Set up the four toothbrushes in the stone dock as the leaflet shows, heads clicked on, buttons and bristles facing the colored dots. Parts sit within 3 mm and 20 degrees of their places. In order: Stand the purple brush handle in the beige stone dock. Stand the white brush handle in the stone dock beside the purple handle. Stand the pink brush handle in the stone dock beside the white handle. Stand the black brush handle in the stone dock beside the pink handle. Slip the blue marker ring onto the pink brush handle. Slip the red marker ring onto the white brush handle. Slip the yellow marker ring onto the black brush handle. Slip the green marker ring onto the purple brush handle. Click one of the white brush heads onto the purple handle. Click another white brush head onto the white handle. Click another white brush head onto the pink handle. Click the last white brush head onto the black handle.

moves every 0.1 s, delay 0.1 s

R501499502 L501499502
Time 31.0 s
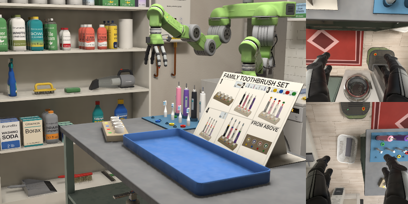C510 R506547784500600500545500411126t518426647i518574647m482574647r482426647e556509838 L609586710500600500455500589126t518574647i518426647m482426647r482574647e638551776

R501497502 L501497501
R501492502e499493499 L500491501e499493498
R501485502e499486499 L500484501e499486499
R501477502e499479499 L501478502e499479499
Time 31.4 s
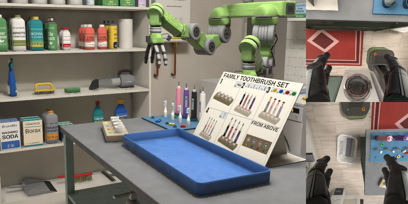C510 R506545784500600500545500411126t518426647i518574647m482574647r482426647e556507838 L608583710500600500455500589126t518574647i518426647m482426647r482574647e638549776

R501473503e499475499 L501473502e499475499
R501473503e499475499 L501473502e499475499
R501475502e499476499 L501475502e499477499
R501478502e499478499 L500477501e499479499
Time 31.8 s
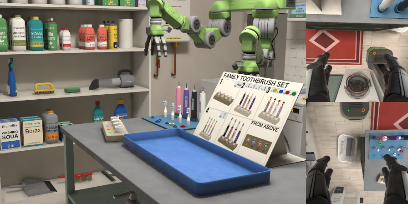C510 R506533784500600500545500411126t518426647i518574647m482574647r482426647e556495838 L609572710500600500455500589126t518574647i518426647m482426647r482574647e638537776

R501479502e499480499 L500478501e499479498
R501479502e499480499 L500478502e499479499
R500478502e499479499 L501478502e499479499
R501478502e499479499 L501477502e499479499
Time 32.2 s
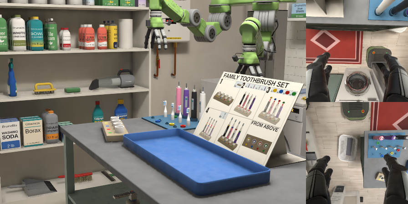C510 R506524784500600500545500411126t518426647i518574647m482574647r482426647e556486838 L609563710500600500455500589126t518574647i518426647m482426647r482574647e638528776

R501478502e499479499 L501478502e499480499
R501480502e499481499 L500480501e499481499
R501486502e499486500 L500486501e500486499
Re500493500 Le500493499
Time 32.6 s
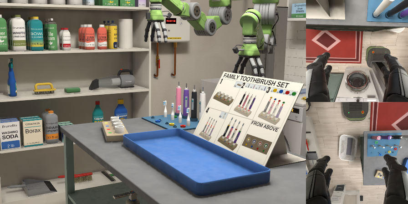C510 R506516784500600500545500411126t518426647i518574647m482574647r482426647e556479838 L609555710500600500455500589126t518574647i518426647m482426647r482574647e638521776

R501498502 L501498502
hold
hold
hold
B500501498
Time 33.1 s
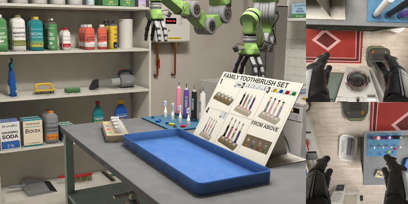C510 R506516784500600500545500411126t518426647i518574647m482574647r482426647e556477838 L609555710500600500455500589126t518574647i518426647m482426647r482574647e638519776

B501504491
L500499501 B501510481
B502516469
B503521459
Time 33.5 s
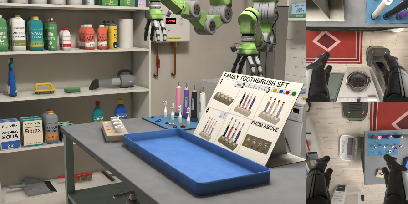C510 R505515787500600500543500410126t518426647i518574647m482574647r482426647e556477839 L605554710500600500457500590126t518574647i518426647m482426647r482574647e637519774

B504526450
B505530441
B506533433
B506536428
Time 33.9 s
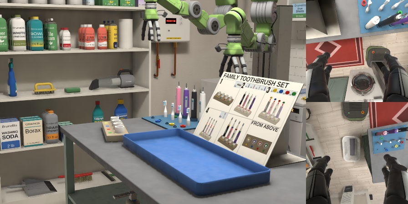C510 R499515799500600500527500404126t518426647i518574647m482574647r482426647e558477843 L584555706500600500473500596126t518574647i518426647m482426647r482574647e624519764

B507539423
B507540420
B508541419
B507542418
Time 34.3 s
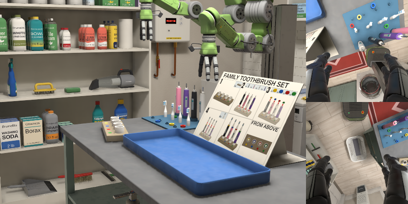C510 R493515816500600500508500400126t518426647i518574647m482574647r482426647e560477847 L559555708500600500493500600126t518574647i518426647m482426647r482574647e612519757

B506543417
B505541420
B505537428
R513496492 B505533434
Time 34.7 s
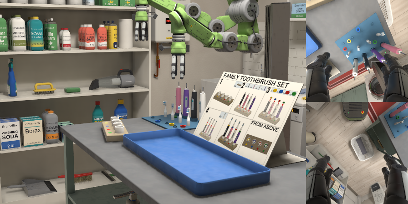C510 R489516838501600499484499401126t518426647i518574647m482574647r482426647e566477849 L529554718501600499516501599126t518574647i518426647m482426647r482574647e595519751

R505501500 B505528442
B506524451
B506519461
B504514471
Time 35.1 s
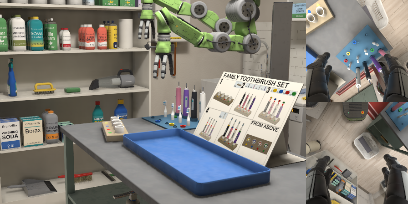C510 R495515852500600500466500406126t518426647i518574647m482574647r482426647e570477851 L510554727500600500535500594126t518574647i518426647m482426647r482574647e578519749

B502508482
R510497494 B501503493
hold
hold
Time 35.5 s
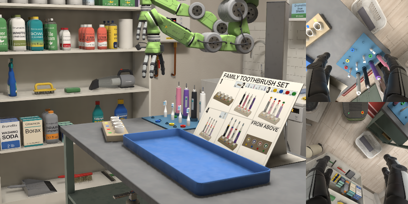C510 R495515857500600500461500408126t518426647i518574647m482574647r482426647e571477851 L504555731501600500539500592126t518574647i518426647m482426647r482574647e576520749

hold
hold
hold
hold
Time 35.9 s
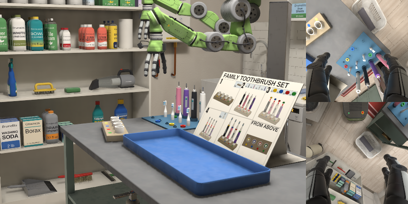C510 R496515857500600500461500408126t518426647i518574647m482574647r482426647e571477851 L505553731500600500539500592126t518574647i518426647m482426647r482574647e575519749

hold
hold
hold
hold
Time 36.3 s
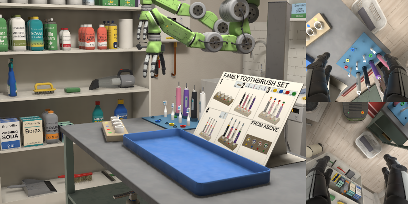C510 R495515856500600500461500408126t518426647i518574647m482574647r482426647e571477851 L505554730500600500539500592126t518574647i518426647m482426647r482574647e575519749

R503501498 L501501499 B498501498
B493505491
B485510482
B476516471
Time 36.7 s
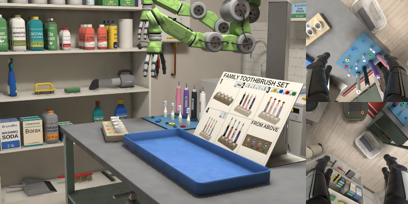C510 R497516858500600500460500408126t518426647i518574647m482574647r482426647e574477850 L504554732500600500540500591126t518574647i518426647m482426647r482574647e576519748

B467522461
B459529451
L503497497 B452535443
B448539437
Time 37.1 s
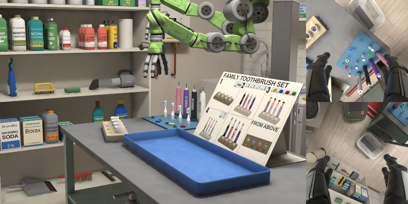C510 R510515859500600500452500412126t518426647i518574647m482574647r482426647e586477845 L507555733501600500548500587126t518574647i518426647m482426647r482574647e580520744

R512495496 B447538436
R515469500502500508500 L506479498499500506500 B446538434
R512448504503500514500 L502469497497501509500 B445539432
R503441507504500516500 L495471496495503508500 B440540436
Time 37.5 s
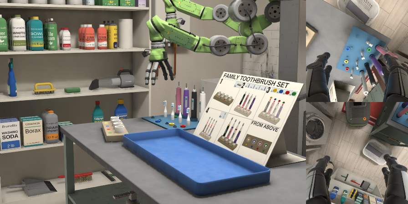C510 R544523858508600498433503426126t518426647i518574647m482574647r482426647e617479827 L513560736505600500567497574126t518574647i518426647m482426647r482574647e587521730

R493463495 L486487489 B441539437
R485494483 L483504488502499500500 B446538436
R485520485500500495500 L489515496505498497500 B452539436
R490528502498500494500 L494511511503498497500 B454537439
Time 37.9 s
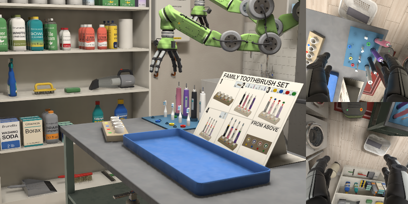C510 R572509847496600503421498439126t518426647i518574647m482574647r482426647e636477806 L517553732498600499580502560126t518574647i518426647m482426647r482574647e586520717

B461530450
R510515527 B469522458
R510507521 B476516467
B483510478
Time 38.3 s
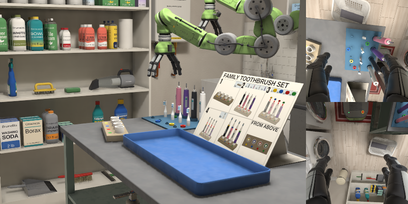C510 R586514842500600501413501450126t518426647i518574647m482574647r482426647e644479797 L517554736500600500586500550126t518574647i518426647m482426647r482574647e586520712

B490505489
hold
hold
hold
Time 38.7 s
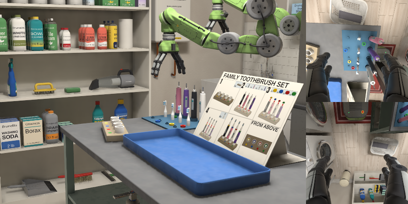C510 R594514841500600500411500454126t518426647i518574647m482574647r482426647e648478792 L521554738500600500589500546126t518574647i518426647m482426647r482574647e586520709

R503503505
hold
hold
hold
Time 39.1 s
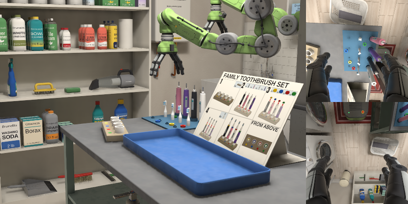C510 R592516842500600500411500454126t518426647i518574647m482574647r482426647e648478792 L520554739500600499589500546126t518574647i518426647m482426647r482574647e586520709

hold
hold
hold
L502502502500503500500t500498500i500502500m500502500r500498500
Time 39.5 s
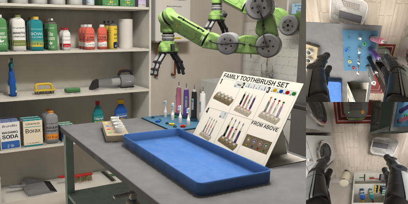C510 R592515841500600500411500454126t518426647i518574647m482574647r482426647e647478792 L520554737500600500589500547126t518574647i518426647m482426647r482574647e586520709

L504503503499506500500t500492500i500508500m500508500r500492500
L504503502498509500500t500488500i500512500m500512500r500488500
R503500498 L504503501498512500500t500489500i500511500m500511500r500489500
L503503501499513499500t500492500i500511500m500511500r500489500
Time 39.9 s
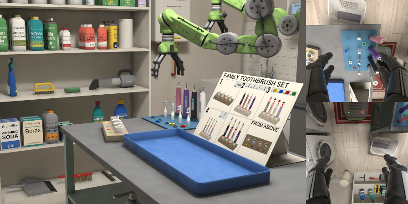C510 R593515842500600500411500454126t518426647i518574647m482574647r482426647e648478792 L520555739500600498593500537111t518564647i518436647m482436647r482564647e587520710

L502503501499512499500t500495500i500511500m500511500r500489500
L501502501499510500500t500495500i500511500m500511500r500489500
L502502501499508500500t500494500i500511500m500511500r500489500
L503501500499507500500t500493500i500511500m500511500r500489500
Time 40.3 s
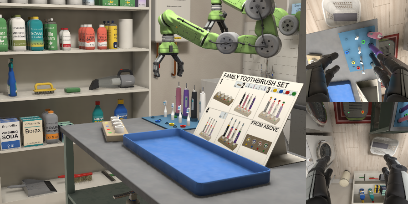C510 R592515841500600500411500454126t518426647i518574647m482574647r482426647e648478792 L521556739501600496598500521090t518555647i518450647m482450647r482550647e587520710

L503501500499507500500t500492500i500511500m500511500r500489500
L503501500499507500500t500492500i500512500m500512500r500488500
L502501500499507500500t500491500i500512500m500512500r500488500
L502501500499507500500t500491500i500512500m500512500r500488500
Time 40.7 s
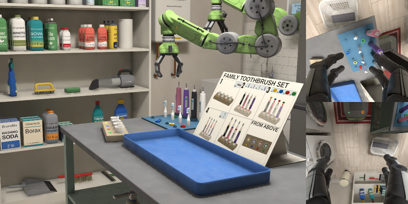C510 R593515841500600500411500454126t518426647i518574647m482574647r482426647e648478792 L521556739501600495599500511066t518546647i518463647m482463647r482537647e587520711

L502502501499506500500t500491500i500505500m500505500r500495500
L503502501499506500500t500488500i500506500m500506500r500494500
L503501500499507500500t500488500
L503501500499507500500t500496499i500509498m500509498r500491498
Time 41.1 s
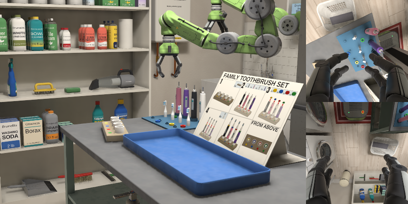C510 R592515841500600500411500454126t518426647i518574647m482574647r482426647e648478792 L521557740500600493600500503047t518535647i518471647m482471647r482529647e587520711

L503501500499507500500t500486495i500524492m500524492r500476492
L503501500499508500500t500496499i500504499m500504499r500496499
L503501500499508501500t500500501i500492502m500492502r500508502
L503501501499508501500
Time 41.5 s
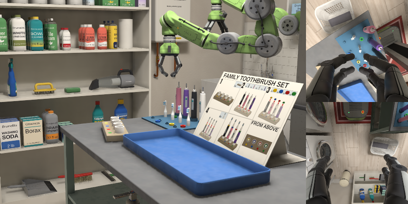C510 R593515841500600500411500454126t518426647i518574647m482574647r482426647e648478792 L522557740500600492600500492017t518521644i518488643m482488643r482512643e588520711

L504501501499509500500t500502501
L505501501498510500500
L505501500498511500500
L505500500498513501500
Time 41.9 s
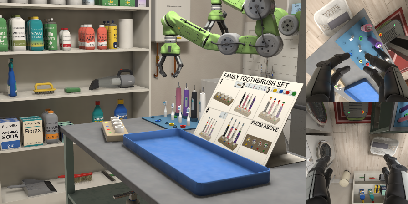C510 R593515841500600500411500454126t518426647i518574647m482574647r482426647e648478792 L523557741498599489597500477035t518526646i518475646m482475646r482525646e589521711

L505500501498515501500
L507501501498516501500
L507500501498517501500
L508500501498518501500
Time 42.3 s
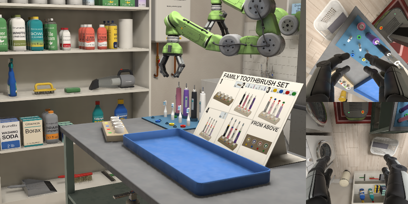C510 R593515841500600500411500454126t518426647i518574647m482574647r482426647e648478792 L525557741494599488590500456035t518526646i518475646m482475646r482525646e592523711

L508500502498519501500
L509501501497519502500
L508500501497518502500
L509500501498518502500
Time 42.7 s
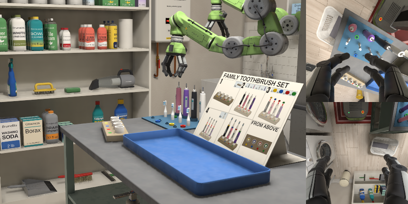C510 R593515841500600500411500454126t518426647i518574647m482574647r482426647e648478792 L527556742488598487576500435035t518526646i518475646m482475646r482525646e595525710

L509500501498518502500
L509501501498518502500
L509501501499518502500
L509501501499518502500
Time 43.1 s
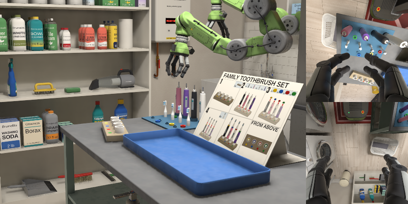C510 R593515841500600500411500454126t518426647i518574647m482574647r482426647e648478792 L530556742482598488556500417035t518526646i518475646m482475646r482525646e599527708

L510501501499519502500
L510502501499518502500
L510502501499517502500
L509501501499515502500
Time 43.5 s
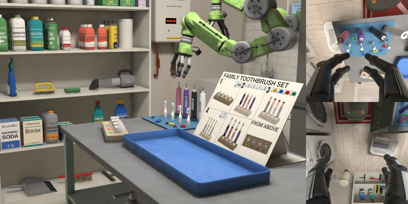C510 R593515841500600500411500454126t518426647i518574647m482574647r482426647e647478792 L534556743475597493529500404035t518526646i518475646m482475646r482525646e605531704

L508501501499513502500
L509502501500508501500
L509502501500504500500
L506501501
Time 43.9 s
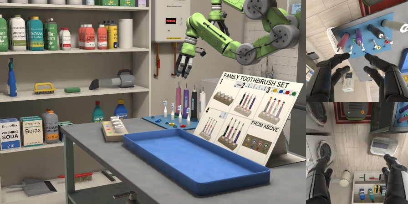C510 R593515841500600500411500454126t518426647i518574647m482574647r482426647e647478792 L537557744473596496513500401035t518526646i518475646m482475646r482525646e609532702

L503501500e495510504
L502501499
hold
hold
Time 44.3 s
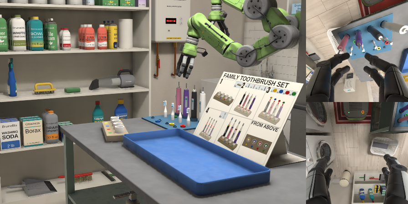C510 R593515841500600500411500454126t518426647i518574647m482574647r482426647e647478792 L538557744473596496512500401035t518526646i518475646m482475646r482525646e608533703

Le497504503
hold
L502502499
L504505497
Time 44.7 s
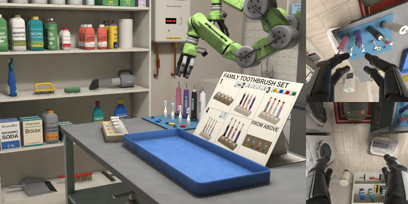C510 R593515841500600500411500454126t518426647i518574647m482574647r482426647e647478792 L538557744473596496512500401035t518526646i518475646m482475646r482525646e608534703

L504511496
L503519497
L502528498
L501535499
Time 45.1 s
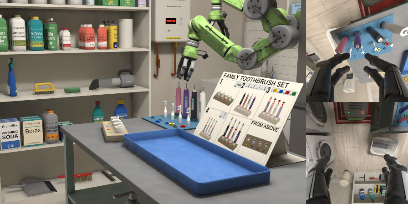C510 R593515841500600500411500454126t518426647i518574647m482574647r482426647e647478792 L539561743473596496512500401035t518526646i518475646m482475646r482525646e609537702

L501535500
L501528500
L502517499
L502507499
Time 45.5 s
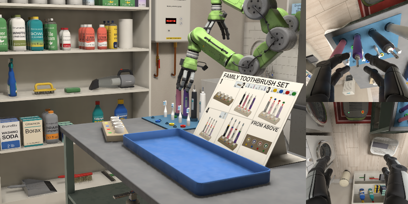C510 R592515841500600500411500454126t518426647i518574647m482574647r482426647e647478792 L539574743473596496513499401035t518526646i518475646m482475646r482525646e611545700

hold
hold
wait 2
L502501499
hold
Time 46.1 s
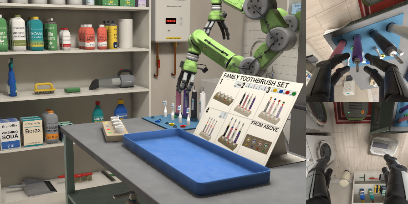C510 R593515841500600500411500454126t518426647i518574647m482574647r482426647e647478792 L539576743473596496512500401035t518526646i518475646m482475646r482525646e612546700

hold
L502501500
hold
Lt500498500i500502500m500502500r500498500
Lt500492500i500508500m500508500r500492500
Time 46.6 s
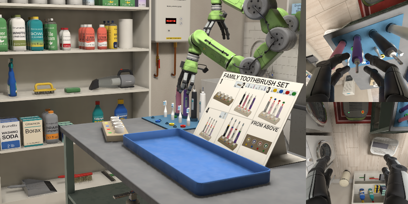C510 R593515841500600500411500454126t518426647i518574647m482574647r482426647e647478792 L539576743473596496512500401035t518525646i518475646m482475646r482525646e612546700

L500502500t500496500i500503500m500503500r500497500
Lt500494498i500510497m500510497r500490497
L501502499t500498500i500502500m500502500r500498500
L501502499t500499501i500503501m500503501r500497501
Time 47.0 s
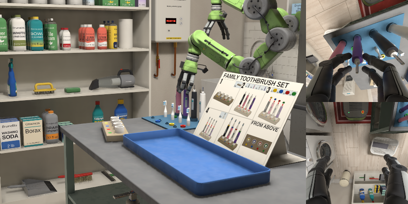C510 R593515841500600500411500454126t518426647i518574647m482574647r482426647e647478792 L539577743473596496512500401022t518519646i518481646m482482645r482518645e612546700

Lt500502501i500498501m500502502r500498502
Lt500499500i500501500m500502500r500498500
L502499500t500490496i500514495m500512495r500488495
L502493500t500480492i500527488m500524488r500476488
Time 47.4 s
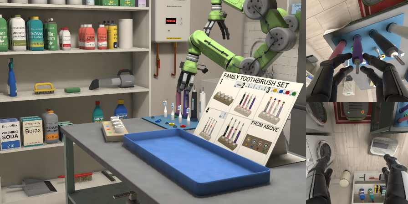C510 R593515841500600500411500454126t518426647i518574647m482574647r482426647e647478792 L539577743473596496512500401024t518520647i518480647m482484647r482516647e612546700

L501485499t500476489i500533483m500528484r500472484
L500474498500502501500m500519489r500481489
L497464495500504501500m500519490r500481490
L490460488500509500500
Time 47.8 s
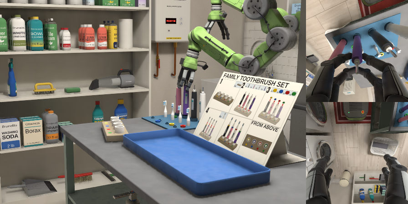C510 R592515841500600500411500454126t518426647i518574647m482574647r482426647e647478792 L538570743472596497511500401018t518517646i518483646m482495642r482505642e611544700

L481462479500515499500
L473468471500518500500e482480504
L468474467500519500500e475487503
L465480465499519500500e471488502
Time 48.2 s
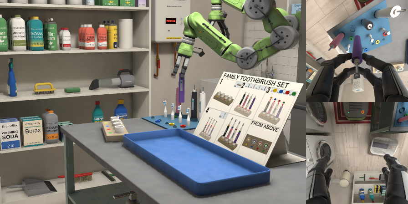C510 R593515841500600500411500454126t518426647i518574647m482574647r482426647e647478792 L529553733473596504489500401018t518517646i518483646m482495642r482505642e603535702

L464483464499519501500e468488499
L465486464500519501500
L467489464500519501500
L469491465499519501500
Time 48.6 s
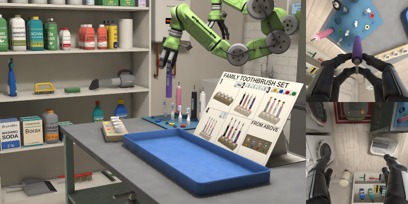C510 R592515841500600500411500454126t518426647i518574647m482574647r482426647e648478792 L515547721475596510465501406018t518517646i518483646m482495642r482505642e594531701

L470493465499519501500
L471496464499519501500
L471499463500519501500
L471502461500519501500
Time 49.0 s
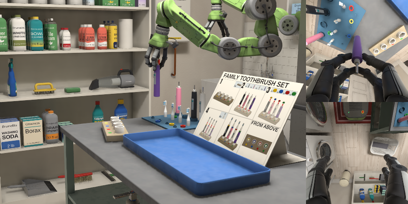C510 R593515841500600500411500454126t518426647i518574647m482574647r482426647e648478792 L500544704479596517438500422018t518517646i518483646m482495642r482505642e578522694

L472506459499519501500
L473510457499518501500
L472513455499518502500
L473516454500517502500
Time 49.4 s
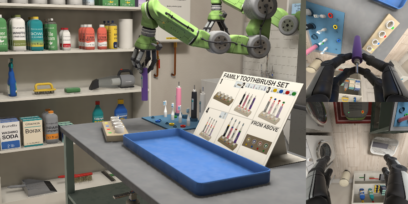C510 R592515841500600500411500454126t518426647i518574647m482574647r482426647e648478792 L488546689484596522421501439018t518517646i518483646m482495642r482505642e569517688

L474518455500515501500
L475520455499513501500
L476520457499511502500
L479518463499507502500
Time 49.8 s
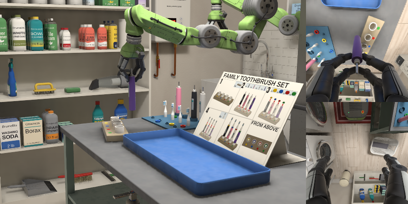C510 R592515841500600500411500454126t518426647i518574647m482574647r482426647e648478792 L477553670490596525409501459018t518517646i518483646m482495642r482505642e555511677

L483515470
L488511479
L492507487
L497504494e495499498
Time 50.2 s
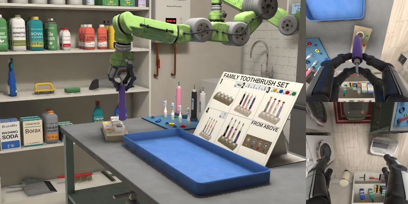C510 R592515841500600500411500454126t518426647i518574647m482574647r482426647e648478792 L468560656491596526406500465018t518517646i518483646m482495642r482505642e546504668

Le498502500
hold
hold
hold
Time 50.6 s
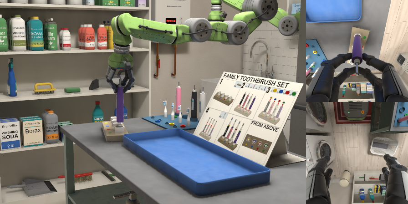C510 R593515841500600500411500454126t518426647i518574647m482574647r482426647e648478792 L467560655490596525407499464018t518517646i518483646m482495642r482505642e546505668

hold
hold
hold
hold
L501502501
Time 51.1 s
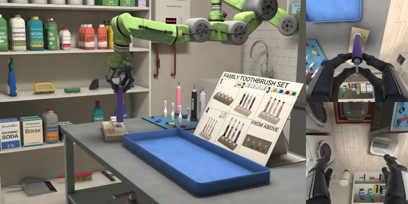C510 R592515841500600500411500454126t518426647i518574647m482574647r482426647e648478792 L467561655490596525407499464018t518517646i518483646m482495642r482505642e546506668

L500506502
L500511501
L501514500500500500500
L502517499
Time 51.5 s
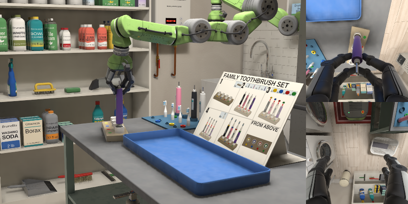C510 R593515841500600500411500454126t518426647i518574647m482574647r482426647e648478792 L467563655490596525407499464018t518517646i518483646m482495642r482505642e545506668

L502517499
L502514499500500500500
L502511500
L502505500
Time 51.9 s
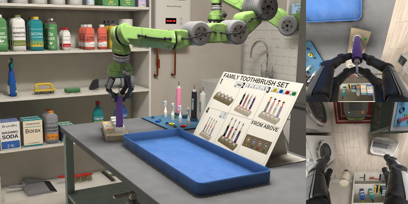C510 R592515841500600500411500454126t518426647i518574647m482574647r482426647e648478792 L466571655490596526407500464018t518517646i518483646m482495642r482505642e545509668

hold
hold
L502501500t500483493i500526488m500515492r500485492
L502502500t500494498i500509497m500505498r500495498
L502501500t500501500i500499500m500499500r500501500
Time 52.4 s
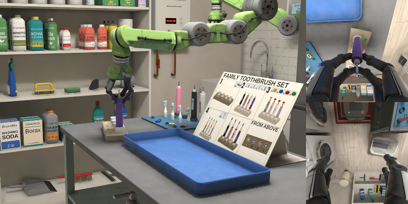C510 R593515841500600500411500454126t518426647i518574647m482574647r482426647e648478792 L466571655490596525407500464019t518518646i518482646m482494643r482506643e545509668

Lt500501500i500499500m500499500r500501500
L502500500t500501500i500499500m500499500r500501500
L502498500t500502500i500498500m500498500r500502500
L502490499t500506500i500495500m500492501r500508501
L502481499t500508500i500493500m500486502r500514502
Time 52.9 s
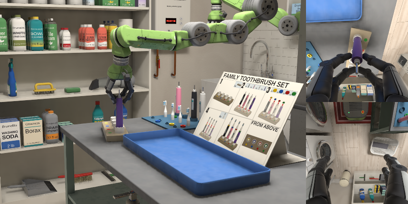C510 R592515841500600500411500454126t518426647i518574647m482574647r482426647e648478792 L467571655490596525407500464025t518520646i518480647m482492643r482508643e545509668

L502473500t500505500i500496500m500486503r500514503
L503469501t500501500m500490502r500510502
L505467505
L509470511500499499500m500497501r500503501
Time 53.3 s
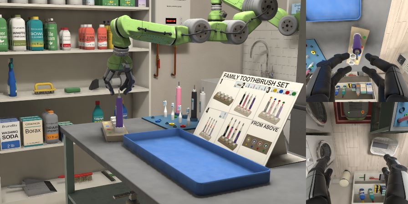C510 R593515841500600500411500454126t518426647i518574647m482574647r482426647e648478792 L467561655490596525407500464036t518526646i518475647m482478646r482522646e545505668

L517477524499497499500
L525486536498496499500
L530494545499496499500
L532498548499496498500
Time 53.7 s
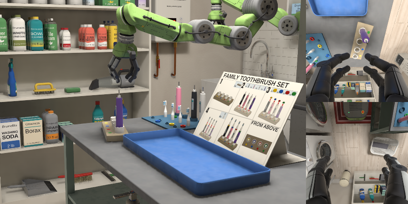C510 R592515841500600500411500454126t518426647i518574647m482574647r482426647e648478792 L473551664489597523408499461035t518526646i518475647m482475647r482525647e551508674

L533501549499496498500
L533502549499496498500
L533504548499496498500
L532505548499496498500
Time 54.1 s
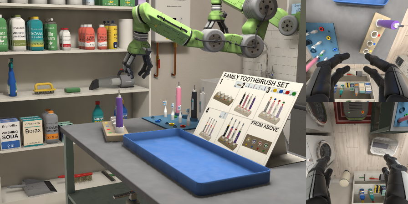C510 R593515841500600500411500454126t518426647i518574647m482574647r482426647e648478792 L486550685488597520411498455035t518526646i518475647m482475647r482525647e565517686

L532506549499496497500
L532507549499495497500
L532509549499495498500
L532509549499495498500
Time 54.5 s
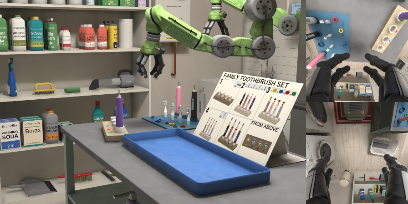C510 R593515841500600500411500454126t518426647i518574647m482574647r482426647e648478792 L499552705489598517414499449035t518526646i518475647m482475647r482525647e577523696

L533510549499495498500
L533511548498495498500
L533511547498496498500
L534510547499496498500
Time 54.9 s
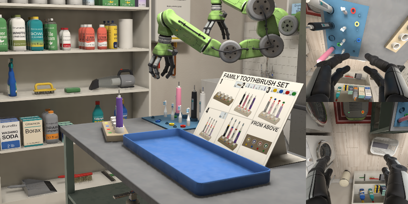C510 R593515841500600500411500454126t518426647i518574647m482574647r482426647e648478792 L514556728489599513419498441035t518526646i518475647m482475647r482525647e590530704

L535508546500496498500
L535507544500497498500
L532504538
L527502530500499499500
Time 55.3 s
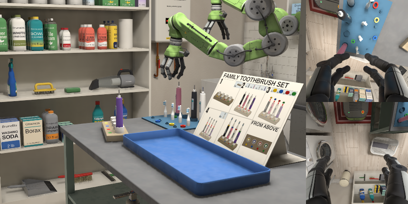C510 R593515841500600500411500454126t518426647i518574647m482574647r482426647e647478792 L528559746490599511422499437035t518526646i518475647m482475647r482525647e596534708

L520501521
L514501514
L507501506
hold
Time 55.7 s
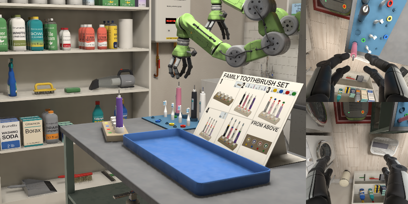C510 R593515841500600500411500454126t518426647i518574647m482574647r482426647e647478792 L536559755491599510422499437035t518526646i518475647m482475647r482525647e598534709

hold
L502500500
B499500500
B492500500
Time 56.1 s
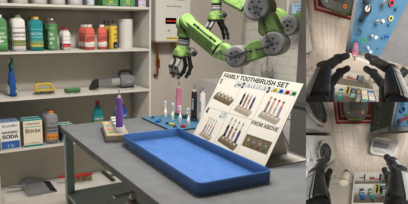C510 R592515841500600500411500454126t518426647i518574647m482574647r482426647e648478792 L536559755491599511422500437035t518526646i518475647m482475647r482525647e598534709

L502501499 B478500500
B463500500
B451501499
B443501499
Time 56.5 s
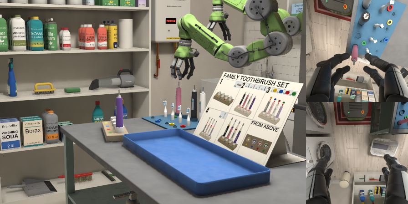C510 R596516834500600500411500454126t518426647i518574647m482574647r482426647e654478779 L540560747492599510422500437035t518526646i518475647m482475647r482525647e605534696

B440501499
B442501500
B451501500
B463501499
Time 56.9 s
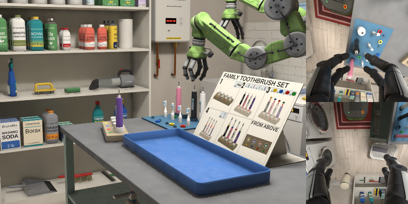C510 R610514808500600501411500454126t518426647i518574647m482574647r482426647e664478759 L553558722491599511422500437035t518526646i518475647m482475647r482525647e615534675

B478500499
hold
hold
hold
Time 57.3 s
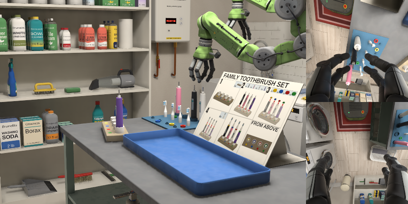C510 R613515802500600501411500454126t518426647i518574647m482574647r482426647e667479754 L556558716491599511422500437035t518526646i518475647m482475647r482525647e617534671

hold
hold
hold
hold
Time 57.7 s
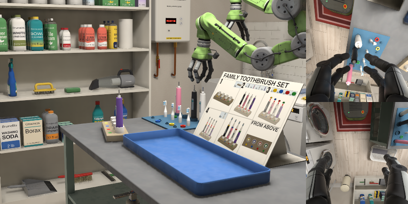C510 R612515804500600500411500454126t518426647i518574647m482574647r482426647e667478753 L555559717491599511422500437035t518526646i518475647m482475647r482525647e618534670

hold
hold
hold
L501504499
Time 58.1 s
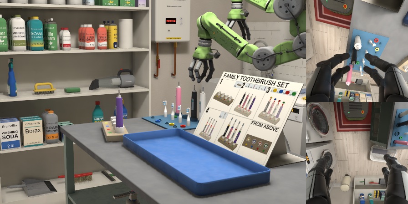C510 R613515803500600500411500454126t518426647i518574647m482574647r482426647e667478754 L556559716491599511422500437035t518526646i518475647m482475647r482525647e617534671

L502508496
L502515495
L502522497e503508498
L502529500e506507497
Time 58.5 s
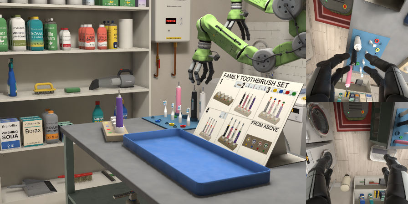C510 R613515803500600500411500454126t518426647i518574647m482574647r482426647e667478754 L556562716491599511422500437035t518526646i518475647m482475647r482525647e618537670

L501533501
L501528500
L501519500
L501510499
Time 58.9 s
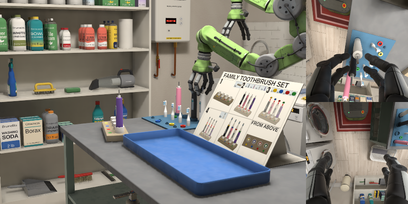C510 R612515803500600500411500454126t518426647i518574647m482574647r482426647e667478754 L556575716491599511422500437035t518526646i518475647m482475647r482525647e621543668

hold
hold
hold
hold
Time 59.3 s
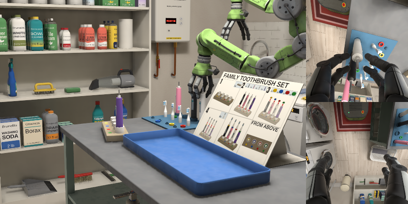C510 R613515803500600500411500454126t518426647i518574647m482574647r482426647e667478754 L556577716491599511422500437035t518526646i518475647m482475647r482525647e621543668

hold
hold
L501501499
hold
hold
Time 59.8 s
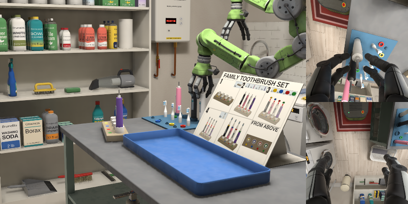C510 R613515803500600500411500454126t518426647i518574647m482574647r482426647e667478754 L555577716491599511422500437035t518526646i518475647m482475647r482525647e621543668

hold
L502501499t500495500i500506500m500506500r500494500
L503501499t500489500i500511500m500511500r500489500
L503502499t500497499i500505499m500505499r500495499
L502502499t500490497i500515495m500515495r500485495
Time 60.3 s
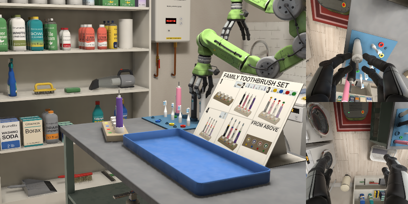C510 R613515803500600500411500454126t518426647i518574647m482574647r482426647e667478754 L556577716491599511422500437022t518519647i518481647m482483647r482517647e621543668

Lt500483492i500525488m500524488r500476488
L501502499t500477490i500530485m500528485r500472485
Lm500518490r500482490
L501499500i500530486m500518491r500482491
L502493500i500530485
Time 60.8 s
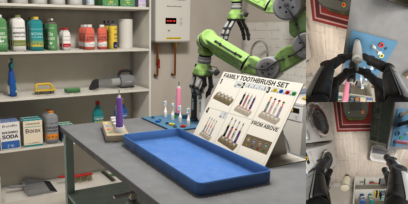C510 R613515803500600500411500454126t518426647i518574647m482574647r482426647e667478754 L556577715491599511422500437018t518517645i518483645m482495641r482505641e621543668

L501486499
L500483495
L498483489500501500500
L491485476500503500500
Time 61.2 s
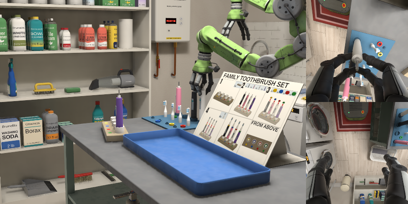C510 R612515803500600500411500454126t518426647i518574647m482574647r482426647e667478754 L556572715491599511422500437018t518517645i518483646m482495642r482505642e621541668

L483486465500504500500
L475484463500505500500
L468482468499505500500
L462477481499505500500
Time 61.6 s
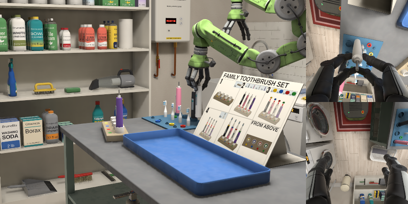C510 R613515803500600500411500454126t518426647i518574647m482574647r482426647e667478754 L547565701492599512418501443018t518517645i518483646m482495642r482505642e615534666

L460473493500505501500
L459469502500506501500
L460467506499506501500
L462465502500505501500
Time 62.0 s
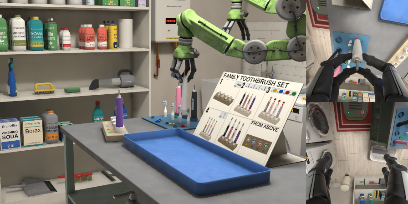C510 R612515803500600500411500454126t518426647i518574647m482574647r482426647e667479754 L529553698494599512414501450018t518517645i518483646m482495642r482505642e598521670

L464465494500505501500
L466469480500505501500
L469473468500504502500
L473480459500503502500
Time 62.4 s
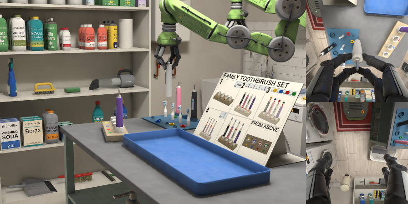C510 R612515803500600500411500454126t518426647i518574647m482574647r482426647e667479754 L515541696495599512410501455018t518517645i518483646m482495642r482505642e587511670

L477484455500503501500
L480487453500503501500
L482489451500503501500
L483491450500502501500
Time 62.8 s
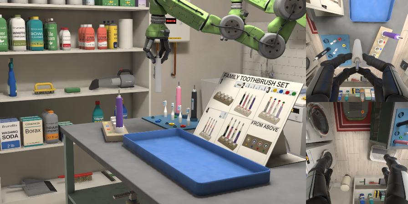C510 R612515803500600500411500454126t518426647i518574647m482574647r482426647e668479754 L502533675495599513408501460018t518517645i518483646m482495642r482505642e577500660

L483491450500502501500
L482491450499502501500
L482491450499502501500
L482491451
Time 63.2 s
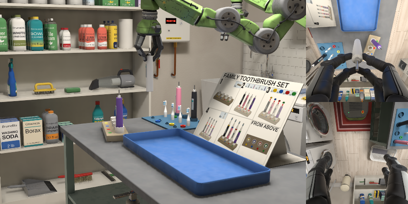C510 R612515803500600500411500454126t518426647i518574647m482574647r482426647e668479754 L494530654496599513407501464018t518517645i518483646m482495642r482505642e569493651

L482489454500501501500e478483476
L484489461e479485479
L487490468e483485483
L492492478
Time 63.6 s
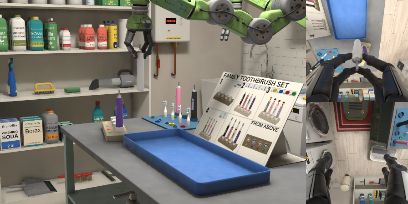C510 R612515803500600500411500454126t518426647i518574647m482574647r482426647e668478754 L486526636496599514406501465018t518517645i518483646m482495642r482505642e560486641

L496495485
L500498494
hold
L502500500
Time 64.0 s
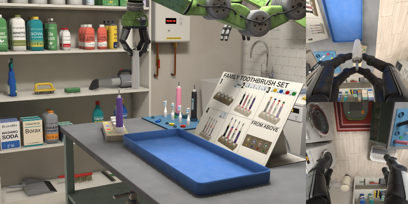C510 R613515803500600500411500454126t518426647i518574647m482574647r482426647e668478754 L483524630496599513406501465018t518517645i518483646m482495642r482505642e559484639

hold
hold
hold
hold
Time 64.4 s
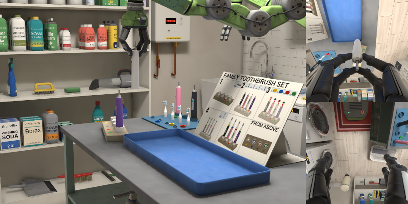C510 R612515803500600500411500454126t518426647i518574647m482574647r482426647e668478754 L483524630495599513406500465018t518517645i518483646m482495642r482505642e559484639

L504499500
hold
hold
hold
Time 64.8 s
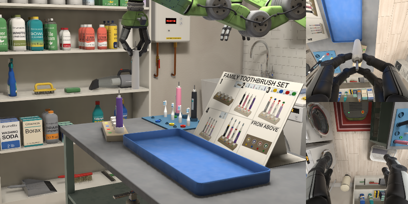C510 R613515803500600500411500454126t518426647i518574647m482574647r482426647e668478754 L483524630495599513406500465018t518517645i518483646m482495642r482505642e559484639

hold
B505500500
B514500500
B525500501
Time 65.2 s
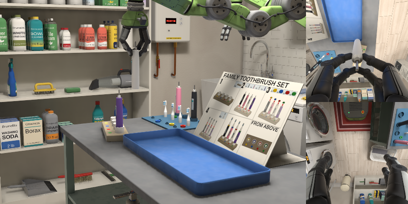C510 R612515803500600500411500454126t518426647i518574647m482574647r482426647e667478754 L483524631495599514406500465018t518517645i518483646m482495642r482505642e559484640

B534499501
L500501506499500500500 B542499501
B546499501
B548499502
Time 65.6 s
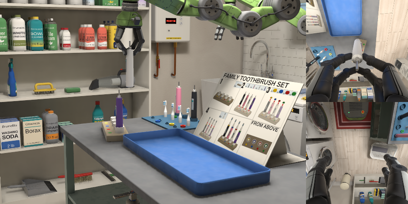C510 R604515820500600500411500454126t518426647i518574647m482574647r482426647e659479771 L475524647495599513407500464018t518517645i518483646m482495642r482505642e551484656

B546499501
B543499501
B537500501
B530500501
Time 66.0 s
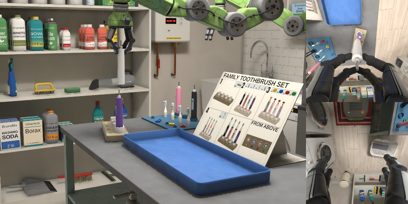C510 R595515836500600500412500453126t518426647i518574647m482574647r482426647e650478787 L467524663495599513407500464018t518517645i518483646m482495642r482505642e543484672

B520500501
B509499500
hold
hold
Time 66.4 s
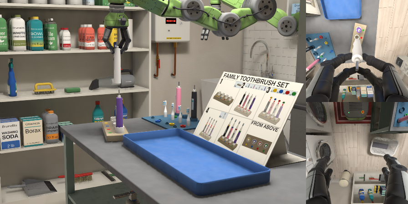C510 R592516841500600500412500453126t518426647i518574647m482574647r482426647e648478791 L464524668495599513407500464018t518517645i518483646m482495642r482505642e541484676

hold
hold
hold
hold
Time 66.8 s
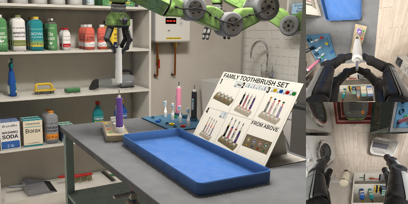C510 R593515840500600500412500453126t518426647i518574647m482574647r482426647e648478792 L465524666495599513407500464018t518517645i518483646m482495642r482505642e541484676

hold
L503499499
hold
hold
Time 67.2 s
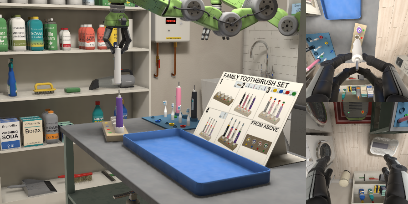C510 R592515841500600500412500453126t518426647i518574647m482574647r482426647e648478792 L465524667495599513407500464018t518517645i518483646m482495642r482505642e541484676

L503509500
L502520502
L501535504
L500546505
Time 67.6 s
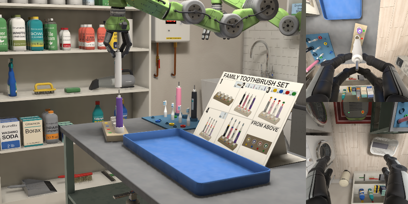C510 R593515840500600500412500453126t518426647i518574647m482574647r482426647e648478792 L465529667495599513407500464018t518517645i518483646m482495642r482505642e541488677

L501553504500501500500
L502551503
L502544502
L502536502
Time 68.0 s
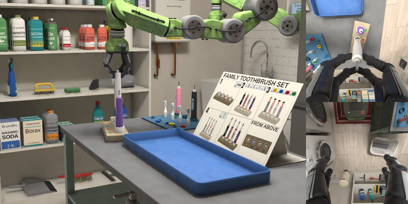C510 R592515841500600500412500453126t518426647i518574647m482574647r482426647e648478792 L464551669496599513406501465018t518517645i518483646m482495642r482505642e541503678

L502525501
L502516501
L502508500
hold
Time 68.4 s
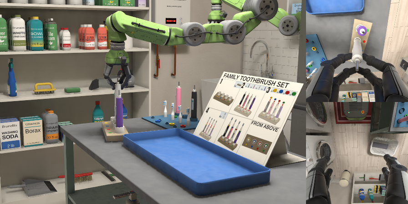C510 R593515840500600500412500453126t518426647i518574647m482574647r482426647e648478792 L464561669496599513406500465018t518517645i518483646m482495642r482505642e542509678

hold
hold
L502499500
hold
L501499501
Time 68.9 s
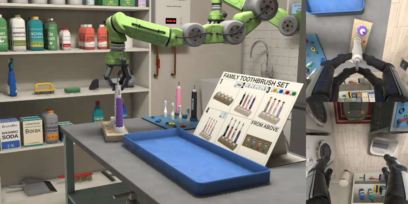C510 R593515840500600500412500453126t518426647i518574647m482574647r482426647e648478792 L464561669495599513406500465018t518517645i518483646m482495642r482505642e542510678

hold
L502499500
hold
hold
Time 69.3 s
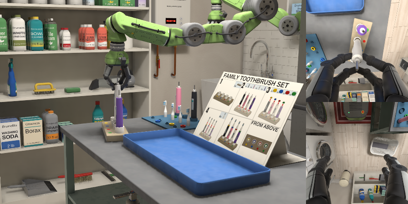C510 R593515841500600500412500453126t518426647i518574647m482574647r482426647e648478792 L464561670495599513406500465018t518517645i518483646m482495642r482505642e542510679

L501506500
L501514501
L501519501
L502521501
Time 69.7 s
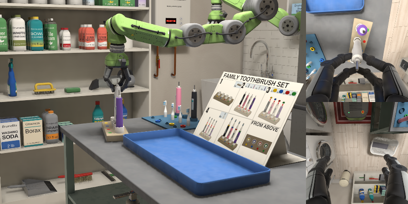C510 R593515840500600500412500453126t518426647i518574647m482574647r482426647e648478792 L464565670496599513406500465018t518517645i518483646m482495642r482505642e542512679

L502519500499500500500
L502515500
L502508499
hold
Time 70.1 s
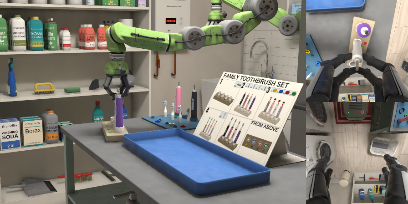C510 R592515840500600500412500453126t518426647i518574647m482574647r482426647e648478792 L464572670496599512406500465018t518517645i518483646m482495642r482505642e542514679

hold
hold
L502502500t500484494i500524490m500514493r500486493
L502503500t500494498i500509497m500505498r500495498
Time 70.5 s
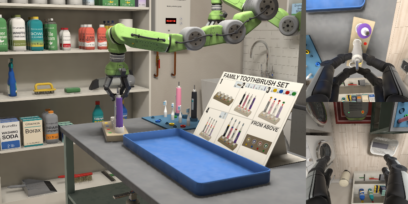C510 R593515841500600500412500453126t518426647i518574647m482574647r482426647e648478792 L464572670496599512406500465018t518517645i518483646m482495642r482505642e542514679

L502502500t500501500i500499500m500499500r500501500
Lt500501500m500499500r500501500
L502501500t500502500i500499500m500499500r500501500
L502498500t500502500i500498500m500498500r500502500
L502490500t500506500i500494500m500492501r500508501
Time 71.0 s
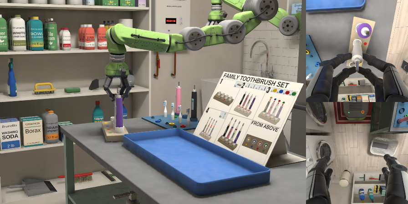C510 R593515840500600500412500453126t518426647i518574647m482574647r482426647e648478792 L464572670496599512406500465023t518520646i518481646m482492643r482508643e542514679

L502482499t500506500i500494500m500487502r500513502
L502474499t500504501m500487503r500513503
L503470500t500500501m500490503r500510503
L504467503i500499501m500494502r500506502
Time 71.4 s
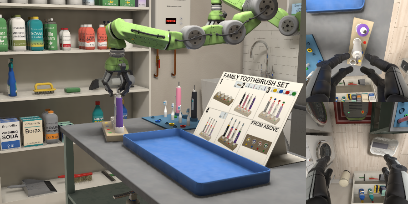C510 R593515840500600500412500453126t518426647i518574647m482574647r482426647e648478792 L464564670495599512406500465035t518526646i518475646m482480645r482520645e542511679

L507469508m500496501r500504501
L514477520501501499500t500501500
L521487531t500501500
L528496540500501500500
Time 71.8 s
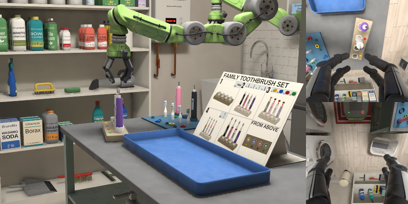C510 R593515840500600500412500453126t518426647i518574647m482574647r482426647e648478792 L466553674495599512406500465035t518525647i518474647m482475647r482525647e544509681

L533500544500501500500
L536503545
L536504544
L536505544
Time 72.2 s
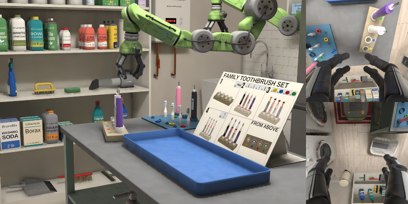C510 R593515841500600500412500453126t518426647i518574647m482574647r482426647e648478792 L479552692494599512406499466035t518526647i518474647m482475647r482525647e555518690

L536505544501501499500
L537506543501502499500
L537506543
L537505544
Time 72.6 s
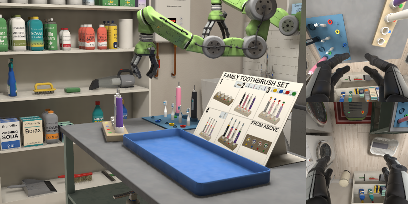C510 R593515840500600500412500453126t518426647i518574647m482574647r482426647e648478792 L496554712494599513406499467035t518526647i518474647m482475647r482525647e572525700

L536505545
L535506545500501499500
L534507546
L533507546501501499500
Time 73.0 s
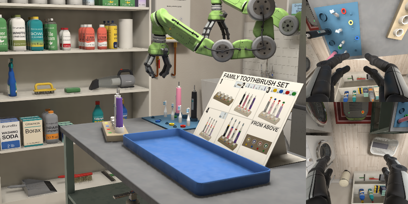C510 R593515841500600500412500453126t518426647i518574647m482574647r482426647e648478792 L511555731494599513405499468035t518526647i518474647m482475647r482525647e582529706

L533507546501501499500
L533508545
L533509543501501499500
L529509537
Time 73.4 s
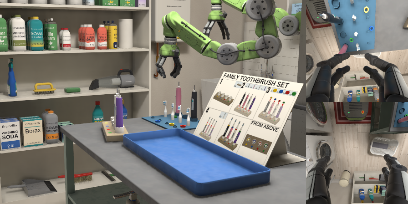C510 R593515840500600500412500453126t518426647i518574647m482574647r482426647e648478791 L524558750495599513405499469035t518526647i518474647m482475647r482525647e589533711

L524508530
L517506522
L511505514
L506504507
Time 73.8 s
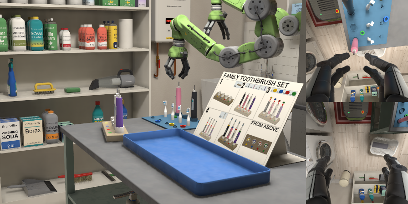C510 R593515841500600500412500453126t518426647i518574647m482574647r482426647e648478791 L533561762496599513405500469035t518526647i518474647m482475647r482525647e592536714

hold
Le505476497
L501500499
L501502499
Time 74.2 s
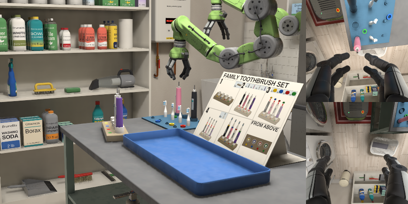C510 R593515840500600500412500453126t518426647i518574647m482574647r482426647e648478791 L534561763496599514405500469035t518526647i518474647m482475647r482525647e592537714

L501508500
L501516500e500504500
L501526500e505506498
L502533500
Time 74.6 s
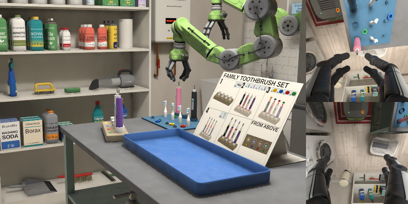C510 R593515840500600500412500453126t518426647i518574647m482574647r482426647e648478791 L534564763496599514405500469035t518526647i518474647m482475647r482525647e592538713

L502529500
L501519500500500501500
L501510500
L502504499
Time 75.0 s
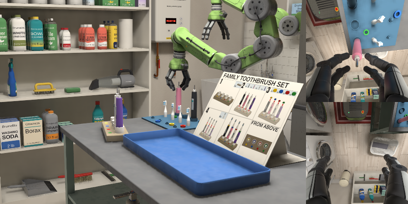C510 R593515840500600500412500453126t518426647i518574647m482574647r482426647e648478791 L533575763496599513405500469035t518526647i518474647m482475647r482525647e594544712

hold
hold
hold
hold
L501501500
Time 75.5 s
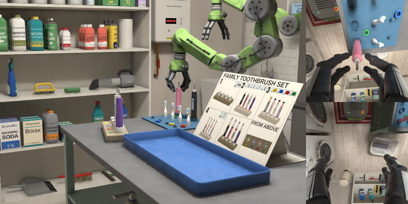C510 R593515840500600500412500453126t518426647i518574647m482574647r482426647e648478791 L534576763496599513405500469035t518526647i518474647m482475647r482525647e594544712

L501502500
hold
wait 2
Lt500494500i500506500m500505500r500495500
Lt500488500i500512500m500511500r500489500
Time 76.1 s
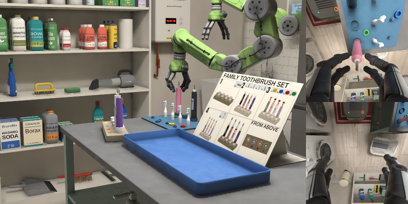C510 R593515840500600500412500453126t518426647i518574647m482574647r482426647e648478791 L533577763496599513405500469035t518525647i518474647m482475647r482525647e594545712

Lt500494498i500509497m500508498r500492498
Lt500499500i500502500m500501500r500499500
Lt500499499m500503500r500497500
Lt500491497i500511496m500510497r500490497
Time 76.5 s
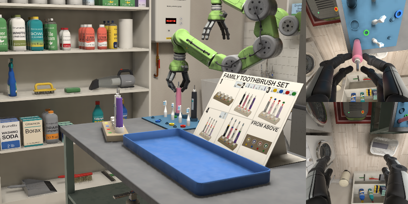C510 R593515840500600500412500453126t518426647i518574647m482574647r482426647e648478791 L533577763496599513405500469023t518519647i518481647m482482646r482518646e594545712

Lt500483493i500525489m500522490r500478490
Lt500477490i500533483m500528485r500472485
Lm500520489r500480489
L502501500i500532484
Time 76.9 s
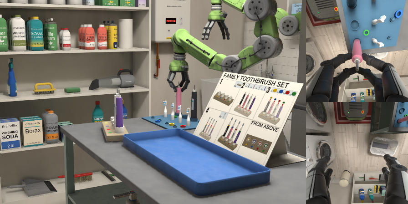C510 R593515840500600500412500453126t518426647i518574647m482574647r482426647e648478791 L534577763496599513405500469018t518516646i518482646m482495641r482505641e594545712

L502502500
hold
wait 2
L501497500
L501490499
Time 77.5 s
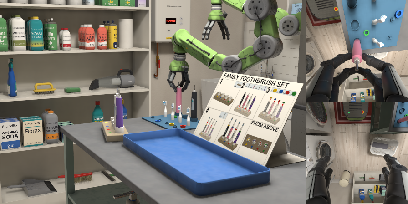C510 R593515840500600500412500453126t518426647i518574647m482574647r482426647e648478791 L534577763496599513405500469018t518516646i518482646m482495641r482505641e594545712

L500479499
L499469498
L493462495500498500500
L483460489500495500500
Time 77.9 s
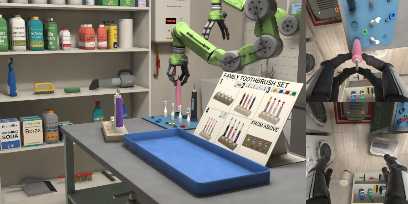C510 R593515840500600500412500453126t518426647i518574647m482574647r482426647e648478791 L532565762495599513405500468018t518516646i518482646m482495641r482505641e592537713

L473465482500493500500
L465473474500492500500
L461482469500491500500
L461489464499491500500
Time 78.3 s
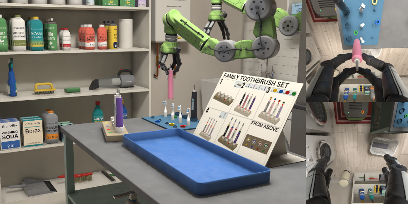C510 R593515841500600500412500453126t518426647i518574647m482574647r482426647e648478791 L517553752494599513409501458018t518516646i518482646m482495641r482505641e583527713

L463496461499491500500
L466500458500491501500
L468504457500490501500
L469506456500490501500
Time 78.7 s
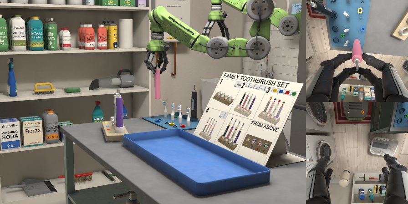C510 R592515840500600500412500453126t518426647i518574647m482574647r482426647e648478791 L502552735493599512416501446018t518516646i518483646m482495641r482505641e573525708

L470508456499490501500
L469509455499490501500
L468508456499490501500
L467507457500491502500
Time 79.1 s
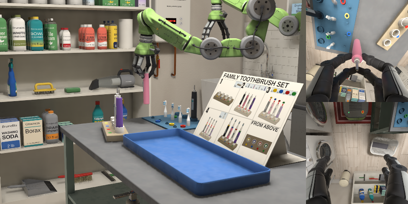C510 R593515840500600500412500453126t518426647i518574647m482574647r482426647e648479792 L488556717492599510425501434018t518516646i518483646m482495641r482505641e563525702

L466506458500492502500
L466506458500492501500
L466506458500492501500
L468507459499493502500
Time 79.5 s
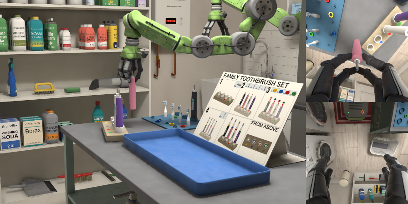C510 R593515840500600500412500453126t518426647i518574647m482574647r482426647e648479792 L472558699491599510433501426018t518516646i518483646m482495641r482505641e552522694

L471506461499495502500
L477506466
L483504474
L489503483
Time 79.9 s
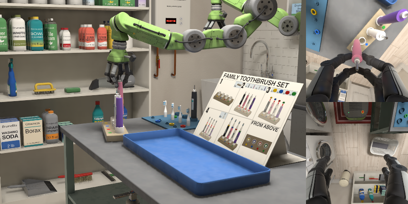C510 R592515840500600500412500453126t518426647i518574647m482574647r482426647e648479792 L461561685490599509436501423018t518516646i518483646m482495641r482505641e543515687

L494501491
hold
hold
L501500500
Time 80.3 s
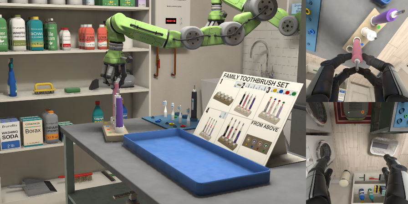C510 R593515840500600500412500453126t518426647i518574647m482574647r482426647e648479792 L459561683490599509436500423018t518516646i518483646m482495641r482505641e542513686

hold
hold
L502507500
L502514500500499501500
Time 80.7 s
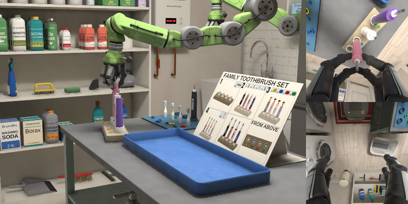C510 R593515840500600500412500453126t518426647i518574647m482574647r482426647e648478792 L459562683489599509436500423018t518516646i518483646m482495641r482505641e542514686

L502519500
L502519500
L502517500
L502513500
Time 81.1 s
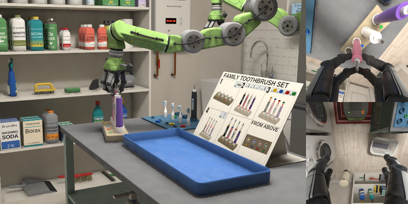C510 R593515841500600500412500453126t518426647i518574647m482574647r482426647e648478792 L459570683489599509437499423018t518516646i518483646m482495641r482505641e543517686

L502507500
hold
hold
hold
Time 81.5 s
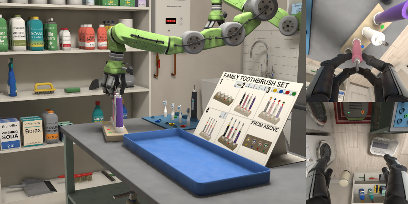C510 R593515840500600500412500453126t518426647i518574647m482574647r482426647e648478792 L459571683488599508437499423018t518516646i518483646m482495641r482505641e543518687

L501504500t500483493i500525489m500514493r500486493
Lt500494498i500509497m500505498r500495498
Lt500501500i500499500m500499500r500501500
L502503499t500501500i500499500
L502502499t500502500i500499500m500499500r500501500
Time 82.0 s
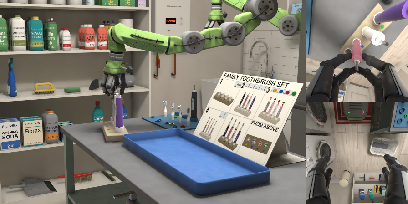C510 R593515840500600500412500453126t518426647i518574647m482574647r482426647e648479792 L459572683488599508437499423021t518518646i518480646m482493642r482507642e543518687

L502498500t500502500i500499500m500498500r500502500
L502491500t500506500i500495500m500492501r500508501
L502482500t500507500i500494500m500487503r500513503
L502475499t500504500m500487503r500513503
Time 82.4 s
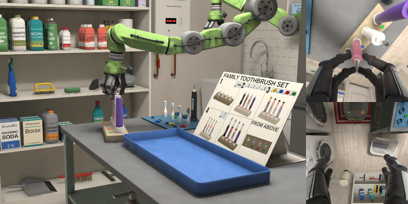C510 R592515840500600500412500453126t518426647i518574647m482574647r482426647e648478792 L459571683488599509437499423026t518521646i518478646m482490642r482510642e543518687

L503471500i500498500m500490503r500510503
L506470502500499500500
L510472507500498500500m500496501r500504501
L520480516501496500500
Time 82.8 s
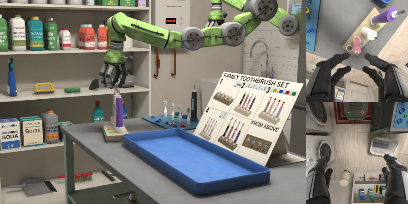C510 R593515840500600500412500453126t518426647i518574647m482574647r482426647e648478792 L459559683488599508437499422035t518525646i518474646m482477646r482523646e543514687

L530488525501495501500
L538495533502494501500
L542499536502494501500
L543502537502494501500
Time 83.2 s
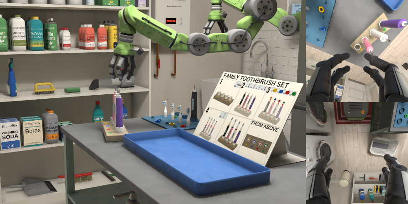C510 R593515841500600500412500453126t518426647i518574647m482574647r482426647e648478792 L472553694484598509444499417035t518525646i518474646m482475646r482525646e555524693

L542504537501494501500
L541506537502494500500
L541506537502493500500
L542506537502493501500
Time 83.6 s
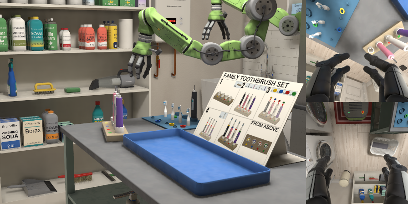C510 R593515841500600500412500453126t518426647i518574647m482574647r482426647e648478792 L490554710481598509452499412035t518525646i518474646m482475646r482525646e571534700

L542506538501493501500
L542506537501493501500
L542505537502493501500
L542505537502494501500
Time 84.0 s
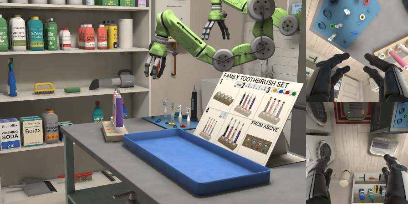C510 R593515841500600500412500453126t518426647i518574647m482574647r482426647e648478792 L507555725476597509461499408035t518525646i518474646m482475646r482525646e585540704

L542506537501495500500
L541506537501495500500
L540506536501496500500
L535506531501497500500
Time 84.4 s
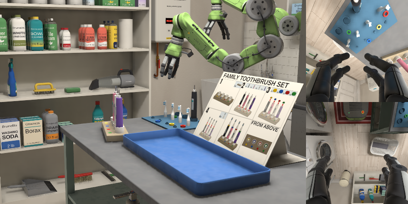C510 R593515840500600500412500453126t518426647i518574647m482574647r482426647e648478792 L524557741474596508469500405035t518525646i518474646m482475646r482525646e597544707

L529505525
L521504518
L514503511
L507502505
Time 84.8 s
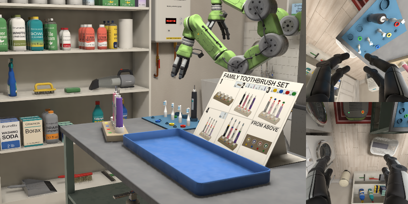C510 R593515841500600500412500453126t518426647i518574647m482574647r482426647e648478791 L534558750473596508471500404035t518525646i518474646m482475646r482525646e601545707

L503502501
hold
hold
B499500500
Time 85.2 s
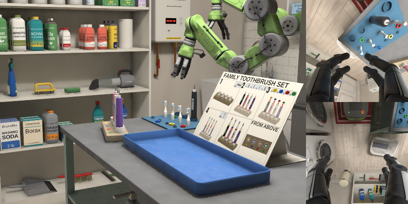C510 R593515840500600500412500453126t518426647i518574647m482574647r482426647e648478791 L535558751474596508471500404035t518525646i518474646m482475646r482525646e601545707

B491500500
B476500500
B461501500
B452501500
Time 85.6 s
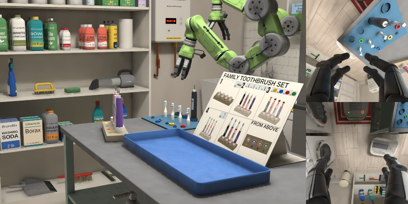C510 R594516839500600499412500453126t518426647i518574647m482574647r482426647e650478787 L537559749474596508471500404035t518525646i518474646m482475646r482525646e603545703

B452501500
B461501501
B478501501
hold
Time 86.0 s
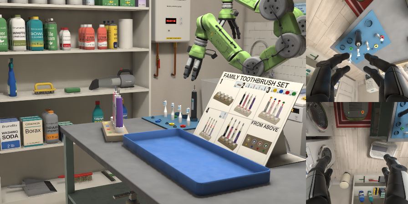C510 R604513817500600501412500453126t518426647i518574647m482574647r482426647e658478770 L547557727473596509471501404035t518525646i518474646m482475646r482525646e612545686

hold
hold
hold
hold
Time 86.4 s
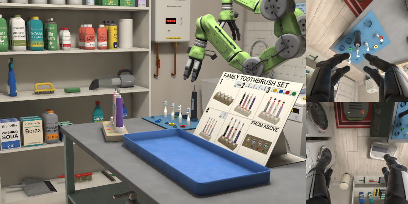C510 R603516820501600500412500453126t518426647i518574647m482574647r482426647e658479770 L545559730474596508471500404035t518525646i518474646m482475646r482525646e612545686

hold
hold
hold
L499503505499500500500
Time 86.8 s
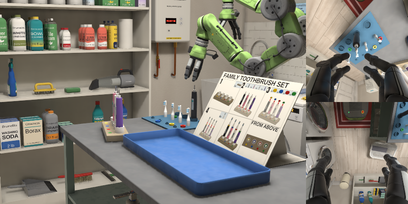C510 R604514817500600501412500453126t518426647i518574647m482574647r482426647e659478769 L547558727474596509471501404035t518525646i518474646m482475646r482525646e613545685

hold
L500502502500500500500
R503499497 L502503500
L503505501
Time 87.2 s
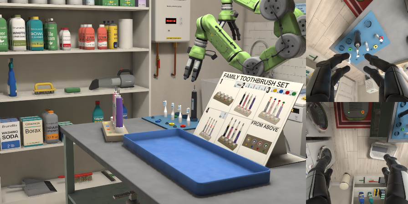C510 R603516819500600500412500453126t518426647i518574647m482574647r482426647e659478769 L546559729474596508471500404035t518525646i518474646m482475646r482525646e612545685

L502512501e501503501
L501520501
L501531502
L500536502e507515496
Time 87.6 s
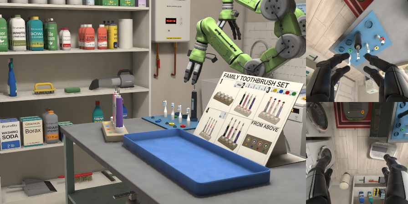C510 R604515817500600500412500453126t518426647i518574647m482574647r482426647e659478769 L547563729474596508471500404035t518525646i518474646m482475646r482525646e613548685

L500531501
L502522499
L503511498
hold
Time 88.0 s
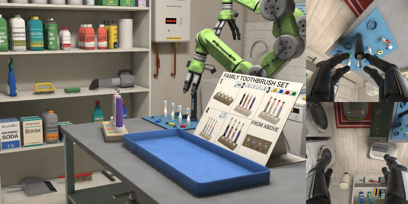C510 R603515818500600500412500453126t518426647i518574647m482574647r482426647e659478769 L546576730474596508471500404035t518525646i518474646m482475646r482525646e616554683

hold
hold
hold
hold
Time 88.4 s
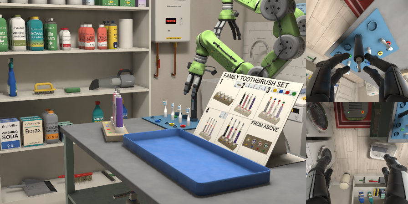C510 R603515818500600500412500453126t518426647i518574647m482574647r482426647e659478769 L546576730474596508471501404035t518525646i518474646m482475646r482525646e616554682

L501501499
hold
hold
hold
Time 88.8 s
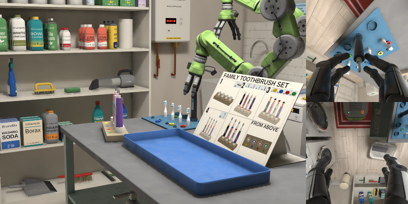C510 R603515818500600500412500453126t518426647i518574647m482574647r482426647e659478769 L546577730474596508471500404035t518525646i518474646m482475646r482525646e616554682

hold
hold
L502501498t500495500i500505500m500505500r500495500
L503501496t500490500i500511500m500511500r500489500
Lt500497500i500503500m500502500r500498500
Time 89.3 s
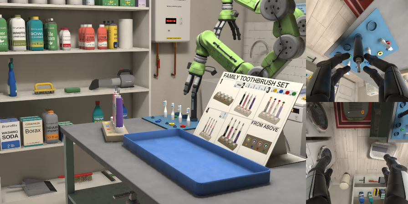C510 R603515818500600500412500453126t518426647i518574647m482574647r482426647e659478769 L547577729474596508471500404026t518520646i518478647m482479647r482521647e617555682

L502502498t500494498i500510497m500510497r500490497
Lt500486494i500521491m500520491r500480491
L501502500t500484494i500523491m500522491r500478491
hold
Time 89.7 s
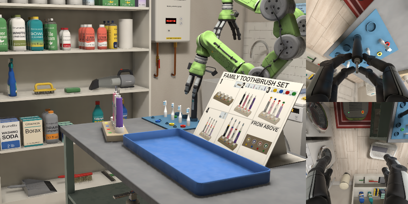C510 R603515818500600500412500453126t518426647i518574647m482574647r482426647e659478769 L547577729474596508471500404018t518517645i518483645m482494641r482506641e617555682

L501499500t500484494i500523491m500511496r500489496
L501493499i500523490m500511495r500489495
L501484499t500483493i500524489m500512494r500488494
L499474498500503500500i500525489
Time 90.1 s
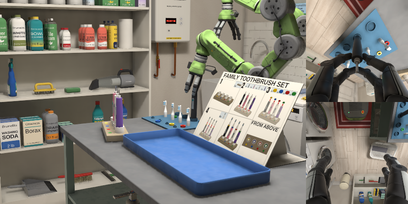C510 R603515818500600500412500453126t518426647i518574647m482574647r482426647e659478769 L547575729474596508471500404018t518517646i518483646m482494642r482506642e617554682

L494465496500506500500t500482492i500527488m500514493r500486493
L484460491500509500500t500480491i500529486m500517491r500483491
L473458488500512500500t500479490i500530485m500518490r500482490
L465460486500514500500
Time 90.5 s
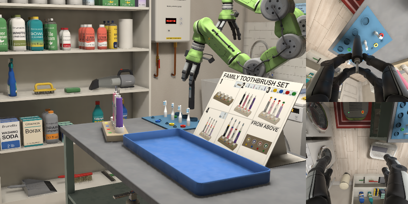C510 R604515818500600500412500453126t518426647i518574647m482574647r482426647e659478769 L540557726475596512459501409018t519517646i518483646m482495642r482505642e609543685

L461463487500514500500
L459466486500513501500
L457468484500513501500
L457471480500513501500
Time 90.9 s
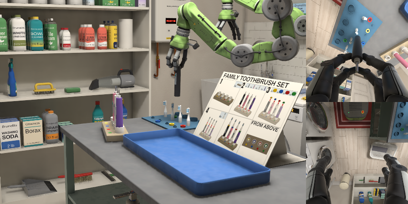C510 R603515818500600500412500453126t518426647i518574647m482574647r482426647e659478769 L522543720479596516442501419017t519517646i518483646m482495642r482505642e594528687

L458474476500513501500
L459478470500513502500
L460482465500512502500
L462485462500511501500
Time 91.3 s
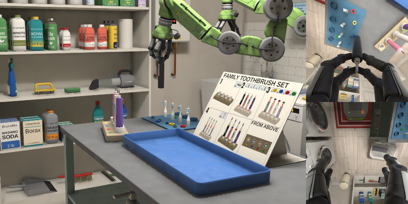C510 R603515818500600500412500453126t518426647i518574647m482574647r482426647e659479769 L503533709482596520427501431017t519517646i518483646m482495642r482505642e579516683

L464487460500511501500
L464489459500510501500
L463490458500509502500
L462490460500508502500
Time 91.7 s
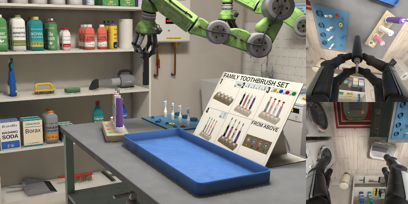C510 R603515818500600500412500453126t518426647i518574647m482574647r482426647e659479769 L487528692486596523418501443017t519517646i518483646m482495642r482505642e565505675

L463491463500507501500
L467491469
L472493475500501502500
L481495482
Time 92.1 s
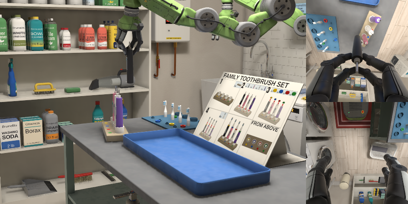C510 R603515818500600500412500453126t518426647i518574647m482574647r482426647e659479769 L472525679488596524414502449017t519517646i518483646m482495642r482505642e552493668

L489496488
L496498494
hold
hold
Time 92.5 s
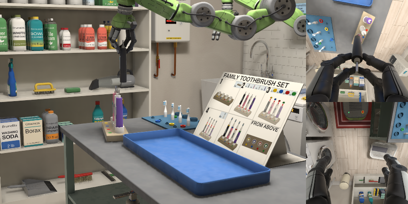C510 R603515818500600500412500453126t518426647i518574647m482574647r482426647e659478769 L469524675487596524414501449017t519517646i518483646m482495642r482505642e550491666

hold
hold
L502500500
B502500500
B511500500
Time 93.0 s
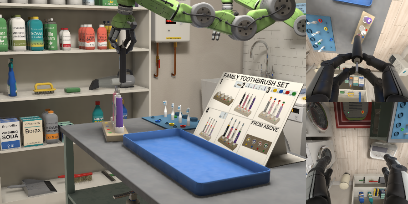C510 R603515818500600500412500453126t518426647i518574647m482574647r482426647e659478770 L468524676486596524414501449017t519517646i518483646m482495642r482505642e550491667

B523499499
B533499498
B539499498
Le500486499 B540499498
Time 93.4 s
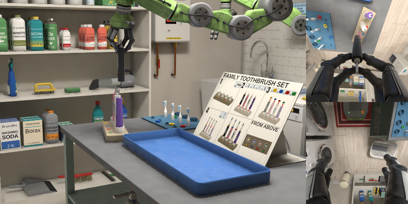C510 R600514826500600501412500453126t518426647i518574647m482574647r482426647e654479781 L464523684486596524414500449017t519517646i518483646m482495642r482505642e544491679

B537498498
B529499499
Re499497500 Le500489500 B518499500
hold
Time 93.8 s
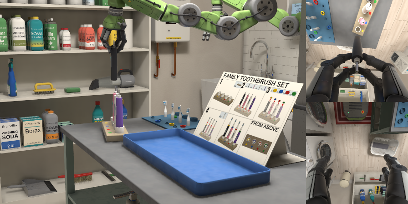C510 R593516842500600500411500454126t518426647i518574647m482574647r482426647e649478791 L457525701487596523414501450017t519517646i518483646m482495642r482505642e540490689

hold
hold
hold
hold
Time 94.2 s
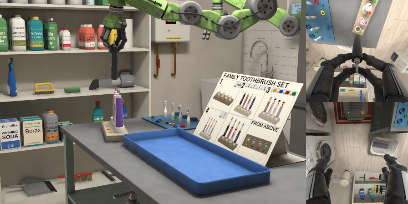C510 R594514840500600501411500454126t518426647i518574647m482574647r482426647e649479792 L458523698486596525414501449017t519517646i518483646m482495642r482505642e540488690

hold
hold
hold
hold
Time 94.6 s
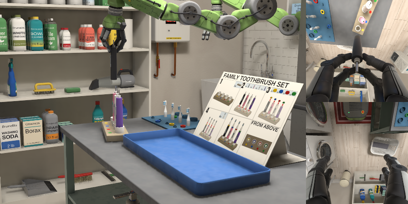C510 R593516842500600500411500454126t518426647i518574647m482574647r482426647e649479792 L457524701487596524414501450017t519517646i518483646m482495642r482505642e540488691

hold
L503508498
R502501500 L502520499
L502535500
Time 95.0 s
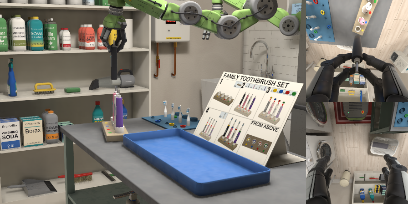C510 R594515841500600500411500454126t518426647i518574647m482574647r482426647e649479792 L458525699486596524414500449017t519517646i518483646m482495642r482505642e540489690

L502545498
L504551496
L504550494500499501500
L504544494
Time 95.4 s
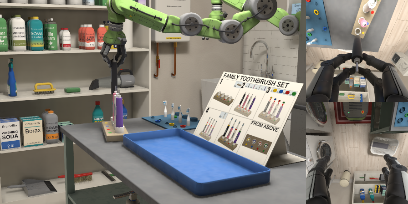C510 R593515842500600500411500454126t518426647i518574647m482574647r482426647e649479792 L458545699487596524414501449017t519517646i518483646m482495642r482505642e542505690

L503535496
L503525498
L503517499
L502508500
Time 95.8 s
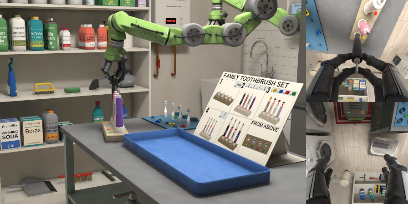C510 R593515841500600500411500454126t518426647i518574647m482574647r482426647e649479792 L458558697486596524414500449017t519517646i518483646m482495642r482505642e544511689

hold
hold
hold
L502499499
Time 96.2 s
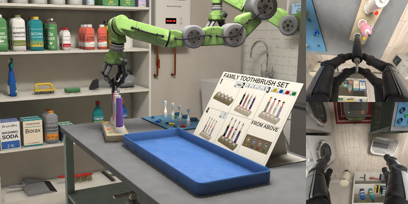C510 R593515841500600500411500454126t518426647i518574647m482574647r482426647e649479792 L458561697486596524414500449017t519517646i518483646m482495642r482505642e544512689

hold
L502499500
L502498500
hold
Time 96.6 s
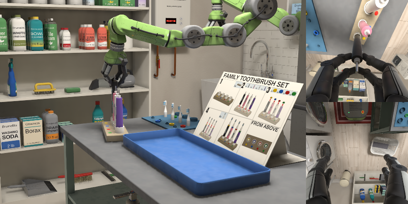C510 R593515841500600500411500454126t518426647i518574647m482574647r482426647e649479792 L458560697486596524414500449017t519517646i518483646m482495642r482505642e544512689

hold
hold
L501500502501500499500
L500501504
L500507503
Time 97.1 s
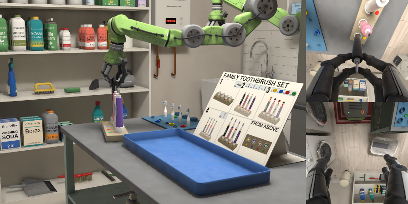C510 R594515841500600500411500454126t518426647i518574647m482574647r482426647e649479792 L458560698487596525414501449017t519517646i518483646m482495642r482505642e543512689

L501515501
L502519500
L502519499
L502518499
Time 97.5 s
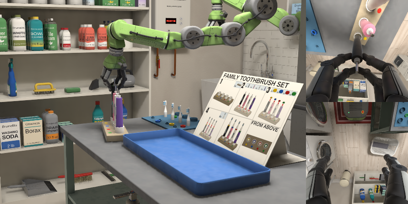C510 R593515841500600500411500454126t518426647i518574647m482574647r482426647e649479792 L457566699487596525414501449017t518516645i518483645m482495642r482505642e543513690

L504522500
L503522501
hold
hold
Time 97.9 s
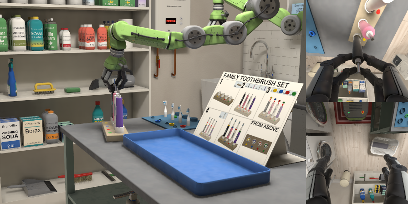C510 R595515841500600500411500454126t518426647i518574647m482574647r482426647e648479792 L458567698485596524414499449017t518517645i518485644m482495642r482505642e543513690

hold
L503509500501500499500
L503498499501499500500
L502494499
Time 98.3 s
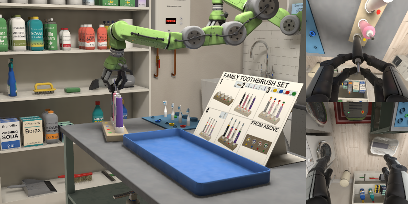C510 R594515841500600500411500454126t518426647i518574647m482574647r482426647e648479792 L458566698486596523414500449017t518518645i518485644m482495642r482505642e543514690

L501492499500500501500
L503491500498500501500
L505494502496500500500
L504497502495500499500
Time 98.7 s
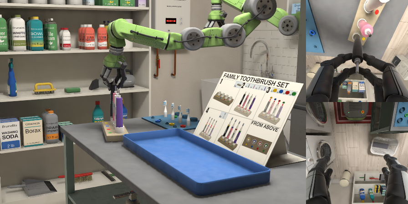C510 R593515841500600500411500454126t518426647i518574647m482574647r482426647e649479792 L458564698485597521415498448017t518517645i518484645m482495642r482505642e544514691

L503499503496500499500
hold
L501501500499500500500
hold
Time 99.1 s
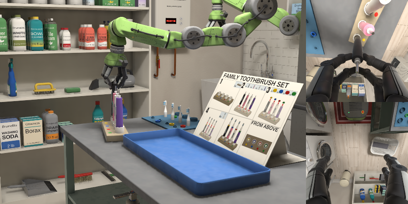C510 R594515842500600500411500454126t518426647i518574647m482574647r482426647e649479792 L458564699486598517415497448017t518517645i518484645m482495642r482505642e544514692

hold
L502499499501501500500
L502500499501502499500
L502502499502503498500i500530485
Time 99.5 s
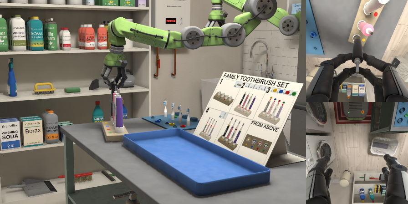C510 R594515841500600500411500454126t518426647i518574647m482574647r482426647e649479792 L458564699487598518414498449017t518517645i518484645m482495642r482505642e543513692

L502505499503503498500
L502512499
L502516499
L502516500
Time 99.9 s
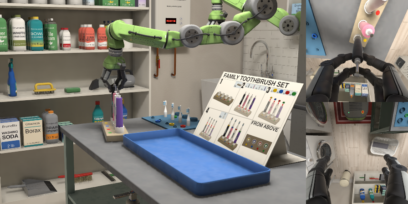C510 R593515841500600500411500454126t518426647i518574647m482574647r482426647e649479792 L458569699490597521413501452017t518517646i518484645m482495642r482505642e542512691

L502512500
L502506500
hold
hold
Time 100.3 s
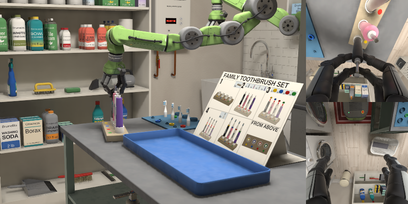C510 R594515841500600500411500454126t518426647i518574647m482574647r482426647e649479792 L458572699490597521412501452017t518517646i518484645m482495642r482505642e542514691

hold
Lt500486495i500521490m500514493r500486493
Lt500499502i500508500m500496504r500504504
Lt500526507i500480507m500470510r500530510
Lt500545504i500453505m500442507r500558507
Lt500543499i500452501m500441500r500559500
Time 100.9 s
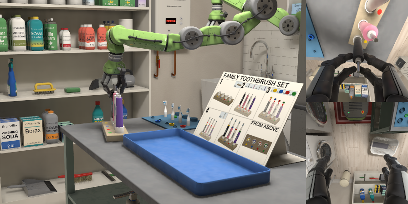C510 R594515841500600500411500454126t518426647i518574647m482574647r482426647e649479792 L458572699489597521413501452026t518525650i518482648m482487647r482513647e542514691

Lt500530494i500465496m500461495r500539495
Li500480495m500481495r500519495
Lt500506498
Lt500503499
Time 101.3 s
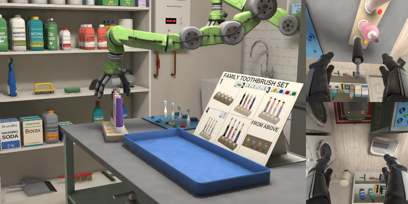C510 R593515841500600500411500454126t518426647i518574647m482574647r482426647e649479792 L458572699490597521413501452124t519571648i518432649m482429648r482571648e542514691

hold
hold
L502492499t500491500i500505500m500505500r500495500
L502482499t500487500i500511500m500511500r500489500
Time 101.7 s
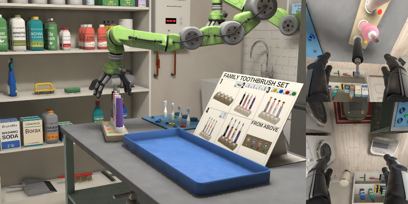C510 R593515841500600500411500454126t518426647i518574647m482574647r482426647e649479792 L458572699490597521413501452126t519574647i518427647m482426647r482574647e542514691

L502475500t500489500i500511500m500511500r500489500
L503474500t500492499i500510499m500510499r500490499
L504481501500497500500t500494500i500510499m500510499r500490499
L504490501500493500500t500495500i500511500m500510500r500490500
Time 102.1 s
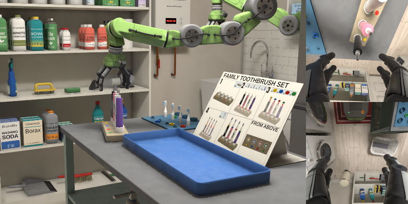C510 R593515841500600500411500454126t518426647i518574647m482574647r482426647e649479792 L458562699489597520413500451101t518559647i518441647m482441647r482559647e542511691

L505496502500491500500t500495500i500512500m500512500r500488500
L505496502500491500500t500494500i500512497m500512498r500488498
L506496503501491500500t500493500i500512493m500511494r500489494
L507496504500489500500t500492500i500512486m500512487r500488487
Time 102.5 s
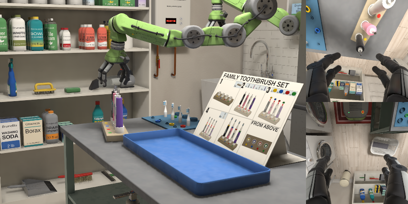C510 R593515841500600500411500454126t518426647i518574647m482574647r482426647e649479792 L459560700487597519419500442082t518553647i518454646m482453646r482547646e544513692

L509497505500487500500t500492497i500512487m500512486r500488486
L511498506500486500500t500491493i500510491m500511490r500489490
L512499508500485500500t500491490i500510497m500511496r500489496
L512500509500483500500t500488487i500506499m500509499r500491499
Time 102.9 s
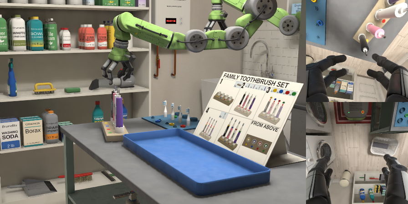C510 R593515841500600500411500454126t518426647i518574647m482574647r482426647e649479792 L462558702483597517431500428055t518542643i518470631m482470632r482531632e548518694

L512502510501482500500t500489491i500505500m500505500r500495500
L512503510501482500500t500492495m500502500r500498500
L513504510500481500500t500494498m500501500r500499500
L513505510500481500500t500498500i500502500m500501500r500499500
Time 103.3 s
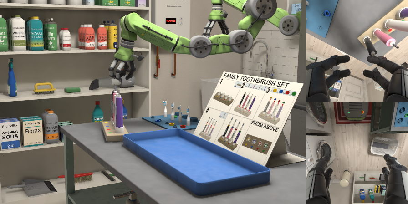C510 R594515841500600500411500454126t518426647i518574647m482574647r482426647e649479792 L466559706479597512452501412035t518528631i518477631m482477631r482523631e553524697

L513507510500481500500t500499499i500506498m500506498r500494498
L512508509500481500500t500498500i500501500m500501500r500499500
L512509509500481500500t500496499i500503499m500503499r500497499
L512510509500480500500t500497501i500497501m500497501r500503501
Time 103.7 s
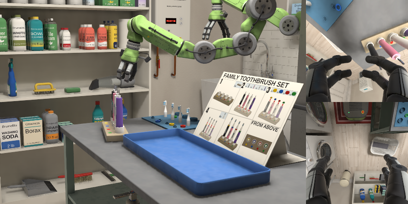C510 R594515841500600500411500454126t518426647i518574647m482574647r482426647e648479792 L472562710476597505482501402028t518524630i518481630m482480630r482520630e560531701

L512512509500480500500
L513513507500481500500
L513514506500481500500
L514515506500481500500
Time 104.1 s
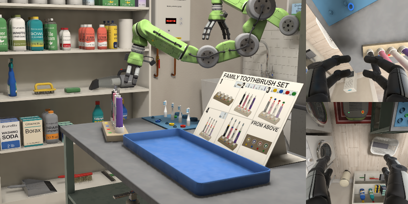C510 R593515841500600500411500454126t518426647i518574647m482574647r482426647e648479792 L476566713475597499507500400027t518522631i518478631m482478631r482522631e563535704

L514516505500481500500t500500499
L515517504500481500500
L516518504500481500500
L517520504500481500500
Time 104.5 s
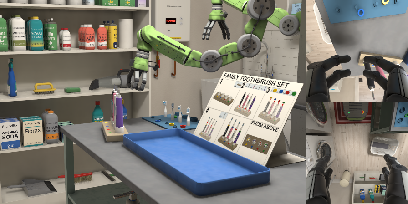C510 R593515841500600500411500454126t518426647i518574647m482574647r482426647e648479792 L482573715477597491538501408028t518522630i518478631m482478631r482522631e569541706

L518520503500481500500
L519522502500481500500
Re499497501 L521524502499480500500e513506503
L522525502499480500500
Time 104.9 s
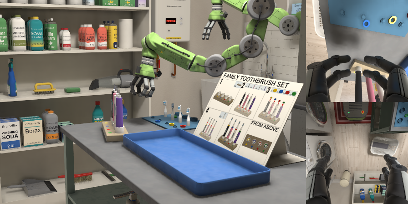C510 R593515841500600500411500454126t518426647i518574647m482574647r482426647e648479792 L489581716480597485560501420028t518522630i518478631m482478631r482522631e573545707

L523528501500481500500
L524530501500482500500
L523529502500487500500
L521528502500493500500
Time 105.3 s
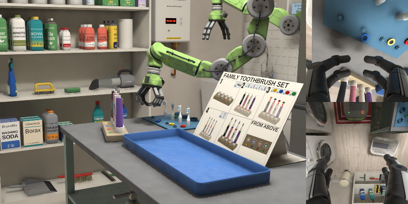C510 R594515841500600500411500454126t518426647i518574647m482574647r482426647e648479792 L498593717485597480580500440028t518522630i518478631m482478631r482522631e580549707

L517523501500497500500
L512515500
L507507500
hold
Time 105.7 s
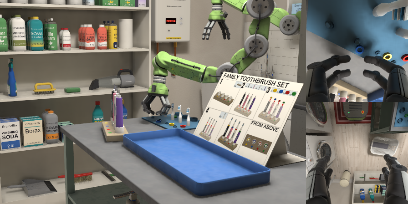C510 R594515841500600500411500454126t518426647i518574647m482574647r482426647e648479792 L505602717486597478584500446028t518522630i518478631m482478631r482522631e587554706

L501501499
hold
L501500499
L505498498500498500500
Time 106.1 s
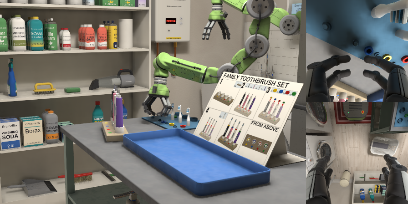C510 R593515841500600500411500454126t518426647i518574647m482574647r482426647e648479792 L505603717486597478584500446028t518522630i518478631m482478631r482522631e587554706

L509495496500495500500
L512494494500490500500
L512493493500486500500
L511494494500487500500
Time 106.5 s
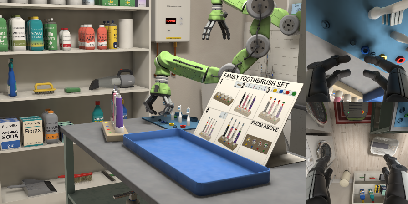C510 R594515841500600500411500454126t518426647i518574647m482574647r482426647e648479792 L509600715488597477589500455028t518522630i518478631m482478631r482522631e589554706

L510495495500489500500
L508496496500492500500
L507497497500495500500
L505498498
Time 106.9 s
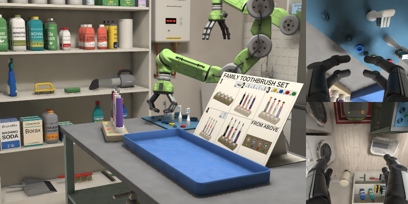C510 R593515841500600500411500454126t518426647i518574647m482574647r482426647e648479792 L512598714491597476594500467028t518522630i518478631m482478631r482522631e590554705

hold
hold
hold
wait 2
L500502500
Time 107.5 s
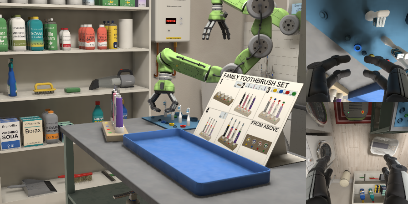C510 R593515841500600500411500454126t518426647i518574647m482574647r482426647e648479792 L513598713492597476595500469028t518522630i518478631m482478631r482522631e591554705

hold
hold
hold
L502504498
L503508498
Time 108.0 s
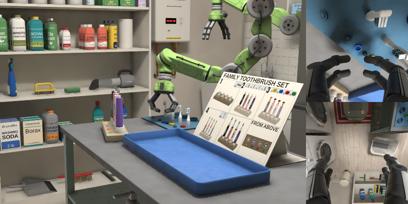C510 R593515841500600500411500454126t518426647i518574647m482574647r482426647e648479792 L513598713492597476595500469028t518522630i518478631m482478631r482522631e590554705

L503513498
L502518499
L501521499
L501521500
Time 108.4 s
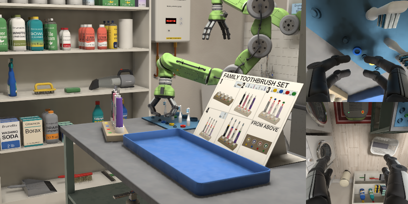C510 R594515841500600500411500454126t518426647i518574647m482574647r482426647e648479792 L513604713492597476595500469028t518522630i518478631m482478631r482522631e591555705

L501517500
L501512500
hold
L503503499500500500500
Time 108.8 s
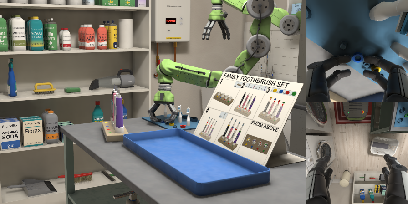C510 R593515841500600500411500454126t518426647i518574647m482574647r482426647e648479792 L513610713492597476595500469027t518522630i518479630m482478631r482522631e592557704

Lt500500501
hold
Lt500498501i500502501m500503500r500497500
Lt500496501i500504501m500505500r500495500
Li500504501m500505500r500495500
Lt500497501i500504501m500505500r500495500
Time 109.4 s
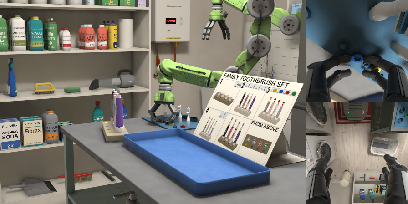C510 R594515841500600500411500454126t518426647i518574647m482574647r482426647e648479792 L513610713492597476595501469023t518519630i518480630m482480631r482520631e592557704

Li500504501m500505500r500495500
Lt500503500i500499500m500505500r500495500
Li500499500m500505500r500495500
Lm500505500r500495500
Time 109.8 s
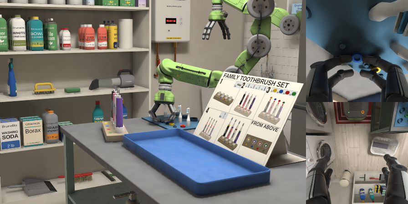C510 R594515841500600500411500454126t518426647i518574647m482574647r482426647e648479792 L513610713492597476595501469020t518518630i518482630m482487631r482513631e592557704

Lm500505500r500495500
Lm500505500r500495500
Lm500505500r500495500
Lt500497500i500502500m500502498r500498498
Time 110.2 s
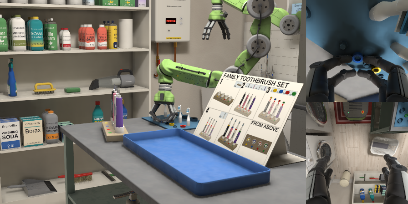C510 R594515841500600500411500454126t518426647i518574647m482574647r482426647e648479792 L513610713492597476595501469021t518519629i518482629m482492631r482508631e592557704

L502501500m500502498r500498498
L502494500t500496500i500503500
L501484500
L501476499
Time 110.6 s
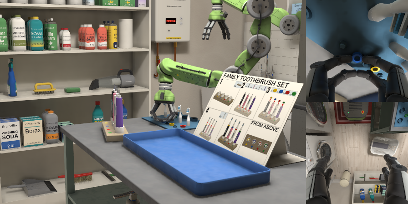C510 R593515841500600500411500454126t518426647i518574647m482574647r482426647e648479792 L513608713492597476595500469019t518517630i518482630m482493630r482507630e592557704

L500471499
L497469496
L491468492
L480467484
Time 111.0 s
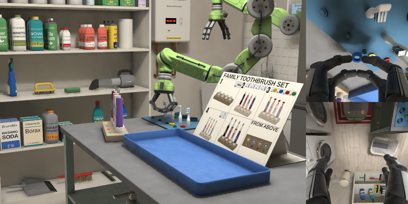C510 R594515841500600500411500454126t518426647i518574647m482574647r482426647e648479792 L512596712491597476595501469018t518517630i518482631m482493630r482507630e590554705

L470466477
L466467473
L464468471
L464469470
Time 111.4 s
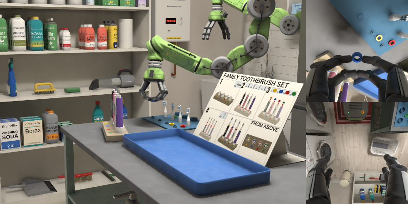C510 R593515841500600500411500454126t518426647i518574647m482574647r482426647e648479792 L499581702492597476595500469018t518517630i518482631m482493630r482507630e579546704

L465469470
L465470470
L464472469
L462474469
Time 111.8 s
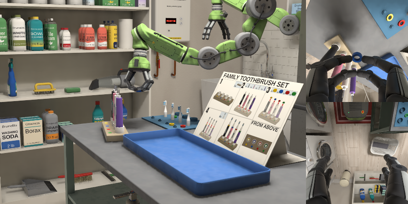C510 R594515841500600500411500454126t518426647i518574647m482574647r482426647e648479792 L483568690493597476595499469018t518517630i518482631m482493630r482507630e563535701

L462478470
L465484474
L470490479
L478496486500500502500
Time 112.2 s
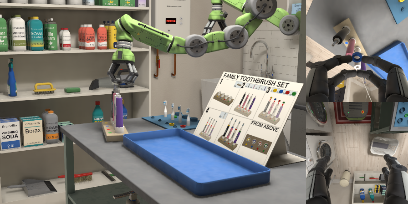C510 R593515841500600500411500454126t518426647i518574647m482574647r482426647e649479792 L465560677493597476595499469018t518517630i518482631m482493630r482507630e545519694

L486500492
L495502496
L500501499
hold
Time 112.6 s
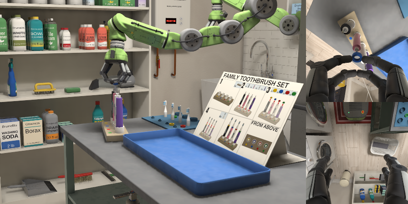C510 R593515841500600500411500454126t518426647i518574647m482574647r482426647e649479792 L461560675492597476595500469018t518517630i518482631m482493630r482507630e542516693

hold
L501506500500500501500
L500512500500500502500
L501517500
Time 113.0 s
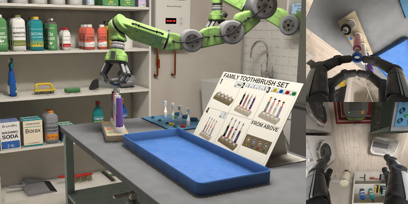C510 R593515841500600500411500454126t518426647i518574647m482574647r482426647e649479792 L461562675491597476595501469018t518517630i518482631m482493630r482507630e543518693

L502518500
L502516499
L502512500
L502507500
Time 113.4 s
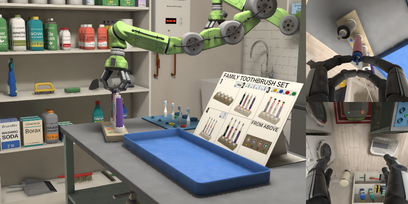C510 R593515841500600500411500454126t518426647i518574647m482574647r482426647e649479792 L461568675490597476595502469018t518517630i518482631m482493630r482507630e544520693

hold
hold
L501501499
hold
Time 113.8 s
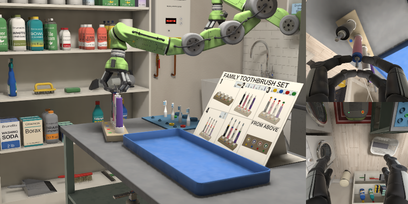C510 R594515841500600500411500454126t518426647i518574647m482574647r482426647e648479792 L461569675490597476595502469018t518517630i518482631m482493630r482507630e544520693

Lt500499501
L502502500t500499500i500501500m500501500r500499500
Lt500501500i500499500m500499500r500501500
Lt500502500m500498500r500502500
L501500499t500503500i500498500m500498500r500502500
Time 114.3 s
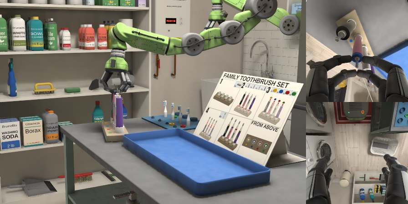C510 R594515841500600500411500454126t518426647i518574647m482574647r482426647e648479792 L461569675490597476595502469020t518517630i518481631m482493630r482507630e544520693

L501492499t500503500i500497500m500497500r500503500
L502483500500500500500t500505500i500494500m500493500r500507500
L505479501m500487500r500513500
L510480503501500500500t500501501i500498500
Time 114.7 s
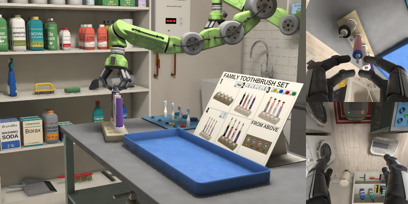C510 R593515841500600500411500454126t518426647i518574647m482574647r482426647e649479792 L461564675490597476595502469030t518523630i518476631m482485630r482515630e544519693

L522487508502501499500i500501500
L534496514
L544505518502501498500i500502500
L549511519502501498500
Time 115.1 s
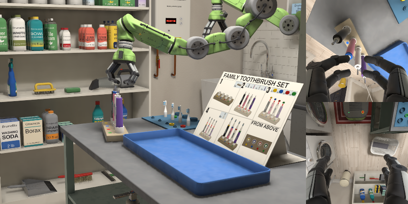C510 R593515841500600500411500454126t518426647i518574647m482574647r482426647e649479792 L473561681490597479595502468029t518522631i518477631m482478630r482522630e553527695

L551515518502501498500
L551518517502500498500
L550522515503500497500
L548526513503501497500
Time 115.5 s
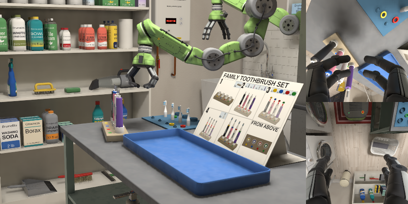C510 R594515841500600500411500454126t518426647i518574647m482574647r482426647e648479792 L495568688491598482594502467028t518522631i518478631m482478630r482522630e571539697

L546531511502501497500
L544535509502501498500
L542538507502501498500
L540540505502501498500
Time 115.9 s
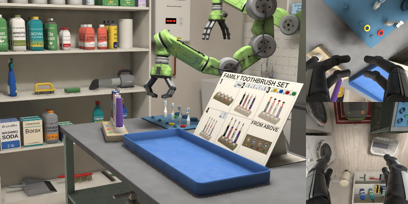C510 R594515841500600500411500454126t518426647i518574647m482574647r482426647e648479792 L511579692492598485594502465028t518522631i518478631m482478630r482522630e585547698

L539541503502501498500
L537540502
L532535500501500499500
L526529499
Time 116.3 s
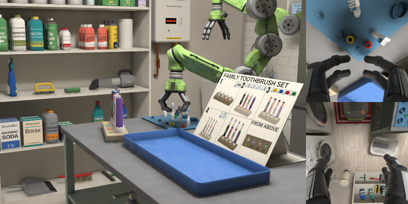C510 R594515841500600500411500454126t518426647i518574647m482574647r482426647e648479792 L528597693494599487593501464028t518522631i518478631m482478630r482522630e605558697

L519522499
L513515499
hold
L503503499
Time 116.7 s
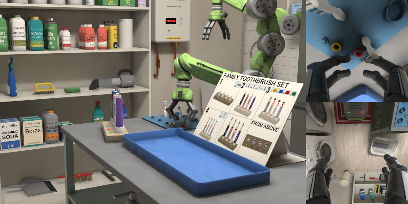C510 R594515841500600500411500454126t518426647i518574647m482574647r482426647e648479792 L533603693495599487593500464028t518522631i518478631m482478630r482522630e611560697

hold
hold
L501504498
L501508497
L501513498
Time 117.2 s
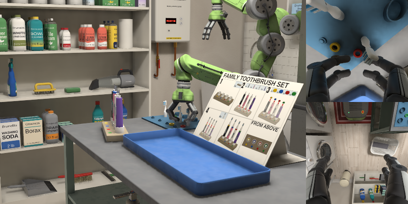C510 R594515841500600500411500454126t518426647i518574647m482574647r482426647e648479792 L533605692495599487593500464028t518522631i518478631m482478630r482522630e612560697

L502516499
L502514499
L502511500
L501506500
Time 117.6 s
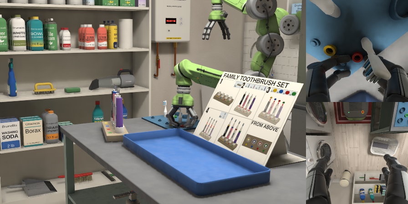C510 R593515841500600500411500454126t518426647i518574647m482574647r482426647e648479792 L533610692495599487593500464028t518522631i518478631m482478630r482522630e613561697

hold
hold
hold
Lt500496500i500504500m500505500r500495500
hold
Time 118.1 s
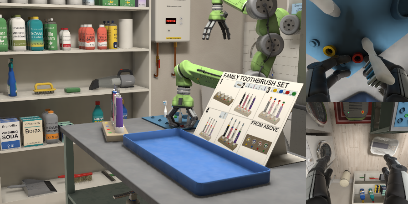C510 R594515841500600500411500454126t518426647i518574647m482574647r482426647e648479792 L533610692495599487593501464026t518521630i518479630m482479630r482521630e613561697

Lt500496501i500504501m500505500r500495500
Lt500498501i500504501m500505500r500495500
Lt500503501i500499501m500505500r500495500
Lm500505500r500495500
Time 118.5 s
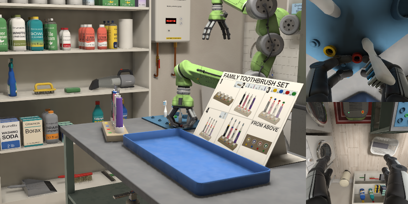C510 R594515841500600500411500454126t518426647i518574647m482574647r482426647e648479792 L533610692494599487593501464020t518518630i518482630m482485630r482515630e613561697

Lm500505500r500495500
Lm500505500r500495500
Lm500505500r500495500
Lm500505500r500495500
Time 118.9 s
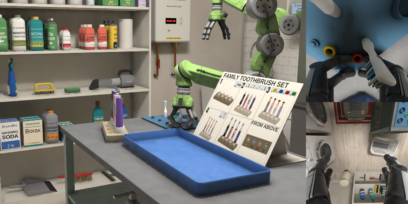C510 R594515841500600500411500454126t518426647i518574647m482574647r482426647e648479792 L533611692495599487593501464021t518519629i518482630m482491630r482509630e613561697

Lt500499501i500499501m500502500r500498500
Lt500497501i500502500m500502499r500498499
L502500499t500497500
L501494499i500503500
L500486500t500498500i500504499m500502499r500498499
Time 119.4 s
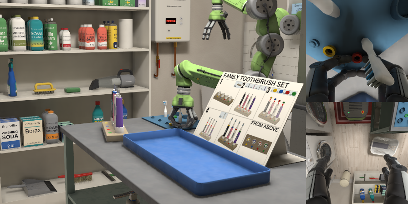C510 R594515841500600500411500454126t518426647i518574647m482574647r482426647e648479792 L533610692495599487593500464019t518517630i518482630m482493630r482507630e613561697

L500479501
L494472501500499500500
L483465501500497500500
L472460500500496500500
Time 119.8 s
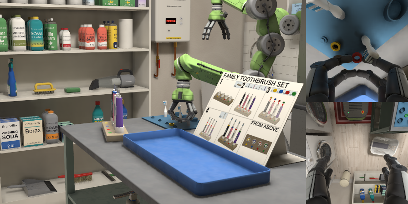C510 R593515841500600500411500454126t518426647i518574647m482574647r482426647e648479792 L532602692494599487593501464019t518517631i518483630m482493630r482507630e611560697

L466460496500496500500
L464461490500496500500
L465463485500496500500
L465464480500496500500
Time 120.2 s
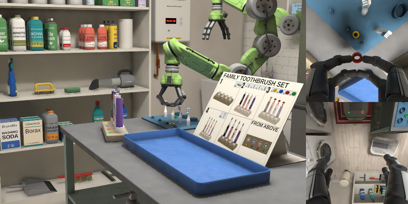C510 R593515841500600500411500454126t518426647i518574647m482574647r482426647e648479792 L516583690495599487596500471019t518517631i518483630m482493630r482507630e589549697

L465466476500496500500
L464470474500496500500
L461474473500496501500
L457479473500496501500
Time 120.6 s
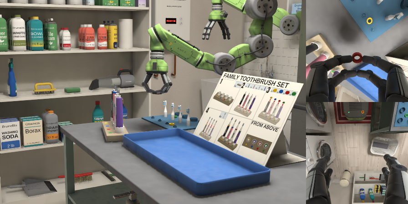C510 R594515841500600500411500454126t518426647i518574647m482574647r482426647e648479792 L503570682497599487597500476018t518517631i518483630m482493630r482507630e576540694

L455484474500496501500
L454488474500497501500
L454490475499497502500
L458492476499497502500
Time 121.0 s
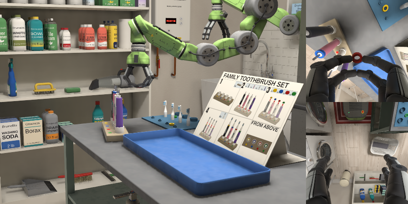C510 R593515841500600500411500454126t518426647i518574647m482574647r482426647e648479792 L483563671499599487598499481018t518517631i518483630m482493630r482507630e556530688

L465494480
L474497484
L482500490
L490502495t500497499i500503500
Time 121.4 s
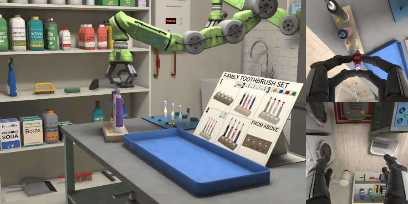C510 R593515841500600500411500454126t518426647i518574647m482574647r482426647e649479792 L467560662499599486599499484018t518517631i518483630m482493630r482507630e543517683

L496503499500500502500
L500502500
hold
hold
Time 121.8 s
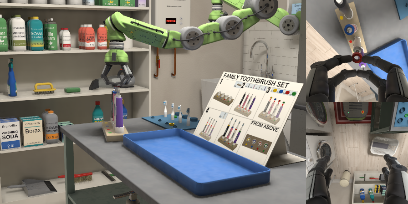C510 R594515841500600500411500454126t518426647i518574647m482574647r482426647e649479792 L464561661498599486599500484018t518517631i518482631m482493630r482507630e541514683

L502501500500500501500
hold
L503504499500500502500
L504509499
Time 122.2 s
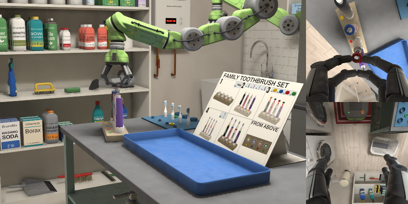C510 R593515841500600500411500454126t518426647i518574647m482574647r482426647e649479792 L464561661497599486599501484018t518517631i518482631m482493630r482507630e542516683

L504516499500500501500
L502518500500500501500
L501517500
L501514500
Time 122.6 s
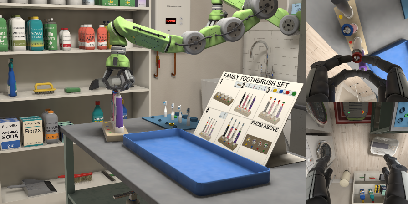C510 R594515841500600500411500454126t518426647i518574647m482574647r482426647e649479792 L465566661495599486599503484018t518517631i518482631m482493630r482507630e543519683

hold
hold
L502501499
hold
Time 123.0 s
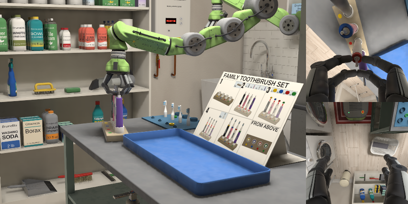C510 R594515841500600500411500454126t518426647i518574647m482574647r482426647e649479792 L465570661495599486599503484018t518517631i518482631m482493630r482507630e543520683

Lt500499499i500503498
L502502500t500499500i500501500m500501500r500499500
Lt500501500i500499500m500499500r500501500
Lt500501500i500498500m500498500r500502500
L502499499t500502500i500498500m500498500r500502500
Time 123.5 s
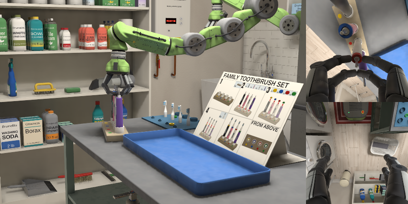C510 R593515841500600500411500454126t518426647i518574647m482574647r482426647e648479792 L465570661495599486599503484020t518517631i518481631m482493631r482507631e544520683

L502491499t500503500i500497500m500497500r500503500
L502482500t500505500i500495500m500493500r500507500
L504478502t500505500i500494500m500487500r500513500
L509480505498500500500t500502500i500498499
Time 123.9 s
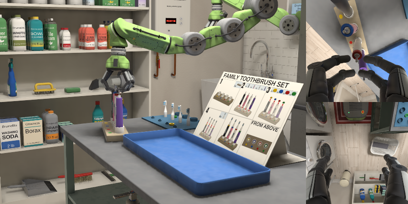C510 R593515841500600500411500454126t518426647i518574647m482574647r482426647e649479792 L465565661495599486599503484028t518522631i518477631m482487631r482513631e543519683

L521487513497501500500i500501499
L533496522496501500500t500499500i500503500
L541504529495501499500i500502500
L543509533495501499500
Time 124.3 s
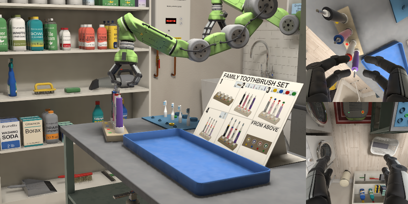C510 R593515841500600500411500454126t518426647i518574647m482574647r482426647e649479792 L477561669493598481598503483029t518522631i518477631m482478631r482522631e553530689

L544515534495501499500
L543520533495501499500
L542524531495501499500
L540528529495501499500
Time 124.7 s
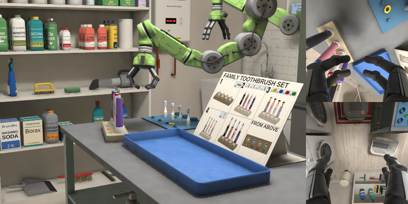C510 R594515841500600500411500454126t518426647i518574647m482574647r482426647e648479792 L495568683492596474598503481029t518522631i518478631m482478631r482522631e570542697

L539532527495501499500
L538535526495501499500
L537537524496500499500
L535537522497500499500
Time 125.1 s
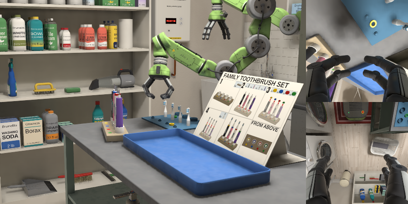C510 R594515841500600500411500454126t518426647i518574647m482574647r482426647e648479792 L509580692492594468598501479029t518522631i518478631m482478631r482522631e582550701

L530534518
L525529514499500500500
L518521509
L511514506
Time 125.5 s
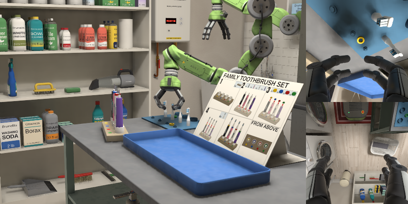C510 R594515841500600500411500454126t518426647i518574647m482574647r482426647e648479792 L521593700492593465598501479029t518522631i518478631m482478631r482522631e597559702

L506508503
hold
hold
hold
L501504498
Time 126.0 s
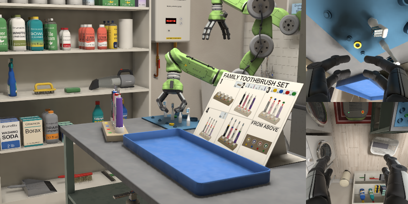C510 R593515841500600500411500454126t518426647i518574647m482574647r482426647e648479792 L522595701492593465598500479029t518522631i518478631m482478631r482522631e599559702

L501509497
L501516498
L501522499
L501526499500501500500
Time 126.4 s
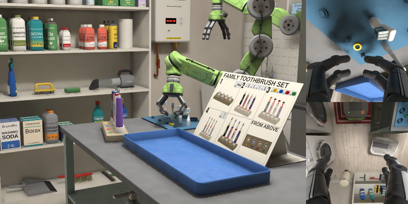C510 R594515841500600500411500454126t518426647i518574647m482574647r482426647e648479792 L522599700492593465598500479029t518522631i518478631m482478631r482522631e599560701

L501526500
L501521500
L501513500
L501506499
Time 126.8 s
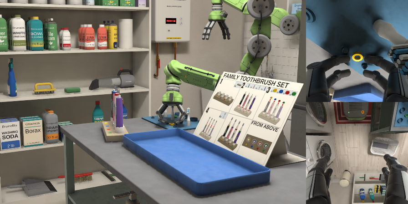C510 R593515841500600500411500454126t518426647i518574647m482574647r482426647e648479792 L522609700492593465598500479028t518522630i518478630m482478631r482522631e601562701

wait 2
Lt500500501i500500501
Lt500498501i500502501m500503500r500497500
Lt500496501i500504501m500505500r500495500
Li500504501m500505500r500495500
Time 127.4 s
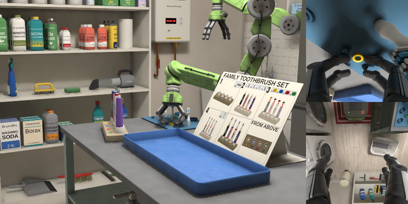C510 R594515841500600500411500454126t518426647i518574647m482574647r482426647e648479792 L522609700492593465598501479027t518521630i518478630m482479631r482522631e601562701

Lt500497501i500504501m500505500r500495500
Lt500498501i500504501m500505500r500495500
Lt500503501i500499501m500505500r500495500
Lt500503500m500505500r500495500
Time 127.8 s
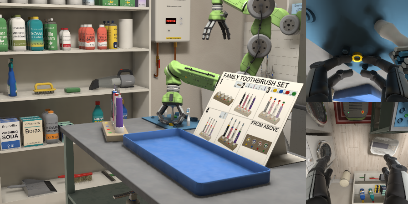C510 R594515841500600500411500454126t518426647i518574647m482574647r482426647e648479792 L522609700492594466598501478019t518517630i518482630m482485631r482515631e601562701

Lm500505500r500495500
Lm500505500r500495500
Lm500505500r500495500
Lm500505500r500495500
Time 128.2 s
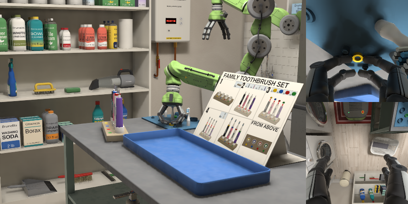C510 R594515841500600500411500454126t518426647i518574647m482574647r482426647e648479792 L522609700492594466598501479021t518519629i518483630m482491631r482509631e601562701

Lt500497500i500502500m500502498r500498498
L502502500i500503500m500502498r500498498
L502495500t500496500
L502486499
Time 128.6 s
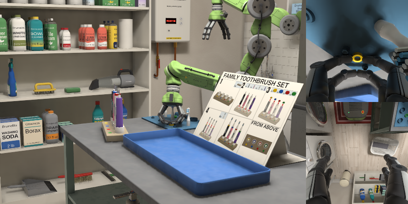C510 R594515841500600500411500454126t518426647i518574647m482574647r482426647e648479792 L522609700492593465598500479019t518517630i518483630m482493630r482507630e601562701

L501478499
L501474499
L501473500
L498472499
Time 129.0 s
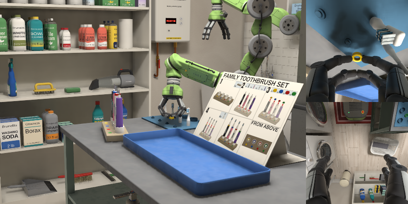C510 R594515841500600500411500454126t518426647i518574647m482574647r482426647e648479792 L522598700492593465598501478018t518517630i518482631m482493630r482507630e599560701

L489472498500501500500
L477473496500502500500
L465474494500503500500
L458474492500503500500
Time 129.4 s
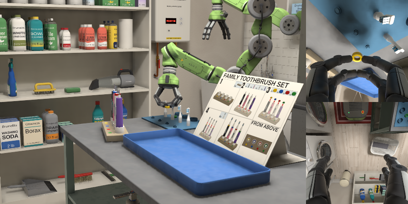C510 R594515841500600500411500454126t518426647i518574647m482574647r482426647e648479792 L515587699491593466597501476018t518517630i518482631m482493630r482507630e593557703

L455474492500503500500
L456475493500504500500
L456475493500504501500
L456474492500504501500
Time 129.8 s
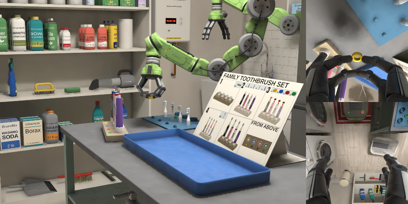C510 R593515841500600500411500454126t518426647i518574647m482574647r482426647e648479792 L493575696490594466596500471018t518517630i518482631m482493630r482507630e571546705

L456474492500504501500
L456474492500504501500
L457476492500504501500
L458477492500503502500
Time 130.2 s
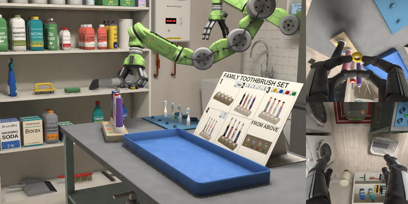C510 R593515841500600500411500454126t518426647i518574647m482574647r482426647e648479792 L476565693489594466594499467018t518517630i518482631m482493630r482507630e558536705

L463483492500502502500
L469490492500502502500
L479497494
L487500496
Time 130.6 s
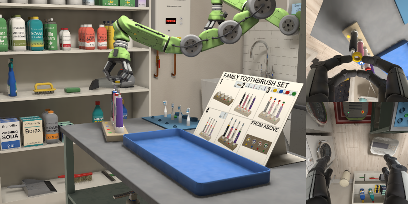C510 R593515841500600500411500454126t518426647i518574647m482574647r482426647e649479792 L460559690488593466593499464018t518517630i518482631m482493630r482507630e543520703

L495501498
L500501499501500501500
hold
hold
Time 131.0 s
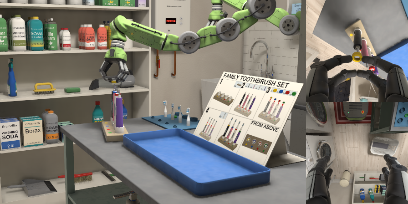C510 R594515841500600500411500454126t518426647i518574647m482574647r482426647e649479792 L458559689487594467593500464018t518517630i518482631m482493630r482507630e542519703

L502505499499500502500
L502509498
L502515499499500501500
L501517499
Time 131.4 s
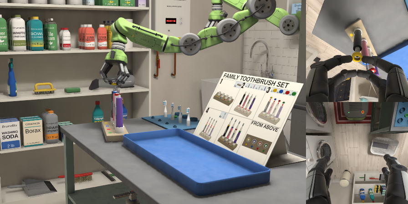C510 R593515841500600500411500454126t518426647i518574647m482574647r482426647e649479792 L458563689485593466593502464018t518517630i518482631m482493630r482507630e543521703

L502518500
L502513499
L502508499
hold
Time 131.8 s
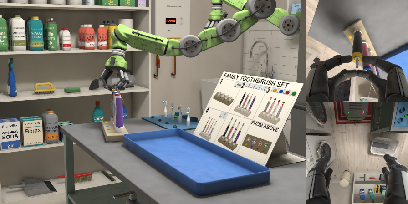C510 R593515841500600500411500454126t518426647i518574647m482574647r482426647e649479792 L458568689485593466593501464018t518517630i518482631m482493630r482507630e544523703

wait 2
L502502500t500499500
Lt500499500i500501500m500501500r500499500
Lt500501500i500499500m500499500r500501500
L502501499t500502500m500498500r500502500
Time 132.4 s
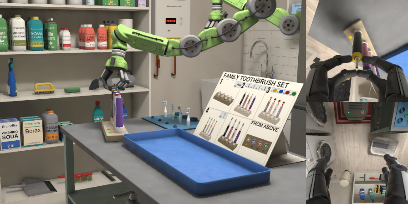C510 R594515841500600500411500454126t518426647i518574647m482574647r482426647e648479792 L458569689485593466593502464019t518517630i518482631m482493630r482507630e544523703

Lt500503500i500498500m500498500r500502500
L501498499t500503500i500497500m500497500r500503500
L501493500t500505500i500494500m500493500r500507500
L502488500t500504501m500487500r500513500
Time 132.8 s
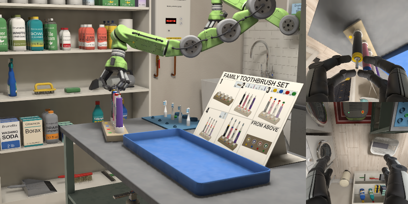C510 R593515841500600500411500454126t518426647i518574647m482574647r482426647e648479792 L458568689485593466593501464025t518520630i518479631m482490630r482510630e544523703

L502482500t500501501i500498500
L502478499i500501499
L502480499i500502500
L502486499500500500500
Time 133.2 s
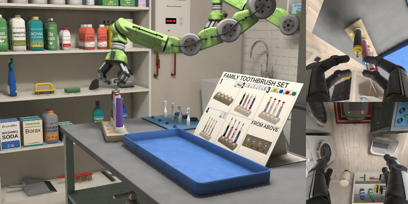C510 R594515841500600500411500454126t518426647i518574647m482574647r482426647e649479792 L458560689485593466593502464030t518522631i518477630m482479630r482521630e543521703

L502492500
hold
hold
hold
hold
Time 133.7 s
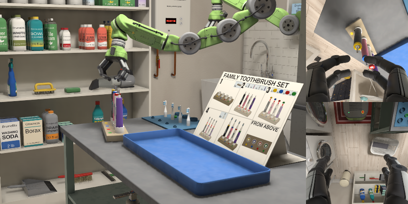C510 R593515841500600500411500454126t518426647i518574647m482574647r482426647e649479792 L458558689485593466593502464028t518522631i518478631m482478630r482522630e543520703

hold
hold
L502500499
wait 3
Lt500502502i500498502m500498502r500502502
Lt500512511i500488511m500487511r500513511
Lt500529516i500469516m500468517r500532517
Lt500540513i500461513m500461513r500539513
Lt500532505i500467505m500467505r500533505
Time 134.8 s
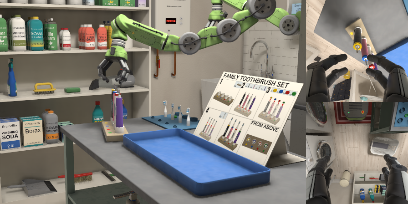C510 R593515841500600500411500454126t518426647i518574647m482574647r482426647e649479792 L458558689485593466593502464071t519543645i518456645m482456646r482544646e543520703

Lt500523499i500477499m500477499r500522499
hold
Lm500495499
Lr500502500
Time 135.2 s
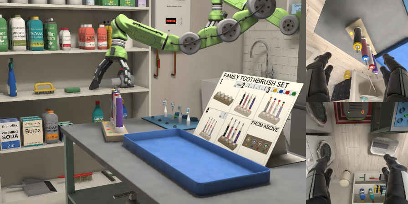C510 R593515841500600500411500454126t518426647i518574647m482574647r482426647e649479792 L458558689485593466593502464126t519573647i518428647m482427647r482572647e543520703

hold
hold
L504495501500501500500t500491500i500506500m500506500r500494500
L507490503500502500500t500487500i500512500m500511500r500488500
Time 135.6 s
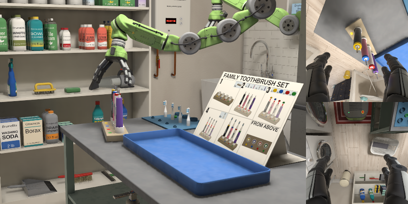C510 R593515841500600500411500454126t518426647i518574647m482574647r482426647e649479792 L458558689485593466593502464126t519574646i518426646m482427647r482574647e543520703

L513492509499504501500t500488500i500512500m500512500r500489500
L519497514498506501500t500492500i500511500m500511500r500490500
L524504518497507501500t500494500i500511500m500511500r500490500
L525506519497507501500t500496500i500512500m500511500r500490500
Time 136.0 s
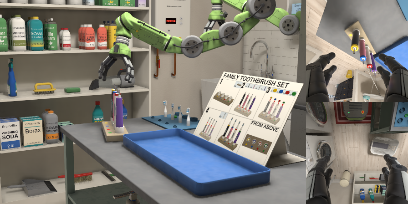C510 R593515841500600500411500454126t518426647i518574647m482574647r482426647e649479792 L464555693481592465590502457101t519558647i518442647m482442647r482559647e549527706

L525509519498506500500t500495500i500511500m500511500r500490500
L524510519498506500500t500494500i500512500m500511500r500489500
L524511519498506500500t500492500i500512500m500512500r500489500
L524510519498506500500t500492500i500512500m500512500r500489500
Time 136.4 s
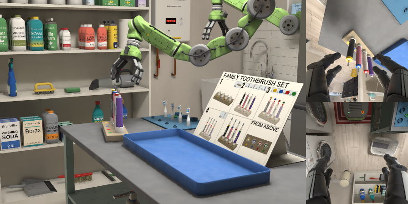C510 R594515841500600500411500454126t518426647i518574647m482574647r482426647e648479792 L472558701477591465586502450082t519553647i518454647m482453647r482548647e556534709

L524510519498506501500t500491500i500512500m500512500r500489500
L524510518498506501500t500491500i500512500m500512500r500488500
L524511518498507501500t500492500i500512500m500512500r500488500
L524510519498507501500t500489500i500505500m500506500r500488500
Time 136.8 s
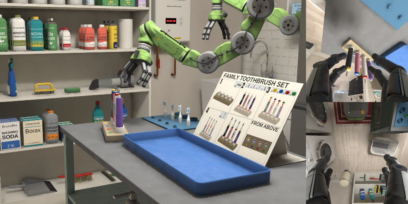C510 R593515841500600500411500454126t518426647i518574647m482574647r482426647e648479792 L483562709472589464581502441053t519540647i518471647m482470647r482533647e569543712

L525510519498507501500t500488500i500506500m500506500r500494500
L524510518498507501500t500488500m500504500r500495500
L524510518498507501500t500497499i500507498m500507498r500493498
L524510518498507501500t500486495i500523491m500523491r500476491
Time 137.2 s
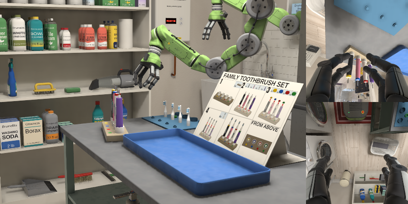C510 R594515841500600500411500454126t518426647i518574647m482574647r482426647e648479792 L493566718466587465574502432032t519526647i518478647m482477647r482523647e579549713

L524509518498507501500t500496500i500499500m500500501r500500499
L524510519498506501500t500490498i500509497m500510497r500491497
L524511519498506501500t500503502i500488504m500489504r500512504
L524511518498506501500
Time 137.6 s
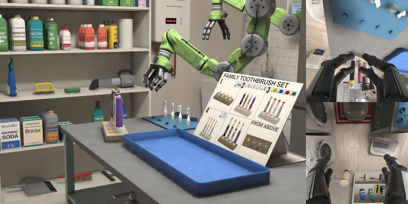C510 R594515841500600500411500454126t518426647i518574647m482574647r482426647e648479792 L503570726461586466567501425013t519517645i518488644m482488644r482512643e589554713

L524511518499506501500
L523512518499505501500t500502501
L523514518499505501500
L523514517499505501500
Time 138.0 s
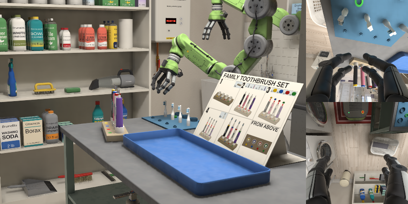C510 R594515841500600500411500454126t518426647i518574647m482574647r482426647e648479792 L512575733457584468560500420028t519522646i518478646m482479647r482522646e597557712

L523515516499505501500
L522517516499504501500
L520518515500503501500
L519520513
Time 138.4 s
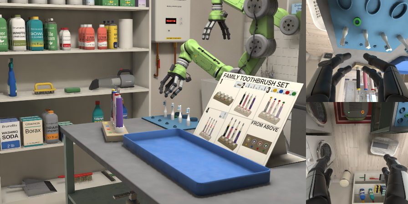C510 R594515841500600500411500454126t518426647i518574647m482574647r482426647e648479792 L521581741453583469555500416028t519522647i518478646m482479647r482522646e603559710

L515517509
L510513506
L505508503
hold
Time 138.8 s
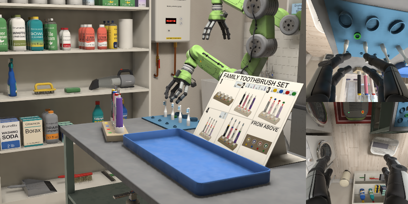C510 R594515841500600500411500454126t518426647i518574647m482574647r482426647e648479792 L527587744453583469554500416028t519522647i518478646m482479647r482522646e606561709

hold
hold
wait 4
Lt500501500i500499500m500511500r500490501
hold
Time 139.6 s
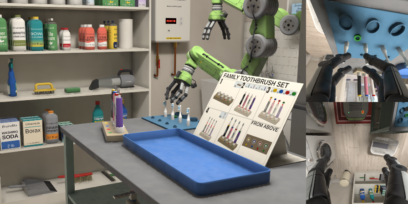C510 R594515841500600500411500454126t518426647i518574647m482574647r482426647e648479792 L527588744453583470554500416028t519522647i518478646m482479647r482522647e606561709

Lm500511500r500489500
Lr500492499
hold
hold
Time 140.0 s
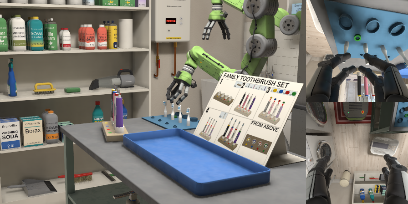C510 R594515841500600500411500454126t518426647i518574647m482574647r482426647e648479792 L527588744453583470554500416030t519523647i518477647m482491647r482510647e606561709

hold
hold
hold
L500508499
L500515499
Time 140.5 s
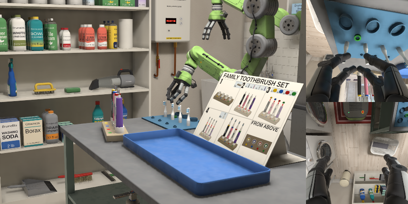C510 R594515841500600500411500454126t518426647i518574647m482574647r482426647e648479792 L527589744453583470554500416030t519523647i518477647m482491647r482508647e606561708

L500524499
L501531499
L501531499
L501526499
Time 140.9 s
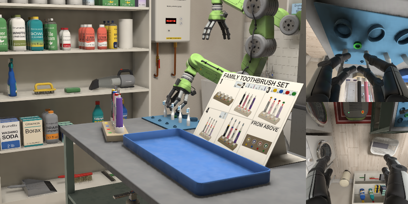C510 R593515841500600500411500454126t518426647i518574647m482574647r482426647e648479792 L526600744453583469554500416030t519523647i518477647m482491647r482508647e607562707

L502519500
L502512500
hold
L502506499t501499500i500499501
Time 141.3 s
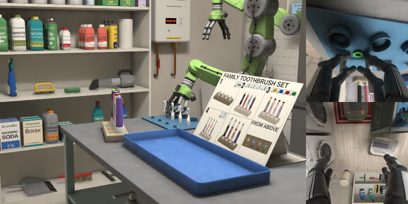C510 R594515841500600500411500454126t518426647i518574647m482574647r482426647e648479792 L526604744453583470554500416030t518524646i518478646m482491647r482508647e608563706

Lt501498500i500498501
Li500498502
Li500502500m500504499r500497500
Lt500495500i500504500r500496500
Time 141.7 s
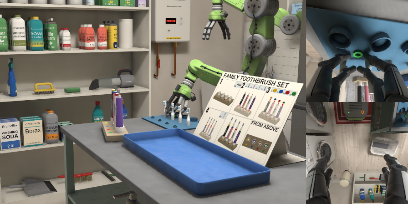C510 R594515841500600500411500454126t518426647i518574647m482574647r482426647e648479792 L526604744453583470554501416029t518523647i518478646m482492647r482507647e607563707

L502505499i500505500m500504500
hold
L501504498t501495500i500504500
Lt501495500i500504500
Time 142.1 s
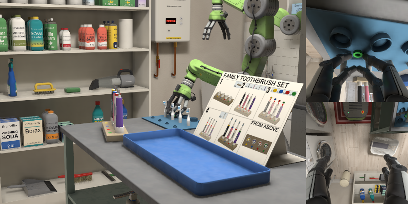C510 R594515841500600500411500454126t518426647i518574647m482574647r482426647e648479792 L526604745453583470554501416023t518520647i518481646m482493648r482507648e607563707

L502505498t501495500i500504500
Lt501494500i500501500
L501503499t501496499i500504499m500507497r500493497
L501496499i500506498m500508497r500492497
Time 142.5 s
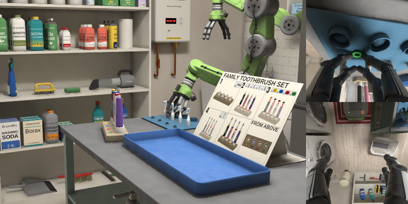C510 R594515841500600500411500454126t518426647i518574647m482574647r482426647e648479792 L526604744453583470554500416019t518516647i518482647m482493648r482507648e607563707

L500487499t500496498i500508498m500509497r500491497
L501478499i500507498
L502473499
L502471499
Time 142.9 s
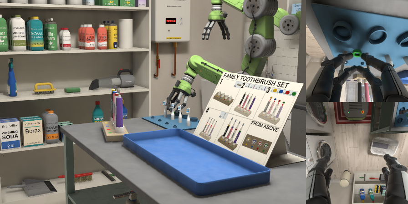C510 R593515842500600500411500454126t518426647i518574647m482574647r482426647e648479792 L526596744453583470554500416017t518516647i518483647m482494648r482506648e607562707

L501470498
L496472493500496500500
L491475486499492500500m500507496r500493496
L483477475499488500500t500499500
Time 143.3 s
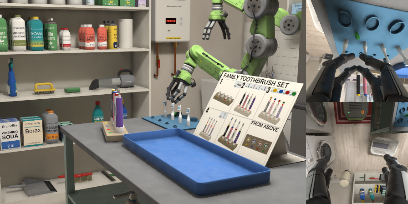C510 R594515841500600500411500454126t518426647i518574647m482574647r482426647e648479792 L525585742454583469557501418008t518512646i518488645m482494648r482506648e605560709

L477478465500485500500t500497501i500501502m500502499r500498499
L474480458500485500500
L474483456500485500500t500497501i500502501
L474485456499485501500t500496500i500505500
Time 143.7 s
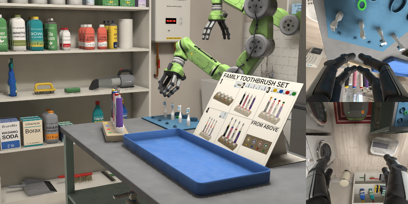C510 R593515841500600500411500454126t518426647i518574647m482574647r482426647e648479792 L515576727462583460572500431005t518510646i518489647m482493648r482507648e598557711

L474485456499485501500t500495500i500505500
L473486456499485500500i500505500
L473486456500484500500t500498499i500503498m500506497r500494497
L473487456500483501500t500496498i500506497m500508496r500492496
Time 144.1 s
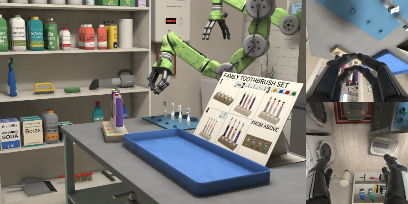C510 R594515841500600500411500454126t518426647i518574647m482574647r482426647e648479792 L504570709472583452586500449000t518506647i518493647m482493648r482507648e587553710

L473487455499483501500
L473487455499484501500
L474486456500484501500m500507497
L474486456500484501500i500505498r500493497
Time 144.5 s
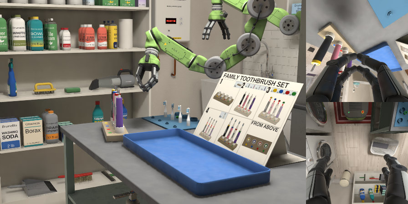C510 R593515841500600500411500454126t518426647i518574647m482574647r482426647e648479792 L492564690484583447596500471000t518506646i518493646m482494647r482506647e572546708

L474485456499485501500m500506497
L474485456499487501500r500494497
L474486456500488501500
L475487455500489501500t500497498
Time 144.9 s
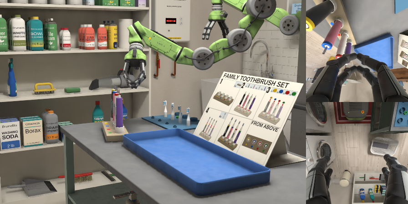C510 R593515841500600500411500454126t518426647i518574647m482574647r482426647e648479792 L480558671496583444600500493000t518506646i518493646m482494647r482506647e557536702

L477489456500491501500
L481493461500494501500m500506497
L485498469t500498499i500504498m500505497
L490501478r500495497
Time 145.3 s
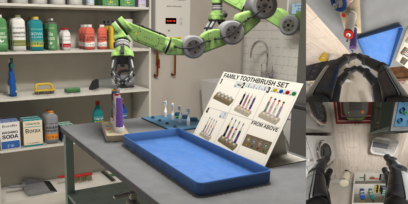C510 R593515841500600500411500454126t518426647i518574647m482574647r482426647e649479792 L470554652504583444600499506000t518506646i518493646m482494647r482506647e543521692

L494502486
Lm500505498r500495498
L500501499r500495498
hold
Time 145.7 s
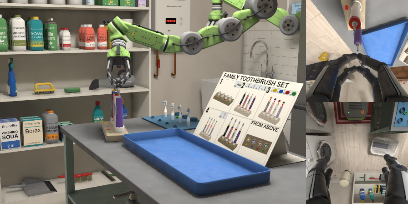C510 R594515841500600500411500454126t518426647i518574647m482574647r482426647e649479792 L468554648503583444600500505000t518506646i518493646m482494646r482506646e542519690

hold
L508499507r500496498
L515497517500501500500t500502500i500499500m500499499r500501499
L525495529500505500500t500511500i500490500m500489500r500511500
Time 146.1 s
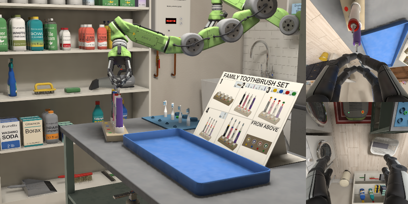C510 R593515841500600500411500454126t518426647i518574647m482574647r482426647e649479792 L470554652502583444600501504000t518507646i518493646m482493646r482507646e544523692

L532494539501511500500t500516500i500485500m500482500r500517500
L537496544503522500500i500486501
L539497544504532499500i500492501
L539499540504538497500m500497500
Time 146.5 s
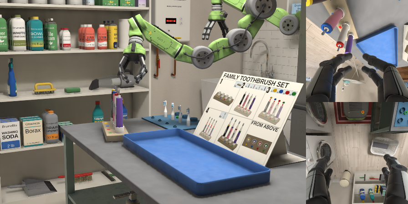C510 R593515842500600500411500454126t518426647i518574647m482574647r482426647e649479792 L482552667488584447598502480026t518522646i518479646m482478646r482522646e556534697

L536501536504541496500i500499500
L532504532504543496500m500501501r500500501
L528506530503543496500
L524508527503543495500m500501500r500499500
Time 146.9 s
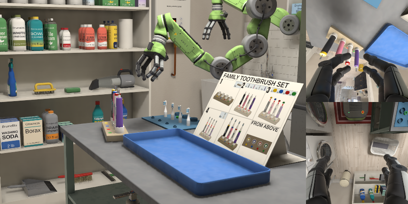C510 R594515841500600500411500454126t518426647i518574647m482574647r482426647e648479792 L497552684462588470564501423029t518523646i518478647m482477647r482524647e580548699

L522509525503543495500m500501500r500498500
L520510522502543495500
L519512521501543495500m500501500
L517512520500543494500
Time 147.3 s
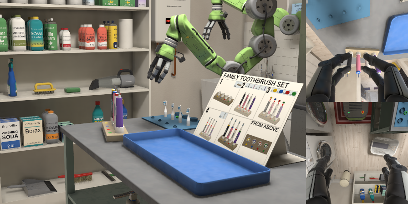C510 R594515841500600500411500454126t518426647i518574647m482574647r482426647e648479792 L504556693458590494514500401029t518523646i518478647m482477647r482522647e588551697

L515513518500543494500
L514514517499543495500
L514514517498543496500
L514514518498543496500
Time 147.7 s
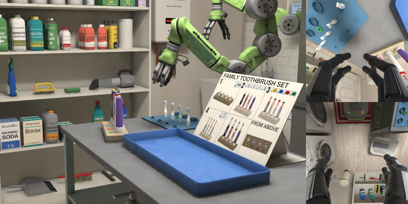C510 R594515841500600500411500454126t518426647i518574647m482574647r482426647e648479792 L511561702469594516453499412029t518523646i518478647m482478647r482522647e592550695

L514514518497543496500
L514513518496543497500
L514513518496543498500
L514513519496543499500
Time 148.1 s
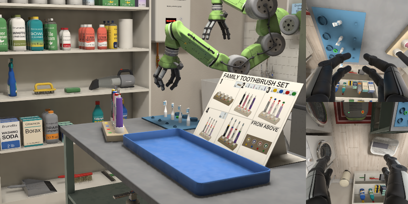C510 R594515841500600500411500454126t518426647i518574647m482574647r482426647e648479792 L517566710488596525410500456029t518523646i518478647m482478647r482522647e593544696

L515514519496543499500
L516513520495543500500
L517513521495543501500
L517513522496542502500
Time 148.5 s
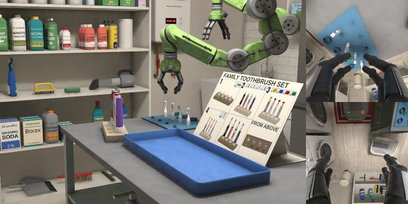C510 R593515841500600500411500454126t518426647i518574647m482574647r482426647e648479792 L524573719505598520403500526029t518523646i518478647m482478647r482522647e594536699

L518513522496542502500
L518514522496543503500
L518516522497543504500
L518518522497542504500
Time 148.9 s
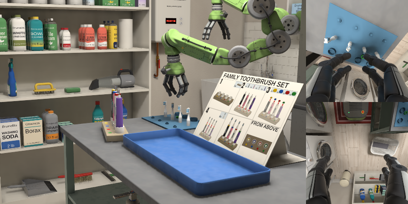C510 R594515841500600500411500454126t518426647i518574647m482574647r482426647e648479792 L531578727510599510431500573029t518523646i518478647m482478647r482522647e597534701

L517520522498542504500e511499505
L514525522499542505500e510502504
L512530521500539505500
L508533518500527503500
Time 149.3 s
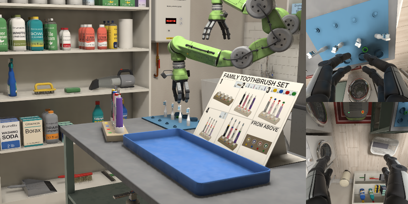C510 R594515841500600500411500454126t518426647i518574647m482574647r482426647e648479792 L537589738507600500494500600029t518523646i518478647m482478647r482522647e602536704

L503531515500513502500
L501525511501504501500
L501517507
L501508503
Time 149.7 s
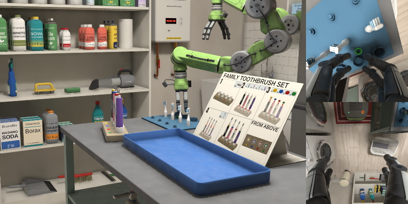C510 R593515841500600500411500454126t518426647i518574647m482574647r482426647e648479792 L538599743506600499506500600029t518523646i518478647m482478647r482522647e602540705

L501503501
hold
hold
Lm500489500r500511500
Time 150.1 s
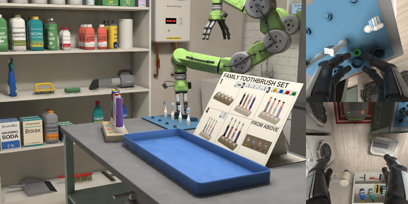C510 R594515841500600500411500454126t518426647i518574647m482574647r482426647e648479792 L538600743505600500506500600029t518523646i518478647m482478647r482522647e602541705

Lm500481502r500519502
Lm500479502r500521502
Lm500479500r500521500
Lm500480499r500520499
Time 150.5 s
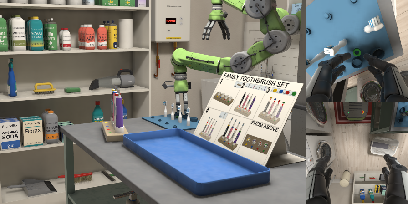C510 R593515841500600500411500454126t518426647i518574647m482574647r482426647e648479792 L538600743505600500506500600029t518523646i518478647m482459649r482541649e602541705

Lm500484499r500516499
Lm500489500r500511500
Lm500491500r500509500
Lm500492500r500508500
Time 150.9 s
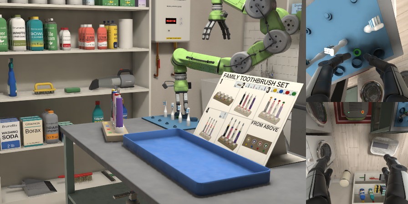C510 R594515841500600500411500454126t518426647i518574647m482574647r482426647e648479792 L538600743505600500505500600029t518523646i518478647m482439648r482560648e602541705

Lm500492499r500508499
Lm500493499r500508499
Lm500495499
Lr500503499
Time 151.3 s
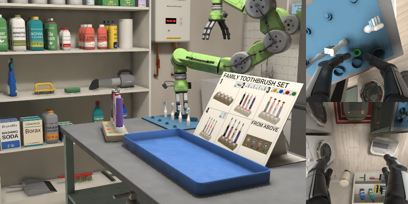C510 R593515841500600500411500454126t518426647i518574647m482574647r482426647e648479792 L538600743505600500505500600029t518522646i518478647m482429647r482572647e602541705

L502504499
L503508499
L503512499
L502515499
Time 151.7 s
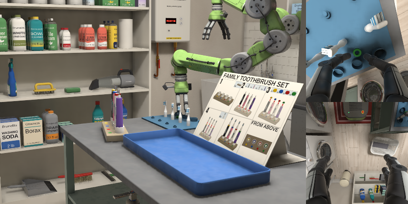C510 R594515841500600500411500454126t518426647i518574647m482574647r482426647e648479792 L538603743505600500506500600029t518522646i518478647m482428647r482572647e602542705

L501514500
L501511500
hold
Li500499501
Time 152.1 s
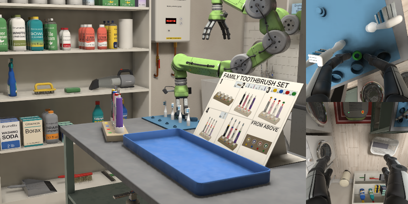C510 R594515841500600500411500454126t518426647i518574647m482574647r482426647e648479792 L538607743505600500505500600028t518523646i518478646m482428647r482572647e602543705

Lt501500501i500498502
Li500497502
Lt501499501i500496502
L501505499500500496500
L500504499500500492500i500495502
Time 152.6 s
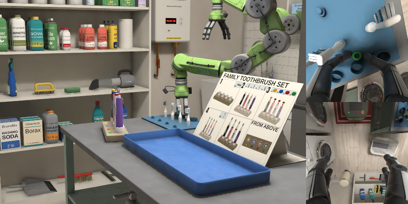C510 R594515841500600500411500454126t518426647i518574647m482574647r482426647e648479792 L538606743505600500506500600028t519522647i518477647m482428647r482572647e602543705

Lt500501500
hold
Lt499503500i500501500
Lt499503499
Lt500497500i500503500m500502499r500497500
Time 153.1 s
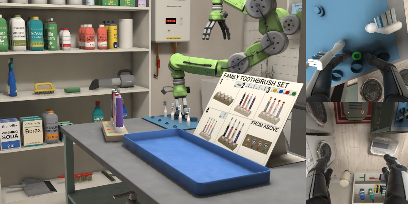C510 R594515841500600500411500454126t518426647i518574647m482574647r482426647e648479792 L538606743510599499505500600029t519522646i518478646m482428647r482572647e599542706

L502504499t500495500i500504500m500507499r500492500
Lt500491501m500511500r500488500
Lt500495501i500504501m500512500r500489500
Lt500495500i500504501m500512500r500489500
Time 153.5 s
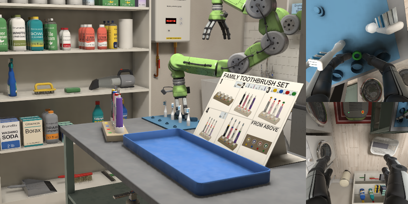C510 R594515841500600500411500454126t518426647i518574647m482574647r482426647e648479792 L538606743511599500505500600022t518518646i518480646m482436647r482564647e599542706

L502505497499500499500t500499500i500499500m500512500r500489500
Li500499500m500512500r500489500
L502505498m500512500r500489500
Lm500512500r500488500
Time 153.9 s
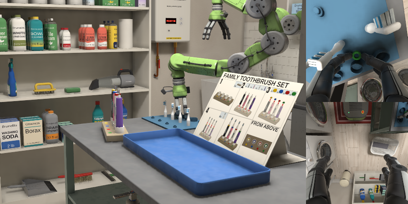C510 R594515841500600500411500454126t518426647i518574647m482574647r482426647e648479792 L538606744511599500506500600020t518517647i518481646m482452647r482549647e599542706

Lm500512500r500488500
Lm500512500r500488500
Lm500512500r500488500
Lm500512500r500488500
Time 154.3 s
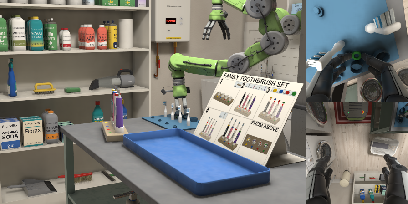C510 R594515841500600500411500454126t518426647i518574647m482574647r482426647e648479792 L538606744511599500506500600020t518517647i518481646m482465647r482536647e599542706

Lm500512500r500488500
Lm500512500r500487500
Li500501500m500502500
Lt500495498i500506498m500505498r500496498
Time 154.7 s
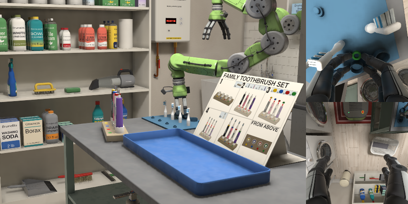C510 R594515841500600500411500454126t518426647i518574647m482574647r482426647e648479792 L538606744511599500506499600020t518517647i518481646m482476648r482523648e599542706

hold
Li500505499
L502503498
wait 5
L502503498500500499500
hold
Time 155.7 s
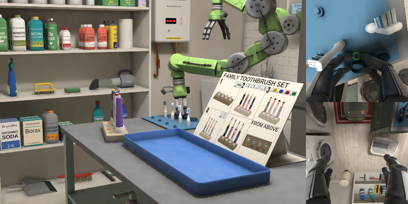C510 R594515841500600500411500454126t518426647i518574647m482574647r482426647e648479792 L538606743511599500506500600018t518516646i518482646m482477647r482524647e599542706

hold
Lt500498500i500502500m500497501r500503501
hold
Lm500497501r500503501
L502503499m500498500r500502500
Lt500497499i500503499m500498500
Lt500498500r500501500
Lt500498499m500498500r500502500
hold
Li500503499m500498500
Lm500498500r500502500
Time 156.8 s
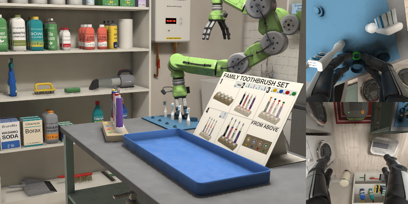C510 R594515841500600500411500454126t518426647i518574647m482574647r482426647e648479792 L538606743511599500506500600018t518516646i518482646m482471648r482529648e599542706

Li500502500
Lm500498500r500502500
Lr500502500
L502501499m500498500
L502499499r500502500
L502497499m500498500
L501495499i500503499r500502500
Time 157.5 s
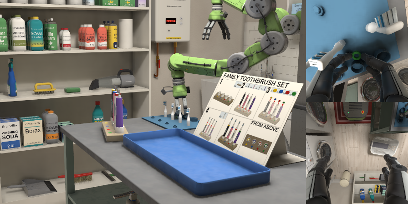C510 R593515841500600500411500454126t518426647i518574647m482574647r482426647e648479792 L538606743512599499506500600019t518516646i518481647m482468648r482533648e599542706

L501493499t500499500m500498500
L502493500r500502500
L502493500
L501493500
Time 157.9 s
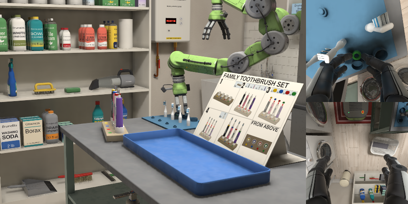C510 R594515841500600500411500454126t518426647i518574647m482574647r482426647e648479792 L538603743512599499506500600019t518516647i518481646m482467648r482534647e599541706

hold
hold
hold
L502490499
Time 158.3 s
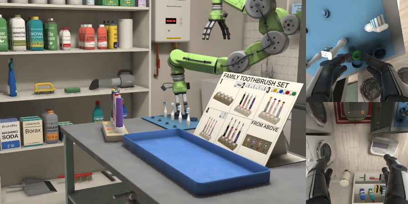C510 R593515841500600500411500454126t518426647i518574647m482574647r482426647e648479792 L538601743512599499506500600019t518516647i518481646m482466648r482535647e599540706

L502480499500499500500
L502476497500491500500
L502478494500483500500
L501480492500477500500
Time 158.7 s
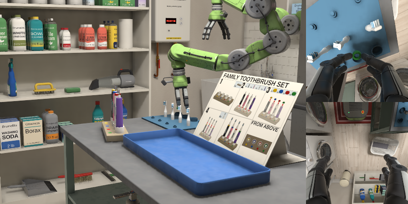C510 R594515841500600500411500454126t518426647i518574647m482574647r482426647e648479792 L538593742512599501497500600019t518516647i518481646m482466648r482535647e599538706

L500484490500475500500
L498485488500473499500
L498486486500471499500
L496486484500471500500
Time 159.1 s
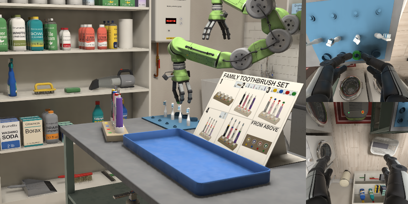C510 R593515841500600500411500454126t518426647i518574647m482574647r482426647e648479792 L537585737510599506455499589019t518516647i518481646m482466648r482535647e601537703

L495487482499471500500
L494487481499471500500
L492488481500471500500
L490489481500470500500
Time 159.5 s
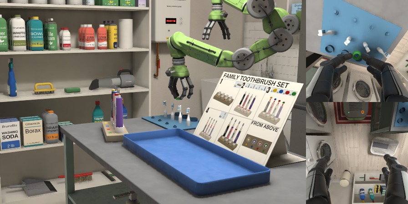C510 R594515841500600500411500454126t518426647i518574647m482574647r482426647e648479792 L534579730507599510422499562019t518516647i518481646m482466648r482535647e602537701

L488490480500470500500
L487490479500471500500
L487491479500471500500
L486491480499471500500
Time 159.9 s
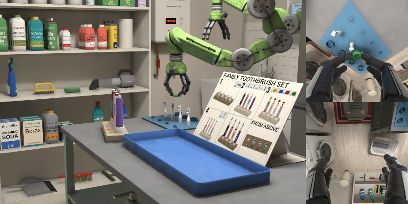C510 R593515841500600500411500454126t518426647i518574647m482574647r482426647e648479792 L528575721502599512403499523019t518516647i518481646m482466648r482535647e599537700

L485492480499471500500
L484492480500470500500
L483493480500471500500
L482493480499471501500
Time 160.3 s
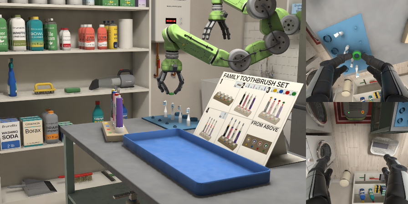C510 R594515841500600500411500454126t518426647i518574647m482574647r482426647e648479792 L520571713497599512402500480019t518516647i518481646m482466648r482535647e594538699

L482493479499471501500
L482493480500471501500
L482494480500470500500
L483494480500470500500
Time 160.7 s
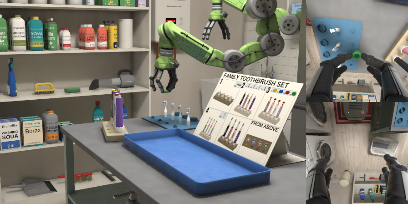C510 R593515841500600500411500454126t518426647i518574647m482574647r482426647e648479792 L513568706493599510417499445019t518516647i518481646m482466648r482535647e589539698

L483495481500471500500
L483495481499471501500
L483494481499471501500
L483494480500470501500
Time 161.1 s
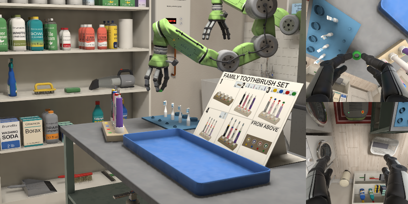C510 R593515841500600500411500454126t518426647i518574647m482574647r482426647e648479792 L504565696489599505453499412019t518516647i518481646m482466648r482535647e580539695

L484494481500471500500
L484494481500471500500
L485494480499471501500
L486494480499470501500
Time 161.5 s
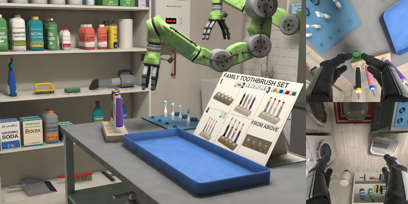C510 R593515841500600500411500454126t518426647i518574647m482574647r482426647e648479792 L497563689489599501489499401019t518516647i518481646m482466648r482535647e574537694

L487494480500471501500
L487493479500471500500
L487493479500470500500
L487493479500470501500
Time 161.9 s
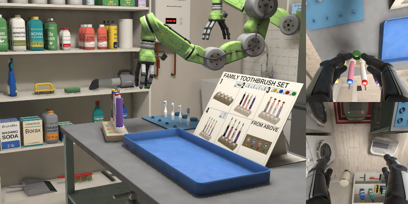C510 R594515841500600500411500454126t518426647i518574647m482574647r482426647e648479792 L491560681490599495532499405019t518516647i518481646m482466648r482535647e567535691

L487493477499471501500
L487493476499471500500
L487494476500471500500
L486494474500471501500
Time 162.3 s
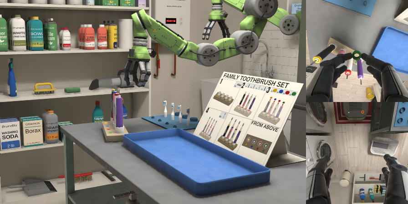C510 R593515841500600500411500454126t518426647i518574647m482574647r482426647e648479792 L484557670494599491573498432019t518516647i518481646m482466648r482535647e557530687

L485494472500471501500
L482496470499471501500
L479498469499473501500
L477499470500482501500
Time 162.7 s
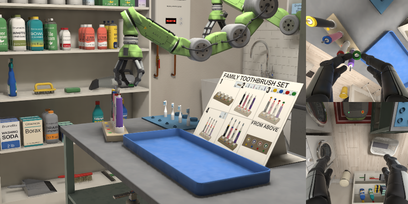C510 R594515841500600500411500454126t518426647i518574647m482574647r482426647e648479792 L477556659498599488593498463019t518516647i518481646m482466648r482535647e549525682

L478501472
L483502479
L490501486
L496500493
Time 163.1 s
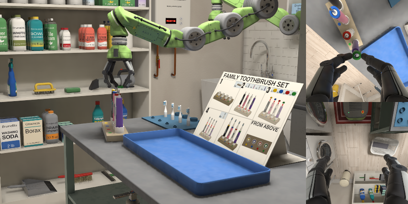C510 R593515841500600500411500454126t518426647i518574647m482574647r482426647e649479792 L467556648499599489597498474019t518516647i518481646m482466648r482535647e541512675

hold
hold
hold
L502507499
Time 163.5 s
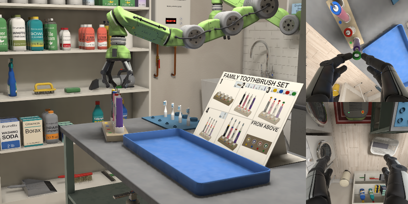C510 R594515841500600500411500454126t518426647i518574647m482574647r482426647e649479792 L467556648498599488596499473019t518516647i518481646m482466648r482535647e541512675

L502513499
L502518499
L502518499
L502516500
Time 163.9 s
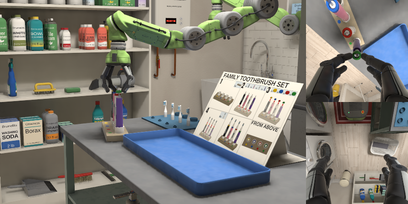C510 R593515841500600500411500454126t518426647i518574647m482574647r482426647e649479792 L467561647498599488596499473019t518516647i518481646m482466648r482535647e542514675

L502513500501500501500
hold
hold
hold
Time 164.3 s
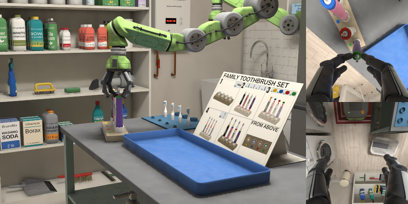C510 R594515841500600500411500454126t518426647i518574647m482574647r482426647e649479792 L467566648498599489596499473019t518516647i518482646m482466648r482535647e542516675

hold
Lt500501500i500499500m500498500r500502500
L502501500
Lt500502500
Li500499500m500498500r500502500
hold
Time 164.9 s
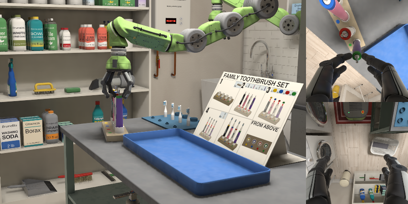C510 R593515841500600500411500454126t518426647i518574647m482574647r482426647e649479792 L467566648498599489596499473024t518520647i518479646m482464648r482537647e543516675

Lt500502500i500498500
hold
Li500498500m500499499r500501499
Lt500502499i500498500
Lt500502500i500498501m500498500r500502500
Lt500503500i500498500m500497500r500503500
Lt500503500i500498500
Lt500502500
Lm500498500
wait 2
L502499499
hold
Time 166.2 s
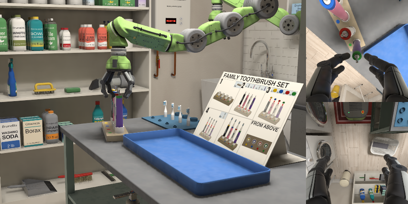C510 R593515841500600500411500454126t518426647i518574647m482574647r482426647e649479792 L467566648498599489596499473033t518524646i518476647m482459647r482541647e543516675

hold
hold
L502493500
L502486500
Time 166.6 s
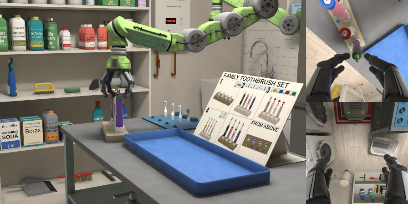C510 R593515841500600500411500454126t518426647i518574647m482574647r482426647e649479792 L467565647498599489596499473033t518524647i518476647m482459647r482541647e542516675

L502482500
L503484500
L502489500
hold
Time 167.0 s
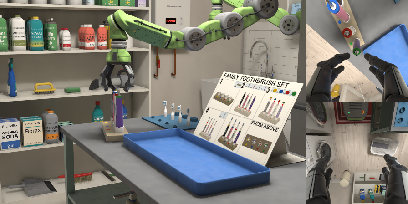C510 R594515841500600500411500454126t518426647i518574647m482574647r482426647e649479792 L467559648497599489596500473033t518524647i518476647m482459647r482541647e542514675

hold
hold
hold
L503496501t500498500i500502500m500503500r500497500
L504491502500502500500m500508500r500492500
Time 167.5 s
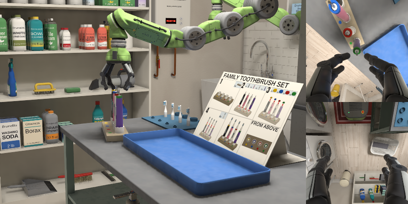C510 R593515841500600500411500454126t518426647i518574647m482574647r482426647e649479792 L467558648498599489596499473033t518524647i518476647m482459647r482541647e542514675

L505491503500505500500t500498500i500502500m500512500r500488500
L506494505500508500500m500512500r500488500
L510497510501511500500m500512500r500488500
L513498515501514499500t500491497i500513496m500511497r500489497
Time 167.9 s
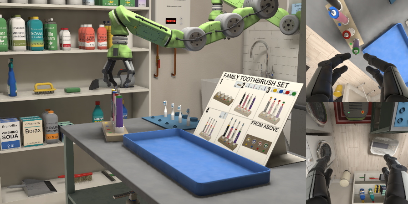C510 R594515841500600500411500454126t518426647i518574647m482574647r482426647e649479792 L469555650497599489594500465028t518522646i518478646m482472647r482529647e543517676

L516500520501517499500t500500501i500501500m500502500r500498500
L518501524501519499500t500499500i500502500m500504499r500496499
L520504527501520499500t500505501i500494502m500500501r500500501
L521505528501520499500
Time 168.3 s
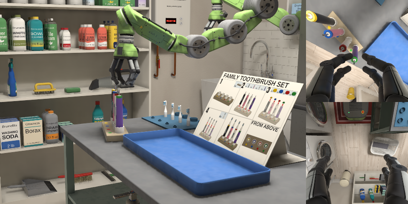C510 R593515841500600500411500454126t518426647i518574647m482574647r482426647e648479792 L474555657495600491584500446021t518519646i518482646m482478646r482522646e547523679

L520507528501519499500
L520508527501519498500
L519509527501520498500
L518509526501520498500
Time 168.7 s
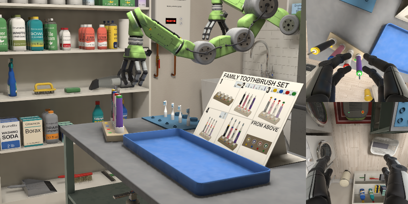C510 R594515841500600500411500454126t518426647i518574647m482574647r482426647e648479792 L482557669493600494565500424028t518522646i518479647m482478647r482522646e555529685

L517510526501519498500
L517510525501519499500
L516510525501519499500
L515509524500519499500
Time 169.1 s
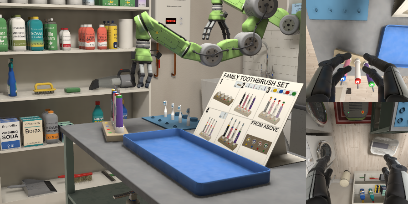C510 R593515841500600500411500454126t518426647i518574647m482574647r482426647e648479792 L490561682494600497538500407028t518522646i518478647m482478647r482522646e565533691

L515509524500519498500
L515510523501519498500
L514511523501520498500
L514510523501520499500
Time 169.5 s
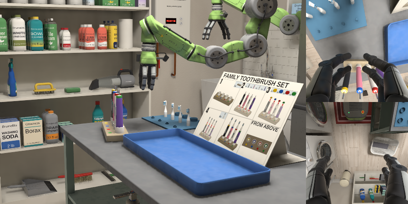C510 R594515841500600500411500454126t518426647i518574647m482574647r482426647e648479792 L495564690495600498514499401028t518522646i518478647m482478647r482522646e570534694

L514510523500519499500
L515511524500519499500
L515511525500519499500
L516511526500519499500
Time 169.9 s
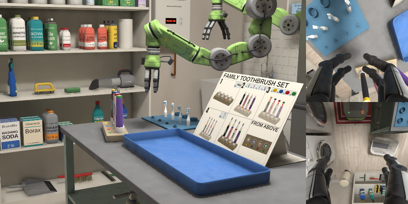C510 R593515841500600500411500454126t518426647i518574647m482574647r482426647e648479792 L501568701496600500485499401028t518522646i518478647m482478647r482522646e575537698

L517512527500519498500
L518512529500519498500
L519512531500519499500
L520514533500519499500
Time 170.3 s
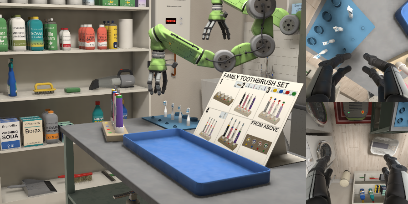C510 R594515841500600500411500454126t518426647i518574647m482574647r482426647e648479792 L509573714498600500455499411028t518522646i518478647m482478647r482522646e583540703

L521516535500519499500
L522516536500518499500
L521516534500512499500
L519516530500506500500
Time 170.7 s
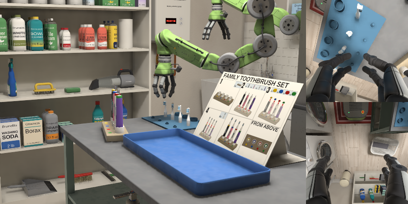C510 R594515841500600500411500454126t518426647i518574647m482574647r482426647e648479792 L518580729499600499433499426028t518522646i518478647m482478647r482522646e588544706

L514513523501502500500
L509509515
L504504506
L502502501
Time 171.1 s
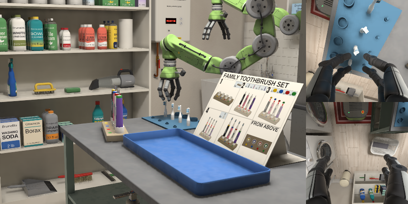C510 R594515841500600500411500454126t518426647i518574647m482574647r482426647e648479792 L523584738500600500431499428028t518522646i518478647m482478647r482522646e590546708

hold
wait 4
L501501500
hold
hold
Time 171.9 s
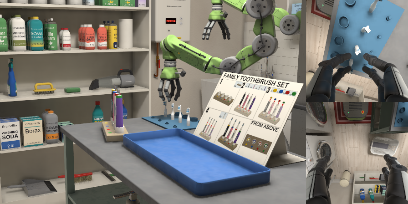C510 R593515841500600500411500454126t518426647i518574647m482574647r482426647e648479792 L522584738500600500431500428028t518522646i518478647m482478647r482522646e590547708

hold
L501508499
L502518499
L502528499
L501533500
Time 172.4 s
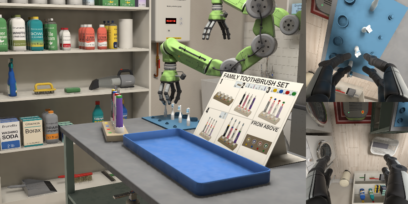C510 R594515841500600500411500454126t518426647i518574647m482574647r482426647e648479792 L523591737500600500431500428028t518522646i518478647m482478647r482522646e591550708

L501529500
L501520500
L501511499
hold
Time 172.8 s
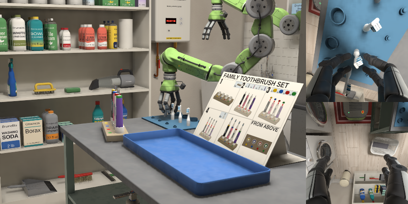C510 R593515841500600500411500454126t518426647i518574647m482574647r482426647e648479792 L522600738500600500431500428028t518522646i518478647m482478647r482522646e592553707

hold
hold
L502501501t500498500i500503500m500503500r500498500
L502501502t500496500i500505500m500505500r500496500
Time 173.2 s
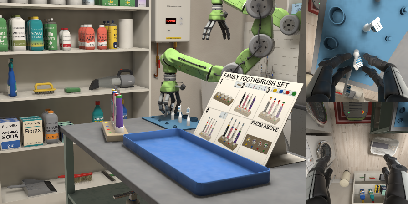C510 R594515841500600500411500454126t518426647i518574647m482574647r482426647e648479792 L523600738500600500431500428027t518522646i518479647m482479647r482521646e593553707

L502501501t500496500i500505500m500505500r500496500
L502502500t500496500i500505500m500505500r500496500
Lt500496500i500505500m500505500r500496500
L501502500t500496500i500505500m500505500r500496500
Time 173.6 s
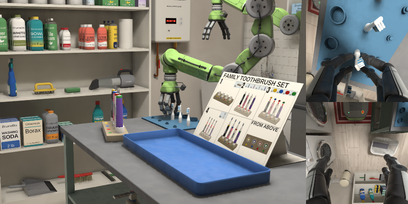C510 R593515841500600500411500454126t518426647i518574647m482574647r482426647e648479792 L523601738500600500431500428015t518517646i518485647m482485647r482517646e593553707

L501501500t500496500i500505500m500505500r500495500
L501499500t500496500i500505500m500505500r500495500
L501492500t500501500i500501500m500505500r500495500
L501486499t500501500i500500499m500505500r500495500
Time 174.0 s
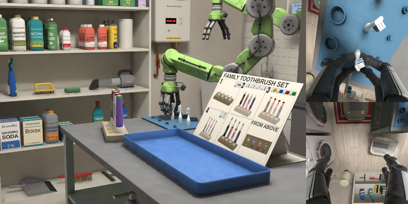C510 R593515841500600500411500454126t518426647i518574647m482574647r482426647e648479792 L523599738500600500431500428011t518514647i518488648m482491647r482511646e593553707

L500483497500502500500m500505500r500495500
L498481493500505500500r500495500
L491479483500509500500t500493497i500509496m500508496r500492496
L484477473500514500500t500479490i500529485m500527483r500474484
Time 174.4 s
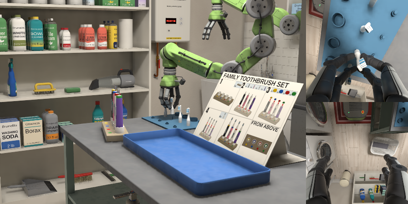C510 R594515841500600500411500454126t518426647i518574647m482574647r482426647e648479792 L521591735499600500426500433010t518514646i518488646m482494647r482507647e591550707

L479477465500517500500t500469482i500542471m500541468r500460469
L476478460499517500500t500467479i500545465m500544462r500457464
L475479458499517500500m500543463
L475479459500517500500
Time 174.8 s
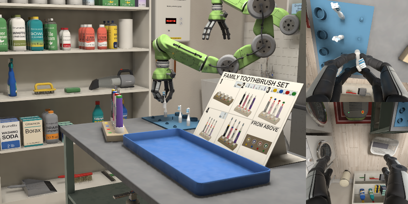C510 R593515841500600500411500454126t518426647i518574647m482574647r482426647e648479792 L512583721500600500413500450005t518512645i518490645m482496645r482505645e585544704

L476479459500518501500
L476479461499518501500
L477479462499518501500
L478479463499518501500
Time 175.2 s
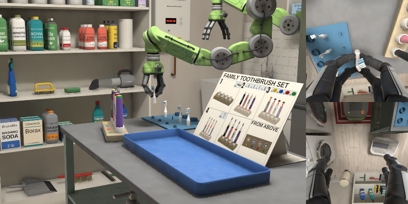C510 R594515841500600500411500454126t518426647i518574647m482574647r482426647e648479792 L500573702500600501403500478005t518512645i518490645m482496645r482505645e574533698

L479480463499519501500
L478479463500518500500
L477478461500518500500
L476478459499518501500
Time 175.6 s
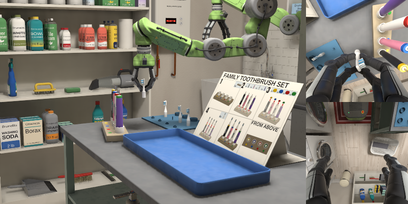C510 R594515841500600500411500454126t518426647i518574647m482574647r482426647e648479792 L489564687501600501400501505005t518512645i518490645m482496645r482505645e564522692

L476478459499516501500
L476478459500515501500
L476478459500514501500
L477480461500512502500
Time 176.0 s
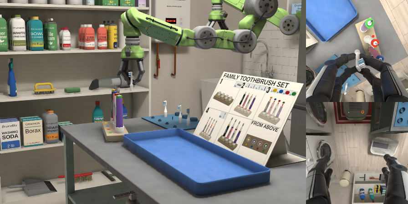C510 R593515841500600500411500454126t518426647i518574647m482574647r482426647e648479792 L478554669501600501404501527005t518512645i518490645m482496645r482505645e552510683

L480482466499507502500
L484485472499503501500
L489490481
L494494488
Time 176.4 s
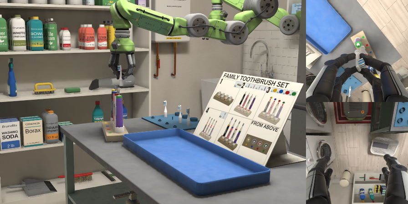C510 R593515841500600500411500454126t518426647i518574647m482574647r482426647e649479792 L471548658501600500406501534005t518512645i518490645m482496645r482505645e545501678

L498497494
hold
hold
L502501500500498502500
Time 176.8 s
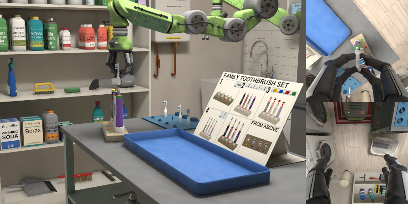C510 R594515841500600500411500454126t518426647i518574647m482574647r482426647e649479792 L469547656500600500406500534005t518512645i518490645m482496645r482505645e543498676

L502503500501497503500
L503509500501497502500
L503515500500498501500
L502519500
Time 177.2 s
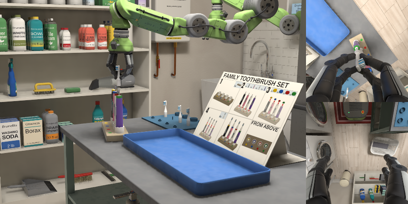C510 R594515841500600500411500454126t518426647i518574647m482574647r482426647e649479792 L470551656497600500405497530005t518512645i518490645m482496645r482505645e545502676

L502520501
L502519500
L502516500
L502516500
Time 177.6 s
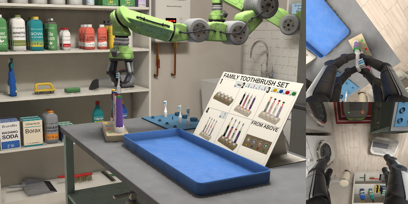C510 R594515841500600500411500454126t518426647i518574647m482574647r482426647e648479792 L469557656497600500405497530005t518512645i518490645m482496645r482505645e545506676

L502517500
L502516500
L501511500
hold
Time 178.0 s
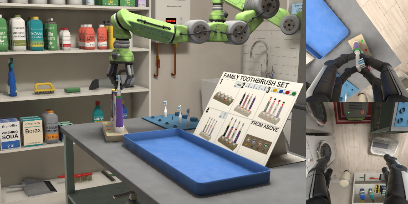C510 R594515841500600500411500454126t518426647i518574647m482574647r482426647e648479792 L469559656496600499405496530005t518511645i518490645m482496645r482505645e545508676

hold
L502506501
L502501500
L502496500
L502492500
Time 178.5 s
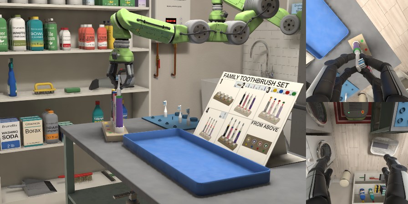C510 R594515841500600500411500454126t518426647i518574647m482574647r482426647e648479792 L469558656497600500405497530005t518511645i518490645m482496645r482505645e545507676

hold
hold
L504497500
hold
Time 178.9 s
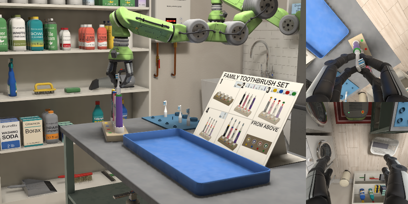C510 R593515841500600500411500454126t518426647i518574647m482574647r482426647e649479792 L469557656497600500405497530005t518511645i518490645m482496645r482505645e545506676

hold
hold
hold
hold
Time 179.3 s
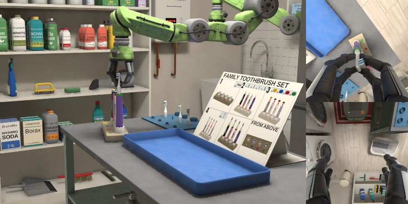C510 R593515841500600500411500454126t518426647i518574647m482574647r482426647e648479792 L469556656497600500405497530005t518511645i518490645m482496645r482505645e545506676

hold
L502503499t500478489i500533480m500531479r500469480
L502506499t500495498i500509497m500508497r500492497
L502506500t500501500i500499500m500499500r500501500
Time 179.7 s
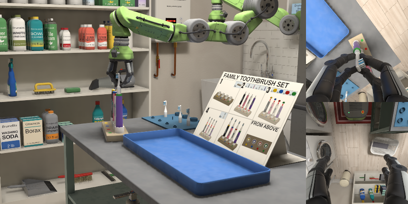C510 R593515841500600500411500454126t518426647i518574647m482574647r482426647e649479792 L469557656497600500405497530005t518512645i518490645m482496645r482505645e545506676

L502503500
L502502500t500501499i500499499m500499499r500501499
Lt500502499i500499499m500499499r500501499
L501499499t500507500i500493500m500491500r500509500
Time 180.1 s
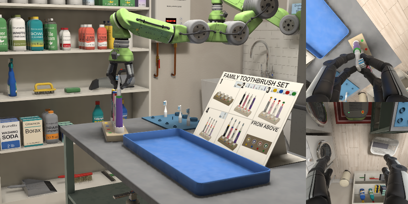C510 R593515841500600500411500454126t518426647i518574647m482574647r482426647e648479792 L469558656497600500405497530011t518514646i518488646m482494646r482508646e546507676

L500496499t500511501i500489501m500486501r500513501
L500488499t500507501i500492501m500487501
L502482500t500502501r500507501
L502476500t500498500m500496500
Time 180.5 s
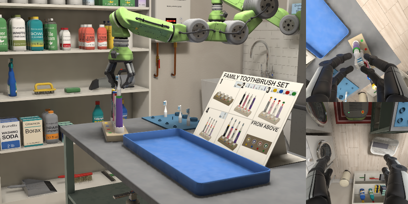C510 R593515841500600500411500454126t518426647i518574647m482574647r482426647e648479792 L469555656497600500405497530029t518524646i518479646m482481647r482520646e545504676

L503475500t500498500
L504478502500499500500
L508486505500497500500
L516495513500493500500
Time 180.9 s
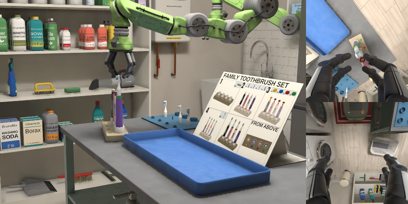C510 R594515841500600500411500454126t518426647i518574647m482574647r482426647e649479792 L470546657497600500404497529028t518522646i518478646m482478647r482521647e545500677

L524503521500489499500
L531511530501487499500
L536516535501486499500
L539520537500486499500
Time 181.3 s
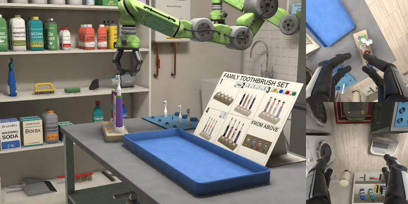C510 R593515841500600500411500454126t518426647i518574647m482574647r482426647e648479792 L480547666496600500401496513028t518522646i518478646m482478647r482522647e557510684

L538522537500486498500
L537524537501485498500
L536525536501484498500
L537526535501483498500
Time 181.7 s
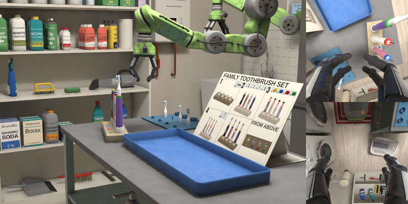C510 R594515841500600500411500454126t518426647i518574647m482574647r482426647e648479792 L495556682497600499400497492028t518522646i518478646m482478647r482522647e571523692

L538526533501482498500
L539526529501482499500
L540526527501482499500
L542525523501481498500
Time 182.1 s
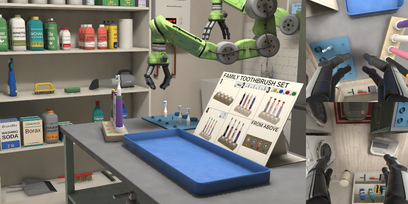C510 R593515841500600500411500454126t518426647i518574647m482574647r482426647e648479792 L509565694498600499405497470028t518522646i518478646m482478647r482522647e583531696

L544526521501481498500
L545527519501482499500
L543528516501482499500
L535528512501485499500
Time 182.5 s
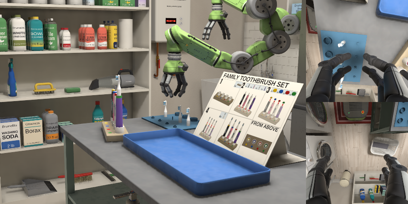C510 R594515841500600500411500454126t518426647i518574647m482574647r482426647e648479792 L527575703498600500416498446028t518522646i518478646m482478647r482522647e600542698

L526528509501489498500
L514529505
L506531501500498499500
L502532500
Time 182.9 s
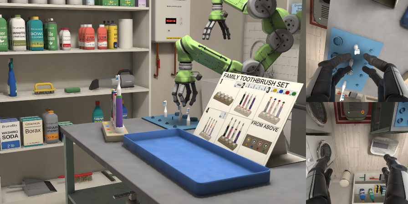C510 R594515841500600500411500454126t518426647i518574647m482574647r482426647e648479792 L538588707500600500426500432028t518522646i518478646m482478647r482522647e611552697

L501530500
L501524500
L502517499
L502509499
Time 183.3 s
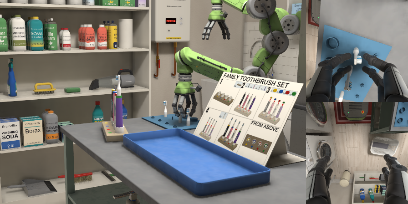C510 R593515841500600500411500454126t518426647i518574647m482574647r482426647e648479792 L538599707500600500427500432028t518522646i518478646m482478647r482522647e612557697

hold
Le505477499
Le505477499
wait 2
L503501500t500498500i500502500m500503500r500497500
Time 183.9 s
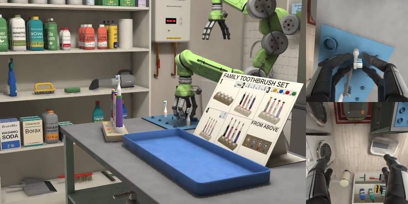C510 R593515841500600500411500454126t518426647i518574647m482574647r482426647e648479792 L538600707500600500427500432028t518522646i518478646m482478647r482522647e613557697

L505502501t500496500i500504500m500505500r500495500
Lt500496500i500504500m500505500r500495500
L502502500t500496500i500504500m500505500r500495500
Lt500496500i500504500m500505500r500495500
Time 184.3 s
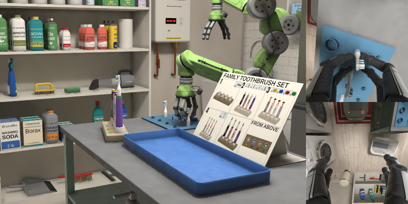C510 R594515841500600500411500454126t518426647i518574647m482574647r482426647e648479792 L539601707500600500427500432019t518517646i518482646m482483647r482516647e614557697

L501502500t500496500i500504500m500505500r500495500
Lt500496500i500504500m500505500r500495500
L501499499t500496500i500504500m500505500r500495500
L501493499t500496500i500504500m500505500r500495500
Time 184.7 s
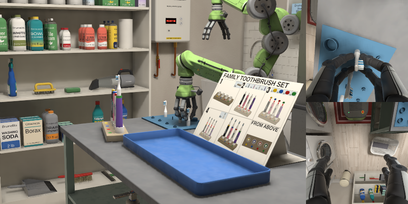C510 R593515841500600500411500454126t518426647i518574647m482574647r482426647e648479792 L539601707500600500427500432011t518513646i518486646m482488647r482511647e614557697

L501486499t500501500i500499500m500505500r500495500
L498480498500502500500m500505500r500495500
L491475495500504500500t500486494i500520491m500517491r500482491
L478472488500507500500t500473486i500537478m500533477r500467476
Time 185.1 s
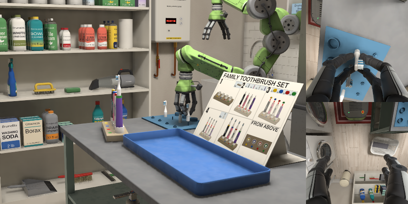C510 R594515841500600500411500454126t518426647i518574647m482574647r482426647e648479792 L537592706500600500425500434009t518512646i518487646m482494647r482506647e610554697

L467471483500510500500t500465477i500546464m500543462r500457461
L461471480500511500500t500467478i500545465m500542464r500458463
L459472479500510500500i500546465r500459464
L459473478499510501500
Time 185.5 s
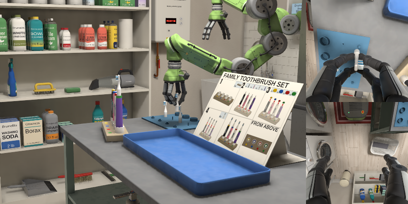C510 R593515841500600500411500454126t518426647i518574647m482574647r482426647e648479792 L521580698500600501416501446005t518510645i518488646m482495645r482504645e594544697

L459473478499511501500
L459473478500512501500
L459473478500512501500
L459474477500512501500
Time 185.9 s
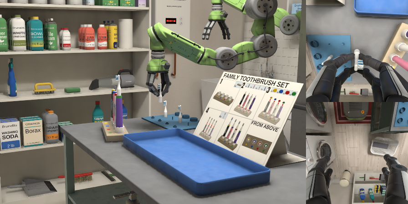C510 R594515841500600500411500454126t518426647i518574647m482574647r482426647e648479792 L503568689501600501408501461005t518510645i518488646m482495645r482504645e575532694

L459475477500511501500
L458475477499511502500
L457475477499510502500
L458476478500509502500
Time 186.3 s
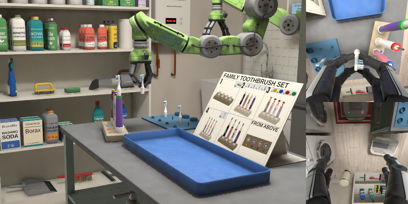C510 R593515841500600500411500454126t518426647i518574647m482574647r482426647e648479792 L487559681501600500403501474005t518510645i518488646m482495645r482504645e562523690

L460477478500507502500
L465480481500505502500
L471483484
L480489489
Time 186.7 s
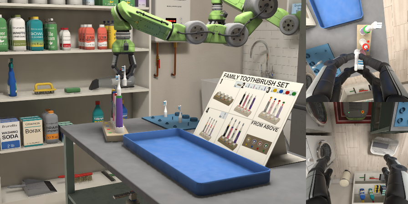C510 R593515841500600500411500454126t518426647i518574647m482574647r482426647e649479792 L470550673501600501401501484005t518510645i518488646m482495645r482504645e546508685

L487493493
hold
hold
L502501500
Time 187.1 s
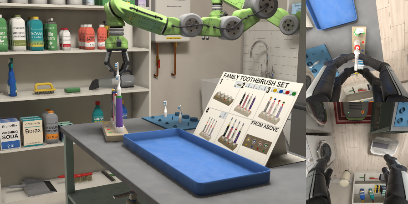C510 R593515841500600500411500454126t518426647i518574647m482574647r482426647e649479792 L465547670500600501401500483005t518510645i518488646m482495645r482504645e540501683

hold
hold
L500501500499498499500
L498502501499495498500
L499506501
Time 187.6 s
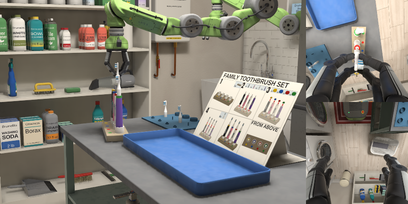C510 R594515841500600500411500454126t518426647i518574647m482574647r482426647e649479792 L464547670500600500402500482005t518510645i518488646m482495645r482504645e540501683

L501511500
L503515500
L503517500
L502517500
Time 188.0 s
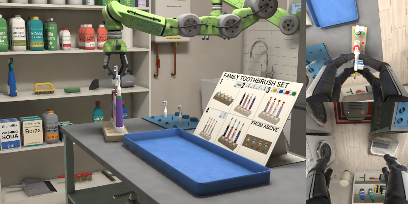C510 R593515841500600500411500454126t518426647i518574647m482574647r482426647e649479792 L464552671502600500402502479005t518510645i518488646m482495645r482504645e539503683

L501515499
L503515499
L502515500
L502516500
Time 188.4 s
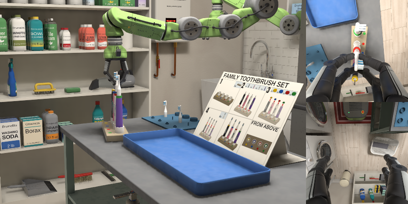C510 R594515841500600500411500454126t518426647i518574647m482574647r482426647e648479792 L464557670501600499402501479005t518509645i518488646m482495645r482504645e539505683

L502517500
L501513499
hold
hold
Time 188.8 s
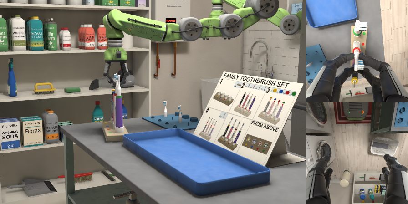C510 R594515841500600500411500454126t518426647i518574647m482574647r482426647e648479792 L463559670501600498402500479005t518509645i518488645m482495645r482504645e539505683

L503508500
L503504500
L502499500
L502495500
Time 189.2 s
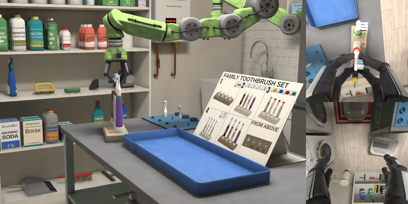C510 R594515841500600500411500454126t518426647i518574647m482574647r482426647e648479792 L464558671501600499402501479005t518509645i518488646m482495645r482504645e539505684

L502494499
Lt500473483i500540473m500536472r500464472
L504497500t500478488i500533481m500529480r500471480
Lt500484493i500525488m500521488r500479488
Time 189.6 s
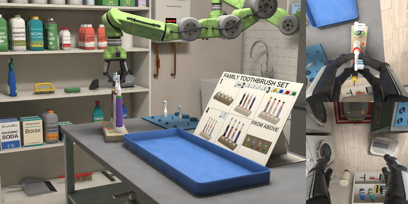C510 R593515841500600500411500454126t518426647i518574647m482574647r482426647e649479792 L463557670502600500402501479005t518509645i518488646m482495645r482504645e539505683

Lt500485493i500524488r500480488
Lt500484492m500521488r500479488
hold
hold
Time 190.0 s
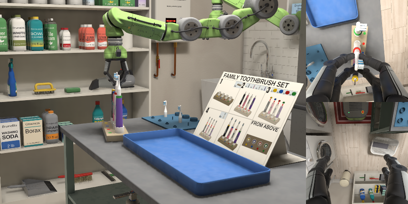C510 R594515841500600500411500454126t518426647i518574647m482574647r482426647e649479792 L464557671501600500402501479006t518510646i518488646m482495645r482505645e539505683

hold
hold
L503502500t500489495i500516493m500514493r500486493
L502505500t500497499i500504499m500504499r500496499
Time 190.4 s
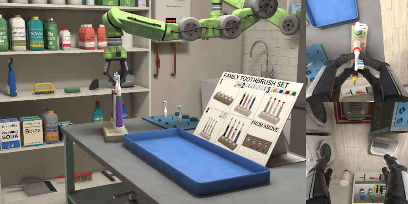C510 R593515841500600500411500454126t518426647i518574647m482574647r482426647e649479792 L464557670501600500402501479006t518510646i518488646m482495645r482505645e539505683

Lt500501500i500499500m500499500r500501500
L502502500t500501500i500499500m500499500r500501500
L503503499t500502499i500499499m500499499r500501499
Lt500502500i500498500m500498500r500502500
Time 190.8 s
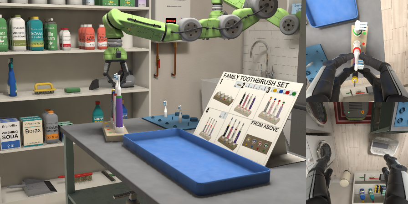C510 R594515841500600500411500454126t518426647i518574647m482574647r482426647e649479792 L464558671501600499402501479011t518513646i518486646m482492646r482507646e539505683

L501500499t500507500i500493500m500491500r500509500
L500495499t500510500i500489500m500487500r500513500
L501487500t500507500i500492500m500489500r500512500
L502480500i500497500
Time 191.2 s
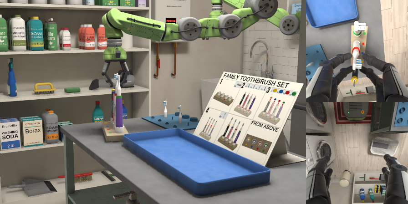C510 R593515841500600500411500454126t518426647i518574647m482574647r482426647e649479792 L463556670501600499402501479029t518522646i518477646m482482646r482518646e539504683

L503475500i500501501m500497501
L503473500i500502500
L506478506
L510486514m500499500
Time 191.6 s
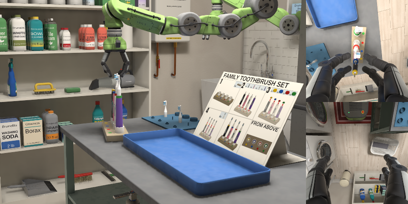C510 R594515841500600500411500454126t518426647i518574647m482574647r482426647e649479792 L464546671501600500402501479029t518522646i518478647m482479647r482522646e539499684

L517498527
L524507538
L528514545
L530518547500501500500
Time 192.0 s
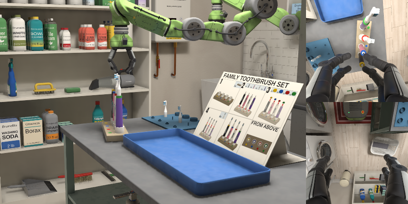C510 R593515841500600500411500454126t518426647i518574647m482574647r482426647e648479792 L472547686500600499402500479028t518522646i518478646m482478647r482522646e546507691

L530521547
L530522546
L530523545
L530525544
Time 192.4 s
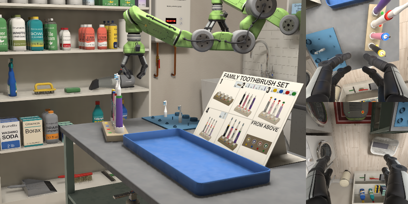C510 R594515841500600500411500454126t518426647i518574647m482574647r482426647e648479792 L484556705500600499402499480028t518522646i518478646m482478647r482522646e558519700

L530525544501501499500
L530524544
L531523544
L531522544
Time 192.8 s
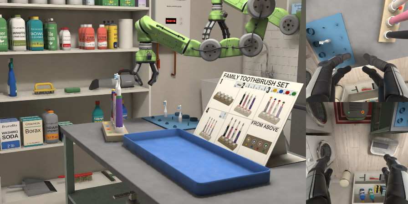C510 R593515841500600500411500454126t518426647i518574647m482574647r482426647e648479792 L497566724500600499402500481028t518522646i518478646m482478647r482522646e568529707

L531522545501501500500
L530522544
L529523544
L527524542
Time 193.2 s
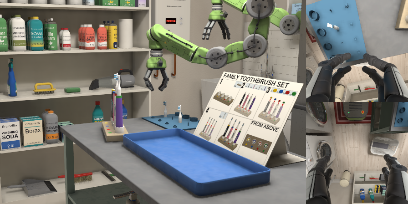C510 R594515841500600500411500454126t518426647i518574647m482574647r482426647e648479792 L509575743500600500402500481028t518522646i518478646m482478647r482522646e577538714

L523525535
L517526526
L510528514
L504530505
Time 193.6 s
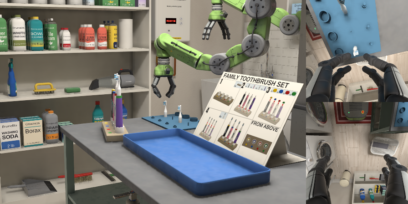C510 R594515842500600500411500454126t518426647i518574647m482574647r482426647e648479792 L516586754500600500402500481028t518522646i518478646m482478647r482522646e581545717

L502532500
L501530499
L501524499
L502518500
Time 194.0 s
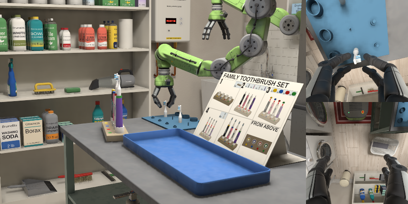C510 R593515841500600500411500454126t518426647i518574647m482574647r482426647e648479792 L517598754501600500402501481028t518522646i518478646m482478647r482522646e583549716

L501509500500501501500
Le502484499
hold
hold
L504501500t500496500i500505500m500505500r500496500
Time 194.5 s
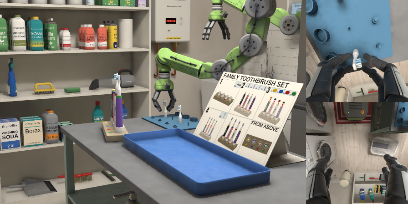C510 R594515841500600500411500454126t518426647i518574647m482574647r482426647e648479792 L516600755500600500402500482028t518522646i518478646m482478647r482522646e583550716

L505501500
L504501500t500496500i500505500m500505500
L502501500t500496500i500505500m500505500r500496500
L502502500t500496500i500505500m500505500
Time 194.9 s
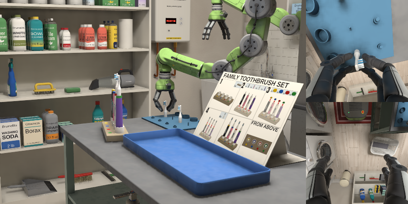C510 R593515841500600500411500454126t518426647i518574647m482574647r482426647e648479792 L517600755500600500402500482020t518518646i518482646m482482647r482518646e584550716

L501502500t500496500i500505500m500505500r500496500
Lt500496500i500505500m500505500r500496500
L501498500t500496500i500505500m500505500r500496500
L502492499t500501501i500500499m500505500r500496501
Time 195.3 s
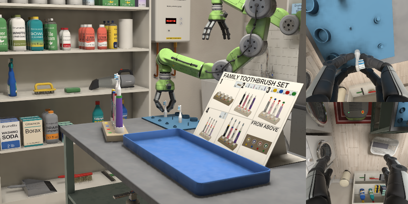C510 R593515841500600500411500454126t518426647i518574647m482574647r482426647e648479792 L518601755500600500402500482011t518514646i518487647m482488647r482514646e584550716

L501485499t500502500i500500499m500505500r500496500
L497478494m500505499r500495500
L492474488500502500500m500504500r500495500
L484473477500504500500r500495500
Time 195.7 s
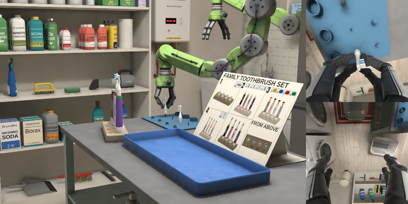C510 R594515841500600500411500454126t518426647i518574647m482574647r482426647e648479792 L516594753500600500402500483012t518515647i518487646m482494647r482509647e582548715

L476473466500504500500t500492497i500510496m500510495r500491495
L471473460500504500500t500478490i500529485m500528482r500473483
L470474459499505500500t500468481i500542470m500542466r500459467
L471475459499505500500t500466478i500545466m500544462r500457464
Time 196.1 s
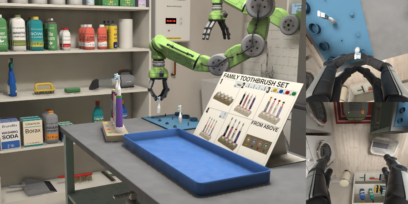C510 R593515841500600500411500454126t518426647i518574647m482574647r482426647e648479792 L506582739500600501401500489008t518513646i518489646m482496646r482506646e574541712

L471474459500505500500
L471474459500505500500
L471474459499506501500
L471473459499505501500i500545466
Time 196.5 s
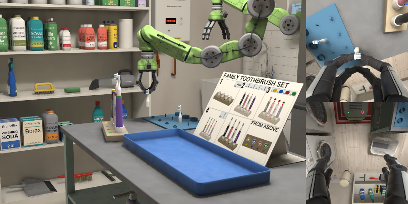C510 R593515841500600500411500454126t518426647i518574647m482574647r482426647e648479792 L494572724500600501400500495007t518512645i518489645m482497645r482506645e567533708

L471473459499505501500
L471474458500505501500
L471475458500504501500
L471475459500504501500
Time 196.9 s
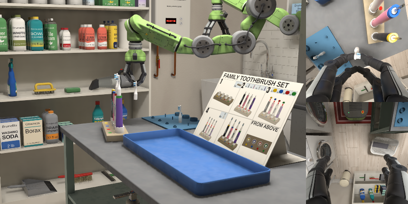C510 R593515841500600500411500454126t518426647i518574647m482574647r482426647e648479792 L479560705500600500400500504007t518512645i518489645m482497645r482506645e552518699

L472475460499504501500
L475478465
L480482471500501501500
L486488480
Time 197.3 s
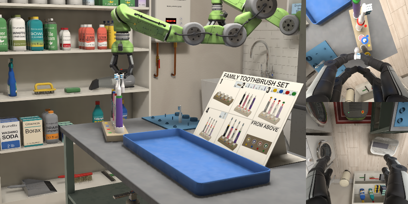C510 R593515841500600500411500454126t518426647i518574647m482574647r482426647e649479792 L468551691500600500400500508007t518512645i518489645m482497645r482506645e544508693

L492492487
L497496494
hold
hold
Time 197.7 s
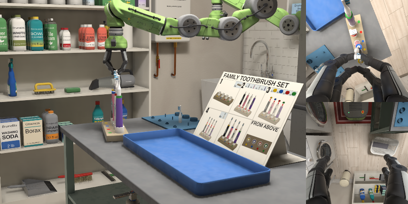C510 R593515841500600500411500454126t518426647i518574647m482574647r482426647e649479792 L463547684500600500400500509007t518512645i518489645m482497645r482506645e539501690

hold
L502496500
L502492499
L502489499
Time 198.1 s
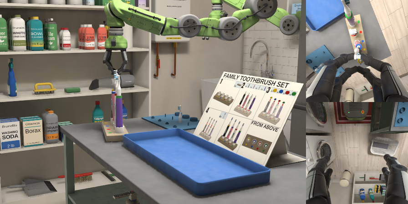C510 R593515841500600500411500454126t518426647i518574647m482574647r482426647e649479792 L463546684500600500400500509007t518512645i518489645m482497645r482506645e539500690

L503489500
L503489500
L502491500
L502495500
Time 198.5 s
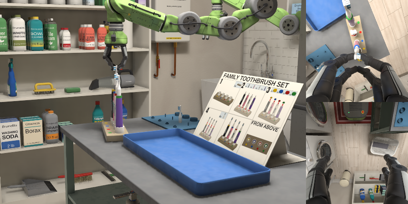C510 R593515841500600500411500454126t518426647i518574647m482574647r482426647e649479792 L463542684499600500400499509007t518512645i518489645m482497645r482506645e539497690

hold
hold
hold
hold
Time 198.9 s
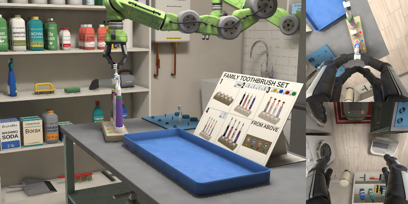C510 R593515841500600500411500454126t518426647i518574647m482574647r482426647e649479792 L463541684500600500400500509007t518512645i518489645m482497645r482506645e539497690

L503499499
L504499499
hold
hold
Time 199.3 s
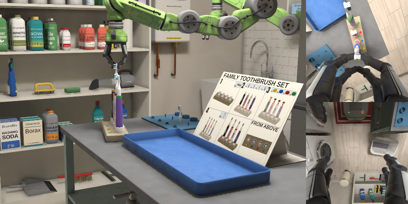C510 R593515841500600500411500454126t518426647i518574647m482574647r482426647e649479792 L463541684500600500400500509007t518512645i518489645m482497645r482506645e539497690

hold
hold
hold
L501501500499498500500
L500501500499496500500t501468480i499545465
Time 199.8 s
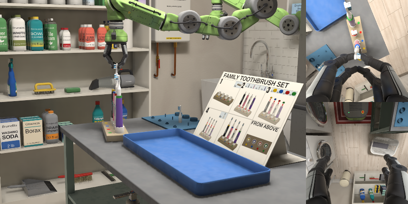C510 R593515841500600500411500454126t518426647i518574647m482574647r482426647e649479792 L463541684500600500400500508007t518512645i518489645m482497645r482506645e539497690

L500501500499494499500
L500501500500493499500
L500501500499493499500
L500500500499494500500
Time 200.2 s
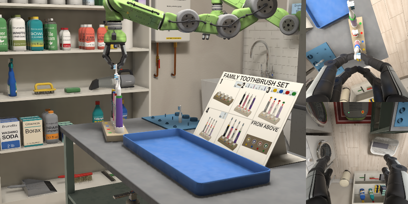C510 R593515841500600500411500454126t518426647i518574647m482574647r482426647e649479792 L462541684501600498400501498007t519512646i518489645m482497645r482506645e538496691

L501501500499494500500
L501501500499493499500
L501501500499493499500
L501500500500493500500
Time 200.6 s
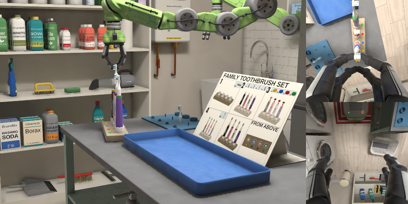C510 R593515841500600500411500454126t518426647i518574647m482574647r482426647e649479792 L462542685503600497401502490007t519512646i518489645m482497645r482506645e537495691

L501501499500493499500
L501500499499493499500
L501501500499494499500
L501501500499494500500
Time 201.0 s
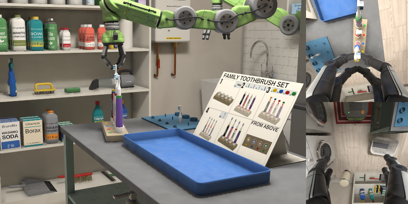C510 R593515841500600500411500454126t518426647i518574647m482574647r482426647e649479792 L461542685505600497402504479007t519512646i518489645m482497645r482506645e535493691

L500500500500494500500
L501501500500495499500
L502500499500497500500
hold
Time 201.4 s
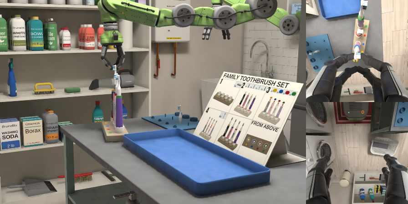C510 R593515841500600500411500454126t518426647i518574647m482574647r482426647e649479792 L460542685506600497404505472007t519512646i518489645m482497645r482506645e534491691

hold
L504503501501501500500
L504506501
L504510501501501501500
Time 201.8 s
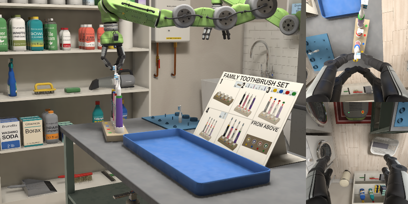C510 R593515841500600500411500454126t518426647i518574647m482574647r482426647e649479792 L460543685506600498404505473007t519512646i518489645m482497645r482506645e534491691

L503512500
L503512499
L503509499
hold
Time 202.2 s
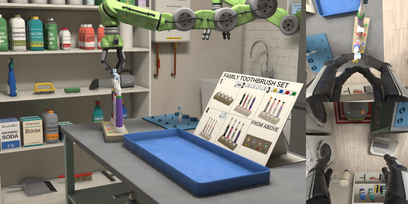C510 R594515841500600500411500454126t518426647i518574647m482574647r482426647e649479792 L460547685505600498404504473007t519512646i518489645m482497645r482506645e534495691

hold
hold
hold
L503503500t499475486i501536476m500535474r500465475
L503504500t500491496i500514494m500513493r500487493
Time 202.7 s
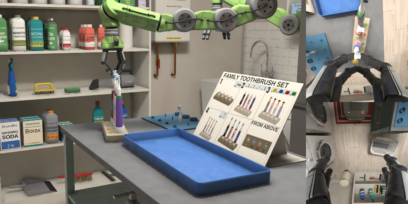C510 R594515841500600500411500454126t518426647i518574647m482574647r482426647e648479792 L460548685504600498404504473007t519512646i518489645m482497645r482506645e535496691

L503503500t500501500i500500501m500500501r500500501
Li500499500m500499500r500501500
Lt500501500i500498500m500499500r500501500
Lt500501500i500498500m500499499r500501499
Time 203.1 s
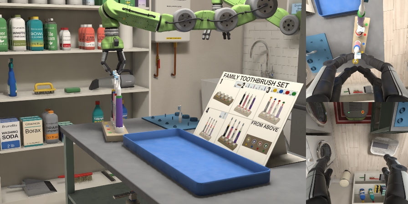C510 R594515841500600500411500454126t518426647i518574647m482574647r482426647e648479792 L460549685505600498404504473012t519515646i518487646m482494647r482508646e535496691

Lt500505500i500495500m500494500r500506500
Lt500510500i500490500m500485500r500512500
L504503499t500507500i500493500
L505508499501500501500t500502500m500490500r500508500
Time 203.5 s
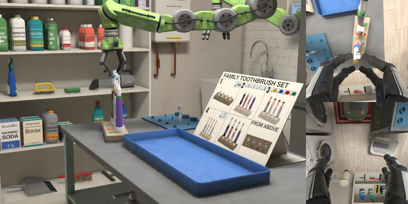C510 R593515841500600500411500454126t518426647i518574647m482574647r482426647e649479792 L460549685505600498404504473026t519522646i518480646m482485646r482516646e535496691

L505512499501500502500
L504513499501500503500
L503513499501500503500
L503511499501500503500
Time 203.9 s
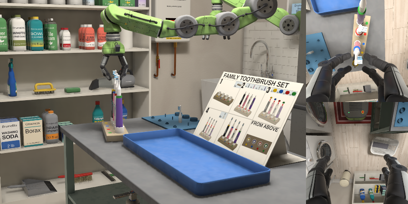C510 R593515841500600500411500454126t518426647i518574647m482574647r482426647e649479792 L461554685502600499404502473028t519522646i518478646m482479646r482521646e536502691

L503506499
hold
hold
hold
L503501500t500496500i500504500m500504500r500496500
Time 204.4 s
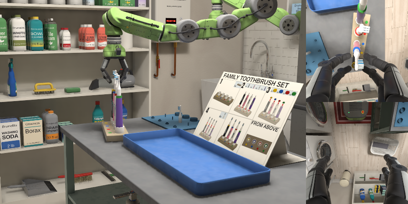C510 R594515841500600500411500454126t518426647i518574647m482574647r482426647e649479792 L461556685500600500404500473028t519522646i518478646m482479646r482522646e538506690

L504502500
L504501500t500496500m500504500
L503499500t500496500i500504500m500504500r500496500
L502499500m500504500r500496500
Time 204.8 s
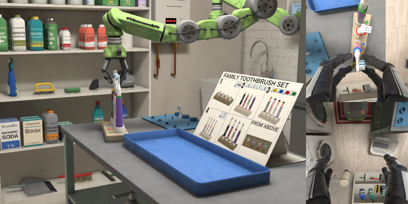C510 R593515841500600500411500454126t518426647i518574647m482574647r482426647e649479792 L462557685500600500404500473021t519518646i518481646m482482646r482518646e538507690

L502500500t500496500i500504500m500504500r500496500
Lt500496500i500504500m500505500r500496500
Li500504500m500505500r500496500
Lt500496500i500504500m500505500r500496500
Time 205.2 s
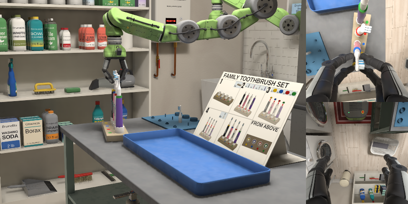C510 R593515841500600500411500454126t518426647i518574647m482574647r482426647e649479792 L462556685500600500404500473012t519514646i518486646m482487646r482514646e538507690

Lt500501500i500499500m500505500r500496500
Lm500505500r500496500
Lm500505500r500496500
Lr500496500
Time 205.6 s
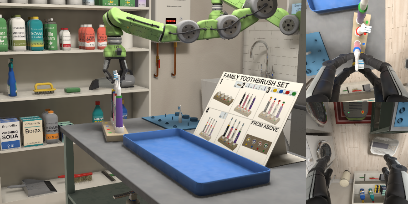C510 R593515841500600500411500454126t518426647i518574647m482574647r482426647e649479792 L462556685500600500404500473012t519514646i518485646m482493647r482509646e538507690

Lt500499500i500501500m500502499r500499500
L502501500t500486494i500520491m500520489r500481490
L502503500500501500500t500496500i500505500m500502499r500496499
L502505500500501499500t500494497i500510496m500512494r500488494
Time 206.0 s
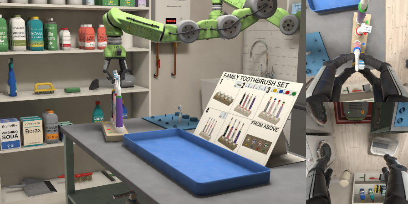C510 R593515841500600500411500454126t518426647i518574647m482574647r482426647e649479792 L461557685500600500404500473008t519512646i518488646m482496646r482507646e538507690

L502509500500501499500t500481490i500528485m500529482r500470482
L502512500t500469480i500542469m500543464r500457465
L502514500t500468479i500544467m500544461r500456462
L503516500t500469480i500543468m500543462r500456463
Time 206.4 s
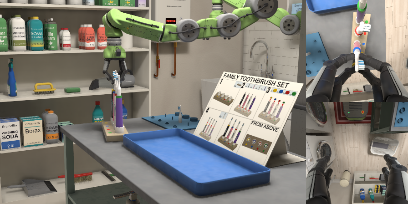C510 R594515841500600500411500454126t518426647i518574647m482574647r482426647e648479792 L461558685500600499403500474006t519510645i518489645m482497646r482505645e538506691

hold
hold
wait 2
L503506500
L502503499
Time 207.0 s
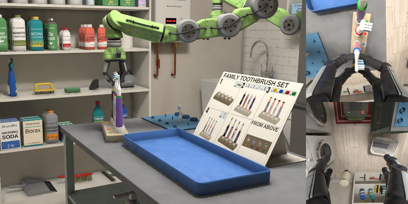C510 R594515841500600500411500454126t518426647i518574647m482574647r482426647e648479792 L461559685500600499403500475006t519510644i518489645m482496646r482505645e538507691

L502498499
L503494500
L503493500
hold
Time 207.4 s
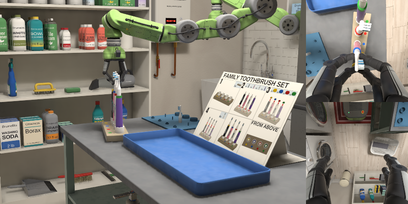C510 R593515841500600500411500454126t518426647i518574647m482574647r482426647e648479792 L461558685501600500403501474006t519510645i518489645m482496646r482505645e538507691

hold
hold
hold
hold
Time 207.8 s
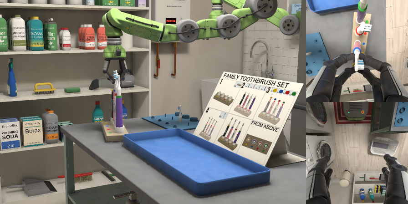C510 R594515841500600500411500454126t518426647i518574647m482574647r482426647e649479792 L462557685501600500403501474006t519510645i518489645m482496646r482505645e538506690

L502504499t500478488i500533480m500534476r500467477
L502506499t500493497i500511496m500511495r500489495
L502505500t500501500i500499500m500499500r500501500
L502502500t500501500
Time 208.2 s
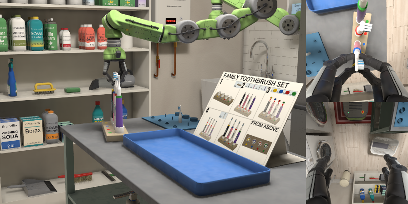C510 R593515841500600500411500454126t518426647i518574647m482574647r482426647e649479792 L461559685501600500403501474008t519512645i518488646m482496646r482506646e538507690

L503503500t500501499i500499499m500499499r500501499
Lt500502500i500499500m500499500r500501500
L501500500t500507500i500494500m500493500r500507500
L500496499t500512501i500489501m500485500r500513500
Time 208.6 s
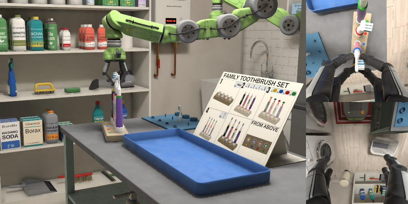C510 R594515841500600500411500454126t518426647i518574647m482574647r482426647e649479792 L461559685501600500403501474013t519514645i518486645m482493646r482509646e538507691

L501488499t500509501i500491501r500512500
L502480499t500503501i500497501
L502474500t500498501
L503471500
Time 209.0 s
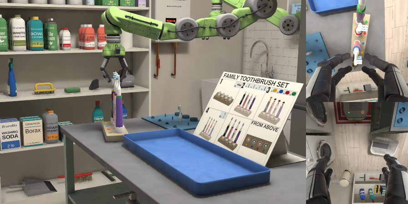C510 R593515841500600500411500454126t518426647i518574647m482574647r482426647e649479792 L461554685501600500403501474031t519524646i518477646m482479646r482521646e537505690

L507473502501500500500
L513479506502501500500
L523489514503502501500
L534498521504502501500
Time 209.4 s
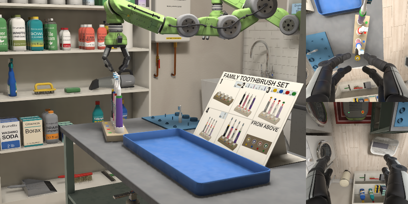C510 R593515841500600500411500454126t518426647i518574647m482574647r482426647e649479792 L465543688499600502403500476028t519522647i518478646m482479646r482522646e540503691

L544508526505502500500
L548513527505502500500
L549520526505503500500
L548525524505503500500
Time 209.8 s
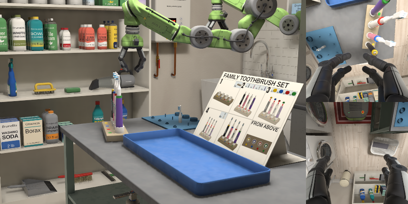C510 R594515841500600500411500454126t518426647i518574647m482574647r482426647e649479792 L484547699497600509402499479028t519522647i518478646m482479646r482522646e558516695

L546529521505503499500
L546531520506503499500
L545532520506503499500
L545533520505502500500
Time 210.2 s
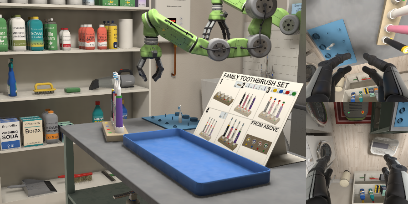C510 R593515841500600500411500454126t518426647i518574647m482574647r482426647e648479792 L503559708496599517402499483028t519522647i518478646m482479646r482522646e576530697

L546532520505502500500
L546532521505503499500
L545531522505503499500
L543531522505502500500
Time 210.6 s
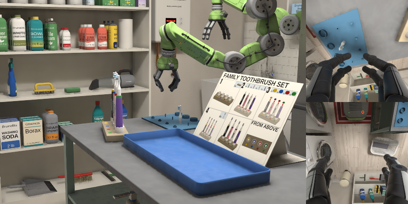C510 R594515841500600500411500454126t518426647i518574647m482574647r482426647e648479792 L522572717496597523401499486028t519522647i518478646m482479646r482522646e595544698

L535531519504502500500
L526531514
L515532508502501499500
L506533503
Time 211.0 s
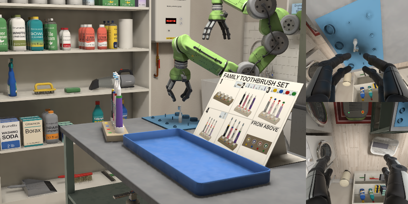C510 R594515841500600500411500454126t518426647i518574647m482574647r482426647e648479792 L533582723496596526401500488028t519522647i518478646m482479646r482522646e605552698

L502532500
L502531499
L502525499
L502517500
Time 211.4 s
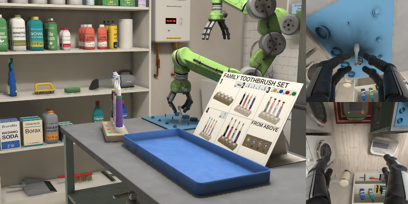C510 R593515841500600500411500454126t518426647i518574647m482574647r482426647e648479792 L533596723498596528401501488028t519522647i518478646m482479646r482522646e609557698

L501509500
Le505479499
hold
Le505478499
Le505478499
hold
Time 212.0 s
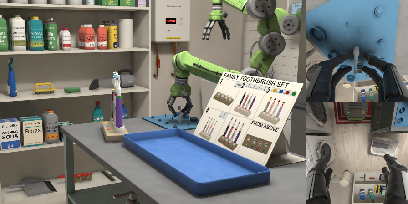C510 R594515841500600500411500454126t518426647i518574647m482574647r482426647e648479792 L533599723497596528401500488028t519522647i518478646m482479646r482522646e610558697

hold
L501501500
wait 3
L502501500t499495500i500505500m500504500r500496500
L504502500
Lt500495500i500505500
L502502499t500495500i500505500m500504500r500496500
L501502499t500495500i500505500
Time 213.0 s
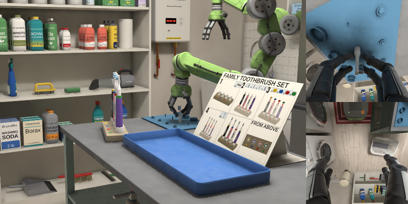C510 R594515841500600500411500454126t518426647i518574647m482574647r482426647e648479792 L534599723497596528401500488017t518516647i518483646m482482646r482518646e610558697

L501502500t500495500i500505500m500504500r500496500
L501501500t500495500i500505500m500504500r500496500
L501499500t500500499i500499500m500504501r500496501
L501493500t500501499i500500499m500504500r500496500
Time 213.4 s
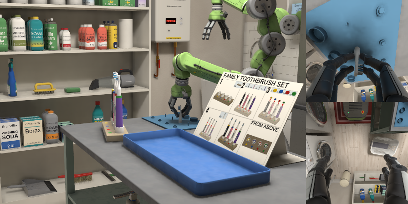C510 R594515841500600500411500454126t518426647i518574647m482574647r482426647e648479792 L533600723497596528401500488010t518512647i518486647m482486646r482514646e610558697

L501486500i500500499m500505500r500495500
L497480498500499500500m500505500r500495500
L491475496m500505500r500495500
L479471492500498500500m500505500r500495500
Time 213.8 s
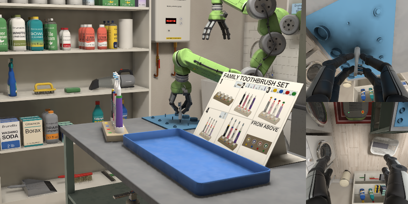C510 R594515841500600500411500454126t518426647i518574647m482574647r482426647e648479792 L533594723497596528401500487012t518514646i518485647m482491647r482509647e609557697

L468470488500496500500t500487495i500519492m500518491r500482491
L461470485500496500500t500474486i500537478m500534476r500466476
L459471485500496500500t500466477i500546465m500544461r500456461
L459472485500496500500t500467478i500544466m500542463r500457463
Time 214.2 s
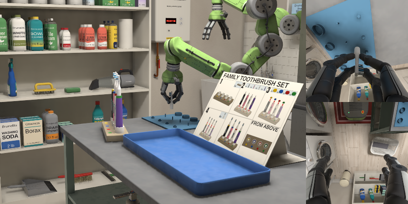C510 R593515841500600500411500454126t518426647i518574647m482574647r482426647e648479792 L518580718496596527402501482006t518511646i518489646m482495646r482505646e590549697

L459473484500496501500m500542464
L459472484500496501500t500468479r500458464
L459472484499495501500
L458474484499495501500
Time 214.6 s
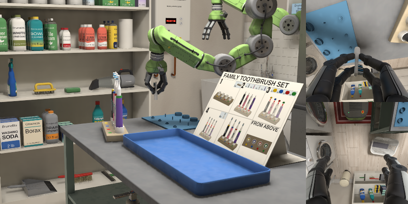C510 R593515841500600500411500454126t518426647i518574647m482574647r482426647e648479792 L502570713495596528403501477005t518510645i518489645m482496645r482505645e577541696

L458475484500496501500
L457475484500496501500
L457476484500496501500
L457477484500496501500
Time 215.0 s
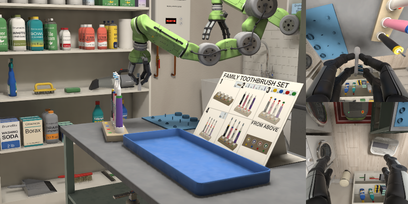C510 R593515841500600500411500454126t518426647i518574647m482574647r482426647e648479792 L481557705493596527404501471005t518510645i518489645m482496645r482505645e555526692

L459478484
L464481487500498502500
L471485489
L480489492
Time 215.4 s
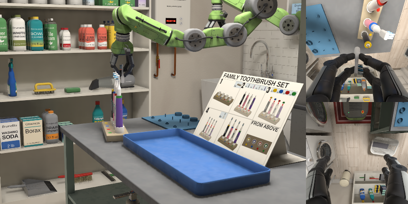C510 R593515841500600500411500454126t518426647i518574647m482574647r482426647e649479792 L465550700493596527405502468005t518510645i518489645m482496645r482505645e544514690

L488493495
L495497498
hold
hold
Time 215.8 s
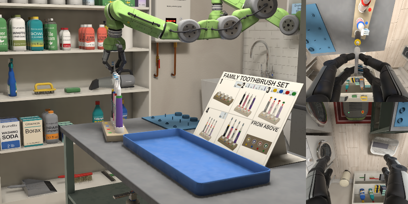C510 R593515841500600500411500454126t518426647i518574647m482574647r482426647e649479792 L459546698492596527405501468005t518510645i518489645m482496645r482505645e539506688

hold
L502503499500498500500
L502505499501497499500
L502511499
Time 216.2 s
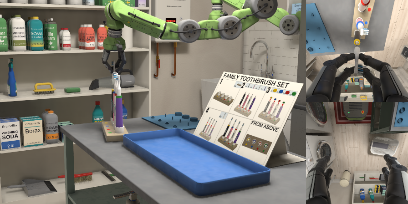C510 R593515841500600500411500454126t518426647i518574647m482574647r482426647e649479792 L458547698491596527406501466005t518510645i518489645m482496645r482505645e539507688

L501516499
L502519500
L502519500500500500500
L502517500
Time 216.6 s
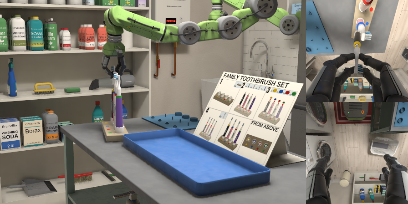C510 R593515841500600500411500454126t518426647i518574647m482574647r482426647e649479792 L458553698492596527406502465005t518510645i518489645m482496645r482505645e539510688

L503517499
L502515499
L502517500
L501515500
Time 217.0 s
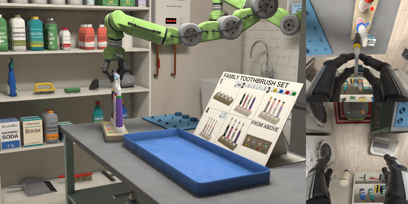C510 R594515841500600500411500454126t518426647i518574647m482574647r482426647e648479792 L459557698491596527406501465005t518510645i518488645m482496645r482505645e539511688

hold
hold
L502508500
L502504500
L502499500
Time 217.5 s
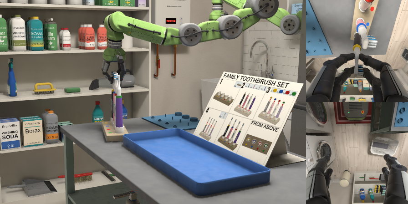C510 R594515841500600500411500454126t518426647i518574647m482574647r482426647e648479792 L458557698491596527406501465005t518510645i518488645m482496645r482505645e539511689

L502495499
L503494499
Le498490500
hold
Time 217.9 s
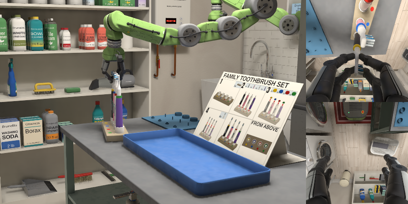C510 R593515841500600500411500454126t518426647i518574647m482574647r482426647e649479792 L458556698492596527406502465005t518510645i518489645m482496645r482505645e540510688

L503499500
hold
hold
L502503500t500476487i500534479m500533477r500467477
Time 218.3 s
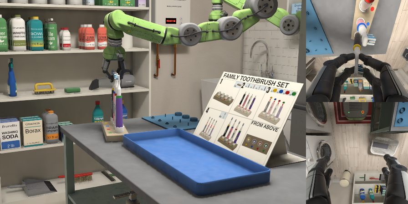C510 R594515841500600500411500454126t518426647i518574647m482574647r482426647e649479792 L458556698492596527406502465005t518510645i518489645m482496645r482505645e540510688

L502505499t500493497i500511496m500511495r500489495
L502504499t500501500i500499500m500499500r500501500
L502502499t500501500
L503503500t500501499i500499499m500499499r500501499
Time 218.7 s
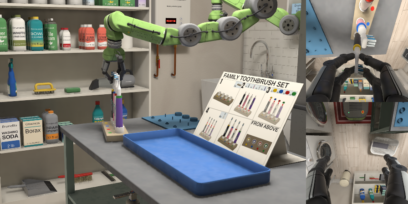C510 R593515841500600500411500454126t518426647i518574647m482574647r482426647e649479792 L458557698492596527406502465008t518512646i518487646m482494646r482506646e540510688

Lt500502499i500499499m500499499r500501499
L501500499t500507500i500494500m500492500r500508500
L499496499t500515501i500486501m500484501r500516501
L500489499t500518501i500482501m500479501r500521501
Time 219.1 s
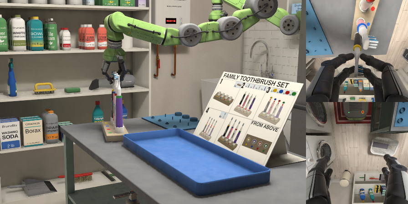C510 R594515841500600500411500454126t518426647i518574647m482574647r482426647e648479792 L458558698492596527406502465015t518515645i518484645m482491645r482509645e540510688

L502483500t500518501i500482501m500478501r500521501
L503477500t500512500i500487500m500483500r500517500
L503474500t500505500i500494500
L504473502
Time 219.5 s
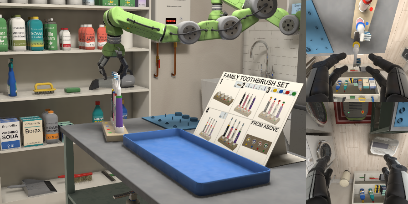C510 R593515841500600500411500454126t518426647i518574647m482574647r482426647e649479792 L458550698492596527406502465058t518538646i518463646m482465647r482535647e539506688

L508476505i500499500
L518480514
L529485522
L537490528
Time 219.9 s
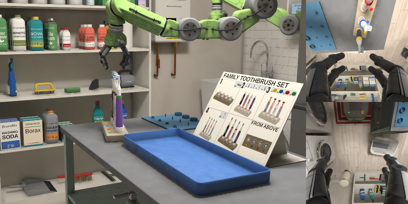C510 R593515841500600500411500454126t518426647i518574647m482574647r482426647e649479792 L462540702491596527406501465060t518538646i518462646m482462646r482538646e543508691

L542494530
L543497529
L540499528
L535500524
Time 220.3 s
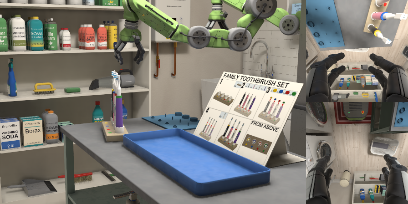C510 R594515842500600500411500454126t518426647i518574647m482574647r482426647e648479792 L479537714490596527407501465060t518538646i518462646m482462646r482538646e556515697

L529501519
L520501513
L513501508
L508501504
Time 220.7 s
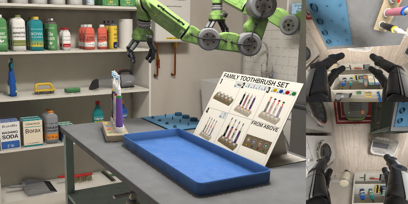C510 R594515841500600500411500454126t518426647i518574647m482574647r482426647e648479792 L489537721491596527406501465060t518538646i518462646m482462646r482538646e563515700

hold
hold
hold
hold
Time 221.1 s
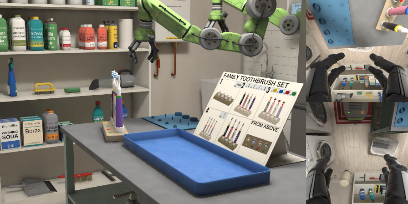C510 R593515841500600500411500454126t518426647i518574647m482574647r482426647e648479792 L491537722492596527406502465060t518538646i518462646m482462646r482538646e564515700

hold
hold
hold
hold
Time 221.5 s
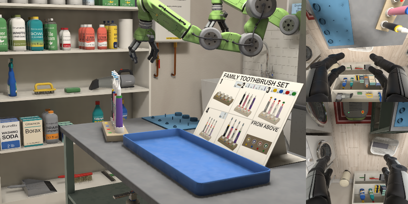C510 R594515841500600500411500454126t518426647i518574647m482574647r482426647e648479792 L491537722492596527406502465060t518538646i518462646m482462646r482538646e564515700

hold
hold
hold
hold
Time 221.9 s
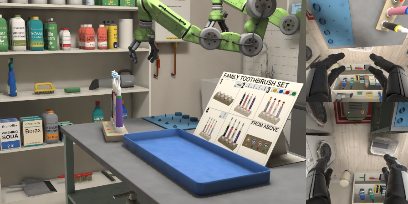C510 R593515841500600500411500454126t518426647i518574647m482574647r482426647e648479792 L491537722492596527406502465060t518538646i518462646m482462646r482538646e564515700

done
